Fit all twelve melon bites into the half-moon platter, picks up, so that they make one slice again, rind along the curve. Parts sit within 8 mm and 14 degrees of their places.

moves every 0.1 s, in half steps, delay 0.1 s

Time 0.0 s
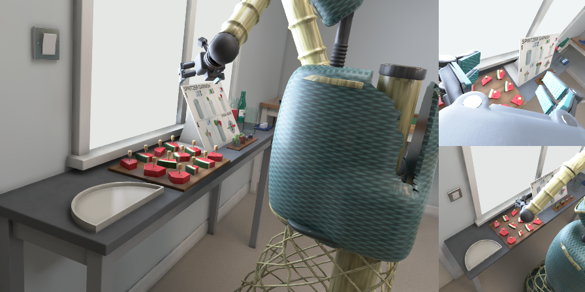C515 R486528573467546583592495539112e552430609

hold
R500500502 B500500501
R501500504 B500500503
R503500505500502500500 B500500507
R504500507 B500500511
R504500509500502500500 B500500514
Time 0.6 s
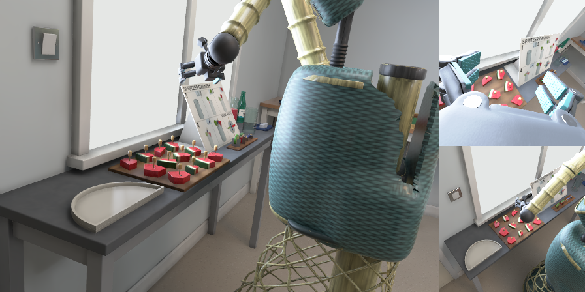C515 R486528572467546583592495540112e552430609

R505500515500504500500 B500500516
R506500519500506500500 B500500518
R506500523500506500500 B500500519
R509498527500506500500e505500519 B500500521
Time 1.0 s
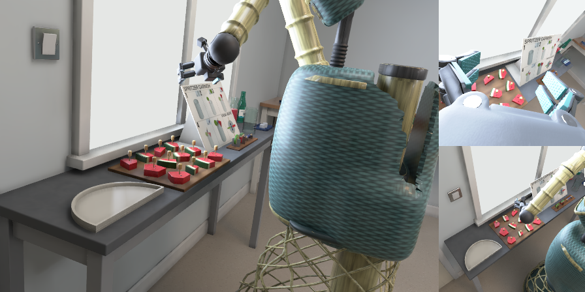C515 R485528570465546582591495541112e549430608

R511498529500508500500e505500521 B500500522
R510500531500508500500e507500519 B500500522
R510500531500508500500e510500519 B500500522
R511500531500508500500e510500519 B500500521
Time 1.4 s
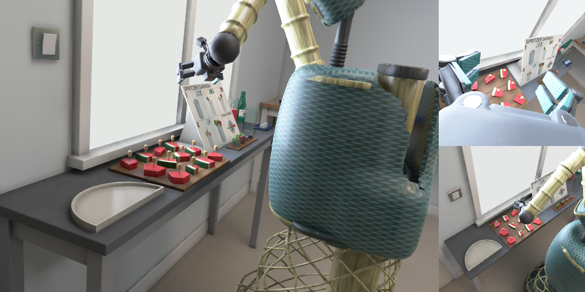C515 R484528569464546581590495542112e546430609

R511500533500508500500e510500519 B500500519
R511498533500508500500e509500519 B500500516
R510498529502508500500e509500515 B500500514
R509500524502508500500e507500514 B500500511
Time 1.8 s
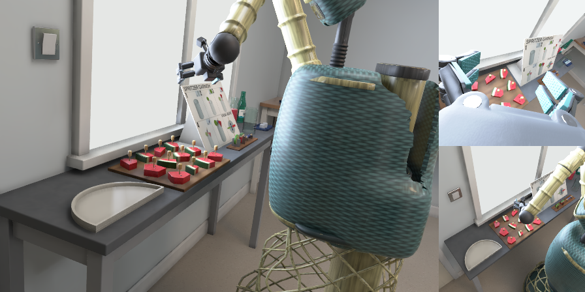C515 R484528569464546581590495542112e544430610

R507500520500506500500e507500514 B500500508
R507500518500504500500 B500500505
R506500514500504500500
R504500510
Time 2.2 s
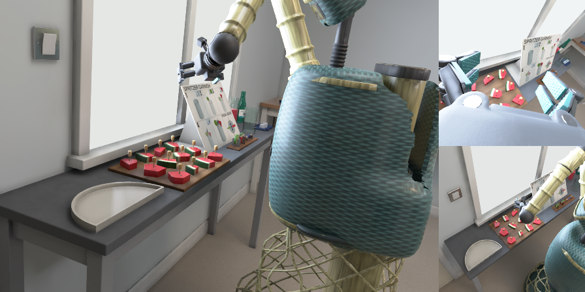C515 R485528571466546582591495541112e543430611

R502500508500502500500
hold
hold
hold
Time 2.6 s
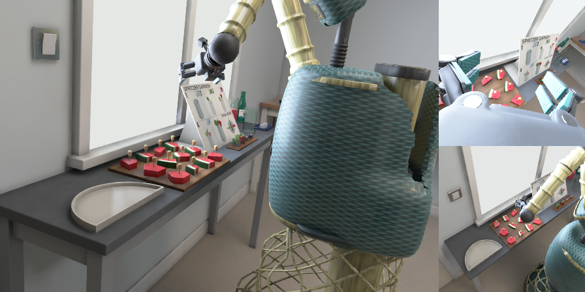C515 R486528573467546583592495539112e544429612

R500498500
R500488500e500490500
R500474500e500474500
R500460498e502462500
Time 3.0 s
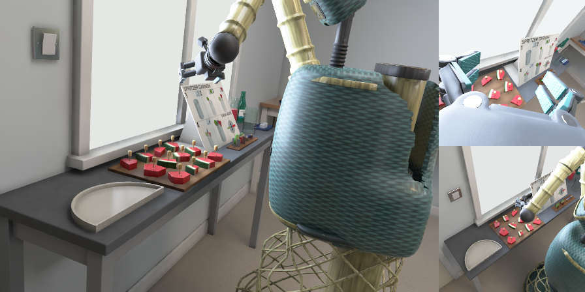C515 R486527573467546583592495539112e544429613

R500450498e508456502
R500450500e506456502
R502456500e500458502
R500460500e498460500
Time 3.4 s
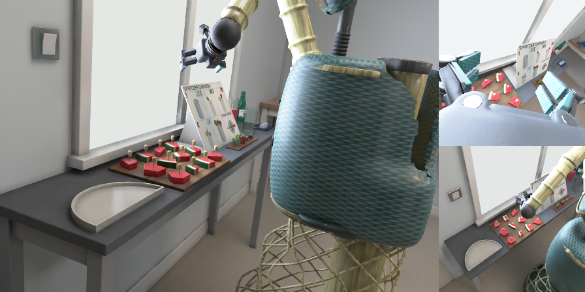C515 R486516573467546583592495539112e545417613

R500460500e500460498
R500460500e500458498
R500460500e498460498
R500466498e494460498
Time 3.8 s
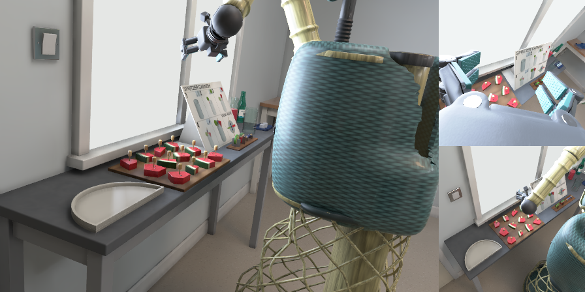C515 R486507573467546583592495539112e545408613

R500480498e490470496
hold
hold
hold
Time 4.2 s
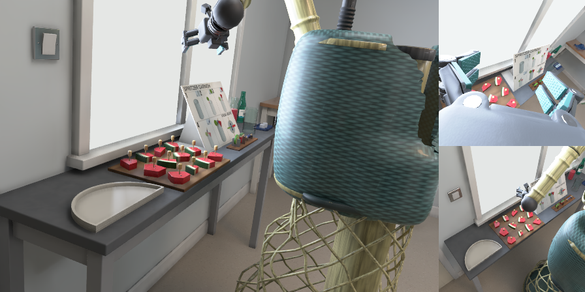C515 R486503573467546583592495539112e544405612

hold
hold
R500510506500500500460
R498524516498504500460
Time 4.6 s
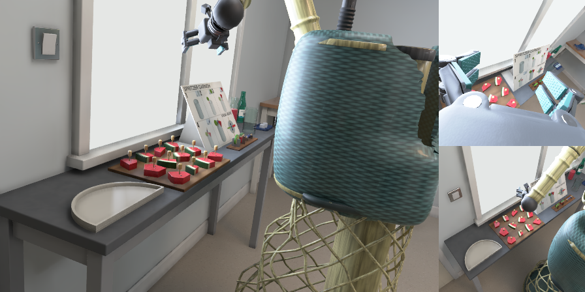C515 R486503573467546583592495539112e543405613

R499546528494512498460
R497566540490518496463e456524521
R497582548486524496500e447534531
R497590552484530498500e445538535
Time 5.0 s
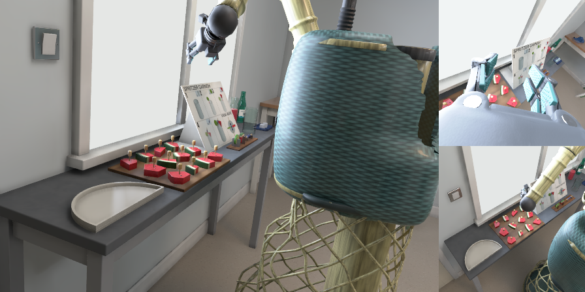C515 R486513579474549583595495532059e538408615

R499592550484532498500e445542537
R497590546482530498500e449544541
R499592544482530500500e451548545
R501594542482530502500e453552547
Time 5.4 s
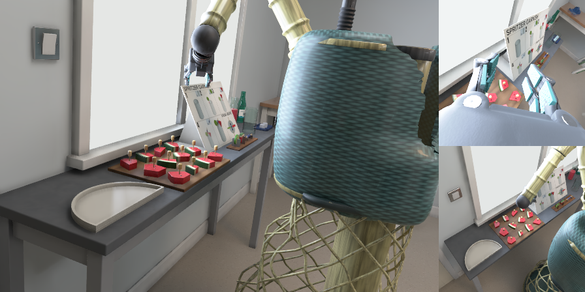C515 R485535591496561579600497507060e523419625

R501598538482530502500e453556547
R499596534482530502500e455556547
R501596530484530504500e457558547
R501598526484530504500e461560545
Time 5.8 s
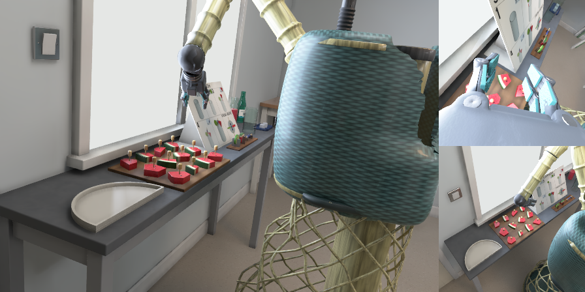C515 R485557599513571570599498484060e513432635

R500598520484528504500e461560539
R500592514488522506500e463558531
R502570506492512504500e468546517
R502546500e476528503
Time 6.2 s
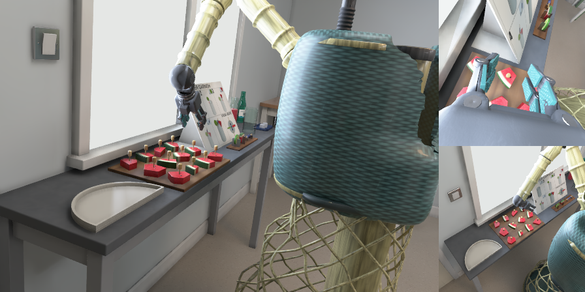C515 R486576603522577560594499466060e506442641

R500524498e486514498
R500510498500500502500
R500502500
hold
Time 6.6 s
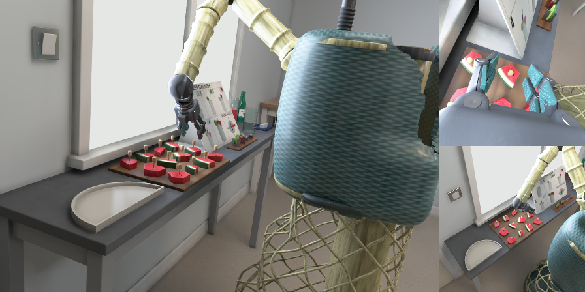C515 R486583603522578558594500465060e503446641

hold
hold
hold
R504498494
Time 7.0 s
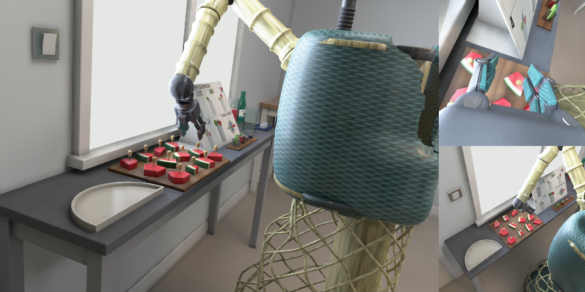C515 R486583603522578558594500465060e503446641

R510496486
R517494476
R523494469
R519500474
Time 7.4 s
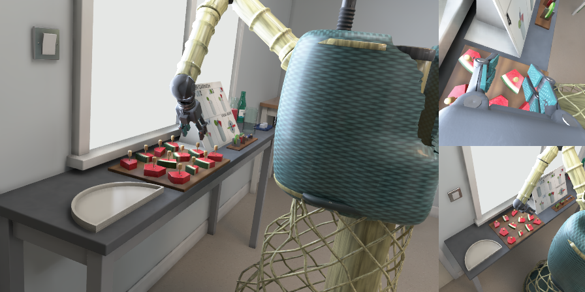C515 R488582599522578558594500465060e502445638

R514506484e492508496
R506506494e494510504
R502504498e496504502
R500502498e498500500
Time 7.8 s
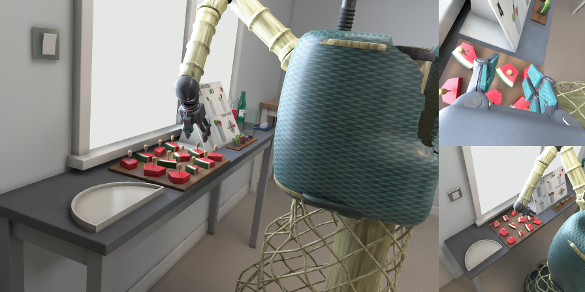C515 R491583597522578559594500465060e501446637

hold
hold
hold
R502508504
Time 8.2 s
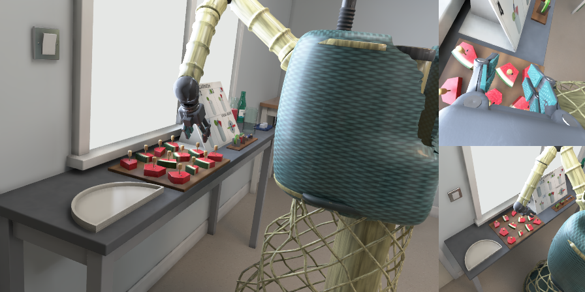C515 R491583596522578558594500465060e500446637

R504516508
R506530516498500500500
R508538522
R508534520
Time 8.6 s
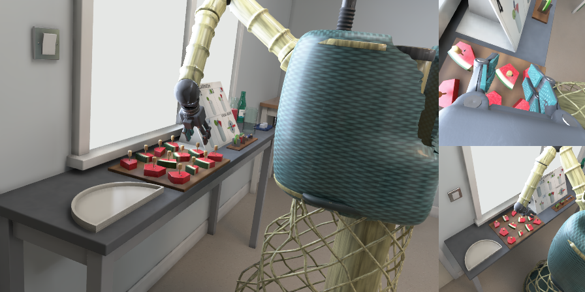C515 R492587598522578558594500465060e499448637

R504526512500500500460e488520508
R502516504500500500460
R502508502500500500460
R500502500500500500467
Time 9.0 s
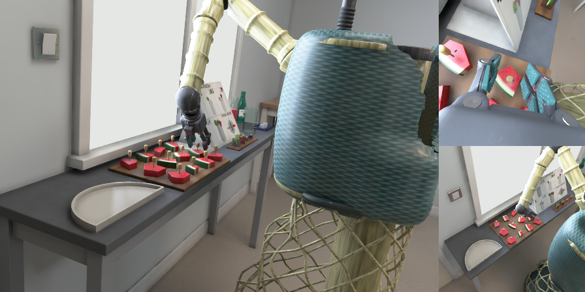C515 R493593601523579558593499464041e497452639

hold
hold
hold
hold
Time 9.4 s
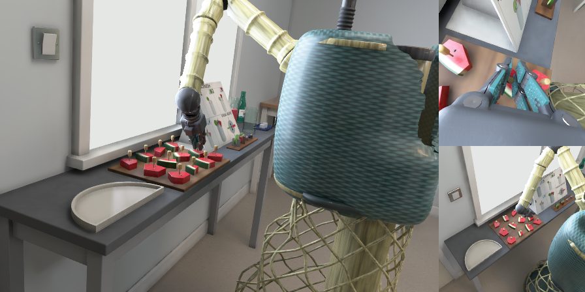C515 R493593601523579558593499464012e497452639

hold
R500484500
R500466498502498500500
R498448486e526466499
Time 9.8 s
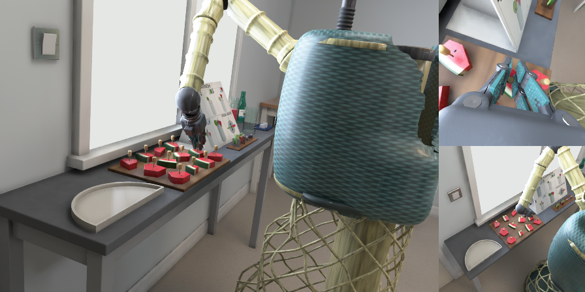C515 R493591602522579558594499465012e499449639

R493438472500498500500e526466497
R483442446498494500500e513468478
R476452425496486500500e499476456
R472468417496476502500e491484446
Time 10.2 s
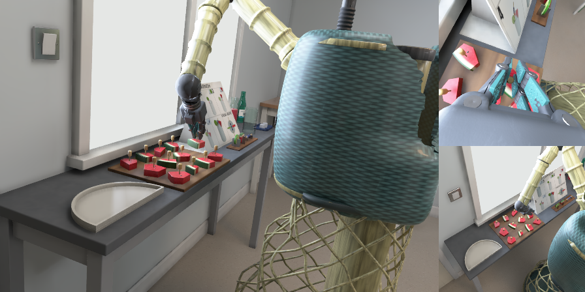C515 R490579593519579558595499469012e502443634

R474480425494468502500e489488450
R479488440494464500500e489492460
R481492450496464500500e491494468
R483496454496462500500e493496474
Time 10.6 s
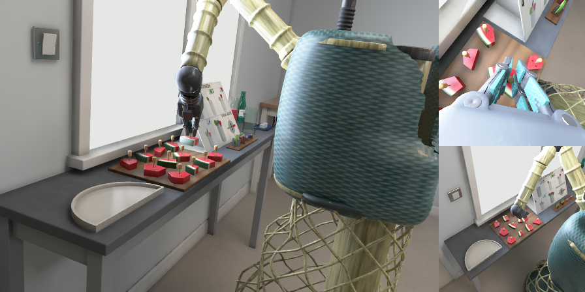C515 R485574579507581558599500489012e500441626

R485496456496462500500e495496476
R485496460496462502500e498496480
R485496462498462502500e498496482
R485496462498462500500
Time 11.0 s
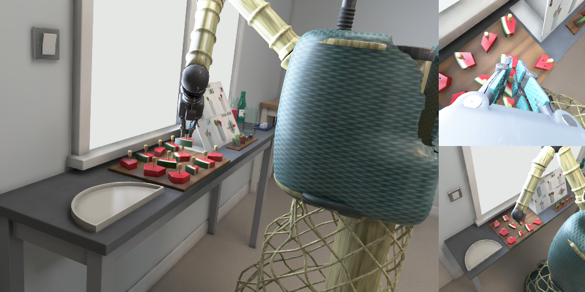C515 R481574570490582556598500518012e499440620

R485498462498462500500
R487498464498464500500
R487498466498464500500e498500492
R487498466500462500500e498502496
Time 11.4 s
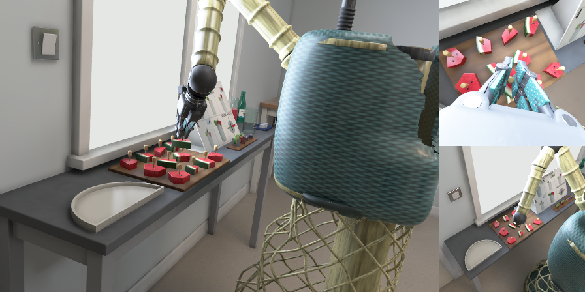C515 R477573561473583549588500548012e498439615

R487498468500462500500e500500496
R487498468500462500500e500498496
R487498468500464502500e500498498
R487500468500462502500
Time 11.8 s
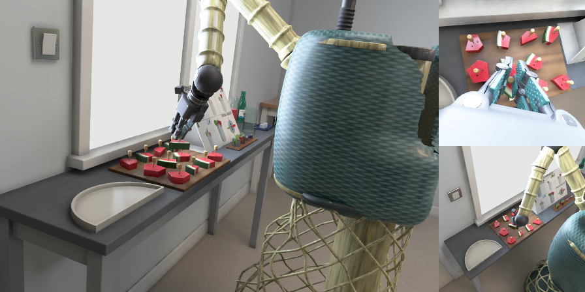C515 R475573554462583541573500568012e498439614

R489500468500462500500
R489498470500462500500
R489498470500462502500e500502512
R489500470500462502500
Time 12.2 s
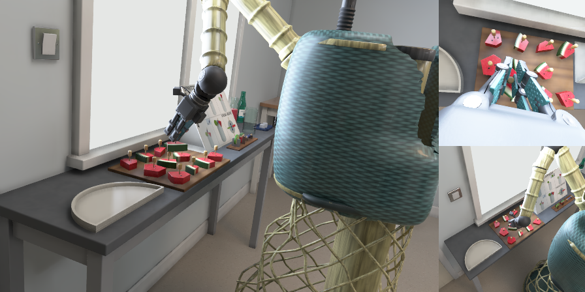C515 R472573548452583528551500586012e498438614

R491500472500462502500
R491500472500462502500
R491500472500464502500e498506520
R491500474500464502500
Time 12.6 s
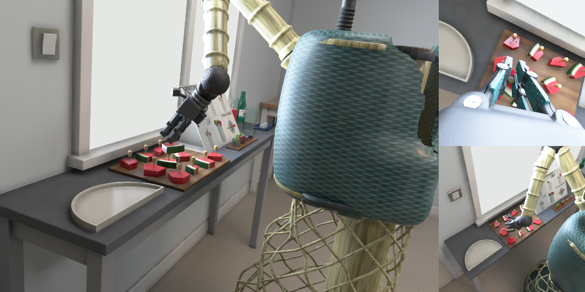C515 R470573541444582513524500597012e499438616

R491502474500462502500
R493500474500462502500
R493500474498462502500e501510530
R491500474498462502500e501512532
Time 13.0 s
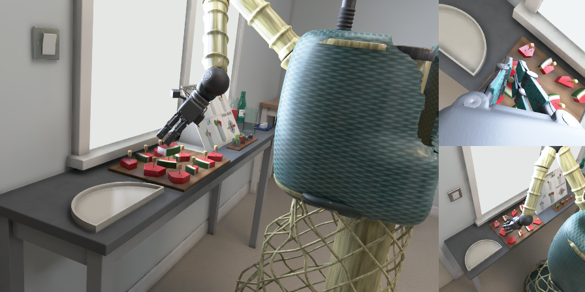C515 R468573535442581498496500600012e499439619

R491502476500462500500e501510526
R493502476500462502500
R493500476500464502500
R493502476498464502500
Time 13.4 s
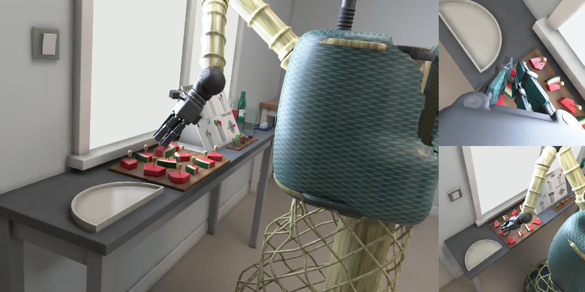C515 R466574530444581481467500594012e499442625

R493500476498462502500
R494500478500462502500
R496502478500462500500
R495502476498462500500
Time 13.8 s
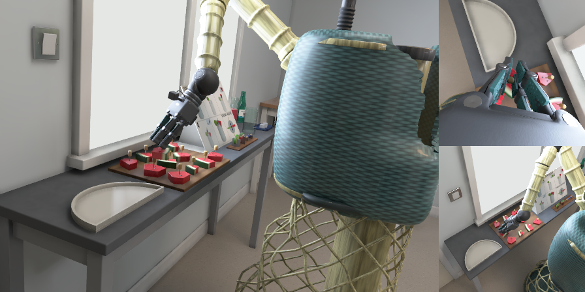C515 R465574525451580465442500581012e500442628

R495502478498462502500
R496502480498462502500
R496502478500464500500
R495502478500464500500
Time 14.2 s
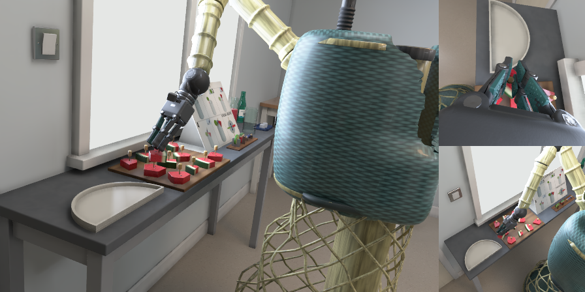C515 R464575520462579451421500561012e500442629

R498504480500462500500e498498486
R496504482498462500500
R496504482498462500500
R498504480500462502500
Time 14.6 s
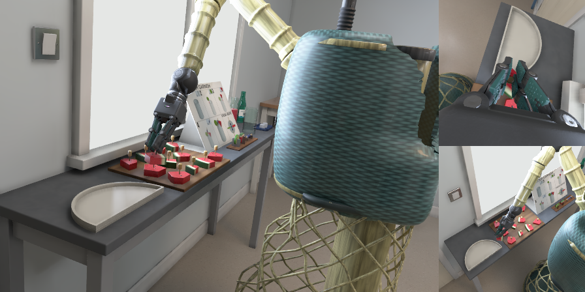C515 R463576515477579442407500537012e500441624

R497504478500462502500e497486448
R498504480500464500500e499482436
R496504482500464500500e497484434
R498506484500462500500e495490434
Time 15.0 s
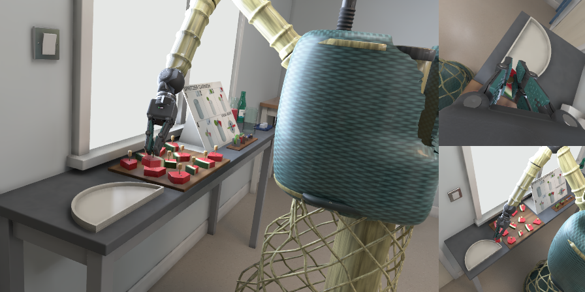C515 R462577511497578438400500505012e498437610

R498506484500462500500e496492428
R498508484500462500500e496496424
R498508482500464500500e496498420
R497514478500466500500e488510430
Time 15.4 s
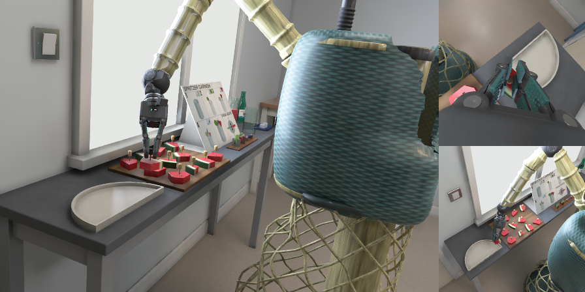C515 R461578508513578439402500479012e498436598

R495520476500468500500e481522446
R496528480500480500500e477528467
R496532486e478528485
R498524492e484520496
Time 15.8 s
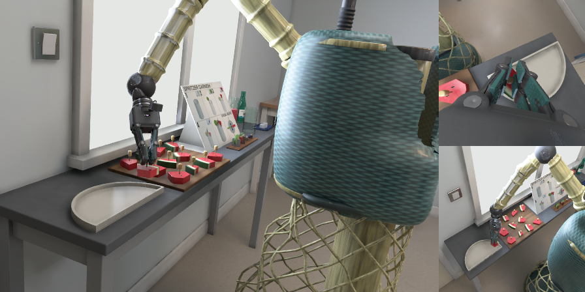C515 R460583503526578443409500458012e493441585

R500510498e494510500
R502502500e498502500
R502502500e498502500
Re498502500
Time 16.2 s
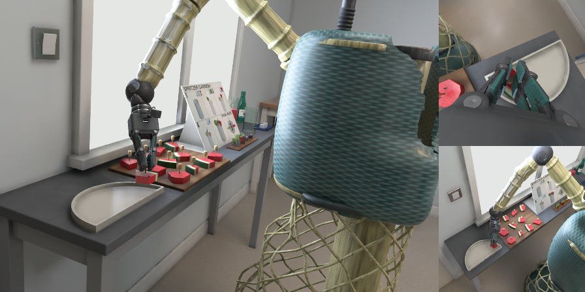C515 R460586502526578443409500459012e492442585

hold
R500498500
hold
hold
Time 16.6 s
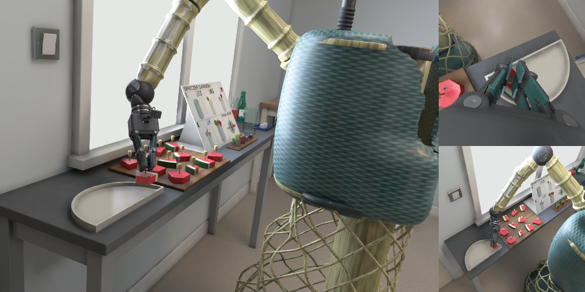C515 R460586502526578443409500459012e492443585

R502502502
R506506504502500500500
R506508502
R502510500502502502500
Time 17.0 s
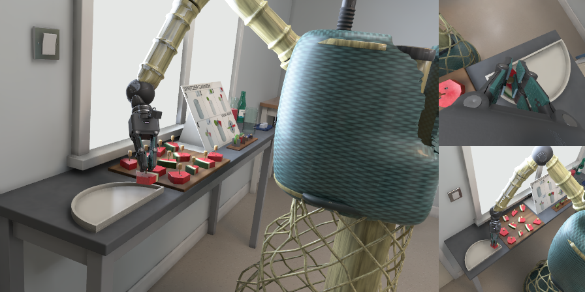C515 R461587503526578443409500459012e492443585

R500510500
R500510500500500500500
R500510500
R500510500
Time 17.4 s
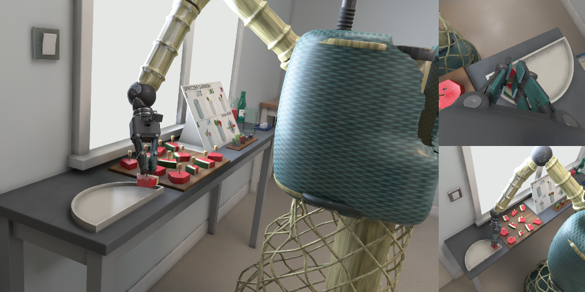C515 R461589503525579444409500459012e490444584

R500510500
R500510500
R502510500
R502510502
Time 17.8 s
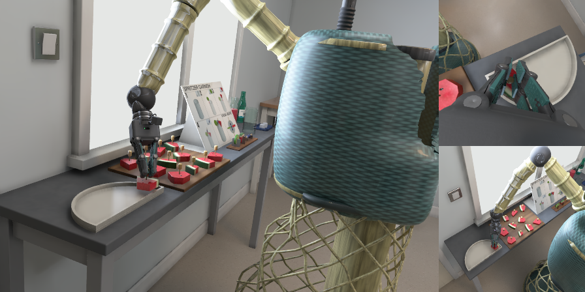C515 R461591503525579444409500459012e489446584

R504510502
R504508504
R502508502
R500508500
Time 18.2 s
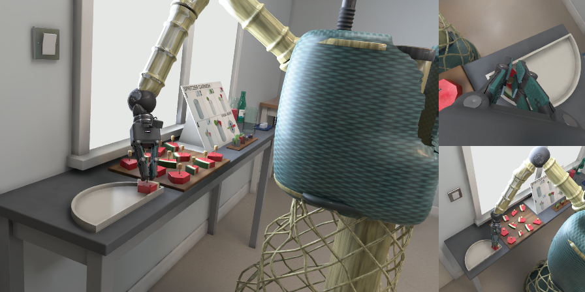C515 R462594503525579444409500459012e488447585

R500506500
R500500500
hold
hold
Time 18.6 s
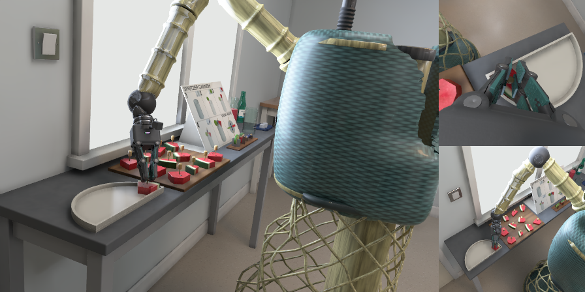C515 R462595503525579444409500459012e488448585

hold
hold
hold
R500500500500500500513
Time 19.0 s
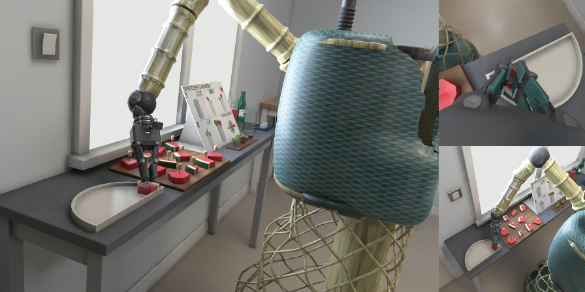C515 R462594503525579444409500459012e488448585

hold
hold
hold
R502498500
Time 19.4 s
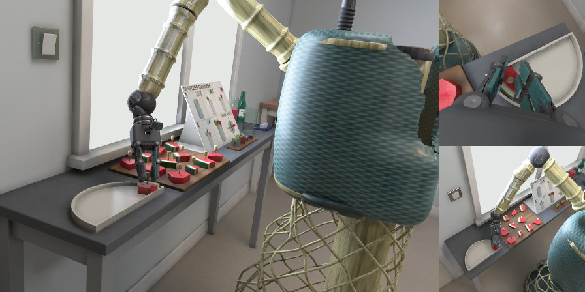C515 R461595503525579444409500459025e488448585

R502490500
R500476500502500500500
R500454504502502500500
R502438508500504500536
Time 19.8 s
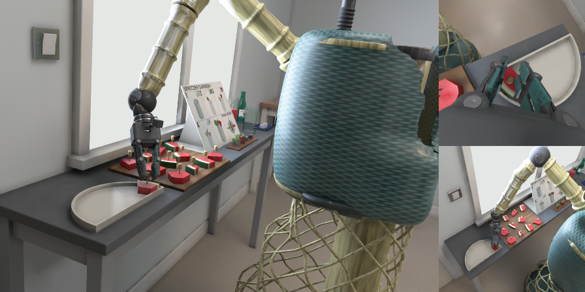C515 R462592503525579444409500459025e489445584

R507434528500510500500
R511442550500518500500
R514456572500526500500
R516468590500530500500
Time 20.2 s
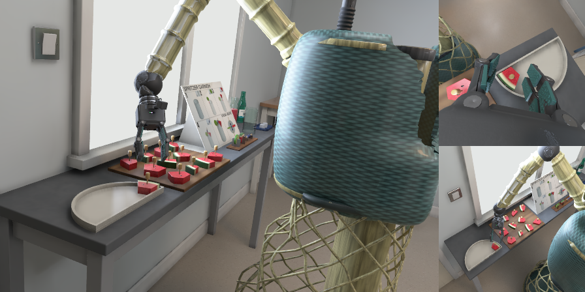C515 R463578511519579442405500470061e501431594

R518478600498532498500
R520484602498532498500
R518490602500530500500
R518494600502532500500
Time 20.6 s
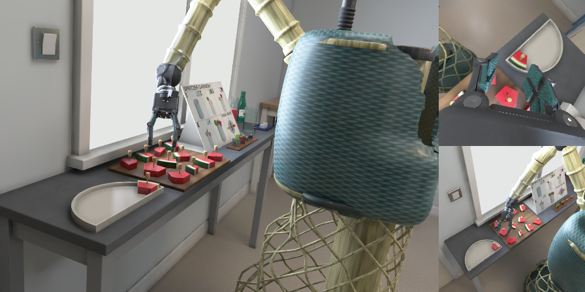C515 R468573533504578438400500494061e511426618

R520498602502532500500
R520500604500532500500
R518502602500532500500
R518506602502532500500
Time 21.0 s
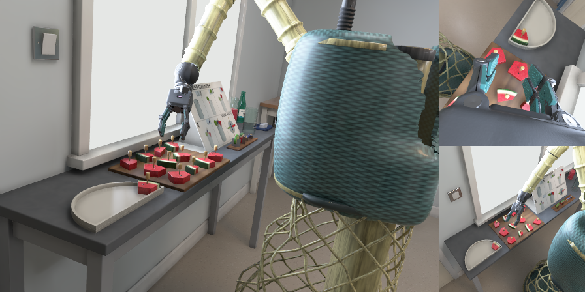C515 R473573555489578438402500518061e523427643

R518510602502532500500
R520516600502532500500
R518524594502528500500
R514530582502524500500
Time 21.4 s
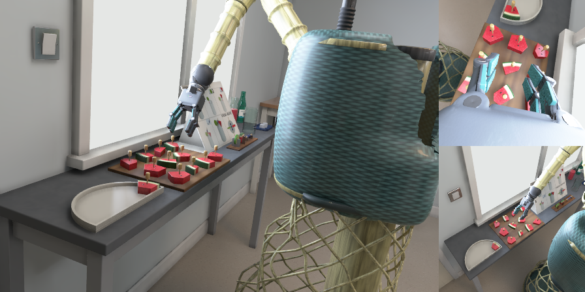C515 R477575574476578443408500539061e535432661

R509532556502516498500
R505532528502508498500
R498524508
R498512502
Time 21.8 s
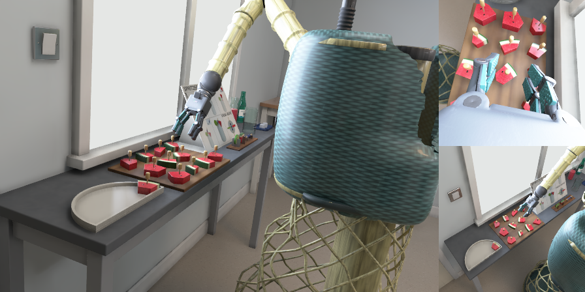C515 R479581587469578446413500550061e542442677

R500504500
hold
hold
R498504496
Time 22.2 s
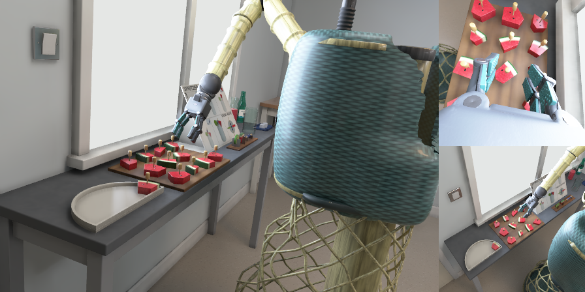C515 R479583587469579447414500550061e542444678

R498510492
R496518486
R494526480498500502500
R493532478
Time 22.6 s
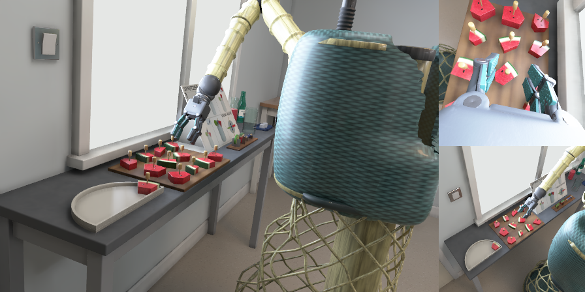C515 R479585585469579447414500550061e539448680

R496532480
R496524484
R496516490500500500460
R498510494500502500460
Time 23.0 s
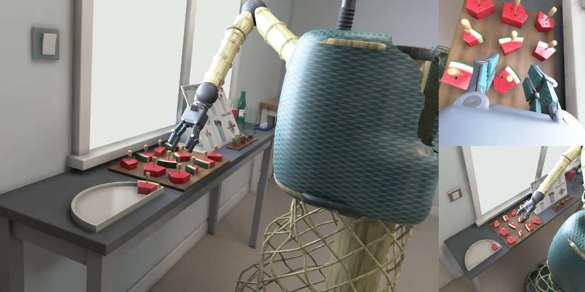C515 R477592581469578446413500550061e534462687

R500506498500502500460
R500502500500500500462
hold
hold
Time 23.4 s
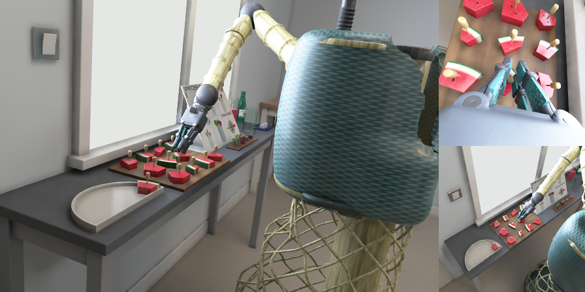C515 R477593581468578446414500551012e534464688

hold
R500500500500500500497
hold
hold
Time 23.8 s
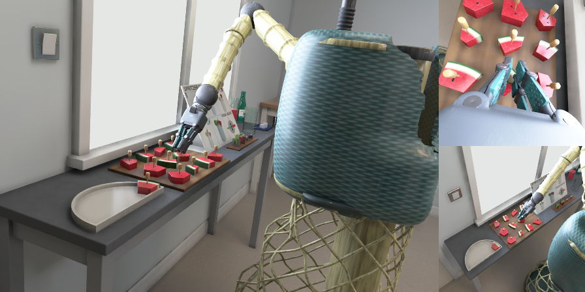C515 R477593581468578446414500551011e533463688

R502484498
R502466496
R498446486
R491432470
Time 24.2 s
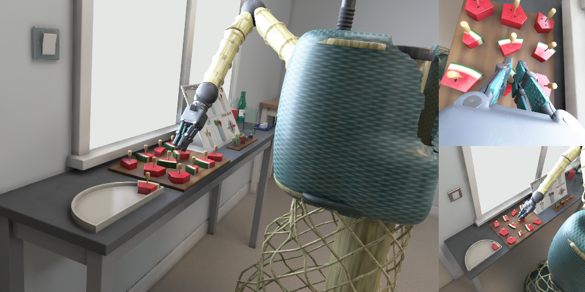C515 R477590580468578446414500551011e535459686

R483432444502504498500
R472442423504508496500
R466458413506518496500e450466427
R464468409506526496500e441498447
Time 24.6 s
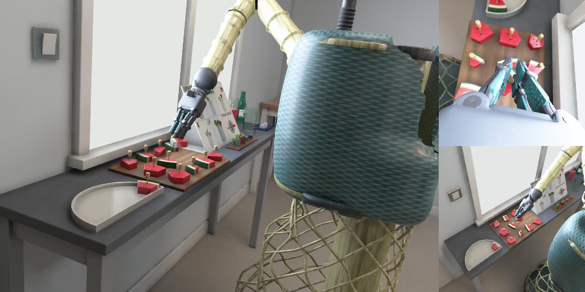C515 R473576570468580449415500553011e532442670

R468478415504532496500e435524463
R470484423502536496500e433532464
R470490429502536498500
R472492431500536500500
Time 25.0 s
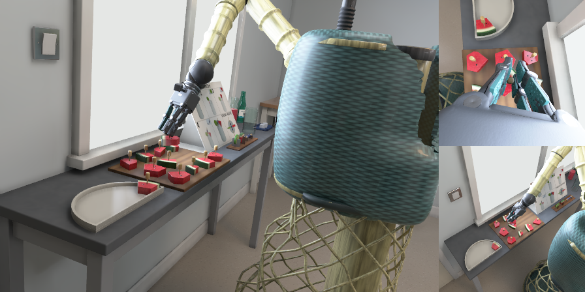C515 R466571552461583461430500571011e518443658

R477496437500536500500
R477498443498538502500e443520437
R479500446498538502500e447520437
R479500450498536502500e452514431
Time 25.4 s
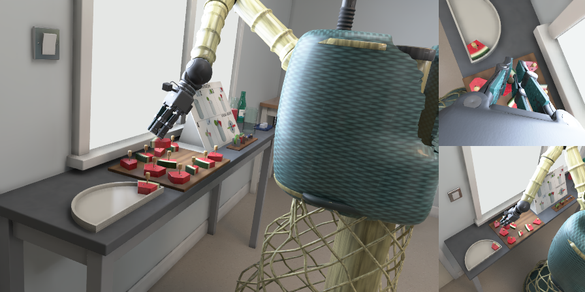C515 R460570538452584474452500588011e504447645

R481500452498536504500e456508425
R483502452498536504500e460508421
R485504454500536504500e464508417
R483506456500536504500
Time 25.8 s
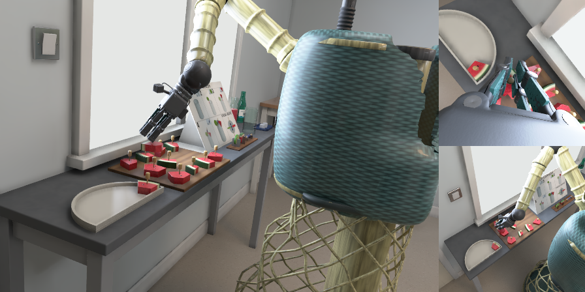C515 R455571527445582488479500598011e494449629

R485508458500536504500
R487506460500536504500
R487508462500536504500e476512421
R487510464500536504500e476518425
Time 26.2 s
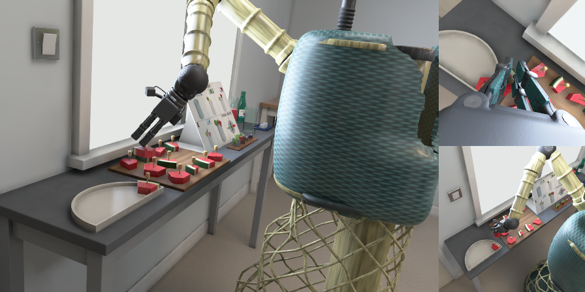C515 R451572517441580506510500599011e487451605

R487512466500536504500e480518424
R489514466500536502500e484520424
R489516466502536502500e484522426
R489518470502534502500e484526430
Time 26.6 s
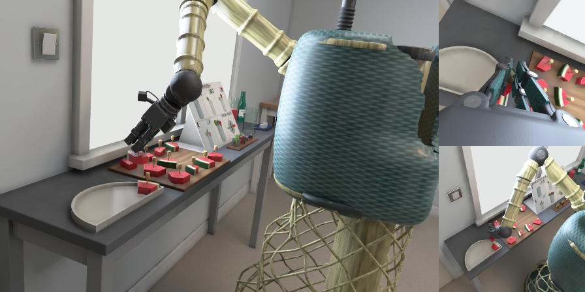C515 R449575511443579520534500594011e483455593

R493526472500534502500e485532434
R495534474500532502500e485536440
R496538482500518500500e487534456
R496538492500506500500e489528476
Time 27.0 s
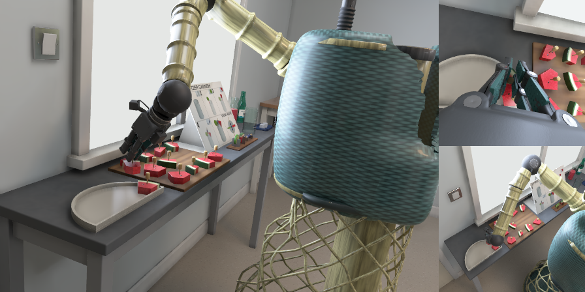C515 R446581504450578536558500581011e479463577

R498526498
R500512500
hold
hold
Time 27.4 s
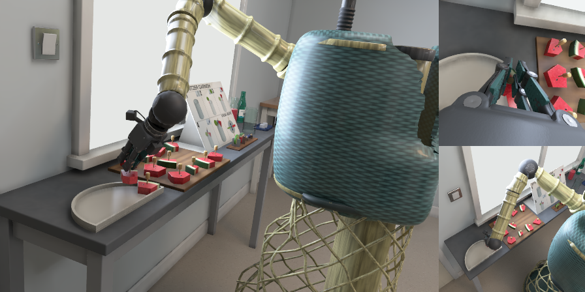C515 R446586504450578537559500581011e478465575

hold
R500500500
R500504502
R500508504502502498500
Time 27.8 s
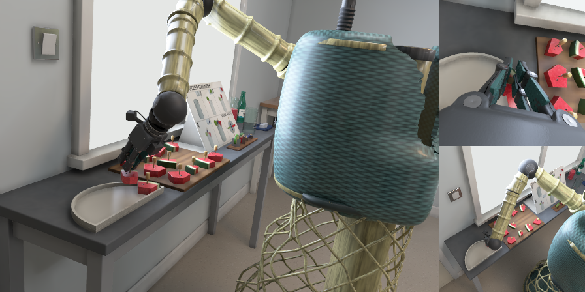C515 R446587504450578537559500581011e478466575

R500510504
R498510500
R500508500
R500508500
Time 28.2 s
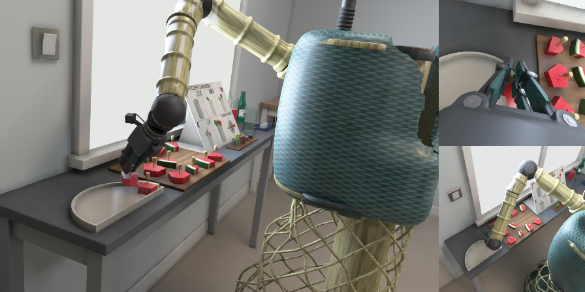C515 R446589504451578538560499580011e478467575

R500510500
R500510500
R502510500e494512502
R502510500
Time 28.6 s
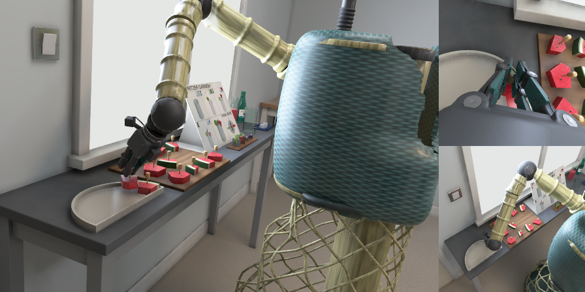C515 R446591504451578538560499580011e477468574

R500510500
R500508500
R502508504
R502508506
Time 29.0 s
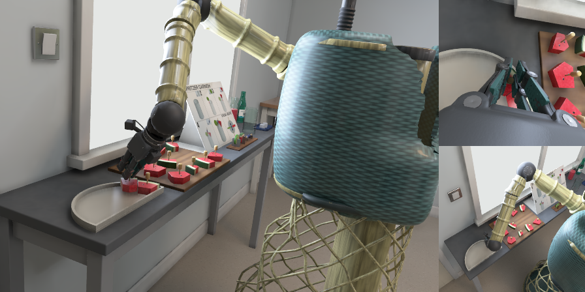C515 R446593504451578538560499580011e476470574

R502510504
R502510500
R500506500
R500500500
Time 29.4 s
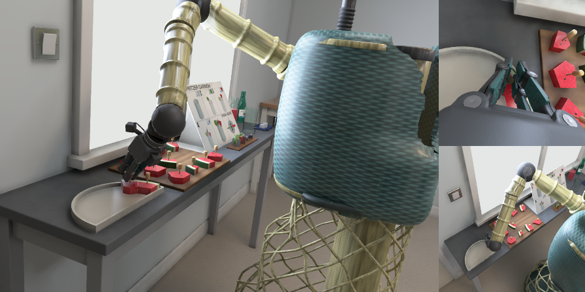C515 R446595505451578538560499580011e476470574

hold
hold
hold
hold
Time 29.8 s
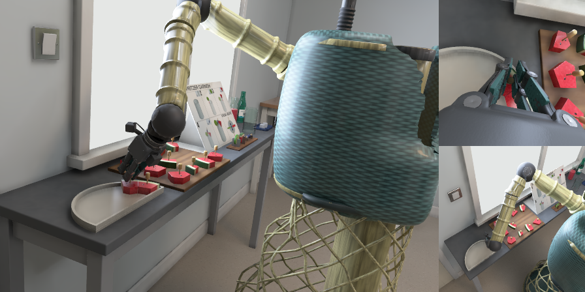C515 R446595505451578538560499580011e476470573

hold
R500500500500500500513
hold
hold
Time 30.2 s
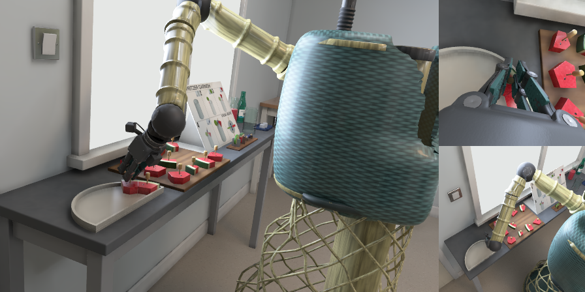C515 R446595505451578538560499580015e476470573

hold
R500494500
R500482500
R498466504
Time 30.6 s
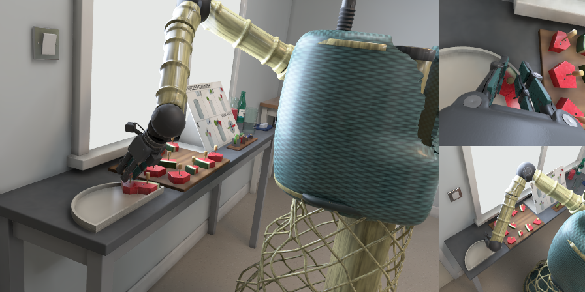C515 R446594505451578538560499580025e476470574

R496454516500504502500e511470524
R493450534502512504500e513470526
R489458554506522506500e513472522
R488470568510528510536e510478516
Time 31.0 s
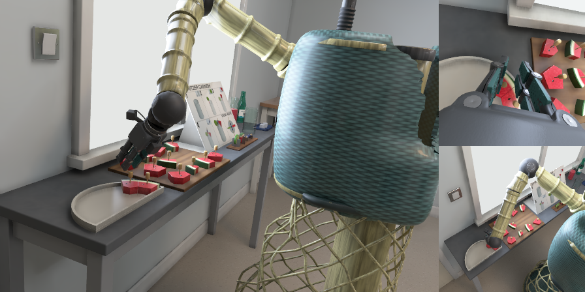C515 R445585509451577540563499578025e479464578

R486478576510532510500e508482514
R484486582512532510500e504488512
R484492584512534510500e502494512
R484498580512534510500e498502510
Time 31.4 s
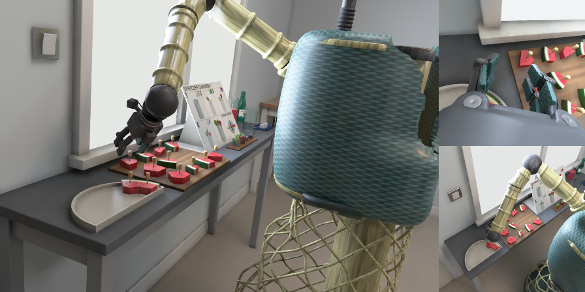C515 R442580526457571556579499562061e481460582

R486502576514532508500e496506508
R487508564512526506500e494508506
R491512546508516504500
R495512526504508502500
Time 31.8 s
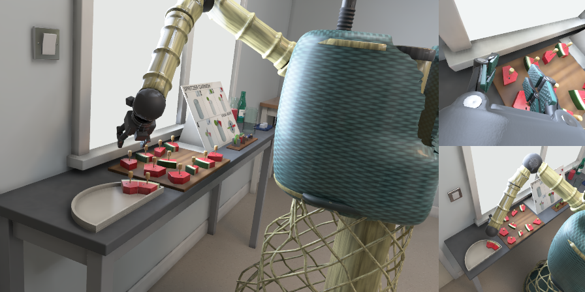C515 R439580542468563571591500542061e480461584

R498510510
R500506502
hold
hold
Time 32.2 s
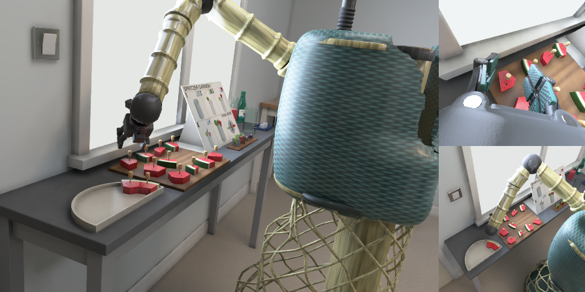C515 R438583546470561573592500539061e479462584

hold
R498508502
R496518508
R492530516e490522508
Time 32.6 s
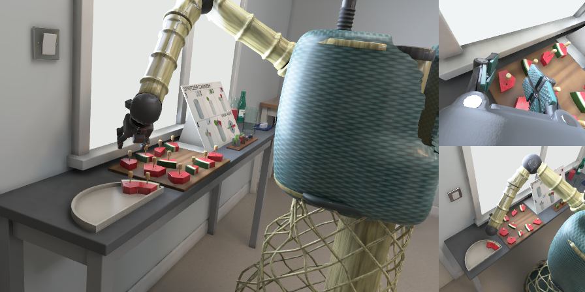C515 R438584546470561573592500539061e479463584

R491538522e486528512
R492536520
R496528514500500498460
R498516506500500498460
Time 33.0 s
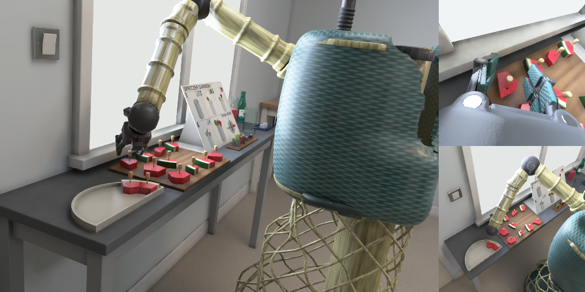C515 R437591550470561573592499539061e477467586

R498506502500500500460
R500502500500500500474
hold
hold
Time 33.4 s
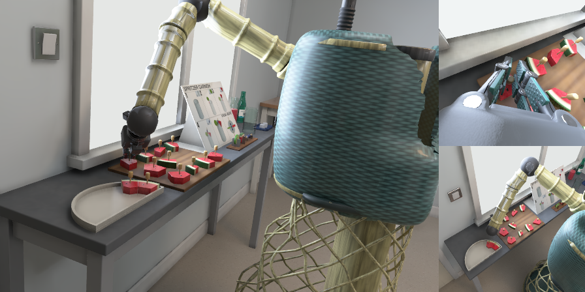C515 R436593551470562573592499538011e476468586

R502486500500500502500
R502468500500498502497
R504454494500490500500e516466514
R506450486498482500500e520460516
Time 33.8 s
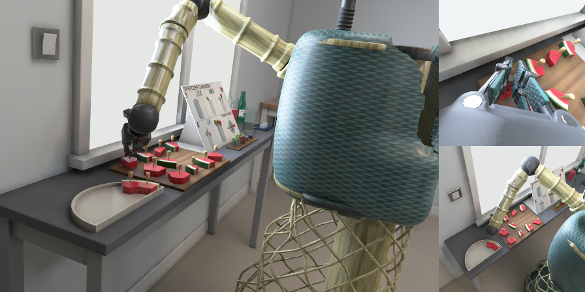C515 R436588551469561573592499540011e478464587

R504460484498474500500e520460514
R504474482498466500500e520462512
R504482482498462498500e518470516
R506484482498462498500e516472520
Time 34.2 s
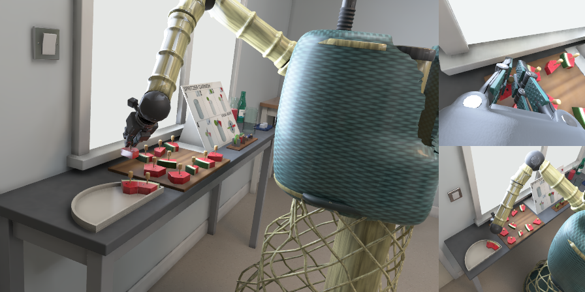C515 R437581547456562565583500556011e482457589

R506484480498462498500e516474522
R505486476498464496500e515476526
R505486476496464496500
R505488476496462496500
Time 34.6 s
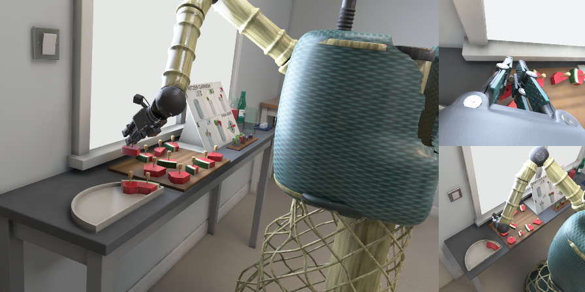C515 R438578542440565547561499579011e486450595

R507490474498462494500e515482532
R507490474498462494500e513486536
R505490472498462494500e511490536
R507490472498464494500
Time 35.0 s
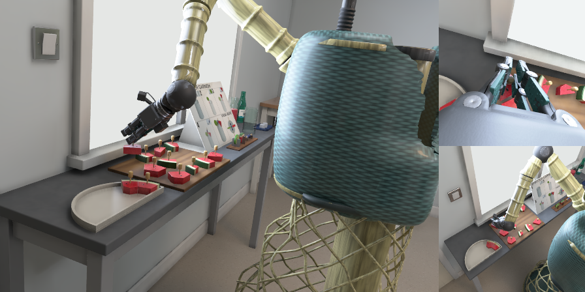C515 R440576536432568527536499593011e489447601

R509492470498464492500
R509494468498462492500
R509494466498462494500e509496530
R509494464498462496500e507498530
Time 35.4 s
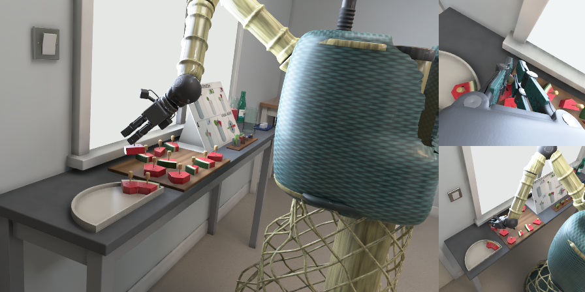C515 R442574530431572509512499599011e491445606

R509494464500462496500e505500526
R511496462500462496500e504500520
R513496460500462498500e502502518
R515498460500462500500
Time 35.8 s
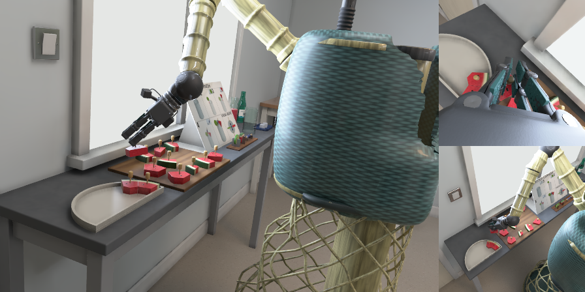C515 R444573522434574489483499599011e492444611

R515500458498462502500
R515500454498464504500
R517502452496464508500
R519504448494464508500
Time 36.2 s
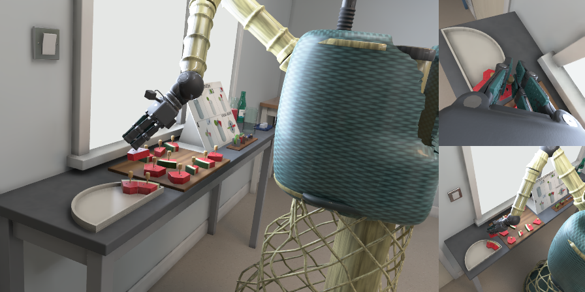C515 R447573513438573471456499590011e492446613

R523510441490464510500
R525516435488466512500e459576523
R526532431490476510500e450588503
R523544437492488508500e450588483
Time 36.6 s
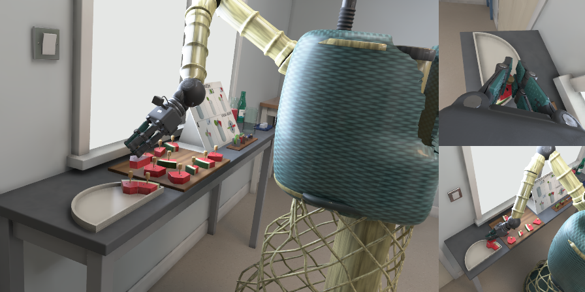C515 R453576498444565449432499574011e483461616

R515546456494494506500e460574481
R508542480
R504528496
R502514500
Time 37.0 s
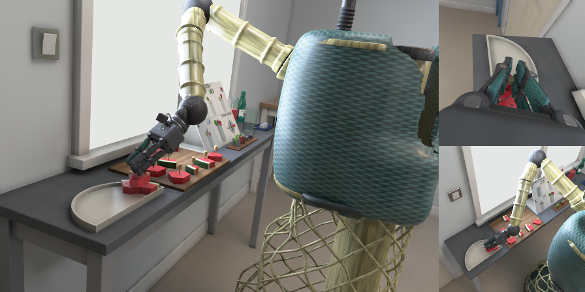C515 R455585490444562445430499571011e477473613

hold
R500500500
hold
hold
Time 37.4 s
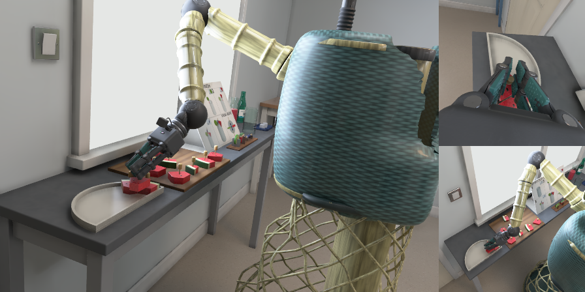C515 R455586490444561445430499571011e476474613

R500502500
R502506498502500498500
R502510498
R502510498
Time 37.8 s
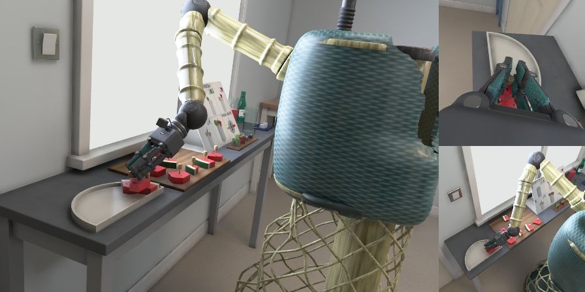C515 R455587490444562445430500571011e476474612

R500510500
R500510502
R500512502
R500512500
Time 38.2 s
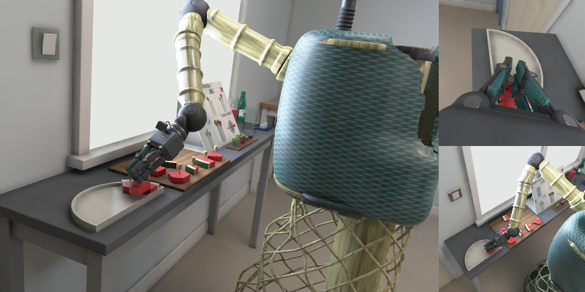C515 R456590490444562445430500571011e475476612

R500510500
R500510502
R502510502
R506508502
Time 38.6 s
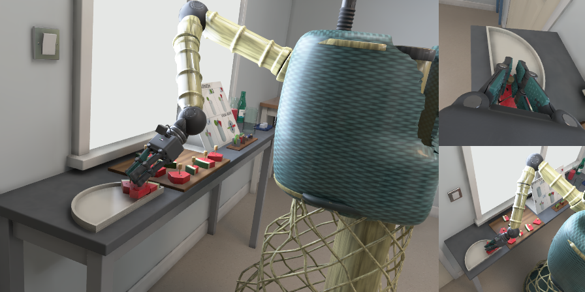C515 R455592490444562445430500571011e475478612

R506510502
R504510500
R500508500
hold
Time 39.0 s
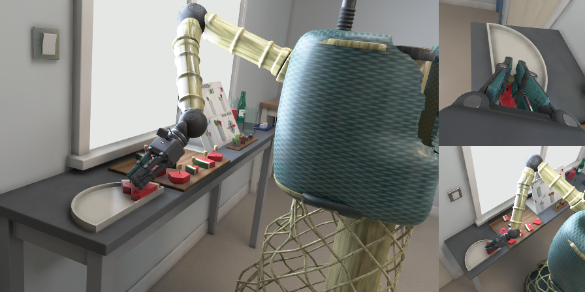C515 R456594491444562445430499571011e474480612

R500500500
hold
hold
hold
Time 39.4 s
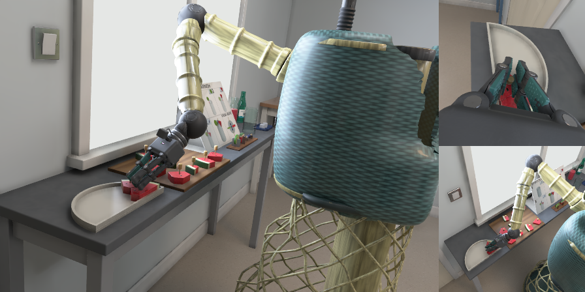C515 R456594491444562445430500571011e474480612

hold
hold
R500500500500500500513
hold
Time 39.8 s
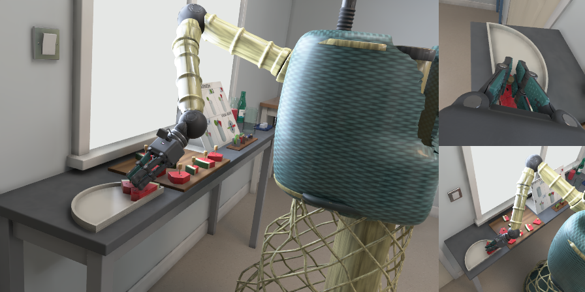C515 R456594491444562445430500571011e474480612

hold
hold
R500496500
R502484500502500500500
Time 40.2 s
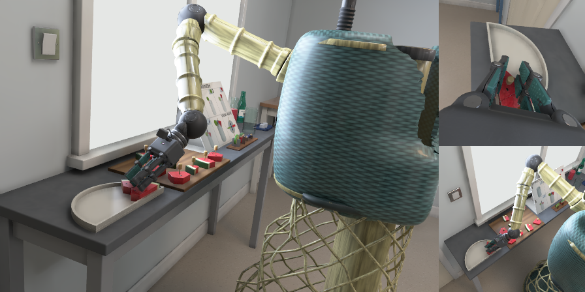C515 R456594491444562445430500571024e474480612

R504470506
R513462524
R521460548502496500500e524478565
R530466565504486498500e530490603
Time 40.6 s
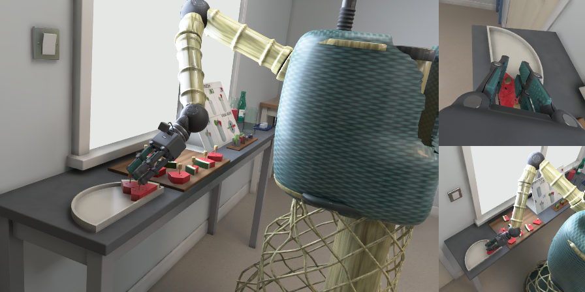C515 R457589493444563446430499571024e476474614

R534472577504474496500e545486619
R540480583504468496500e553496633
R542484585506466496536e559506637
R542490587506464494500e567498625
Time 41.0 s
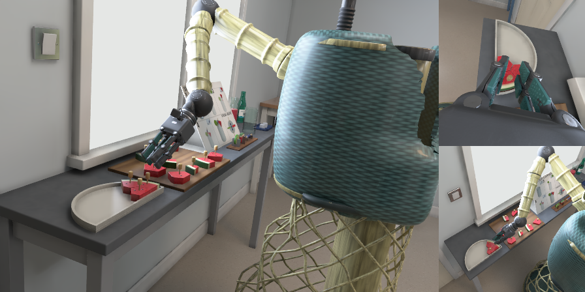C515 R467582511457566438417498556025e489472646

R542492587506462494500e574474598
R542492587508462496500e576446568
R542494585508462496500e573418532
R544496587508462498500
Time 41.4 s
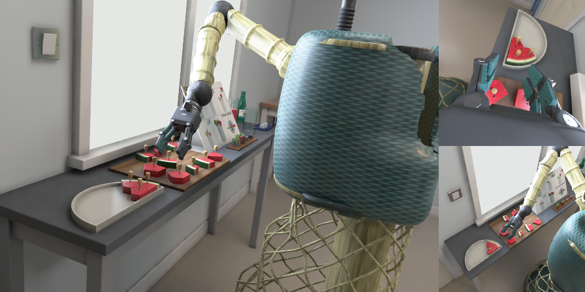C515 R476580530477570432405499531060e505463663

R544496587508464498500
R544496587510464498500e556370429
R542500589510462498500e546380415
R542502589510462498500e536400411
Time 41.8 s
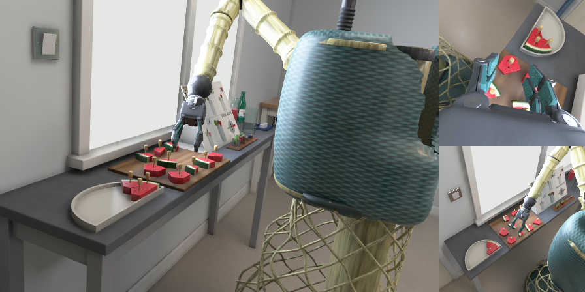C515 R485579547494573432400499508060e516445657

R542504589510462498500e528418411
R542506587510464500500e522440431
R540508585510468500500e517460456
R532510569508478500500
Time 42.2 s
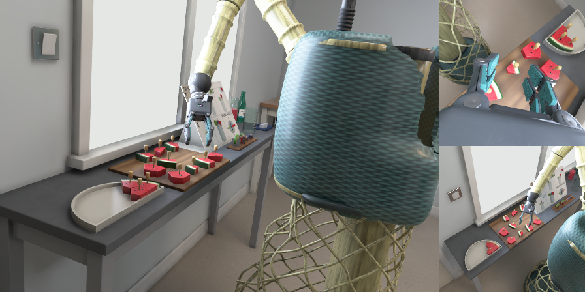C515 R496580568514577437402499478060e524427642

R521512546506488500500
R511512524
R504508508
R500506502
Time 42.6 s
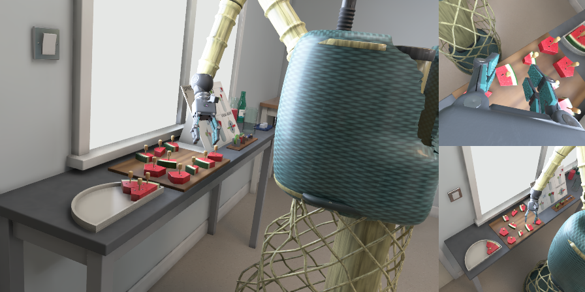C515 R500582576518578441404500470060e524426642

hold
hold
hold
R502508496
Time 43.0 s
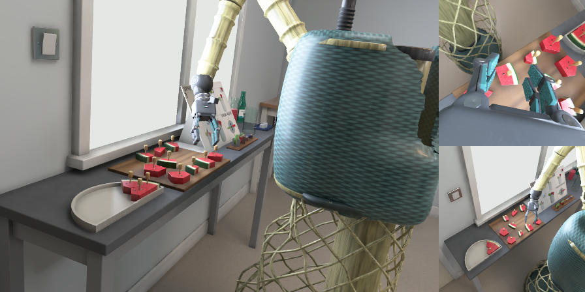C515 R500582576519579441405500470060e524426641

R502518492
R504532484498500498500
R503540478
R504538482
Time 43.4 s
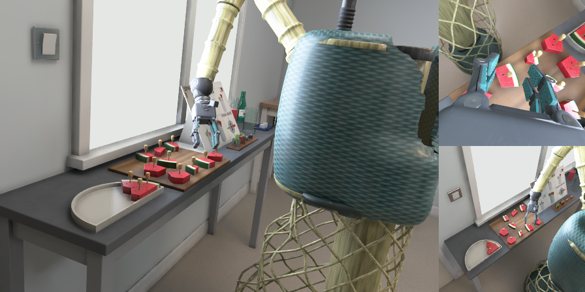C515 R500588574519578441405501470060e517433643

R504528488500500500460
R504514492500500500460
R500506496500500500460
R500502498500500500469
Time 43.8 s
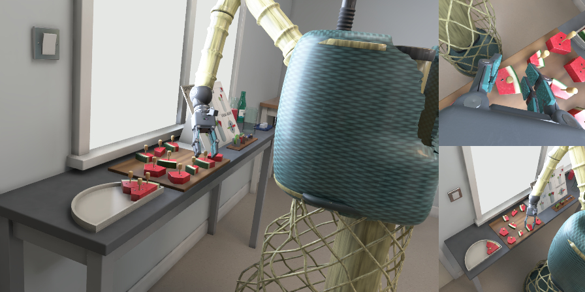C515 R501593571520578441405501470026e513437644

hold
hold
hold
R500500500500500500497
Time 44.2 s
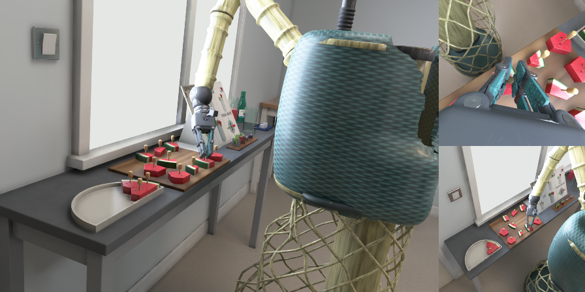C515 R501593571520578440405501470012e513437644

R500500500500500500497
R500500500500500500497
R500500500500500500497
R500498500500500500497
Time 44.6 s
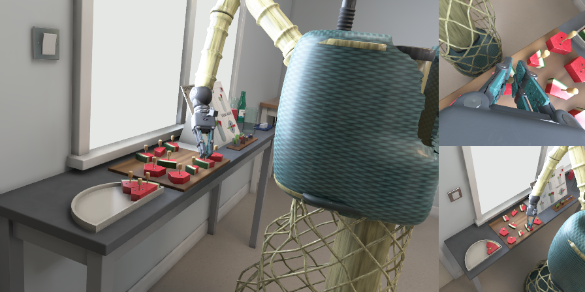C515 R501593571520578440405501470012e513437644

R500488498500500502497
R500472496500502502505
R494446490500504502500
R486430480500508500500
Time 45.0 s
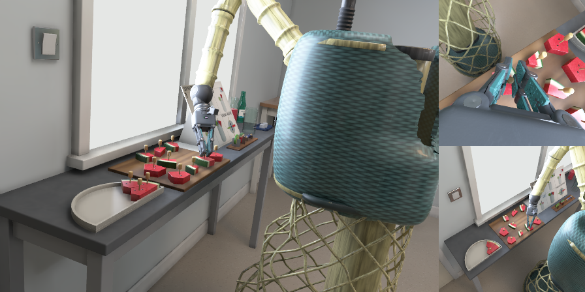C515 R501590571519578440404500471012e516434644

R473432467500518500500
R465444455500530500500
R459458451500534500500
R455466451498536500500
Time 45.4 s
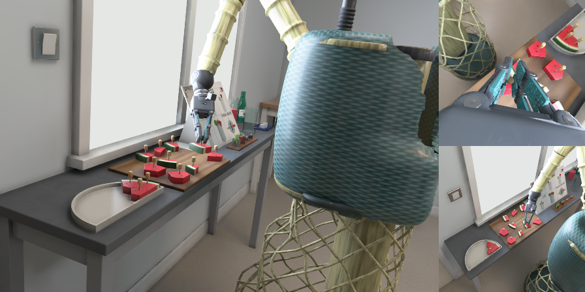C515 R495577565510579439401500484012e526424638

R455472447498538500500
R453478447498538502500
R453482447498538502500
R453486447498538500500
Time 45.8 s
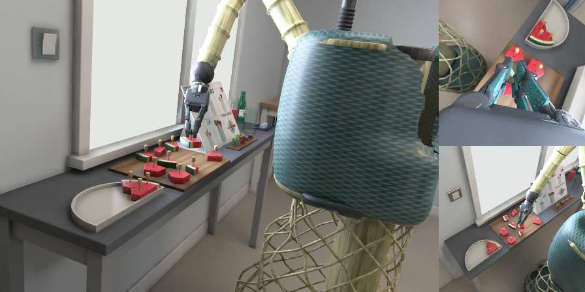C515 R485571553493579439401500511012e527423639

R451488445498538500500
R451490445498536502500
R453492447500536502500
R453494447498538500500e439592545
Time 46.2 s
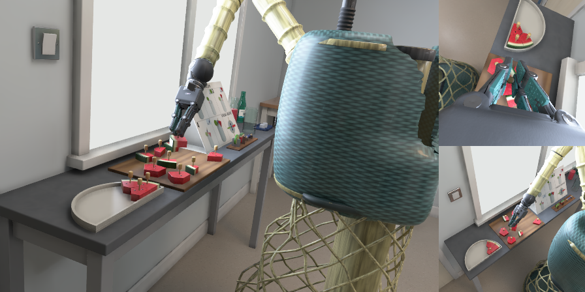C515 R475568542477579443407500538012e520433648

R451496445498538500500e435586523
R451496445498538502500e434574500
R451500445498536502500e435558473
R453502445498536502500e437546453
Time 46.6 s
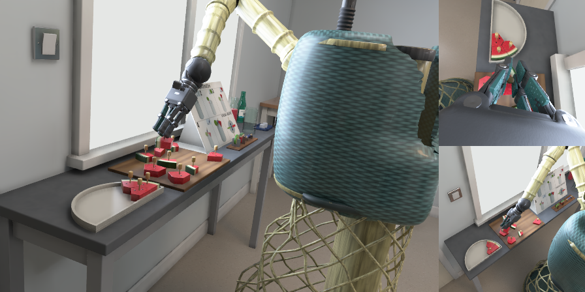C515 R464567530462579452421500562012e507449651

R453504445500538500500e441536439
R453506445500538500500
R453508445500536502500
R455510445500536502500
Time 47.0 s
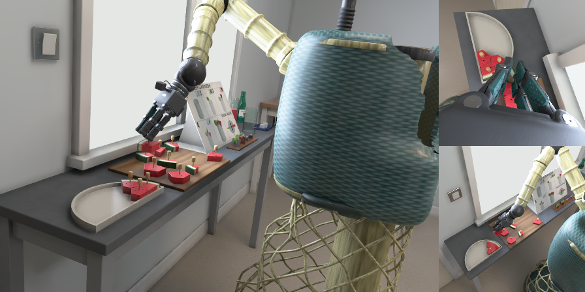C515 R454568519450579464442500581012e494456638

R457514445500536502500e454522411
R457520447500536502500e456528411
R457526449500538500500e460528407
R459530451500536500500e464530409
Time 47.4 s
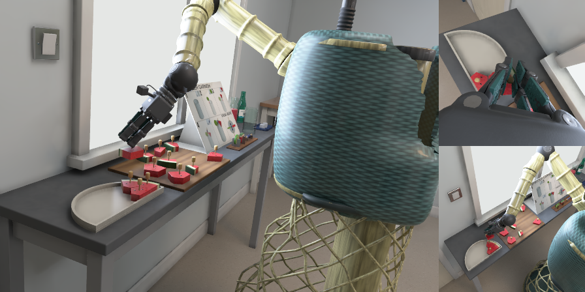C515 R442572506441579481469499595012e482462614

R463542455500530502500e466538417
R469554463500522502500e468546429
R482554478500512502500e477542455
R494544492500504500500e486532478
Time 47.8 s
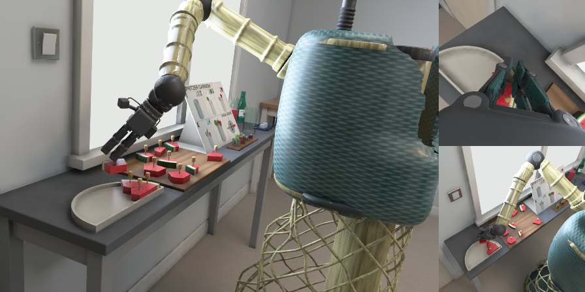C515 R435580498438578493488499599012e477468601

R500526500
R500512500
R500504500
R500502500
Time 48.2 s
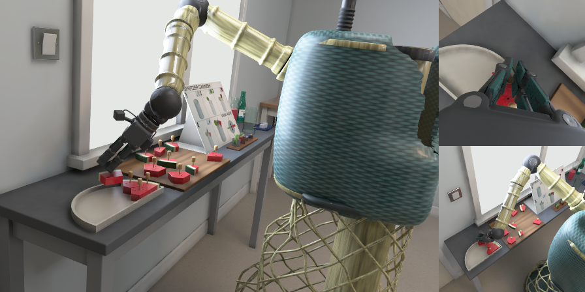C515 R434587496438578494490499599012e475473598

hold
hold
R502500500
R502504500498500500500
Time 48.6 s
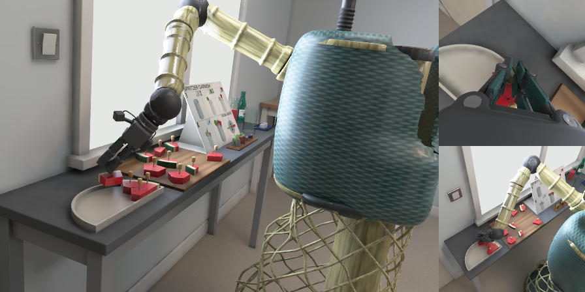C515 R434587496438578494490499599012e475473598

R502508502
R500510502498498500500
R500510500
R500510500
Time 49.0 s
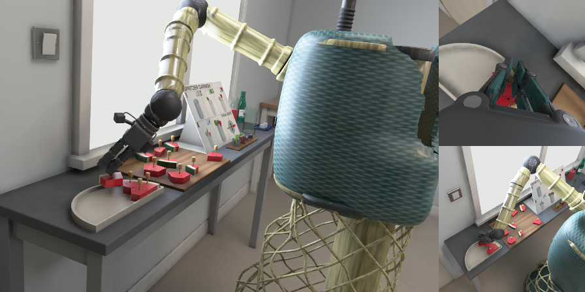C515 R434588497438578493489500599012e474474599

R502512498
R502512498
R500510500
R500510502e494514506
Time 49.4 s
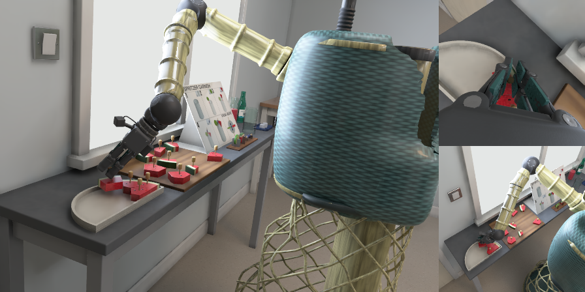C515 R434591497438578493489501599012e474476598

R500510504e494514508
R500508506e498506502
R500508506
R502510502
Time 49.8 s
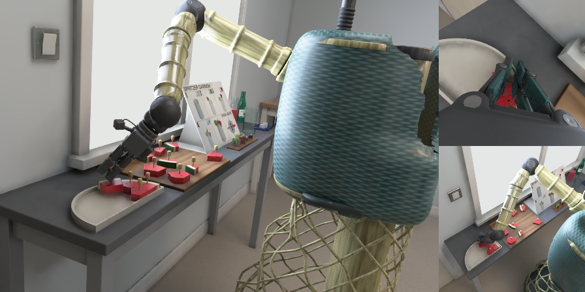C515 R434593497438578493489501599012e473478599

R500510500
R500506500
R500500500
hold
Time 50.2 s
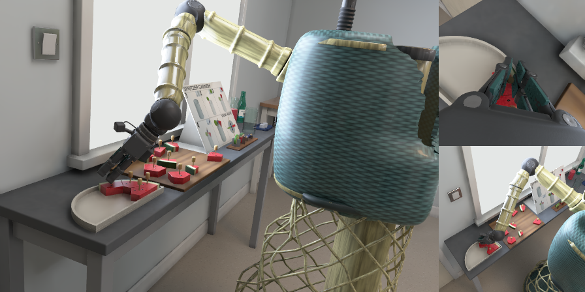C515 R434595498438578493489501599012e472478598

hold
hold
hold
hold
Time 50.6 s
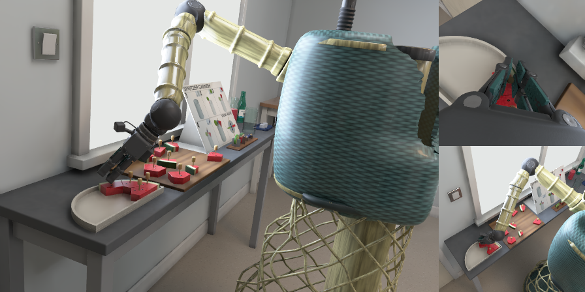C515 R434595498438578493489501599012e472478598

R500500500500500500512
hold
hold
hold
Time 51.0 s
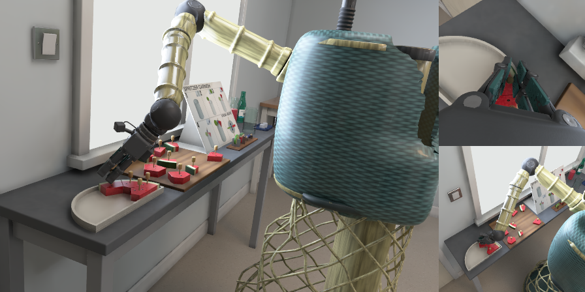C515 R434595498438578493489501599023e472478598

R500496500
R500484500
R502472502
R508462512500498500500
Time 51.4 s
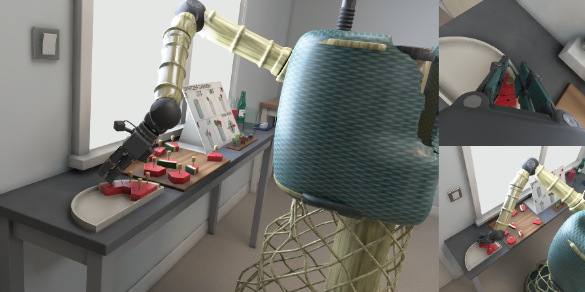C515 R434593498438578493489501599024e473477599

R517460524500492500500e517468540
R525468535500482498500e519472562
R529478543500470498500e524472575
R531486545500464498500e526478581
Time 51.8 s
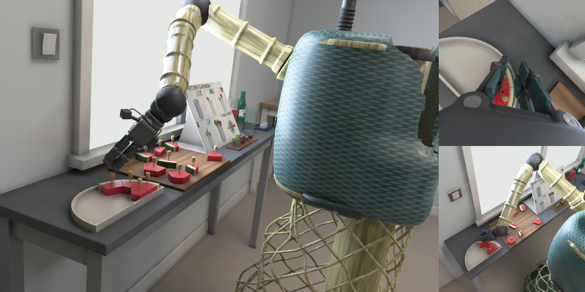C515 R439585504440579486479501598024e478469611

R533490545502464498537e526484581
R535490545502464498500
R535492547502464498500
R537494549502464496500
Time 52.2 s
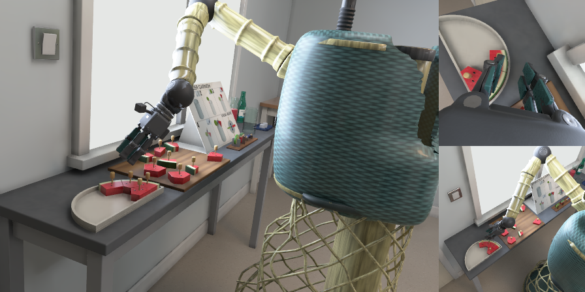C515 R446583513447579471453500588061e485464628

R537494549502464496500
R539496551502464496500e545464557
R539496555504464496500e549456547
R541496557504464496500
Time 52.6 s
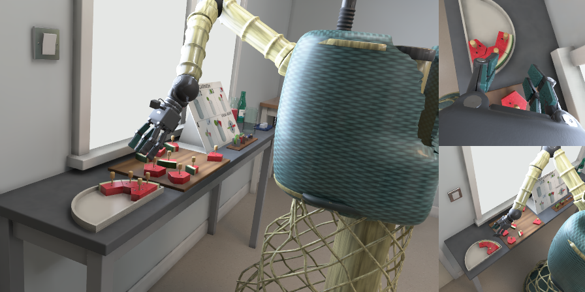C515 R454582523456581460433501575061e492459638

R543496557504464498500
R545496561504464498500
R547496565504464498500
R552498569504464498500
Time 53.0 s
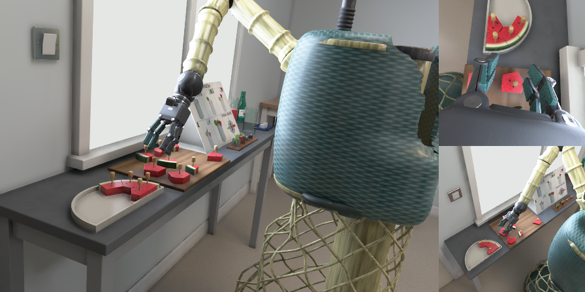C515 R465581538472582451414500550061e507443644

R554500573504464498500
R556500579502464498500
R558498585500464500500
R562500589498466500500
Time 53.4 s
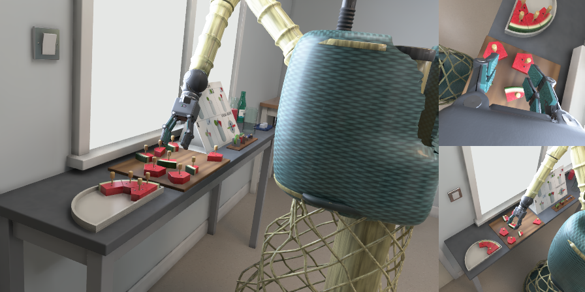C515 R476580551485583446404501528061e516433642

R562502591498470500500
R562502591498472500500
R562502593498474498500e542474509
R562504593496482498500e540478509
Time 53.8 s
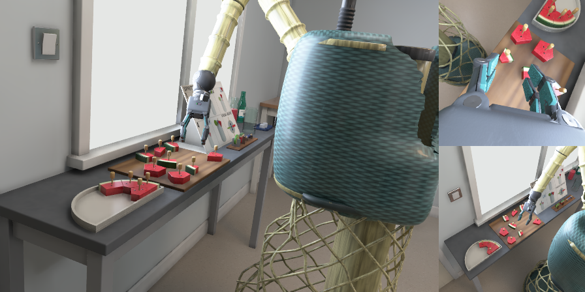C515 R492580573498580440400500502061e531427650

R558506589496488498500e545488525
R556508587498492498500
R552508581
R537510559
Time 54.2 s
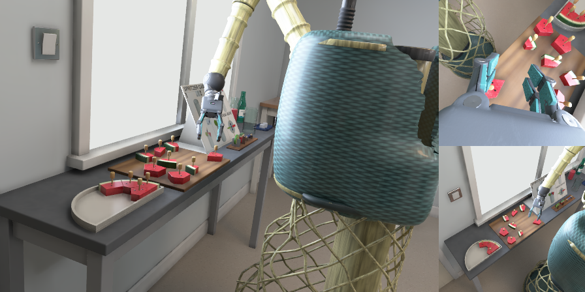C515 R505581592504578437400500494061e542425658

R523512535
R508510518
R502506508502498500500
R500504502
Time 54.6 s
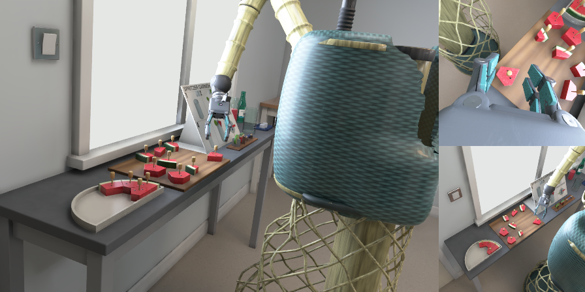C515 R510583598504578437400500494061e544426660

hold
hold
R498500498
R500506494
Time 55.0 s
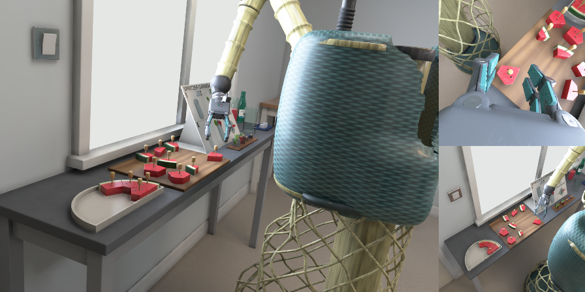C515 R510583599504578438400500493061e543426660

R500516490
R498530482
R497538476
R499534478
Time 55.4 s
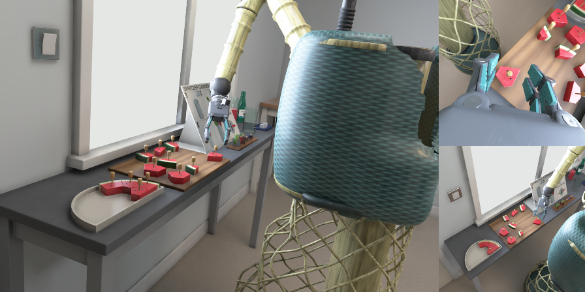C515 R510587596504578438400500493061e539430662

R502526486500500500460
R502516492500500500460
R500508496500502500460
R500502498500502500474
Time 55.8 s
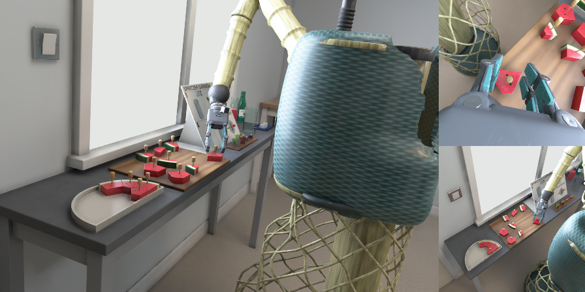C515 R510593593505578438400501493035e534436665

hold
hold
hold
R498486498500498500497
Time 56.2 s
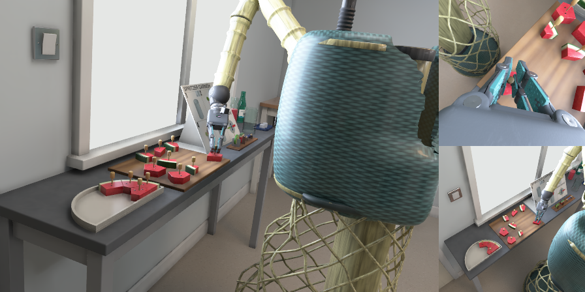C515 R510593593504578438400501494012e534437666

R498470496500498502497
R490452484500500502497
R477442471500502500500
R461442449500506500500
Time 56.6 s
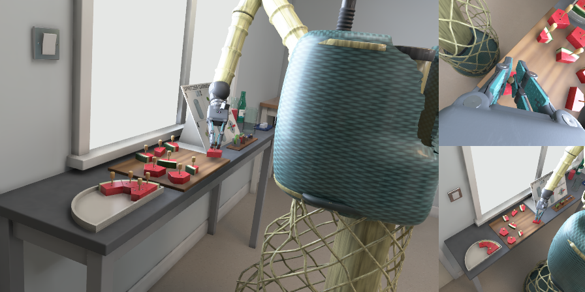C515 R509587592504578438400500493011e537431662

R446452431500512500500
R438462421500516500500
R436470419498518500500
R436476415498518500500
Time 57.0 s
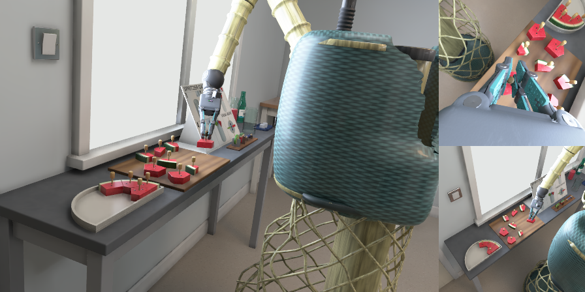C515 R498577579499579438400500501011e536423650

R438480415498518500500
R438482413498518502500
R438486409498520502500
R438488411498520502500
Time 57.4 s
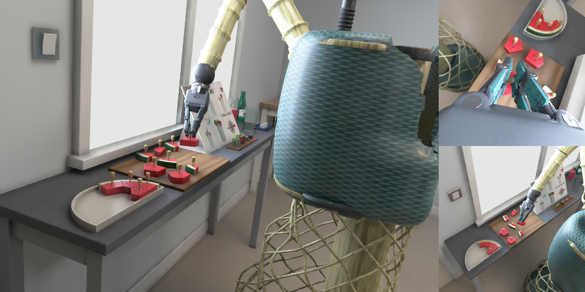C515 R484572560492579439401500514011e529424643

R442490411498518500500
R442492409498518500500
R444496407498520502500
R446498407498520502500
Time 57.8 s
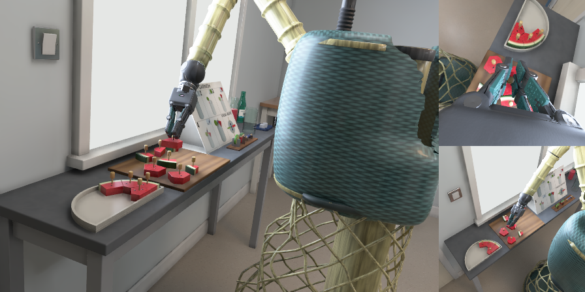C515 R471570541484579441404500527011e518428635

R446498411498518500500
R448502407498518500500
R452504403500518502500
R454508405500520502500
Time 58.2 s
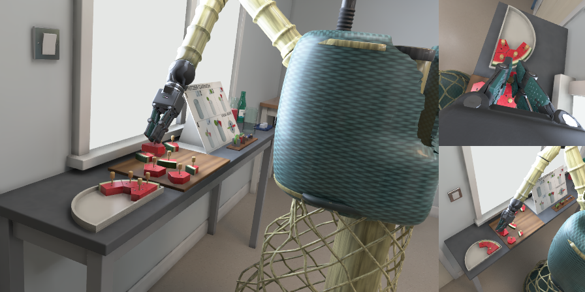C515 R459570521476579443408500540011e505437629

R456512405498520500500
R460520403498518500500
R464528405498516502500
R472540419498514502500
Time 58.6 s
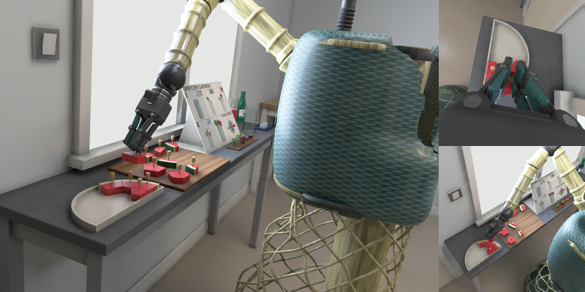C515 R449573500468579448415500552011e491449618

R479548440
R489548464500504500500
R496542484
R498526496
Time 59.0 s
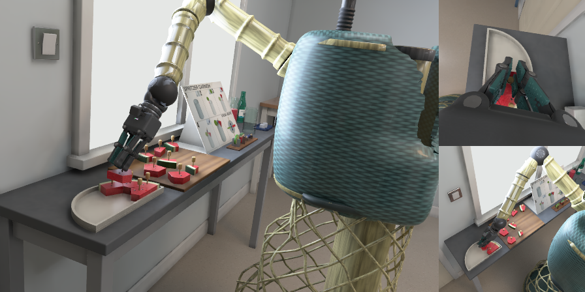C515 R444584486465579450418500558011e480464607

R498514502
hold
R502502500
hold
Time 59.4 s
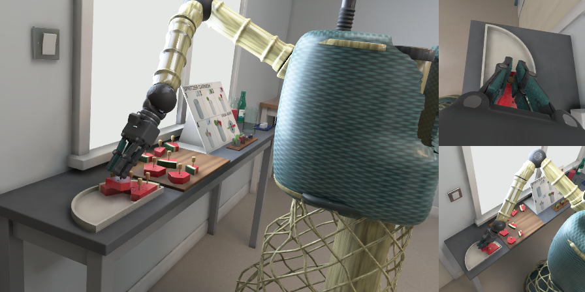C515 R444586486464579450419500558011e478467608

hold
hold
R500502500
R500506502500502500500
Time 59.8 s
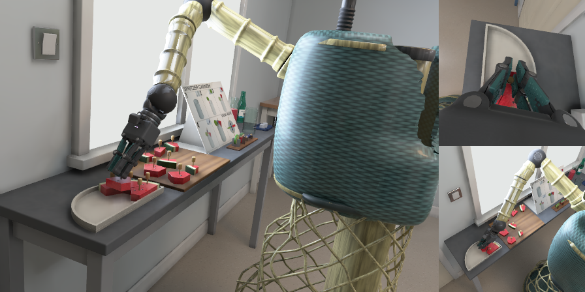C515 R444587486464579450419500558011e478467608

R500508504
R500510502
R500510500
R500510500
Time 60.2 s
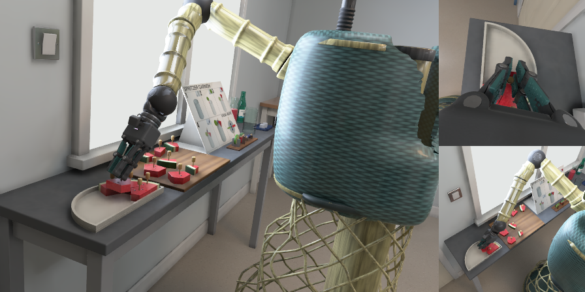C515 R444589486464579450419500559011e477470608

R500510500e494516506
R500510500
R500510500
R500508500
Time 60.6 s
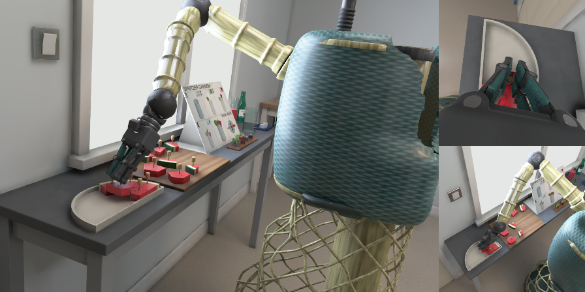C515 R444591486464579450419500559011e476472609

R502508500
R500510502
R500510502
R500510504
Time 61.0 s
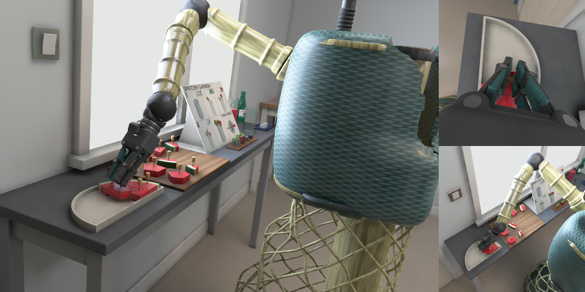C515 R444593486464579450419500559011e476474609

R500510504
R500510502
R500506500
R500500500
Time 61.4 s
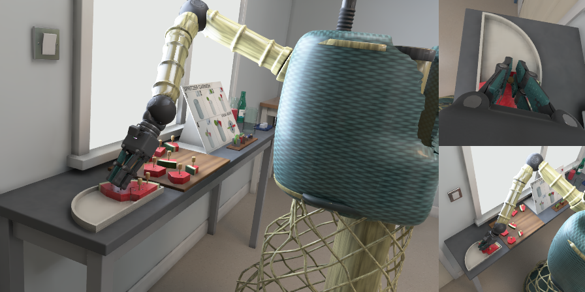C515 R444595487464579450419500559011e475476610

hold
hold
hold
hold
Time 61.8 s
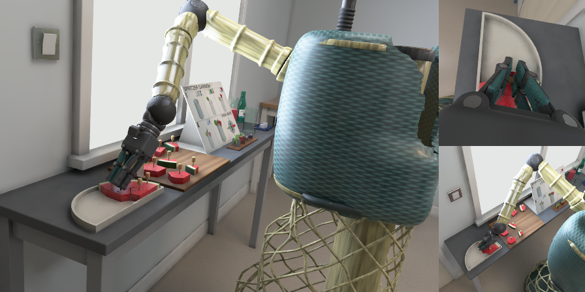C515 R444595487464579450419500559011e475476610

hold
R500500500500500500513
hold
hold
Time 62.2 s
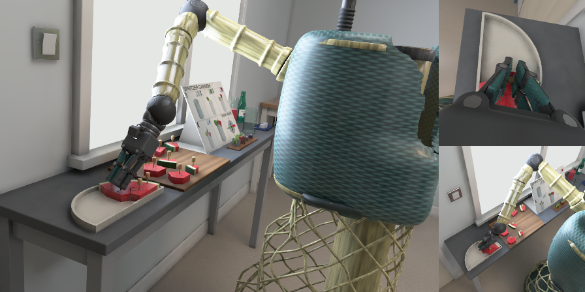C515 R444595487464579450419500559013e475476610

hold
R500498500
R502486500
R502474500502502498500
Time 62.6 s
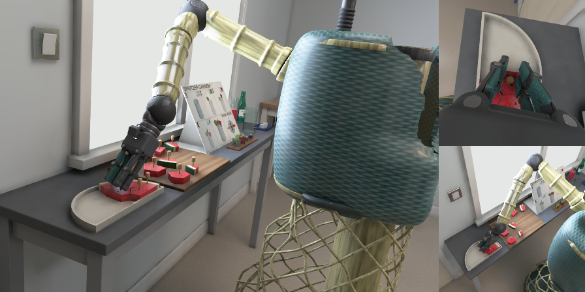C515 R444595487464579450419500559024e475476610

R502462510
R503454524500500500500
R503458554500502500500
R502468580500504500536e532470573
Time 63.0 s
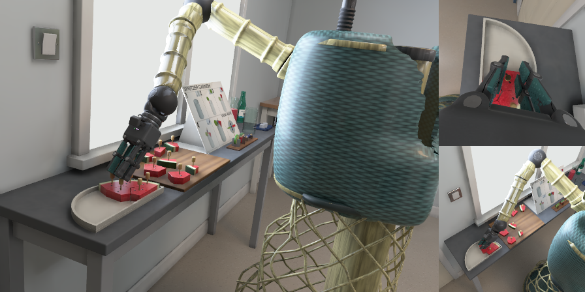C515 R445587490464579451420500559024e479467611

R504476594500504500500
R504486602500504500500
R504490606500504500500
R504492606500506500500e544490593
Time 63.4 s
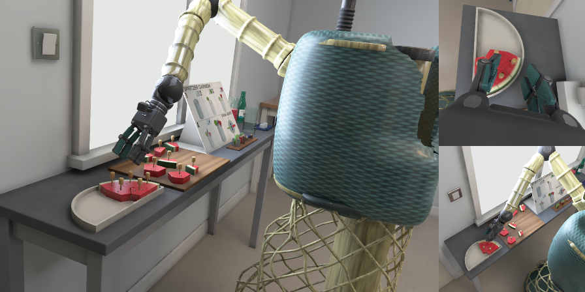C515 R446582509462579452421500562061e487461628

R504494608500506500500e548492591
R504496606500504500500e552488583
R504498604500504500500e556486577
R504500606502506500500e560486573
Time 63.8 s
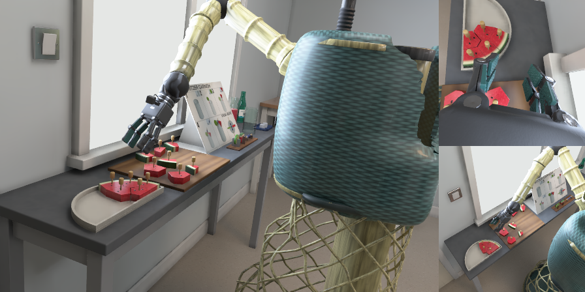C515 R447580536460578453424500565060e501459653

R504502606502506500500e560486567
R504502608502506500500e563484565
R504504602
R504508592500504500500
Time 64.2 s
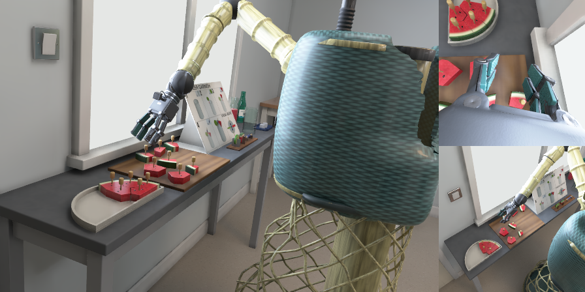C515 R449580559458578454427500568060e515457668

R502510570500504498500
R501510546
R500508520
R500506506
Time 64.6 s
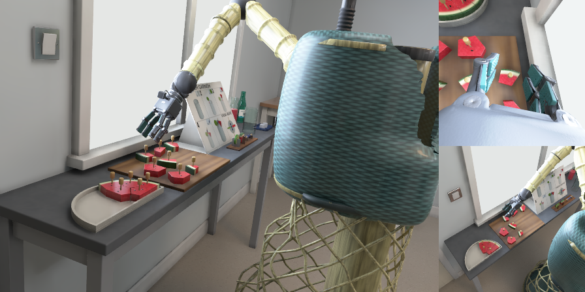C515 R449582572457578454428501569060e521456673

R500504502
R500502500
hold
hold
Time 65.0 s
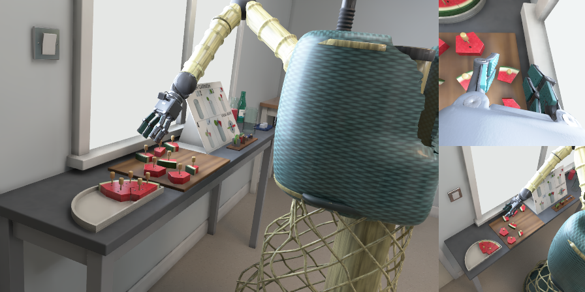C515 R449583573457578455428501569060e521456673

hold
R496508496
R492516492
R486528484502500502500
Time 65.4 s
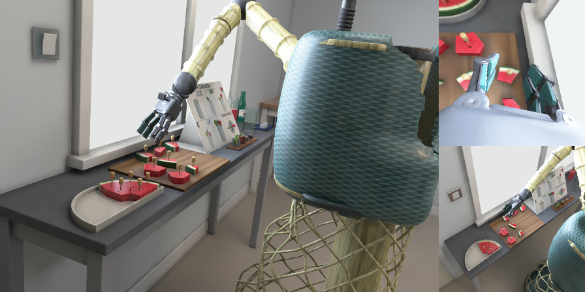C515 R449584573457579455428501569060e520457673

R484538480
R486538484
R490526488500502500460
R496514494500500500460
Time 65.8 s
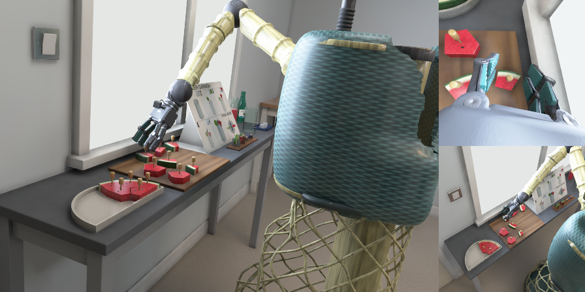C515 R446591569457579456428499569060e514466674

R498506496500500500460
R500502498500500500462
hold
R500500500
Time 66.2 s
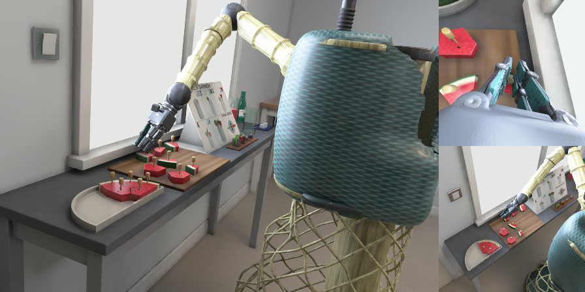C515 R445593568457579456428499569011e512469674

hold
R500500500500500500497
hold
hold
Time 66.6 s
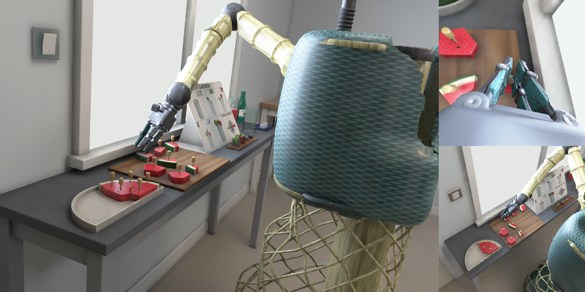C515 R445593568457579456428499569011e512469674

R500486498498500500500
R500468494
R498450482498502502500
R493438464500508502500
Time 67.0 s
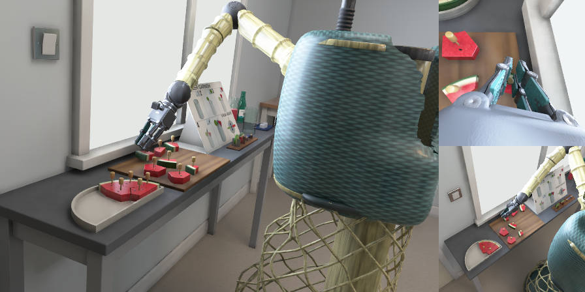C515 R445590568457578455428500570011e513466673

R487442444500520500500
R484456428500530498500e465506467
R482470424500536500500
R482476422500538500500
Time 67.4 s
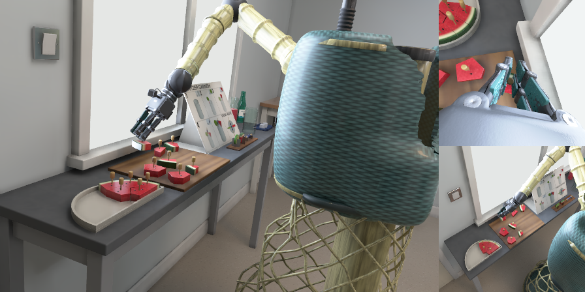C515 R442578555450579463441500581011e507462664

R484480420498538500500
R484484418500538502500e436506413
R482490420500536502500e438506403
R480494420500536500500e444502393
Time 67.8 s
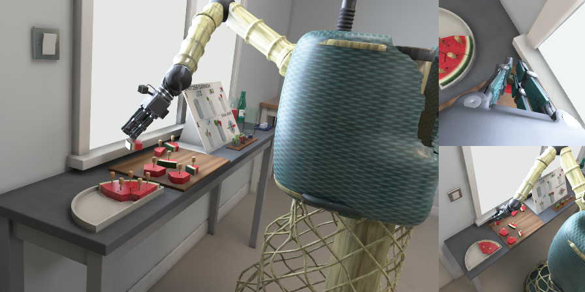C515 R438574538441578480467500594011e493463645

R482496420500538500500e447502387
R484496418500538500500e453502383
R484500418500536502500e459506383
R484504420500536502500e463512381
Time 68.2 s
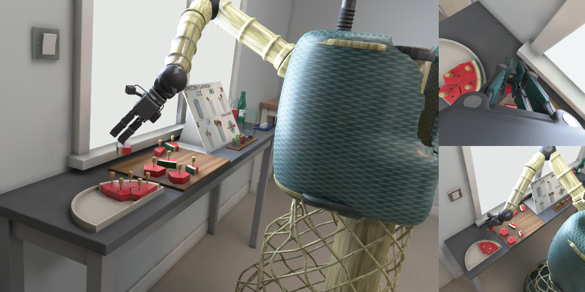C515 R433573521438579497495500600011e483464619

R484506420498538500500e469514383
R484508420498538500500e473520383
R484512420500536500500e477528384
R484518422500536500500e481534386
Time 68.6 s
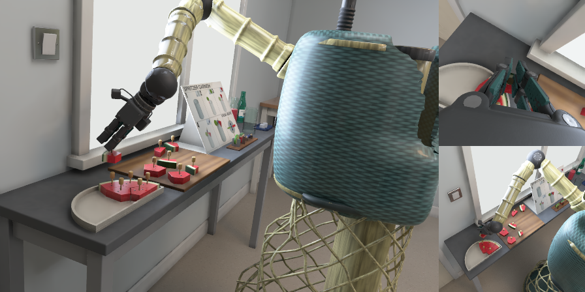C515 R429575504440578514523500597011e476468594

R486528428500530502500e486540396
R491536436500522502500e488544412
R493540458500514500500e491540440
R496538480e493530468
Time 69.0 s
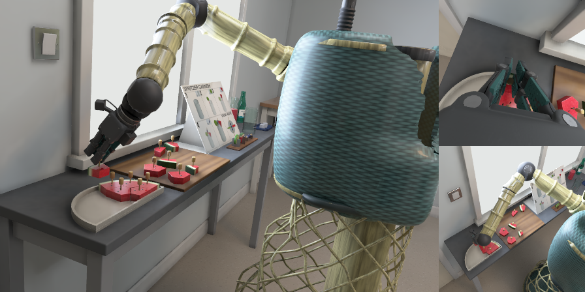C515 R426581490444578526542500591011e474475578

R498526494e496516490
R500510500e498506498
R500502500
R500502500
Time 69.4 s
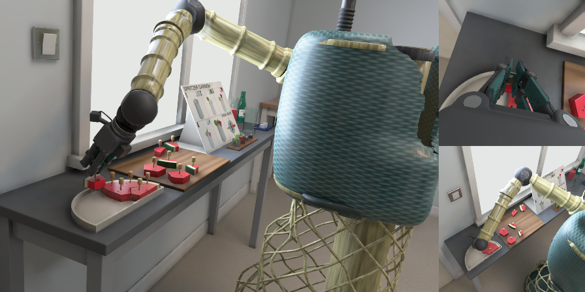C515 R426586487444578528544500590011e473480573

hold
hold
hold
R500502502
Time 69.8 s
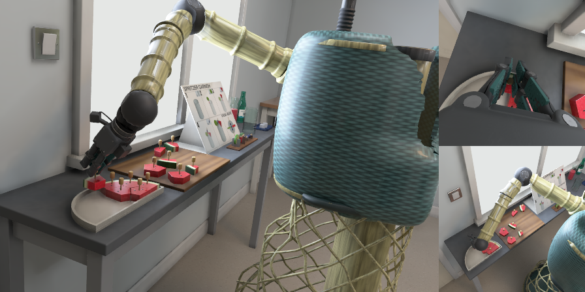C515 R426587487444578528544500590011e473480573

R500506502502500498500
R500510502
R500510500
R500510500
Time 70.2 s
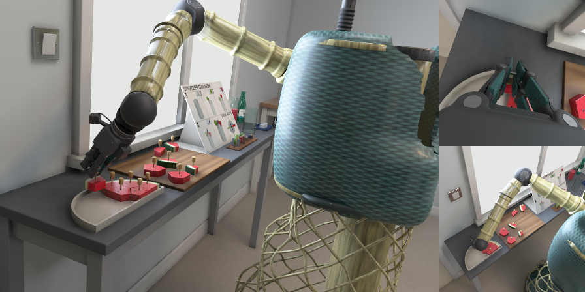C515 R426588488445579528544499590011e472480573

R500510500
R502510500
R502510500
R500510500e496512502
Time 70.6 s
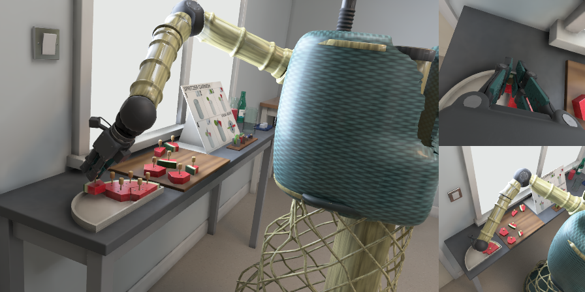C515 R426591488445579528544499590011e472482572

R498510502
R498510504
R498508504
R500508502
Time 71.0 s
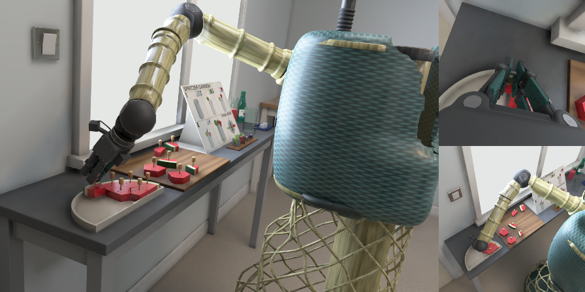C515 R425593488445579528544499590011e472484572

R500510502
R500508502
R500504500
R500500500
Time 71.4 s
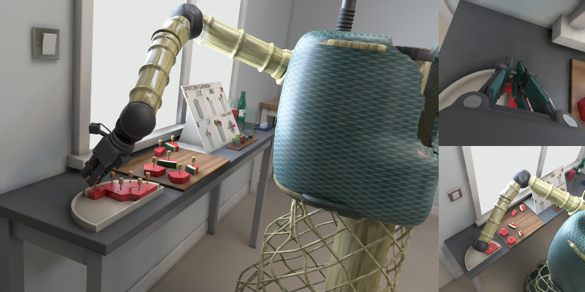C515 R425594489445579528544499590011e471484572

hold
hold
hold
hold
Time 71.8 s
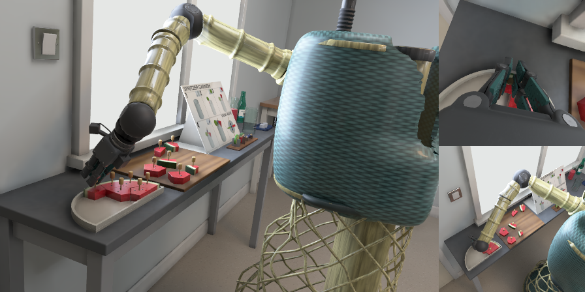C515 R425594489445579528544499590011e471484572

hold
R500500500500500500513
hold
hold
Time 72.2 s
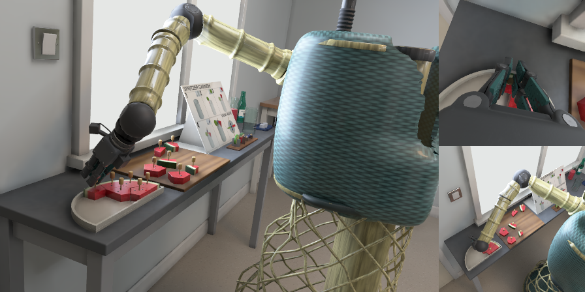C515 R425594489445579528544499590014e471484572

hold
R500492498
R498480498500502498500
R500460502
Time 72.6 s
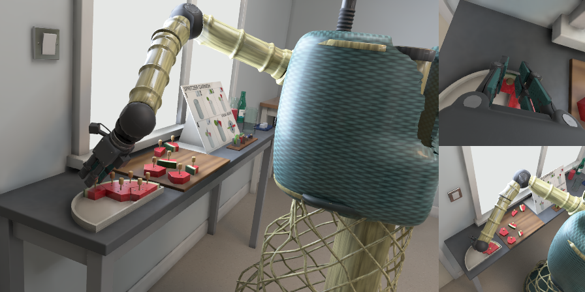C515 R425594489445579528544499590024e472484572

R502442508500500500500e510462520
R509434524500494502536e511456540
R515440548502490502500e513450562
R520454572502486502500e516450580
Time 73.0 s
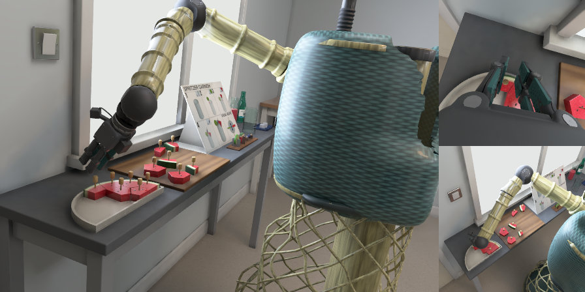C515 R426583491445579528543499590025e474476577

R526466585500482502500e518452598
R530476593500480502500e522456606
R528482597502480502500e526462607
R530488599502480502500e528470609
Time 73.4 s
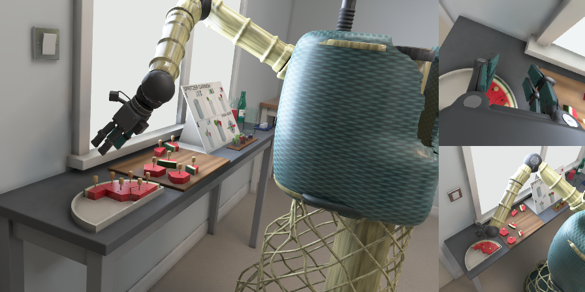C515 R432574508440577520531499595060e478465597

R530490599500480502500e533476613
R530494599500480502500e539478613
R530496599502478502500e545482613
R530498599502480502500e549490617
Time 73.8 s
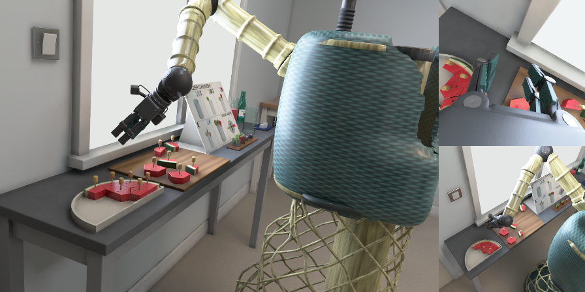C515 R439572530436576510515499599061e486460622

R530498599500480502500e555496619
R530500599500480502500e563500621
R530502599500480502500e571506620
R530506599500480502500e579512620
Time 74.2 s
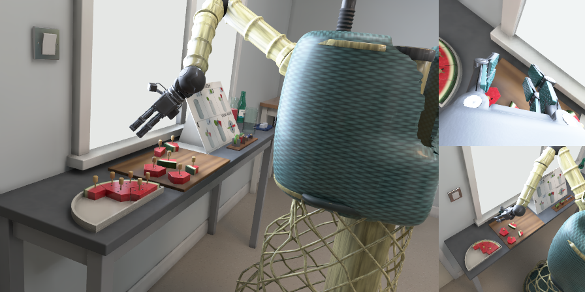C515 R447572554433575498497499600060e502459655

R530508599500480502500e587518620
R530510599500480502500e595524618
R530514599500480502500e605528614
R530520593500480502500e604536602
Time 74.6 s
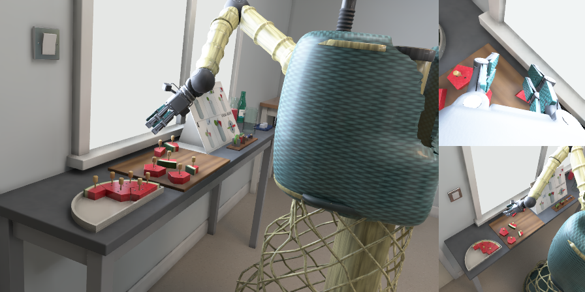C515 R453573573433573489483500599060e518463675

R526526587500484502500e598538588
R519530566500490500500e569536562
R511532536502494500500
R502526514502498500500
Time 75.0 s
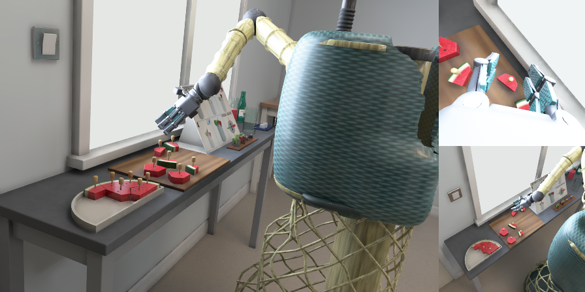C515 R459579591434572480471500596061e538471694

R500516504
R502506500
hold
R500500498
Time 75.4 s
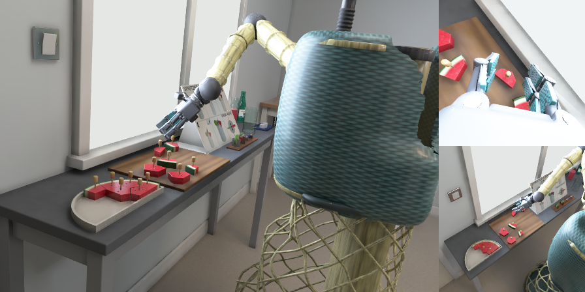C515 R459583593434572479470500595061e539474696

hold
hold
hold
R494506498
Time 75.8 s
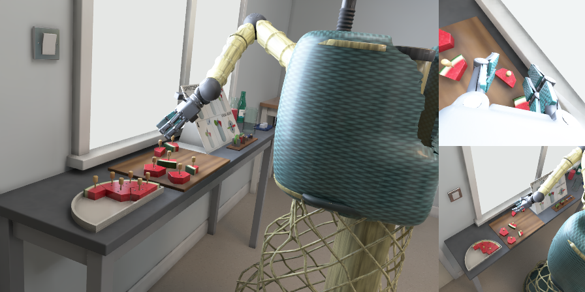C515 R459583593434572480470500595061e539474696

R490516496
R482530492500500498500
R476538491
R478534492
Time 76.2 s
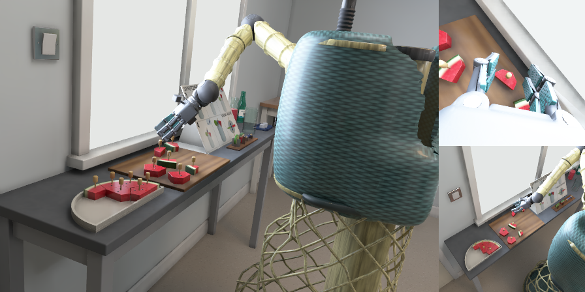C515 R457586593435573480470500595060e535476695

R486526494498500500460
R494516496500500500460
R498506498500500500460
R498502498500500500464
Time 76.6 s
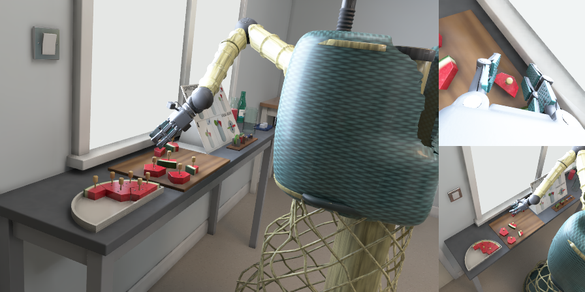C515 R454592591435573479470500595044e529480693

R500500500
hold
hold
hold
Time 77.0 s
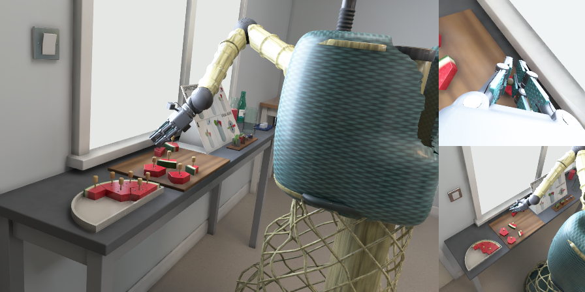C515 R453593591435573479470500595011e529481693

hold
R500486498
R500470494
R500450482e508464488
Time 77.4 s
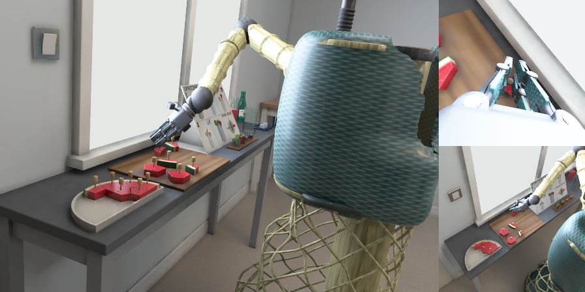C515 R453591591435573479470501595011e530478692

R497438464e497452476
R495438438500502500500
R492448416500506500500
R490460402500508500500
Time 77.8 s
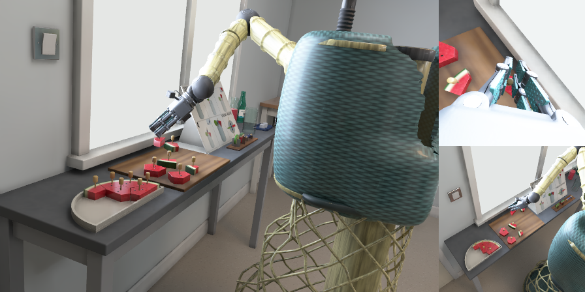C515 R453580584435573480471501596011e528470687

R490470396500506502500e420468410
R492478394500506502500e420476404
R494482394500508500500e422482400
R495484390500508500500e426486394
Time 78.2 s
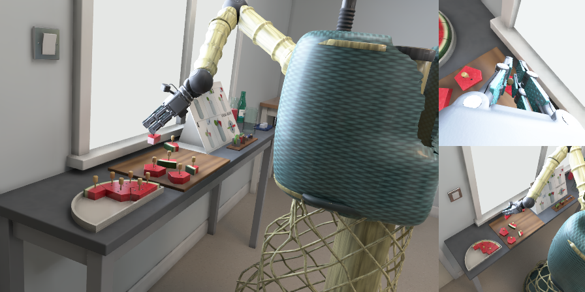C515 R451573562433573484476500597011e511462667

R495488390500506502500e431488392
R496494392500506502500e437492389
R498494394498506500500e445498387
R500498394498508500500e451500389
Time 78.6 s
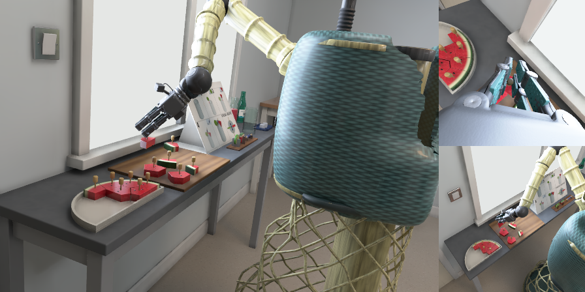C515 R449570539432573488482499598011e495459643

R500500394500508500500e455504385
R502504392500506500500e459508385
R502506394500506502500e465510389
R504510394500506502500e469516387
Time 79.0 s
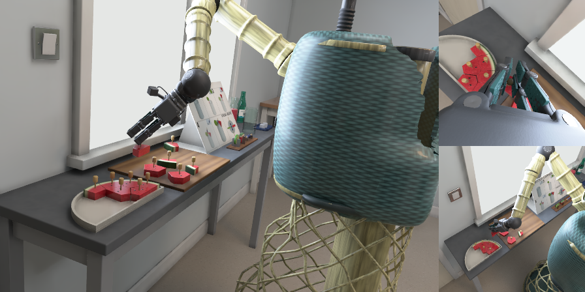C515 R448571516432573492488499599011e485459618

R504514396498506500500e474522391
R506520396498506500500e477526390
R506526400500506500500e481534390
R506538412500506500500e484540404
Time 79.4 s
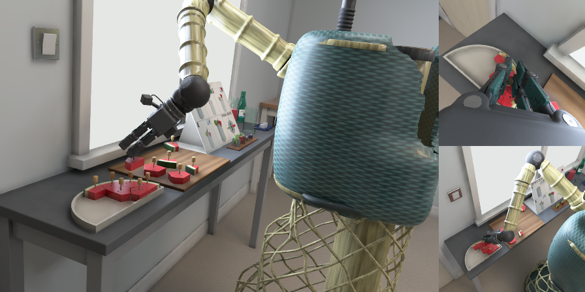C515 R449574493431572496493499600011e479464593

R506544432e486542422
R505546460e487538450
R502540484e489532474
R500524498e496516488
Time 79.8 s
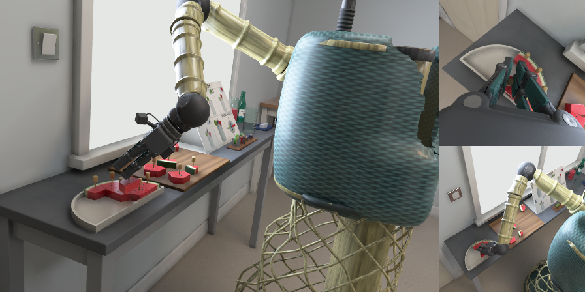C515 R450583477431573498496499600011e475472576

R500512502e498506498
hold
R500502500
hold
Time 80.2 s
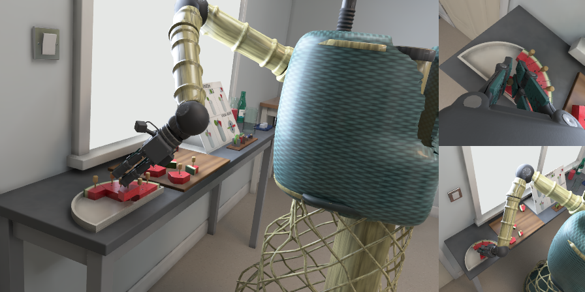C515 R450587477431572498496499600011e474475574

hold
hold
R500498502500502500500
R496500502500504500500
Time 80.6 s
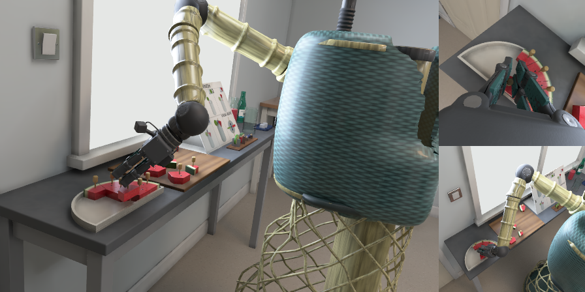C515 R450587477431572497496499600011e474475574

R496504502
R498508500
R498510500
R498510502
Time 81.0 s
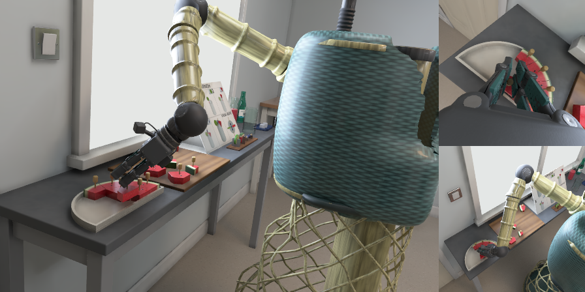C515 R449588477431572499497499600011e474475574

R500510502
R500510502
R500512500e496512500
R502512500e496512500
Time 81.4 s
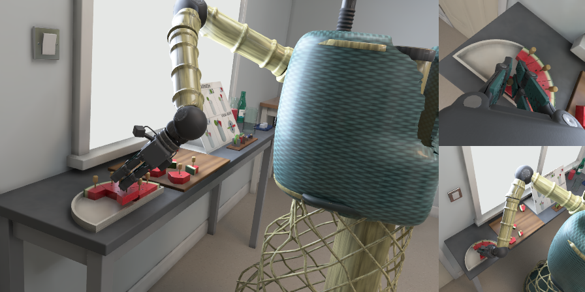C515 R449590478431572499497499600011e474477573

R504510502e498508496
R504508502e498504498
R504508502e498506498
R502510500e498508498
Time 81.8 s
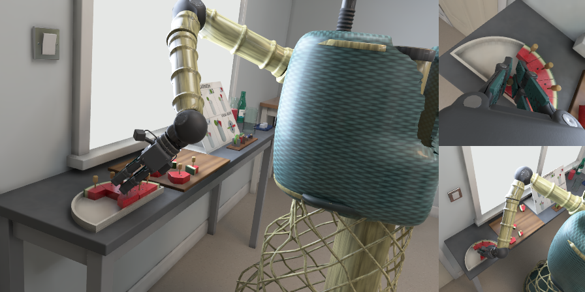C515 R449593478431572499497499600011e473478573

R502508500
hold
R500500500
hold
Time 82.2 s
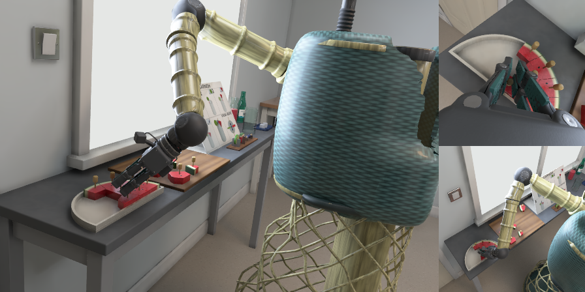C515 R449594478431572499497499600011e473479573

hold
hold
hold
hold
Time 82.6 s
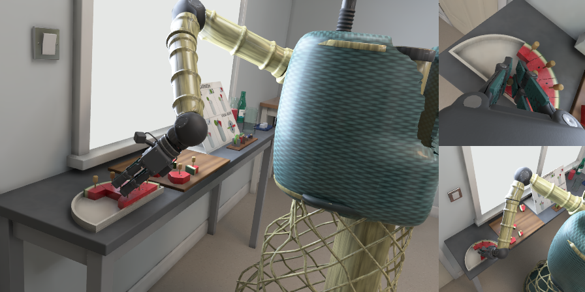C515 R449594478431572499497499600011e473479573

R502500500500500500513
hold
hold
hold
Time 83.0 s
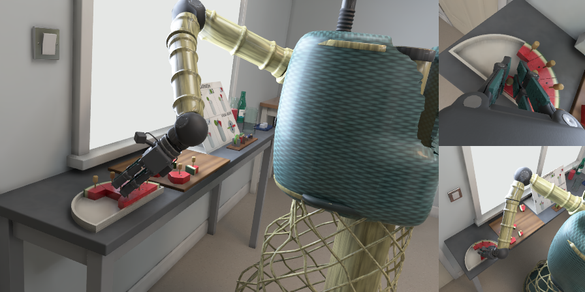C515 R450594478431572499497499600024e473479573

R500494500
R500480498
R502466502502498500500
R506456512502496500500e509468528
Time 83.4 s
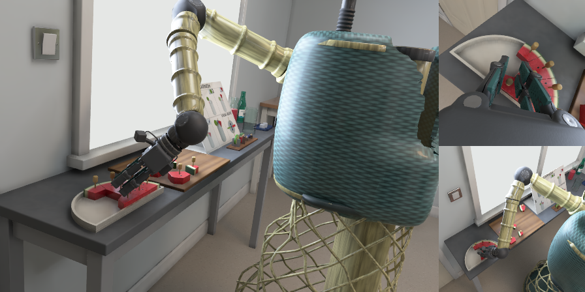C515 R450592478431572499497499600025e473478573

R511456524500490498500
R515464534500478496500
R519476538500468494536
R521486540500466494500e508478584
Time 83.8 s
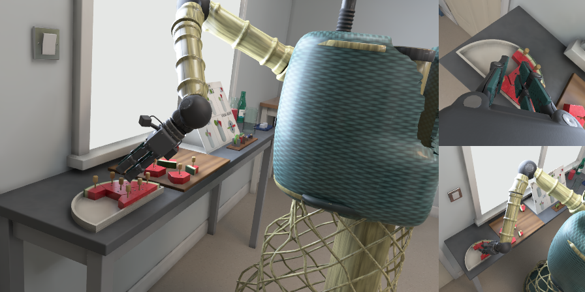C515 R453583484433574491485499599025e477468586

R521490540502464494500e508484588
R521492540504464492500e514482582
R521492542504464492500
R523494541504464492500
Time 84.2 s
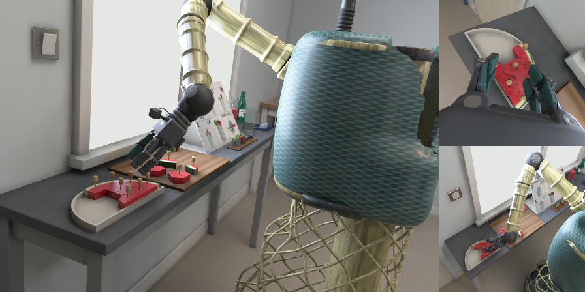C515 R458581492442577475459499591061e480464605

R523496539502466494500
R523496539502464496500e524484571
R523498541502464498500e524486569
R525498543500464500500e526486567
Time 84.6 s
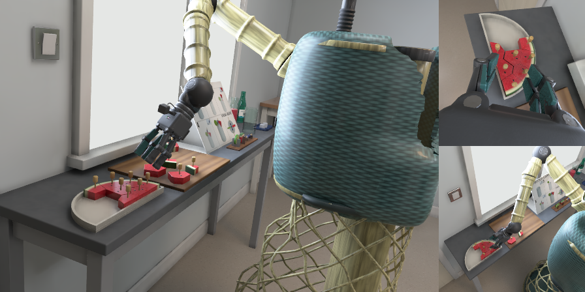C515 R463579501453580462436499577061e485460620

R525498543498464500500e528490569
R525498541496464502500
R523498541494466504500
R523500543492466504500
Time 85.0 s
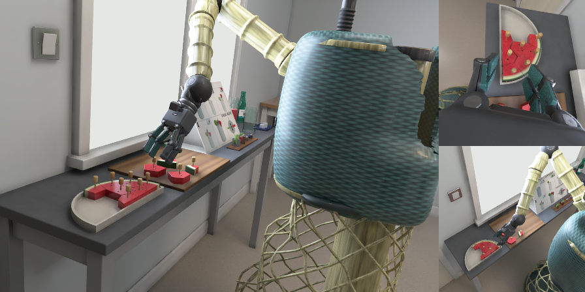C515 R468579509463578450419499559061e489459631

R523500543488466504500
R525500543488466504500
R523502543488466504500e532518571
R523502541488466502500e531514561
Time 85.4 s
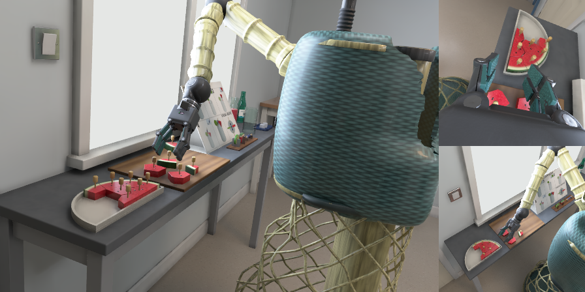C515 R474579519475573436407500536061e496462649

R523504541488466502500e531500543
R521506544490466502500e528478519
R521508540494470500500
R517510532494480498500
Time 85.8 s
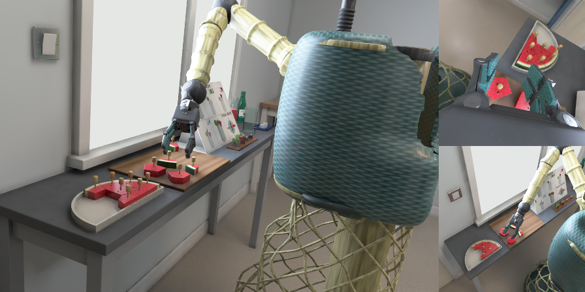C515 R479580528491566425401500511061e503463659

R513512524498490498500
R504512514500496500500
hold
R500504498
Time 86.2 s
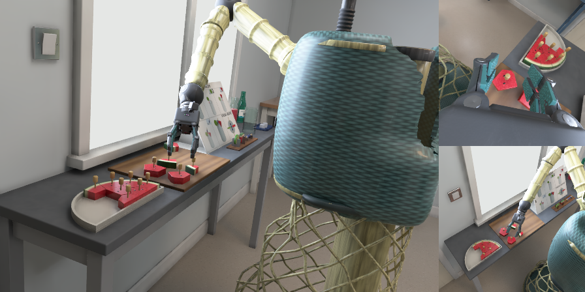C515 R482582534499564423400500501061e505461660

hold
hold
hold
hold
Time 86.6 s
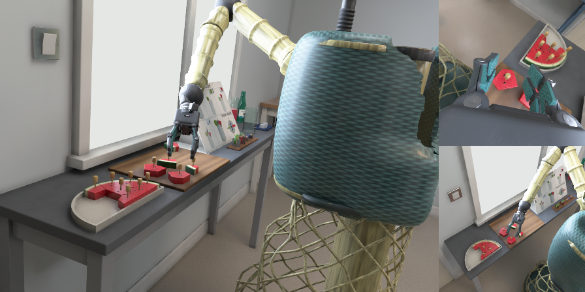C515 R482582534499564423400500501061e505461660

R500506494
R500516488
R500530482500500498500
R499538476
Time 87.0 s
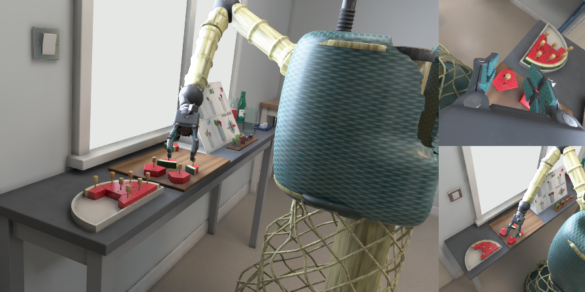C515 R482584532499564423400500501060e503463659

R502536480
R502528486498500500460
R502516492498500500460
R500508498500500500460
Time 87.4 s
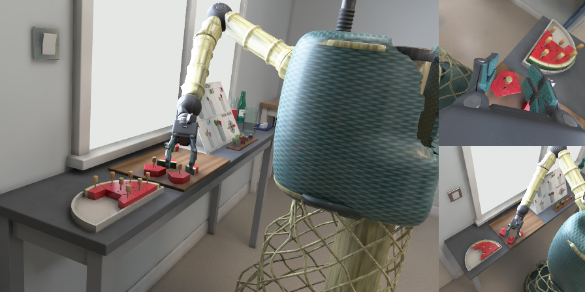C515 R482591528500564423400501501054e497473659

R500502498500500500476
R500500498
hold
hold
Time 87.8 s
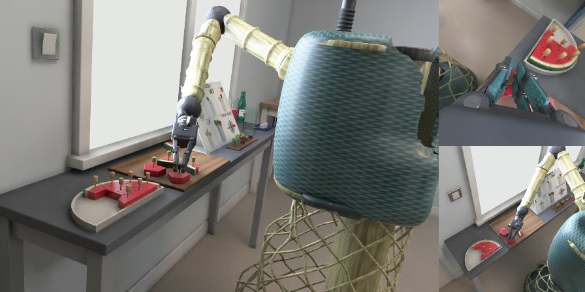C515 R482592528500563423400501501012e497475660

R498486500502502500500
R498468500
R494446490502504500500
R484430478504508500500
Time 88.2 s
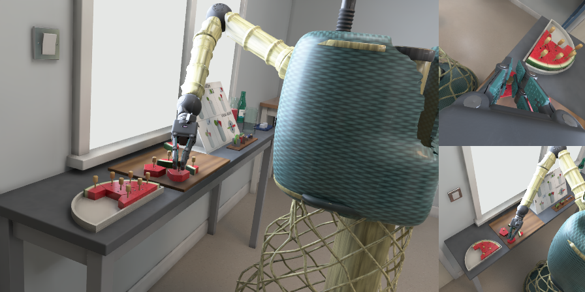C515 R481588528499564423400501502011e499467658

R469430461508518500500
R457442445512528500500
R451458437514534498500
R446470433516534498500
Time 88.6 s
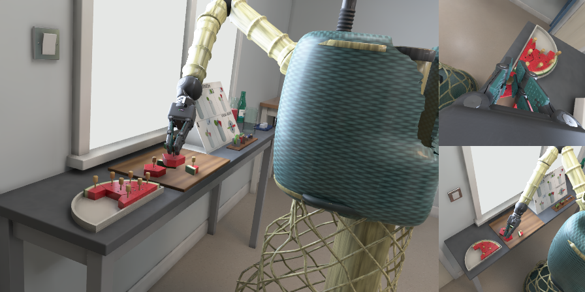C515 R475575520490569428401501515011e501455648

R442478429514534498500
R438484423510536498500e466498421
R436492423504536500500
R436498427496536502500
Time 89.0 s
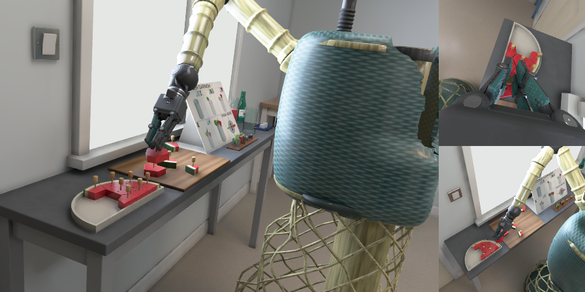C515 R462571505474576441408500540011e496448628

R438504431490536506500
R440510433486536510500
R442518435486534512500
R447528439486534512500e441616463
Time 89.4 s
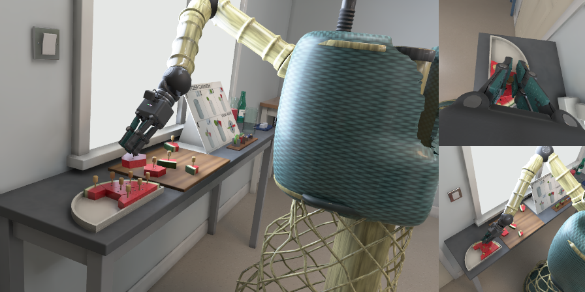C515 R448571490457573446422500563011e482466622

R455542447490530512500e449608457
R465554459492522510500e459596457
R479552476496512506500e473572471
R492546490498506502500
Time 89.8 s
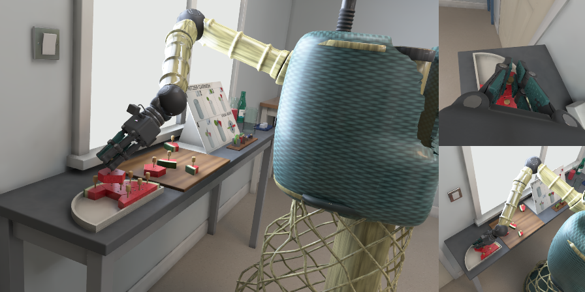C515 R438579478441565452437499578011e472487612

R498530498
R498516500
R500506502
hold
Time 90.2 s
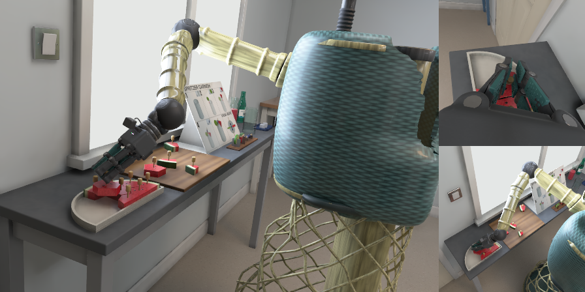C515 R437586477439564453439500579011e469494610

hold
R500500500
hold
hold
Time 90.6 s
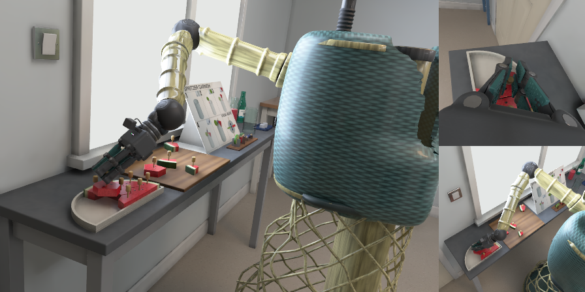C515 R437587477439564453439500579011e469494610

hold
R502504498500498500500
R504506496498498500500
R504508496
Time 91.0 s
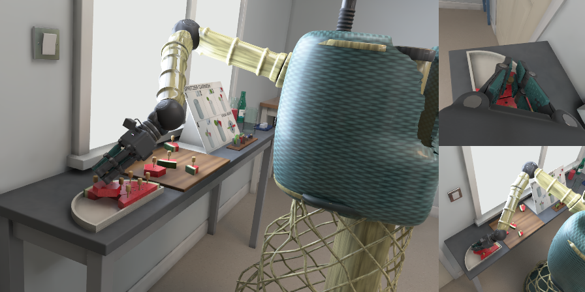C515 R437587477439564453439500579011e469494610

R502510498
R500510500
R500510500
R500510500
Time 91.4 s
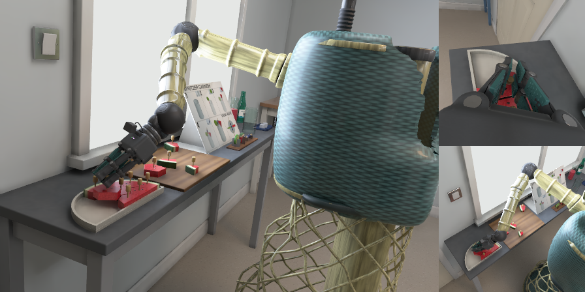C515 R437589476439564452438500579011e469497610

R500512500
R502512500
R502510502
R502508502
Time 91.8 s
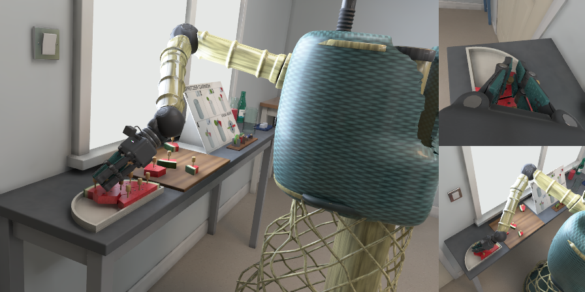C515 R438592476439564452438500579011e468499610

R502508502e498514506
R502510502
R502510502
hold
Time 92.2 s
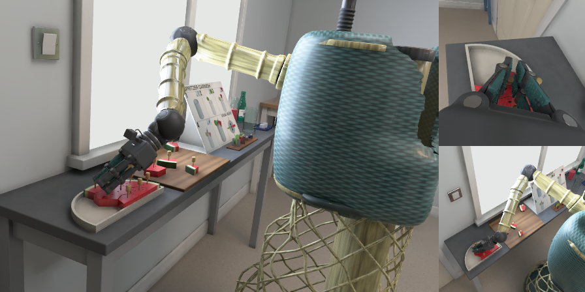C515 R438594477439564452438500579011e468501610

R500500500
hold
hold
hold
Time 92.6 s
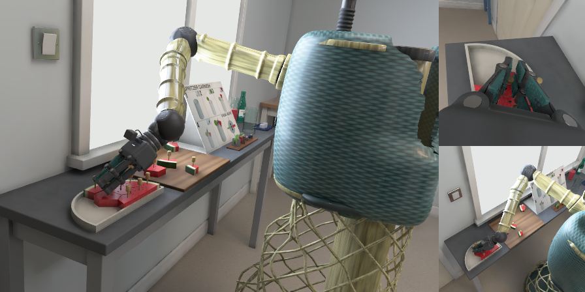C515 R438594477439564452438500579011e468501610

hold
hold
R500500500500500500513
hold
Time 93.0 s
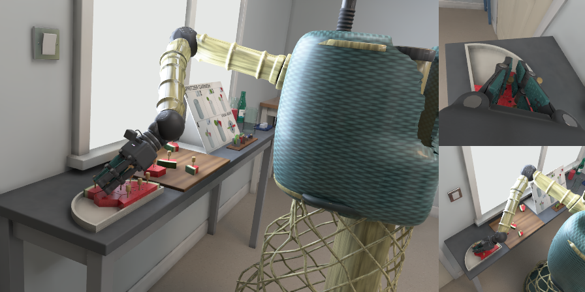C515 R438594477439564452438500579012e468501610

hold
hold
R502494500
R502482502500500498500
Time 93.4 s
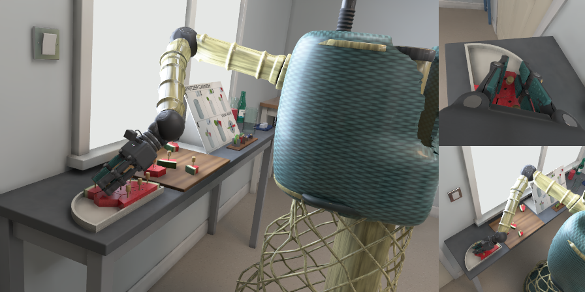C515 R438594477439564452438500579025e468501610

R508470512
R521460532502498498500
R533458553504490498500e523450557
R546464571506480494500
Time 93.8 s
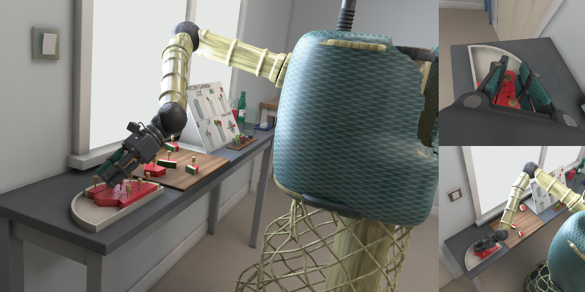C515 R440588480440564452438501578025e470495614

R554474583508472492536
R558480587510466490500
R558486587512464488500e561396561
R558488589514466490500e567390544
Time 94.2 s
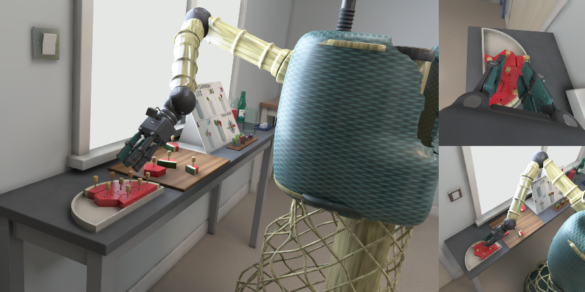C515 R452582497453570446424500565045e480479631

R560492591512466492500
R562494593506464496500
R560494593500464498500
R560496597494464500500
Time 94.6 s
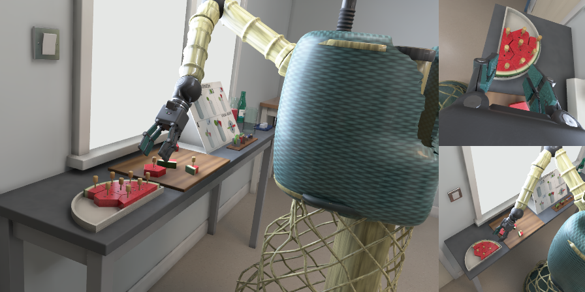C515 R465580517472575441410500544061e494459642

R562498597490464502500
R562502597486464502500
R560504593486466502500e565486565
R558506589488468500500e559470537
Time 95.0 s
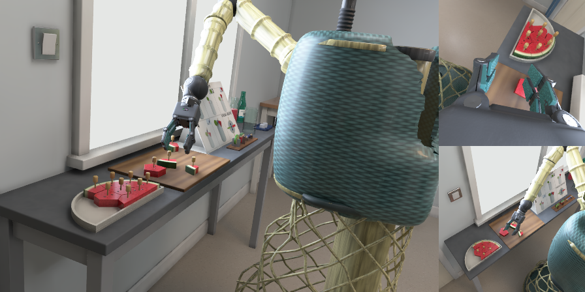C515 R479579537487570429402501518061e510456661

R550508577490474500500e546470521
R535512555496484498500e526480509
R521512534500492498500e510486498
R508512516e500488490
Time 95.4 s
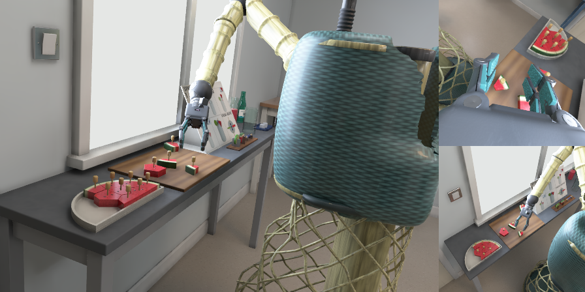C515 R489580553500564423400501501061e520452669

R504508504e494492488
Re496494490
hold
hold
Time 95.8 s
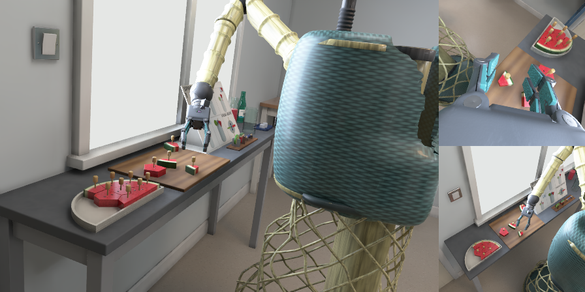C515 R491582555501564423400501499061e520451668

hold
R500506496
R500512494
R500520488
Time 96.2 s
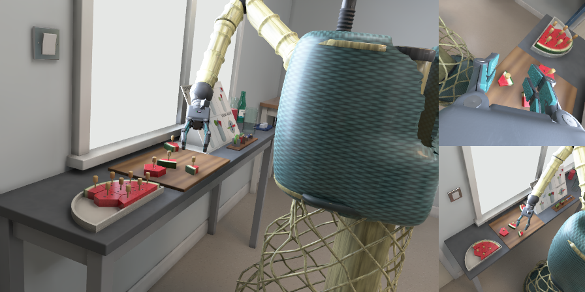C515 R491583555501564423400501499061e519452668

R500526482
R502532480
R502534482
R502528486
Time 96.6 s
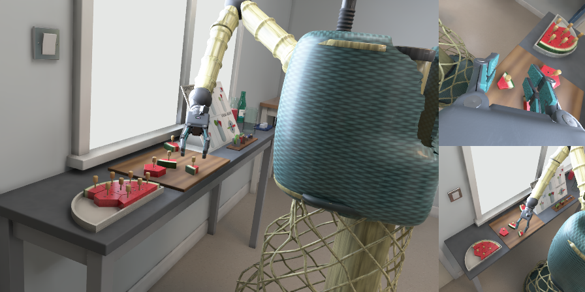C515 R491588552502564423400501499061e514458668

R500518492498500502460
R500510496498500500460
R500504498500500500460
R500500498500500500460
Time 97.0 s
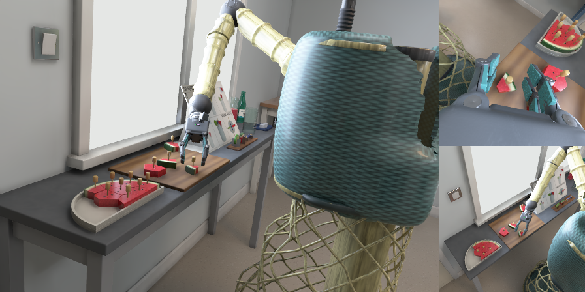C515 R491592550502563423400501499049e511466671

hold
hold
hold
R500500498500500500497
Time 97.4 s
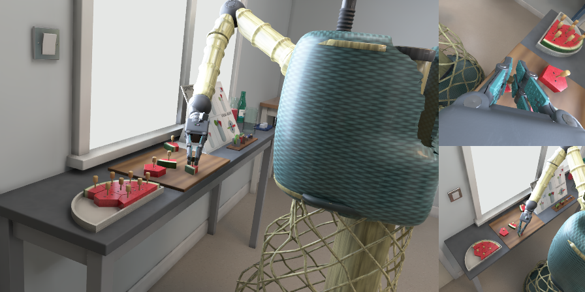C515 R491592550502563423400501499011e511466671

hold
R500500500
hold
hold
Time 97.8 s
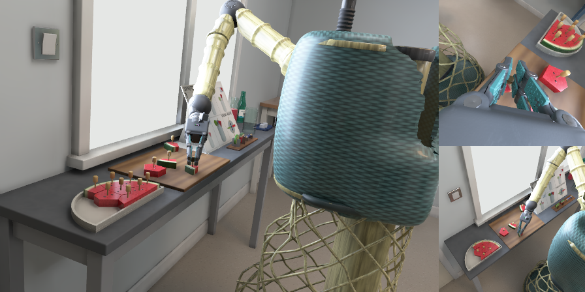C515 R491593550502563423400501499011e511466671

R500486500502502502500
R498470498
R494450488502502500500
R483436474502504500500
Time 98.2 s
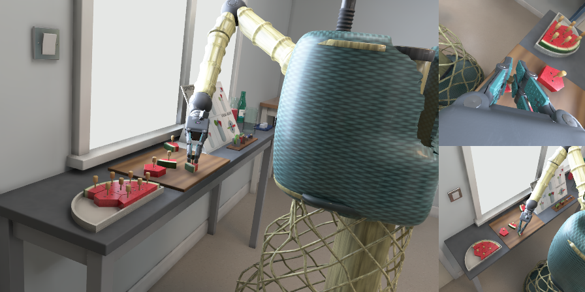C515 R490588550500564423400500500011e514459668

R465436455504510500500
R449444439506516500500
R438456427510520500500
R434468421512522500500
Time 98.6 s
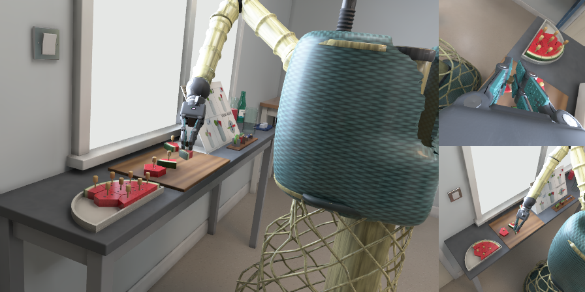C515 R483577541495567426400500507011e514449660

R432476418514524498500
R430482420512524498500
R430486420510524500500
R430490420506524500500
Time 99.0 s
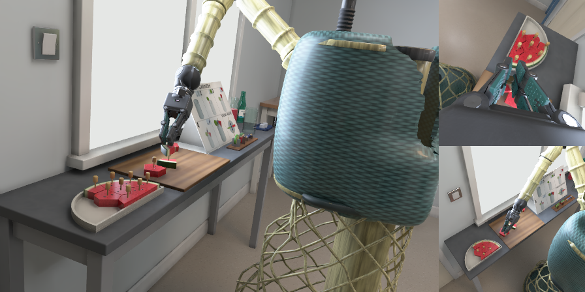C515 R468571524484574435403501524011e506441638

R430496420502524500500
R430500422498524502500
R426502424494524504500
R428504426490524504500
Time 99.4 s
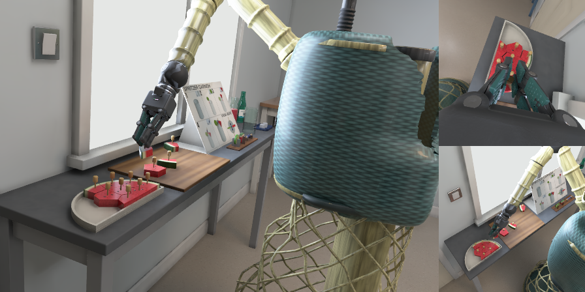C515 R453570506474576441409500540011e497444624

R430508426486524506500
R430514426486524510500
R430522428486524510500
R434530429488522508500
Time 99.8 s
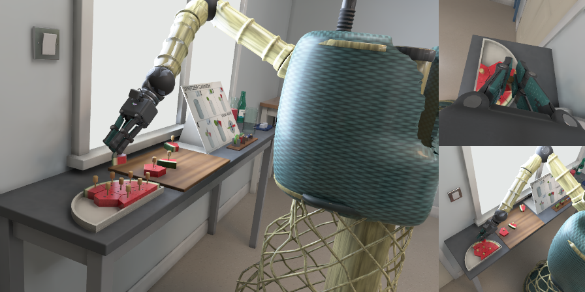C515 R437572490460570441417500556011e482468623

R445542439492518508500e453610469
R457550453494512506500e463598471
R473550475496508504500e476574483
R488544490e486552494
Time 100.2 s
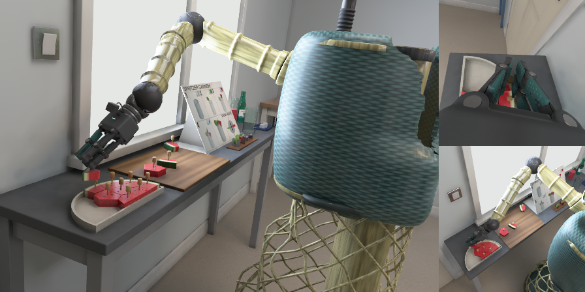C515 R425580476450565443425499566011e472489616

R496528500e492536500
R500514502500500500500e496520502
R500504502e500504504
hold
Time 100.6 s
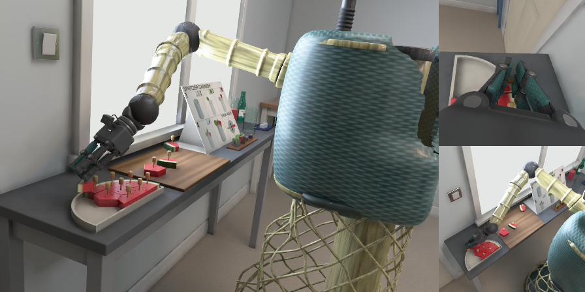C515 R424586475448564443426499567011e470497614

hold
hold
hold
R500504500
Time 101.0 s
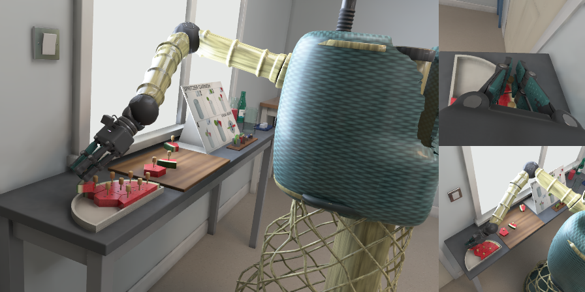C515 R424586475448564443426499567011e470497615

R500506498498500498500
R500508498496500498500
R500510500
R502510500
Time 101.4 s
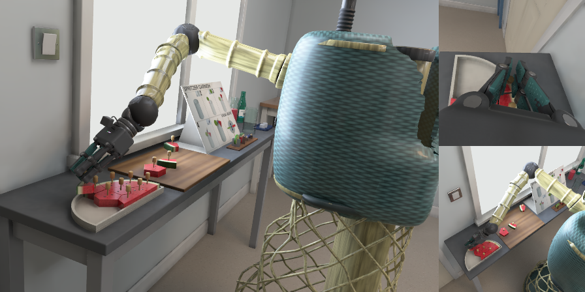C515 R424587475449564442426501567011e470499615

R502508500
R502510498
R500510500
R500510500
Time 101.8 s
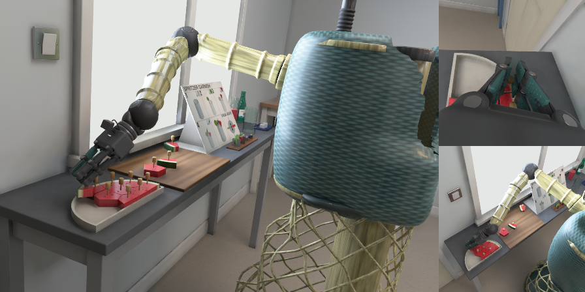C515 R424590475449563442426501567011e469501615

R502510500
R502510500
R500508502
R498508502
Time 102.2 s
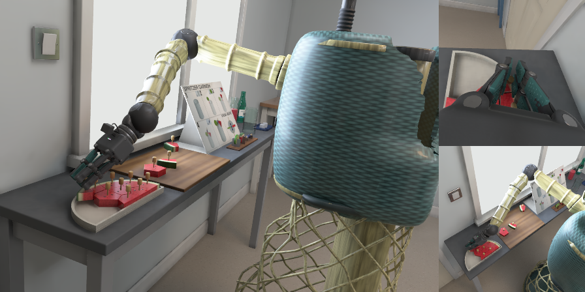C515 R424592475449563442426501567011e469503615

R496508504
R496508502
R498510502
R500508500
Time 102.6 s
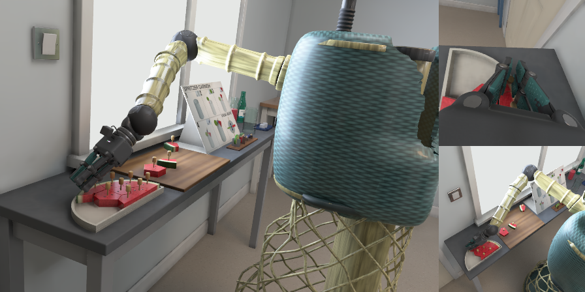C515 R423594476449563442426501567011e469504615

R500500500
hold
hold
hold
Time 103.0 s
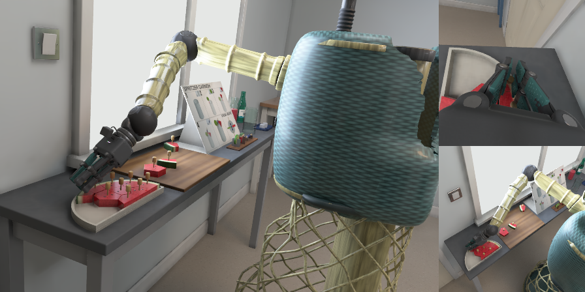C515 R423594476449563442426501567011e469504615

hold
hold
R500500500500500500513
hold
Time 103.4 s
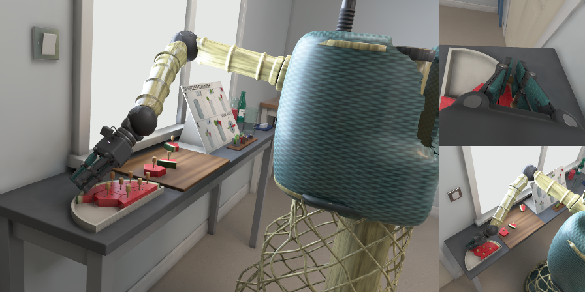C515 R423594476449563442426501567011e469504615

hold
hold
R500498500
R500490500
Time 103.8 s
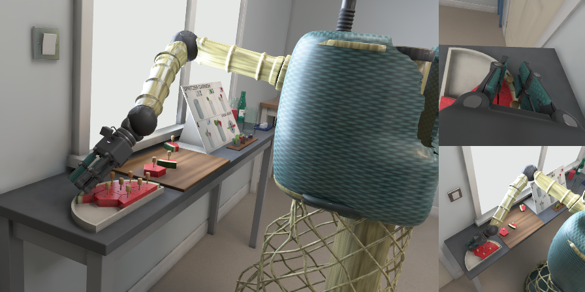C515 R423594476449563442426501567024e469504615

R502478502
R510464516500498500500
R519456536500496500500
R527460555500486500500
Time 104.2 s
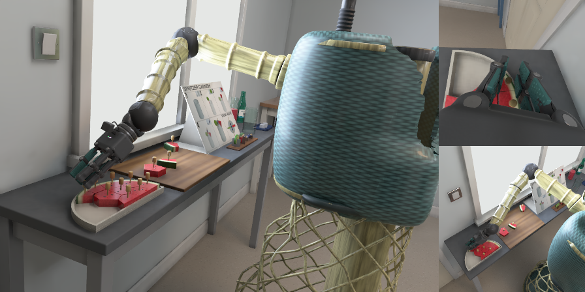C515 R424590477449563442425501567024e470500617

R534468569500472500536
R538476575500466500500
R540482577500464500500
R540486577500462500500
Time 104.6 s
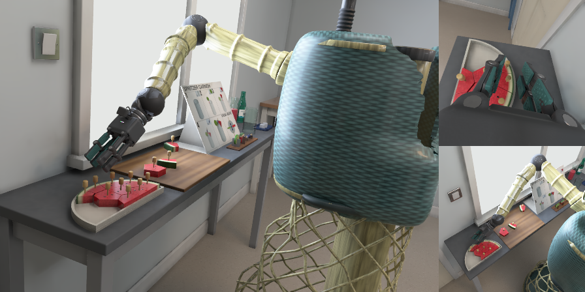C515 R431582491459563434415501553048e477487631

R538490577500462500500
R540494577500462500500
R540494579502462500500e544416507
R540496577502464500500e540420493
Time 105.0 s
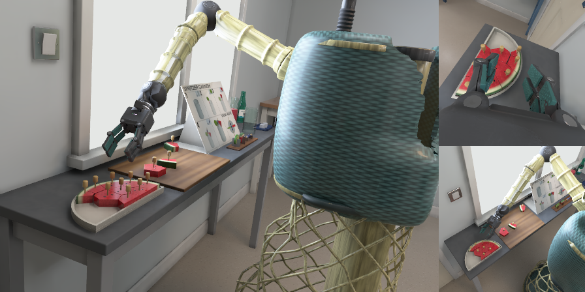C515 R441580510481562424403500525060e489467641

R540498577502464500500e536422481
R540500577502462498500e529430469
R540502579502462498500e525434463
R540506577502464500500e519444458
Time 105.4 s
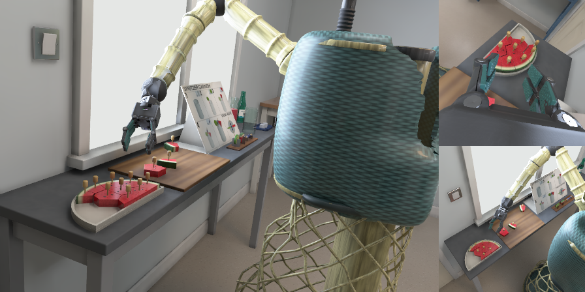C515 R450579527502563422400500498060e496453637

R536508573500466500500e513458464
R527512557500476500500e508480482
R517514538502488500500e504496498
R510512520
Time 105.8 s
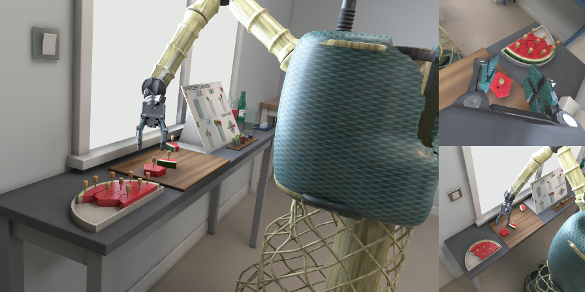C515 R457581540516562423402500480060e498448634

R504508508
R502506500
hold
hold
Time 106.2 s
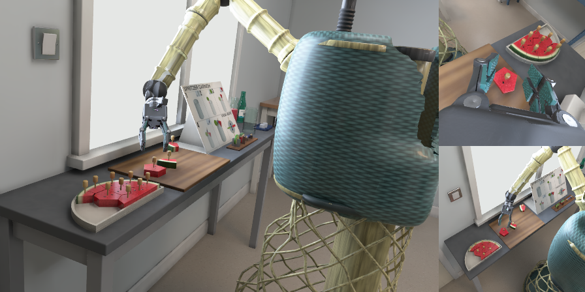C515 R458583543517563424403500478060e498449635

hold
R500506496
R502516490
R506530480500498498500
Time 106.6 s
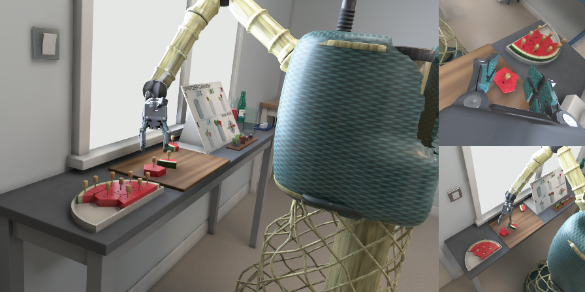C515 R459584542518563424403500478060e497450634

R505538474
R505536478
R504528486500502500460
R502516494500502500460
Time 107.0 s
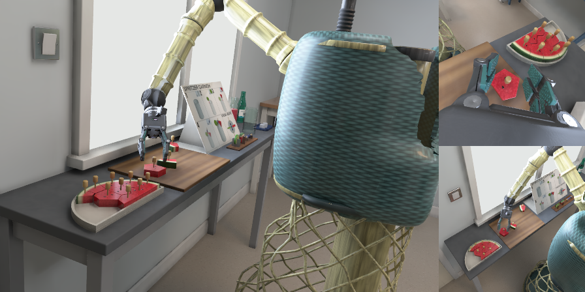C515 R459590538519563424403501477060e493455632

R500506498500500500460
R500502498500500500477
hold
hold
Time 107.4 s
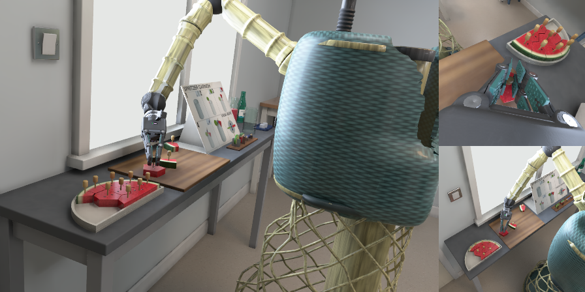C515 R460593537518563424403501477012e491457633

R502488500
R502472496502500502497
R498448486502504502497
R495432474502510502497
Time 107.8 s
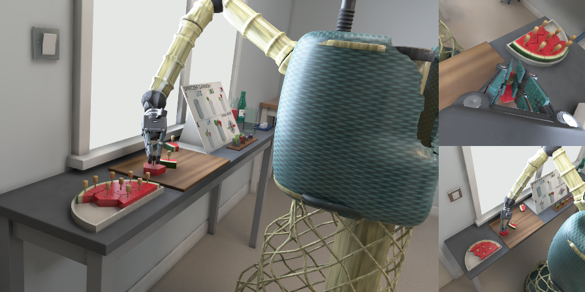C515 R460590537518563425403501477012e493454632

R491438460504522500497
R489452450506532500497
R487464444508534500497
R485472442510534502497
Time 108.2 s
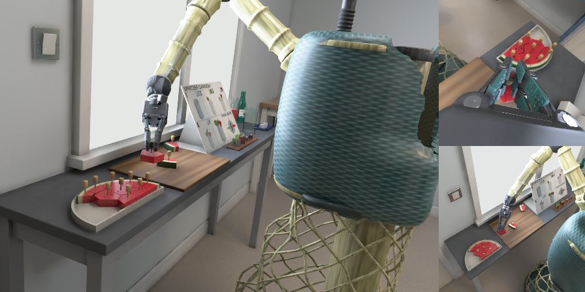C515 R457577527504566425400501496012e500442628

R487478440510536500497
R485482438510536500497
R485486438510536498500
R483488436508536498500
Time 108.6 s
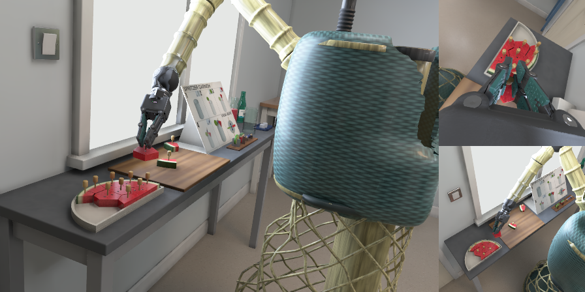C515 R454572514485572433402500522012e499441623

R483490436506536498500
R485494438504536498500e449578523
R483496438500538500500e442590517
R483498436498538502500e442590501
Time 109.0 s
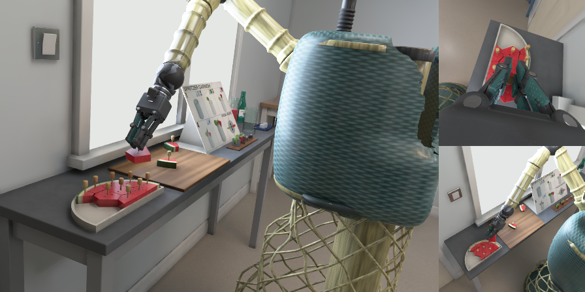C515 R451571502472576442410500544012e493449624

R483500436496536504500
R485500438492536506500
R485504438490536506500
R485506438492536508500e459562439
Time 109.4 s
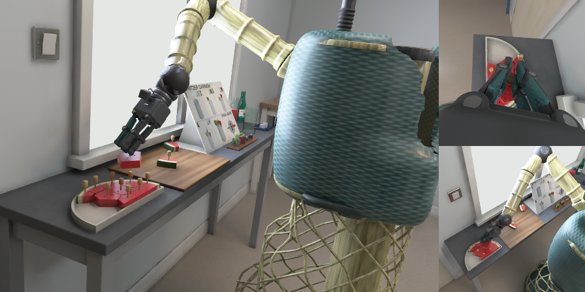C515 R447571487453573451428500570012e480469617

R487510438492536510500
R489514438492536510500
R489518440494536510500e474542405
R489524442496536510500e478544398
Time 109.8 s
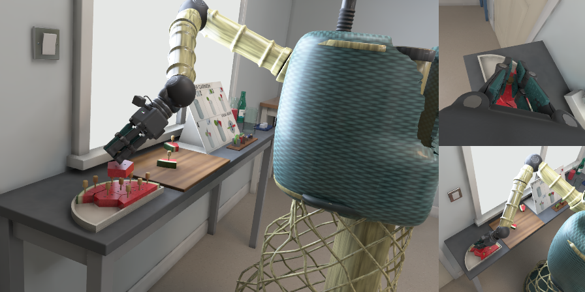C515 R443573474436568463450500586012e472479599

R489538446496532508500e482546402
R491546452498526506500e486546412
R495548470498514504500e491542440
R498544486e493534470
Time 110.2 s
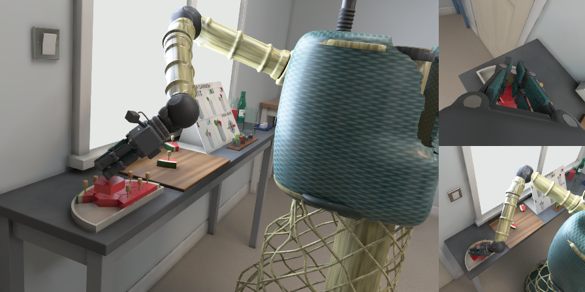C515 R441580465427564476468500595012e470486584

R498526498500500500500e496520490
R500512500
R502506500500500500500
hold
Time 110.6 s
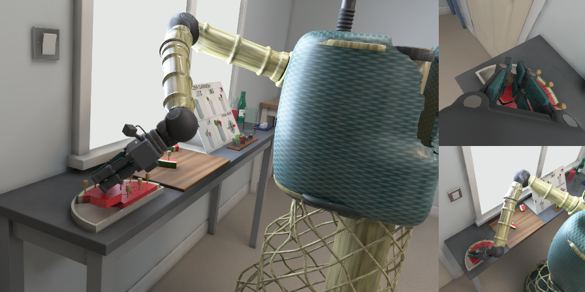C515 R440586463426563477470500595012e469491580

hold
hold
R502502500
R502506500502496500500
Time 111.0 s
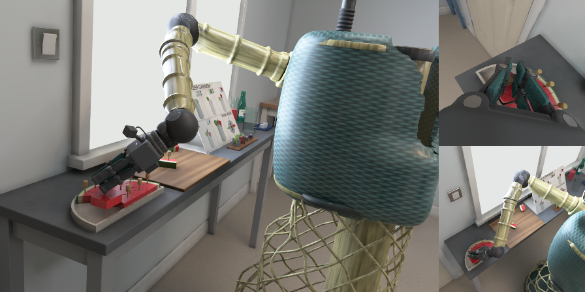C515 R440587463426563477470500595012e469491580

R500510500
R500510500
R502510500
R500508502
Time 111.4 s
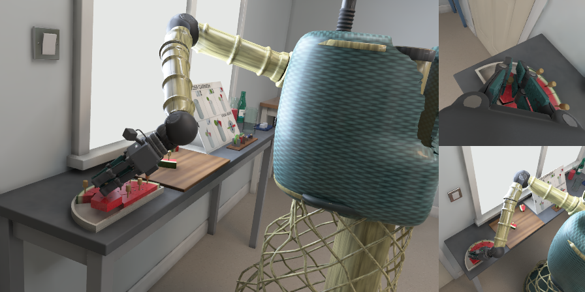C515 R441589463426563476468499595012e469492579

R500508502
R500508502
R500510500e496514504
R502510500e496514504
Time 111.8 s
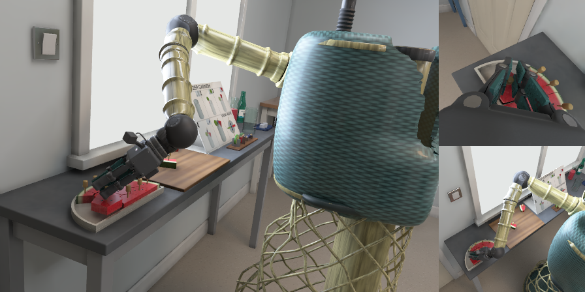C515 R441591463426563476468499595012e468494579

R504510502
R506508504
R504508504
R502510502
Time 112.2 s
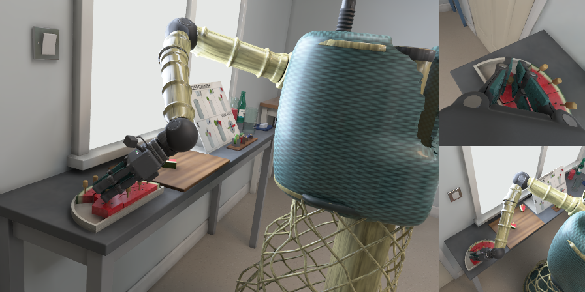C515 R441593464426563476468499595012e468495579

R500508500
R500500500
hold
hold
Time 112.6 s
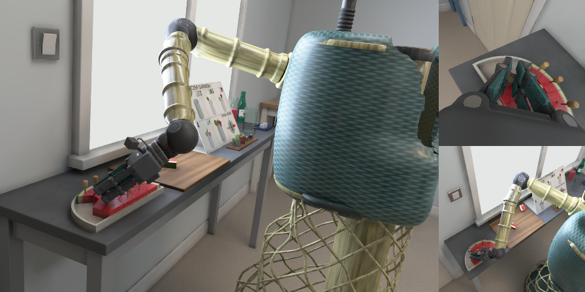C515 R441594464426563476468499595012e468495579

hold
hold
hold
R500500498500500500512
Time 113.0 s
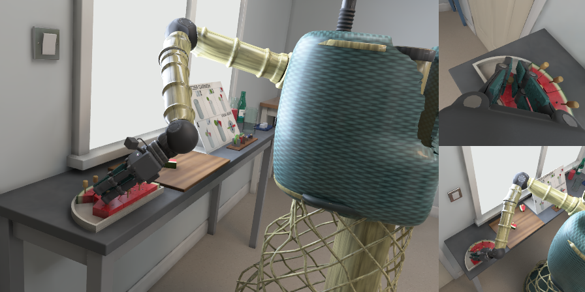C515 R441594464426563476468499595012e468495579

hold
hold
hold
hold
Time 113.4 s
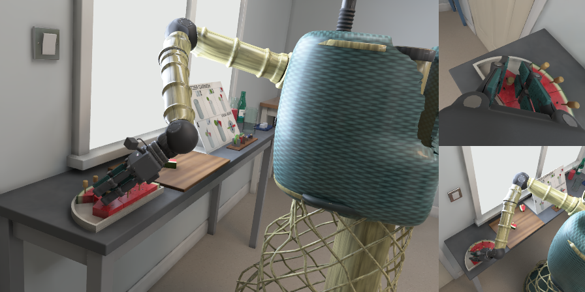C515 R441594464426563476468499595024e468495579

R500490500
R500476500
R504460506498498500500
R506450520e507466532
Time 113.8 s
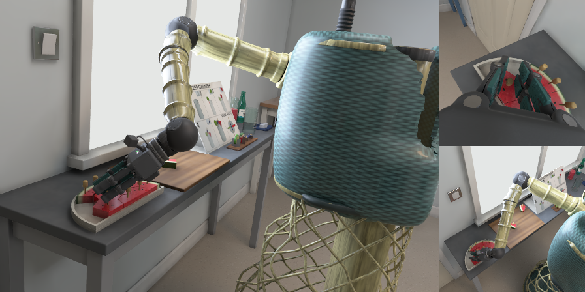C515 R441592464426563476468499595024e468493579

R511448544500492500500e507462562
R518456570502486498537e512454588
R522466588502480498500e517456610
R524476595502478496500e521466624
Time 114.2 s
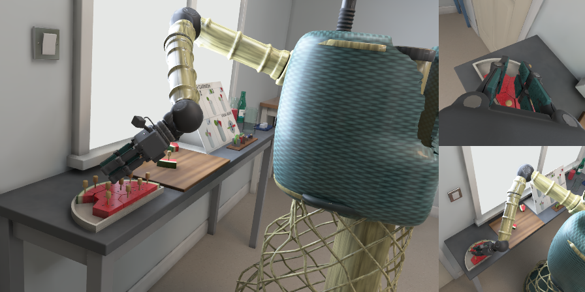C515 R444581473428563472463500593027e470484592

R524484599502476496500e529468627
R526488599502474496500e537470627
R526490599502476496500e543472625
R526494601504476496500e551472623
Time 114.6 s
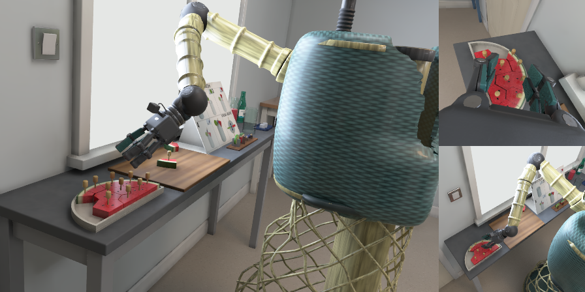C515 R451576497437566459445500583061e479476626

R526496601504476496500e557476621
R526498601504476496500
R526500603504476496500
R528502601504474496500
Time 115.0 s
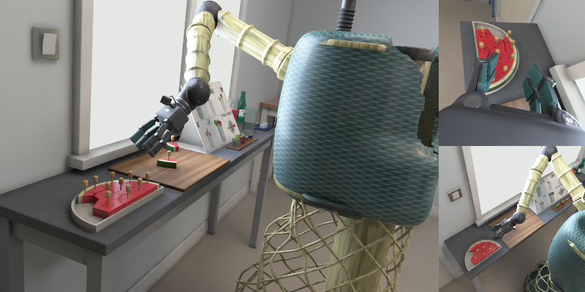C515 R456575516445568451433499574061e489472645

R528502599504474496500
R526504601504476496500e586472588
R526506603504476496500e588472578
R524510603504476496500e583454552
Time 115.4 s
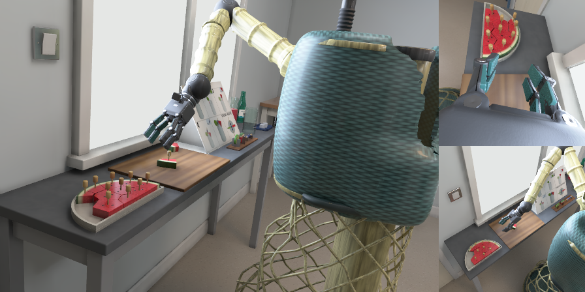C515 R463576538457570443420500560061e507466666

R524514595506478496500e573448530
R524520587506480498500e558450515
R515524566504488498500
R507526540502494498500
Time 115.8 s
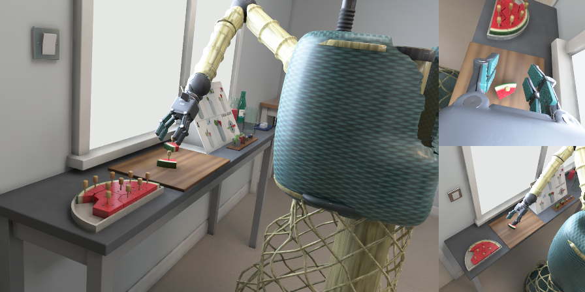C515 R469579558468572438411500545061e524458676

R502522518
R500512506
R500506502
hold
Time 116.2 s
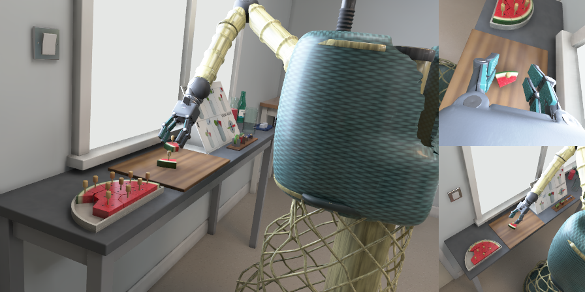C515 R470583564471572437410500543061e525458678

hold
hold
hold
R498508494
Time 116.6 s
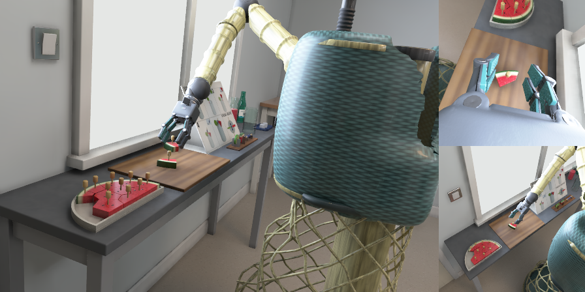C515 R470583564471572438410500543061e525458678

R496516490
R492528484e476544509
R492538480e468558511
R492536482e470552509
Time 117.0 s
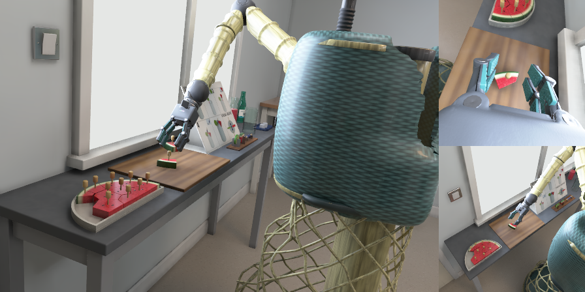C515 R469586562471573438410500543061e522463679

R494524488500500500460e480540506
R498514494500500500460e492524508
R500506496500500500460e496512502
R500504498500500500460e498506500
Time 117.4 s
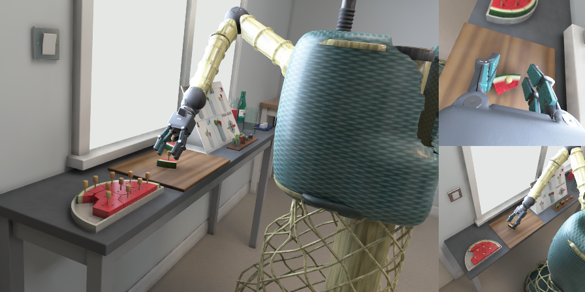C515 R468592559471573438410500543049e517472680

Re498502498
hold
hold
R500500500500500500497
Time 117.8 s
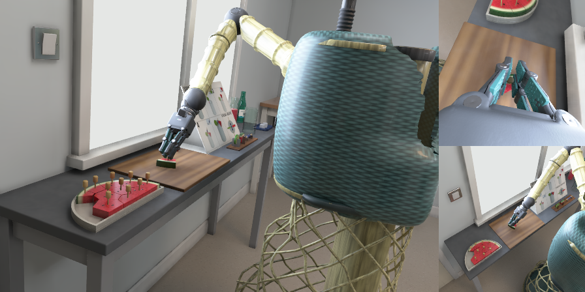C515 R468593559471573438410500543011e516472680

hold
hold
R502486498
R500470496
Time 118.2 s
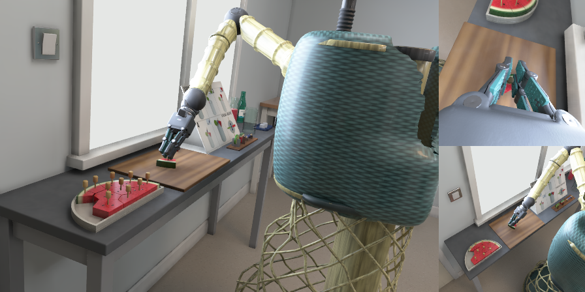C515 R468593559471573438410501543011e517471679

R498450484500502500500
R491436468
R485438444500506500500
R478446420500512500500
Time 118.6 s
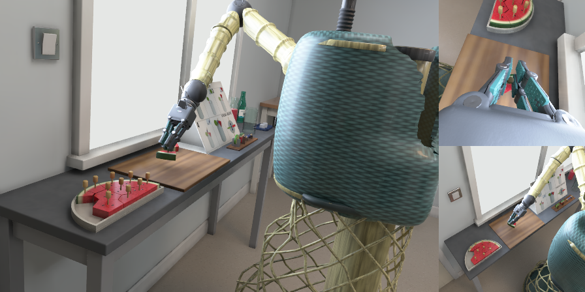C515 R467583556470573438410501544011e518462675

R474460409500514500500
R472470403500514500500
R472476401498516502500
R474480399498516502500
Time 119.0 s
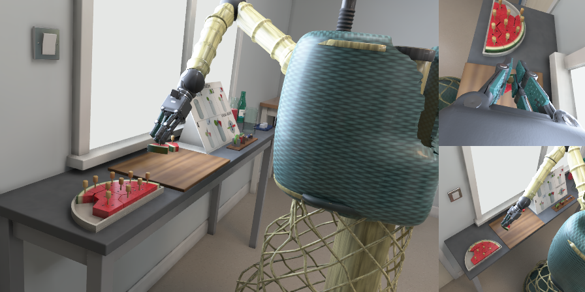C515 R460573534464573442416500553011e505461660

R472486399498516500500
R472490395498516500500e432528416
R472492395500516502500e436530413
R472496399500516502500e442522405
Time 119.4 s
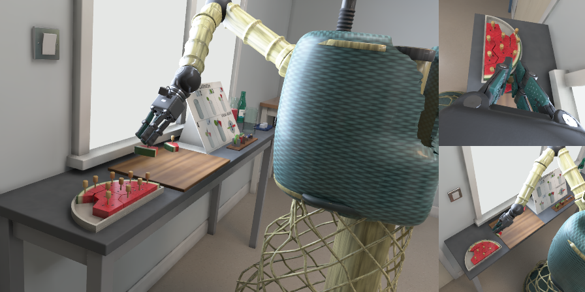C515 R454571512457573447423500563011e490465641

R472498399498516500500e450518399
R472500397498516500500e454520397
R472504399500516502500e460520395
R472508399500516502500e463520391
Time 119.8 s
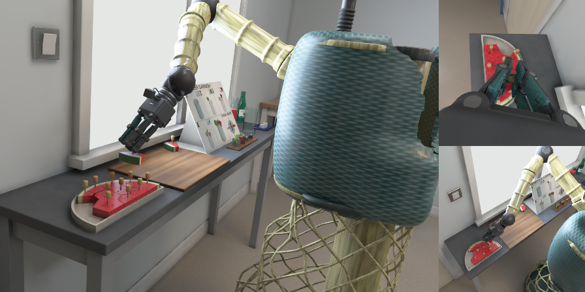C515 R447570490451573453431500572011e480468618

R472510401498516500500e470524391
R472514399498516500500e475526391
R474522401500516502500e477536388
R474528407500516502500e482540392
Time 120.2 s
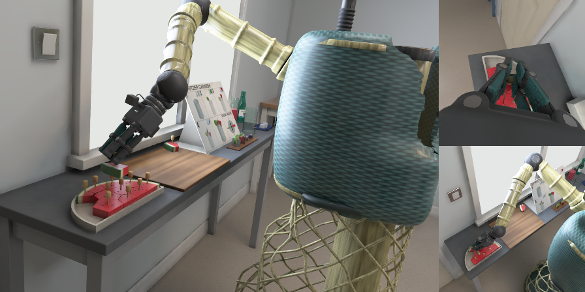C515 R442573471446573458439500579011e475472599

R476538419500512502500e486542408
R481546436500508502500e488544426
R487546462e489540456
R494540484
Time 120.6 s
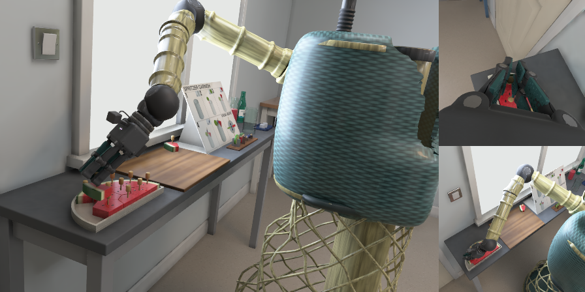C515 R436580453442573464447500585011e472481579

R498526498498500500500
R500512502
R500504502
hold
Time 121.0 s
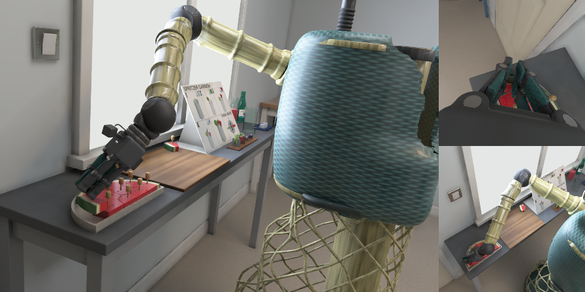C515 R436587451442573463447500585011e470485576

hold
hold
R500502500
R500506500502500500500
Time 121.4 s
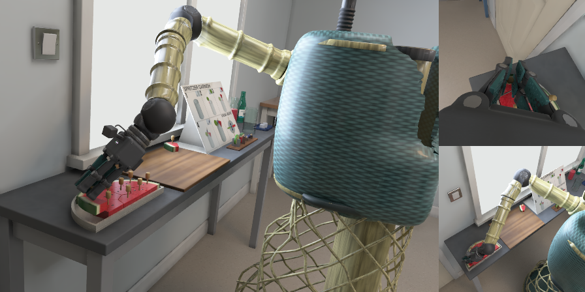C515 R436587451442573463447500585011e470485576

R500510500
R500510500
R500508502
R500508502
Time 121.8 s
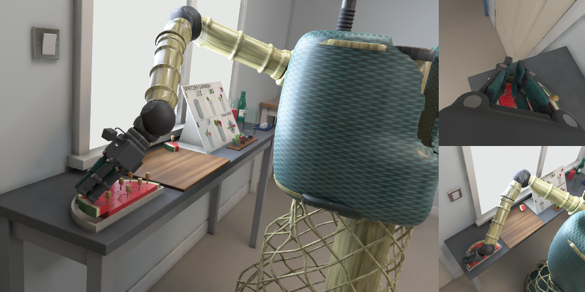C515 R436589451442573464447499585011e470486575

R500510502
R500510502
R500508502e498508502
R500508502e496514504
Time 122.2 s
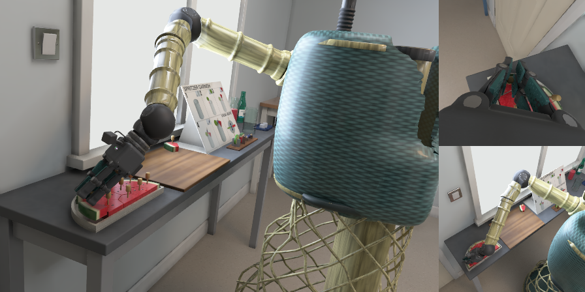C515 R436591451442573464447499585011e470487575

R500510500
R502510498
R502508496
R502506496
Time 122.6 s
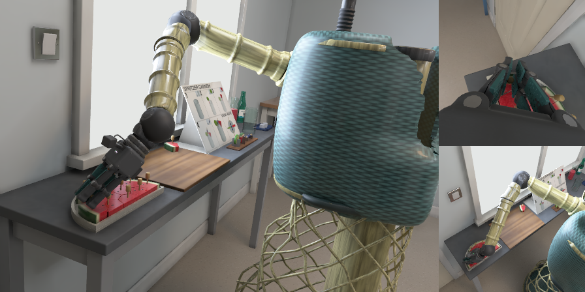C515 R436593451442573464447500585011e469490575

R502508498
R502508500
R500506500
R500500500
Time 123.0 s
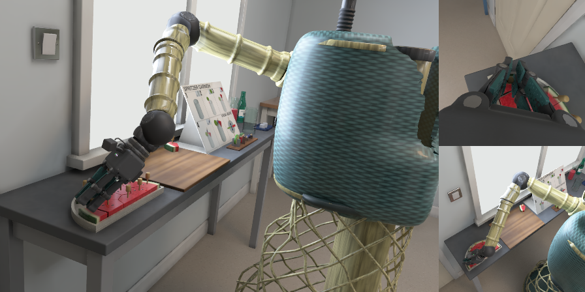C515 R436594451442573464447500585011e469490574

hold
hold
hold
hold
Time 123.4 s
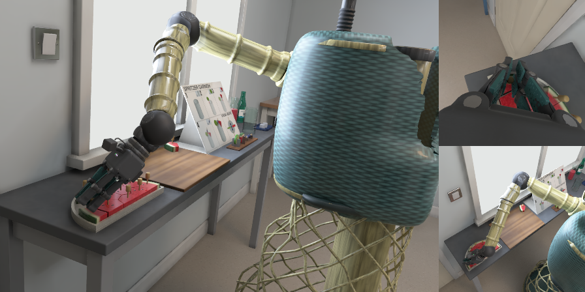C515 R436594451442573464447500585011e469490574

hold
R500500500502498500513
hold
R500500498500500500500
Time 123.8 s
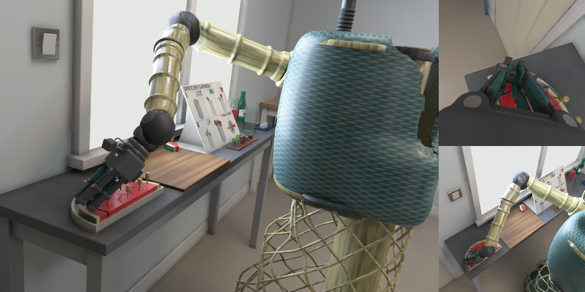C515 R436594451442573464446499584023e470490574

hold
R502492500
R502482500
R502468504
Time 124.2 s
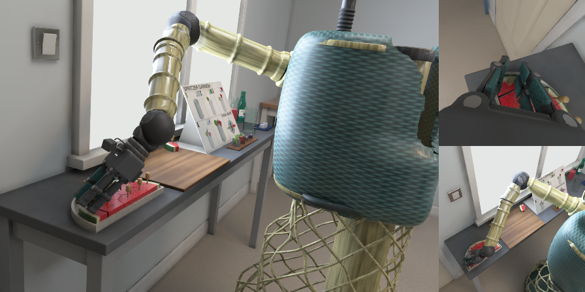C515 R436593451442573464446499584024e470488574

R502454512e508466518
R507450532500502500500e509462534
R511456560502506500500e509458550
R514466582502512500536e508464566
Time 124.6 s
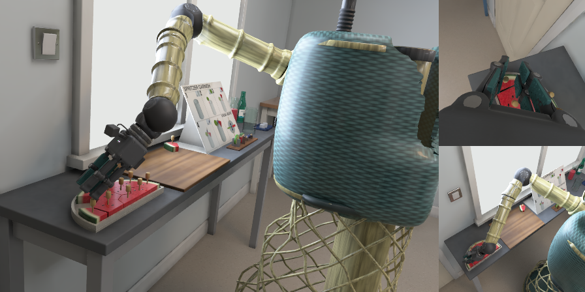C515 R437585454442573464447499585024e471482578

R516476596500518498500e510466570
R516484604500520498500e512470570
R516486604502522498500e512476570
R518490604502522498500e514480568
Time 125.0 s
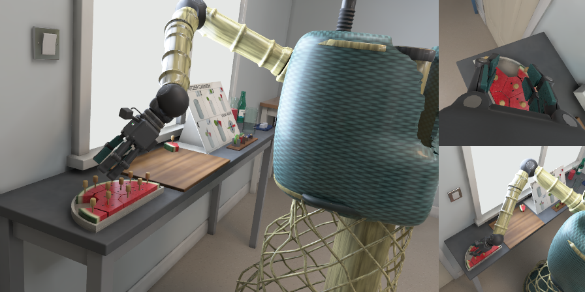C515 R441579474439574472457499590061e474475593

R518492606502522498500e516478570
R518492606500522498500e518480568
R518494606500522498500e520482568
R518498604502522498500e519486566
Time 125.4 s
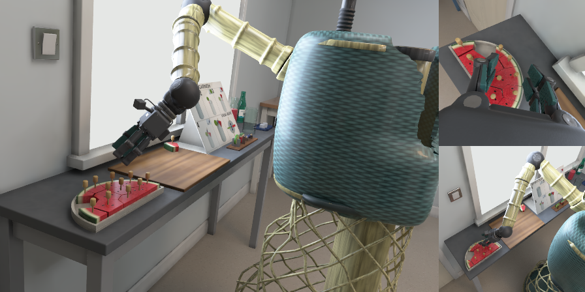C515 R445576500435574483474500597060e478469613

R518498606502524498500e522488568
R518498608502524498500e526488569
R516498606502522498500e528488569
R516498608502522498500e532490571
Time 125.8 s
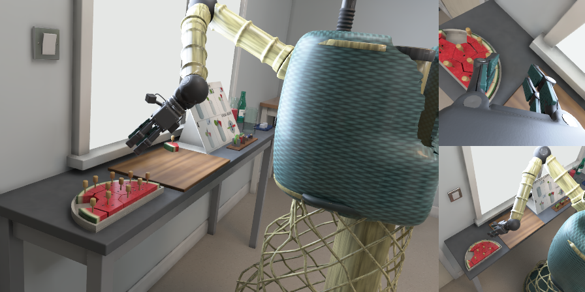C515 R449576520434575493488500599060e482468625

R518500606500522498500e534492573
R520502608500524498500e536494573
R518500606502524498500e538494573
R518502608502522496500e544498575
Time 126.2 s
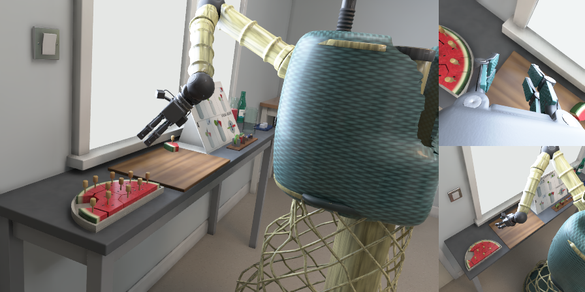C515 R454575546435576504507500600060e492466646

R518502608502522496500e548500577
R519502610502524498500e550502575
R518502606500524498500e554504575
R518504606500522498500e558506577
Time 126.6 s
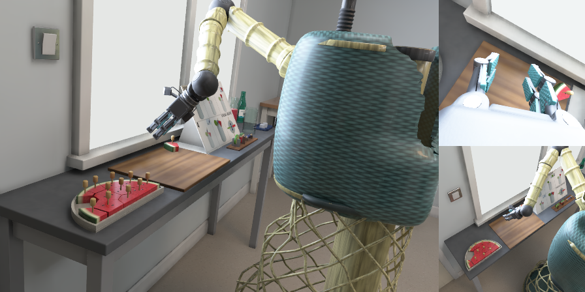C515 R458576566438577514521500598060e501466659

R518504606502522498500e560508573
R518506608502522498500e566510573
R520508606500522498500e570514572
R520510602500520498500e570518568
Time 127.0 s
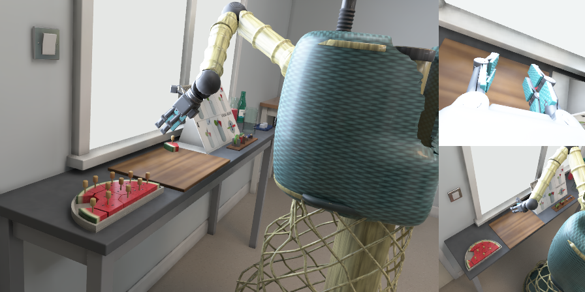C515 R462576589442578523536500593060e515468676

R516514598502516498500e570522566
R514516580502512500500e559524555
R509518552
R505516526
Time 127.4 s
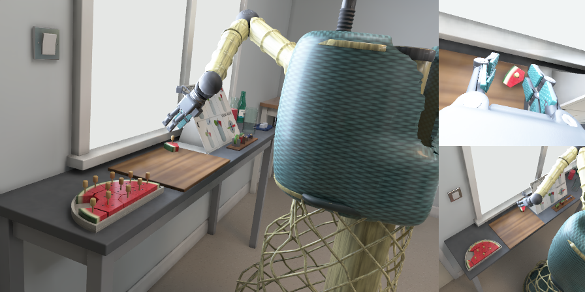C515 R466579610446579529547500588060e530473690

R502512508
R500506500
hold
R500500500
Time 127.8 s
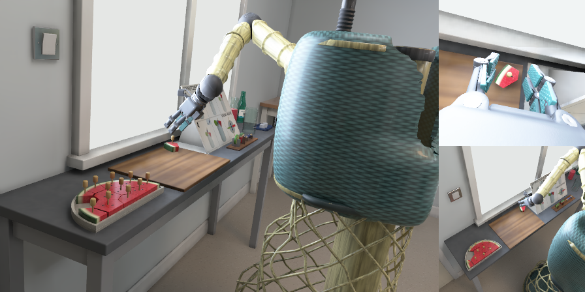C515 R467582613446578530548499588060e532475693

hold
hold
hold
hold
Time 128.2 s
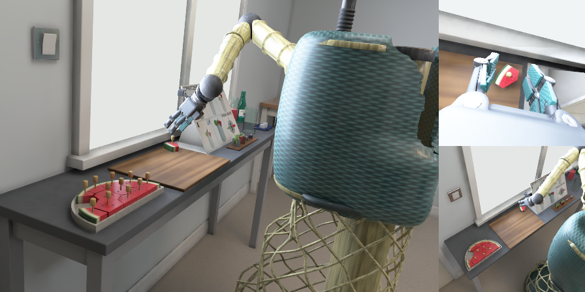C515 R467582613446578530548499588060e533475693

R498508500
R494518502
R488532506
R484542510498500498500e486530502
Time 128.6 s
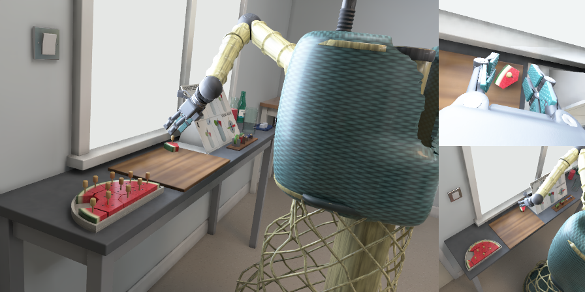C515 R467584613446578530548499588060e531476692

R486538508e488530504
R490528506500500500460e490520502
R494514502500500502460
R498506500500500500460
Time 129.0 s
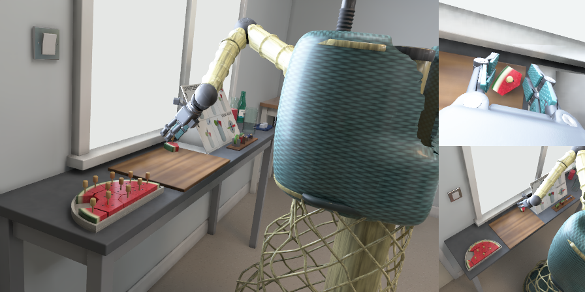C515 R464592615446579530548499588060e528481693

R500500500500500500464
hold
R500500498
hold
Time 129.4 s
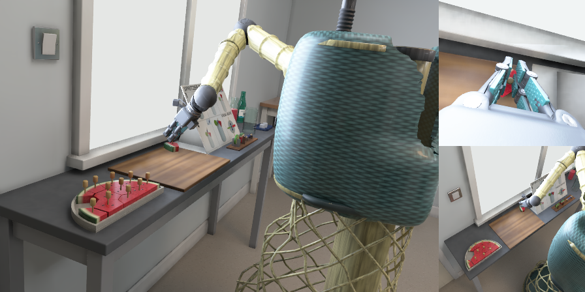C515 R463593616446579530548500588012e528482693

hold
hold
R500486500
R500468498
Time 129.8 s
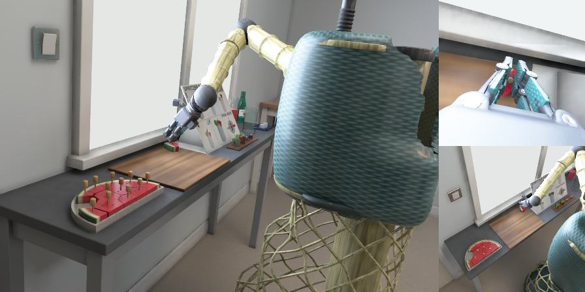C515 R463593615446579530548500588011e529481693

R496442488e516466496
R487424476e510454486
R477422455500502500500e485448464
R466430433500504500500e457446441
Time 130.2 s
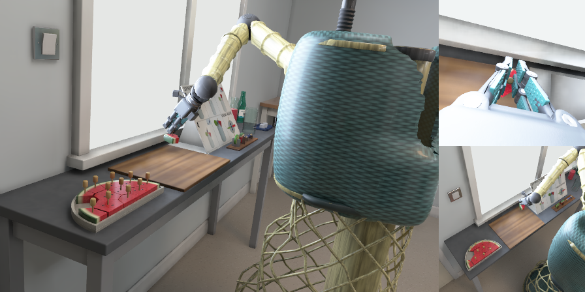C515 R461579612446579530548500588011e530472689

R458444419500506500500e438448425
R456452411500506500500e430456416
R458462405500506500500e426468410
R458470405500504502500e430474412
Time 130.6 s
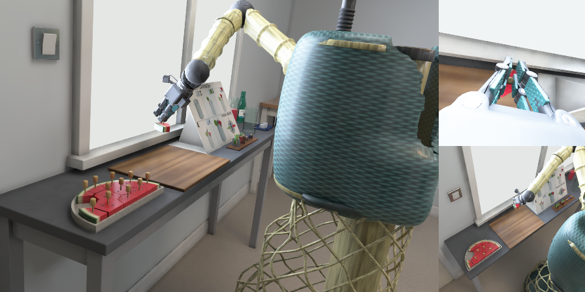C515 R453569597448579532552499586011e519463676

R458476403500504502500e432480406
R460478403500506500500e438484407
R462482399498506500500e442490407
R464484399498504500500e446494407
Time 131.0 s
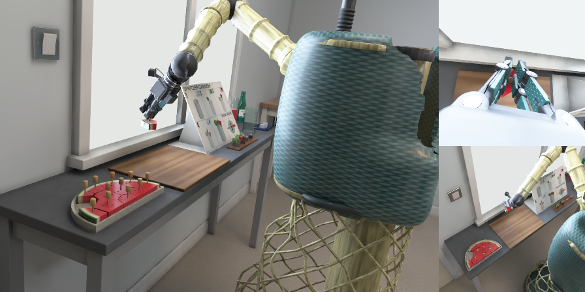C515 R444563576449578535556499583011e503459656

R466488399500504502500e448498405
R468490399500504502500e452500403
R470492399500504500500e456504403
R472494397500506500500e460508403
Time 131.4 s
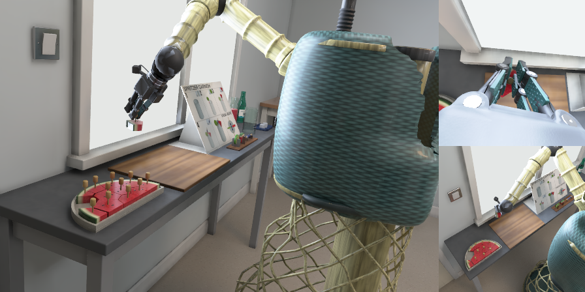C515 R436560554450578537559499581011e491458634

R474496395498506502500e464512401
R476498395498504502500e468514401
R480502396500504500500e472516401
R484504394500504500500e474520399
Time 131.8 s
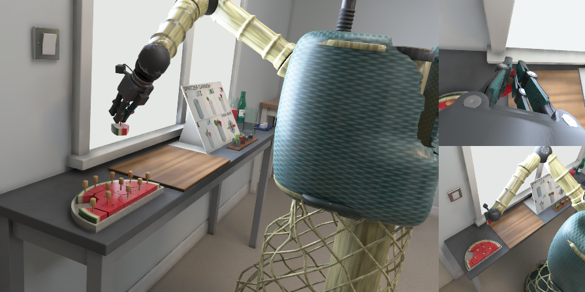C515 R429559528452578539563499578011e481461607

R486506394500506502500e480522400
R490508392500506502500e484524398
R494514394500504500500e486530400
R496516394498504500500e490532400
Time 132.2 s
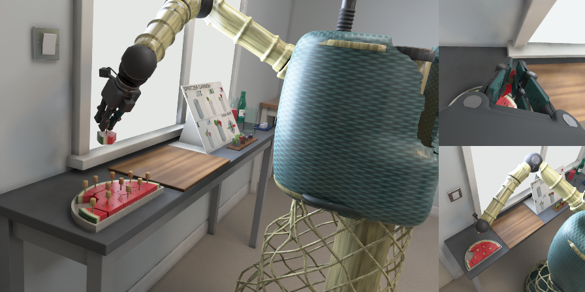C515 R426561508454578542566499575011e478465589

R500524396498504502500e494536400
R504530398500504502500e498542398
R506540402500504500500e502546402
R508552410500504500500e492574418
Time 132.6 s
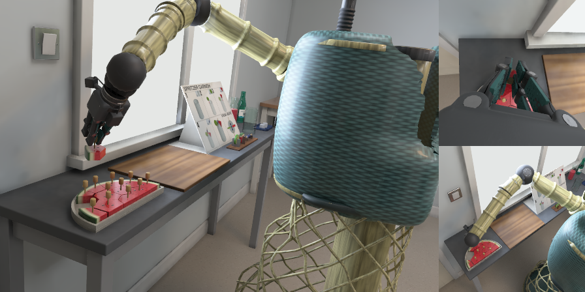C515 R425567482456578544569499572011e476476561

R508566430500504502500e477610451
R505574456e470628481
R501566478e476608499
R500548494e488562502
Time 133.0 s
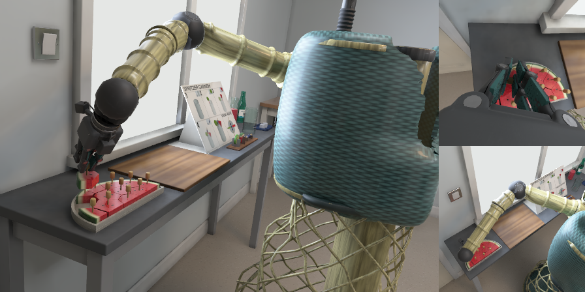C515 R426580468457578545571499570011e472495554

R502528500
R502512502
R500504502
R500502502
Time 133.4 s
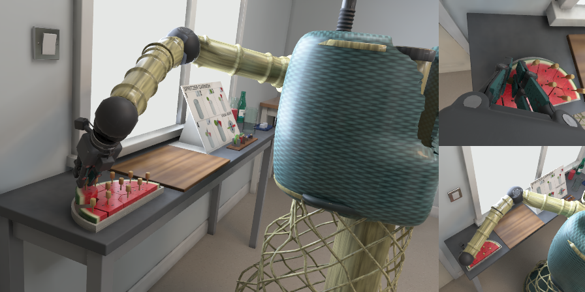C515 R427587467456578545571500571011e471504554

hold
hold
R500500500
R502504500500502498500
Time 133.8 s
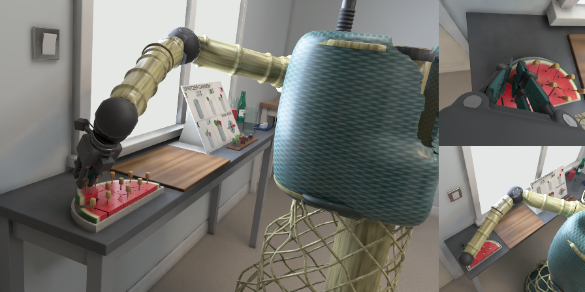C515 R427587467456578545571499571011e471504554

R502508500
R502508498
R502508500
R502508500
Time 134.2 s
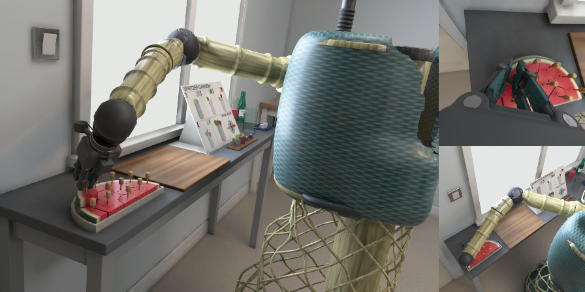C515 R427589467457578545571499570011e471505553

R502508500
R502508500
R502510500
R500510500
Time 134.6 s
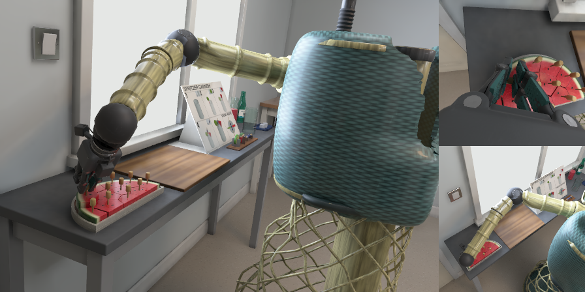C515 R427591467457578545571499570011e471505553

R500510500e498512502
R500508500e496520504
R500510500e496524504
R500510500e496522506
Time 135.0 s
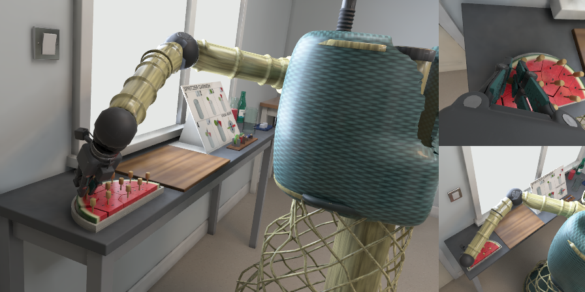C515 R427593467457578545571499570011e470508553

R500508500e498512502
hold
R500498500
hold
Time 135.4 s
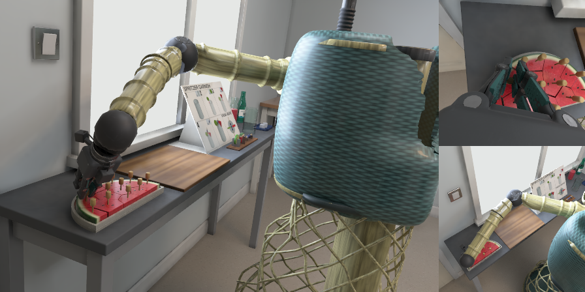C515 R427594467457578545571499570011e470511554

hold
R502500500
hold
hold
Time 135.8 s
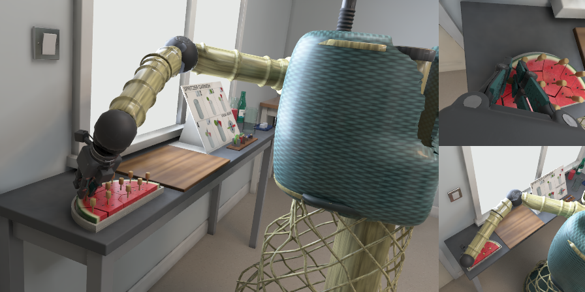C515 R427594467457578545571499570011e470510554

R500500500500500500513
hold
hold
hold
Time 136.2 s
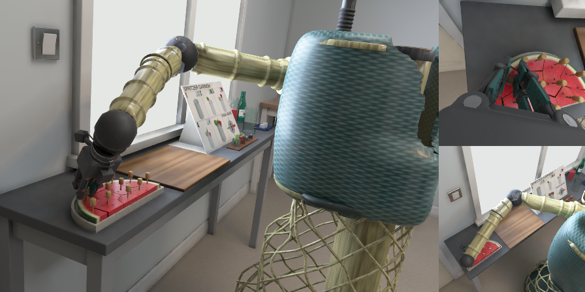C515 R427594467457578545571499570024e470510554

R500494500
R502482500
R506462500
R514434500e500468512
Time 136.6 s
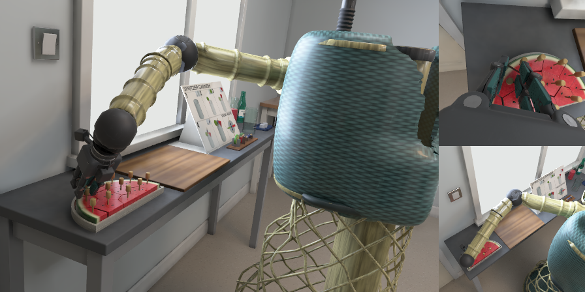C515 R427591467457578545571499570025e470507554

R528416499500500498540e502456512
R548414497500500498540e504452510
R566416493500500500540
R578424492500502500540e520420492
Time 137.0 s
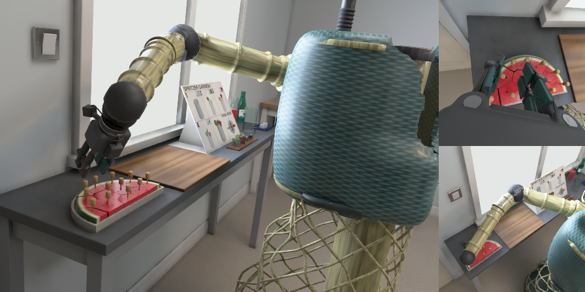C515 R435574467457579544571499570063e471497557

R586434492500502500540e526414487
R590444492502500500540e520442490
R582456494502500498540e512470492
R562470495500502498540e508482492
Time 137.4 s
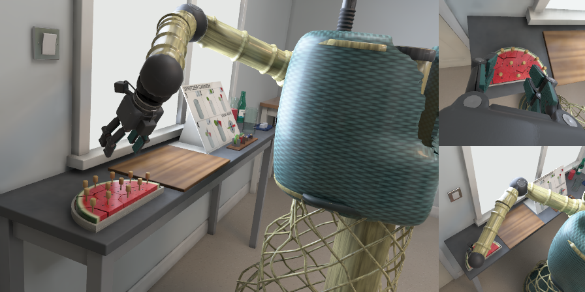C515 R452561465457578544571500570065e475485555

R542482497500502498540e504492494
R524490497502500498525
R512496500
R504500500500502500500
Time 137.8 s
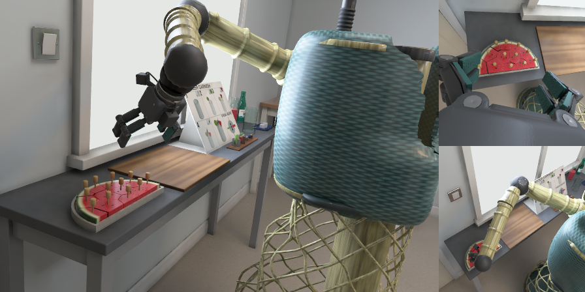C515 R462556464458579545571498570112e476482554

hold
R500500500500500500500
hold
hold
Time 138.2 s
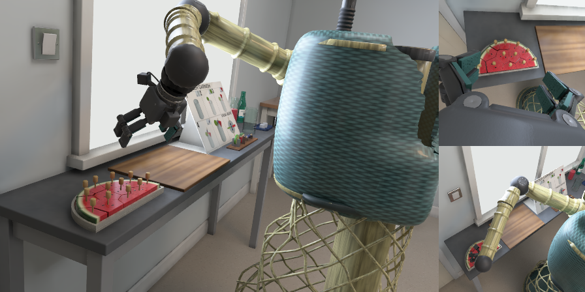C515 R462556464458579545572499570112e476482554

hold
hold
hold
hold
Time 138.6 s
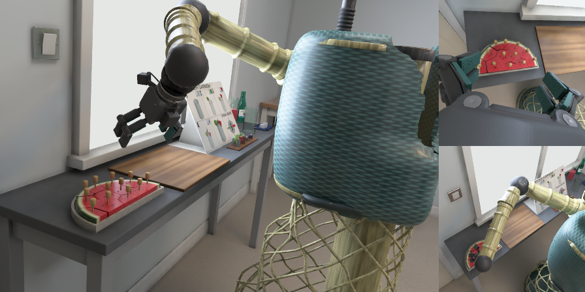C515 R462556464458579545572499570112e476482554

hold
hold
hold
hold
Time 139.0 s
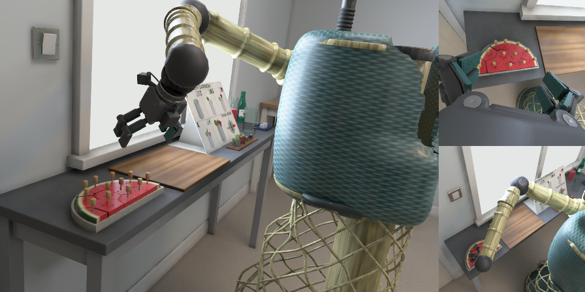C515 R462556464458579545572499570112e476482554

hold
hold
hold
hold
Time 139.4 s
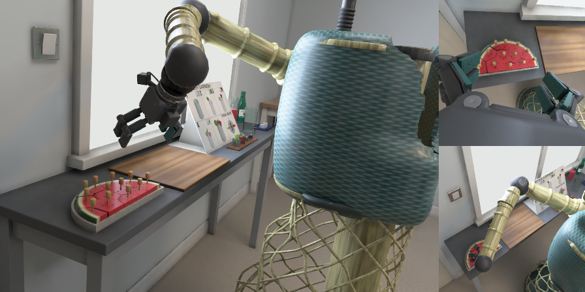C515 R462556464458579545572499570112e476482554

done
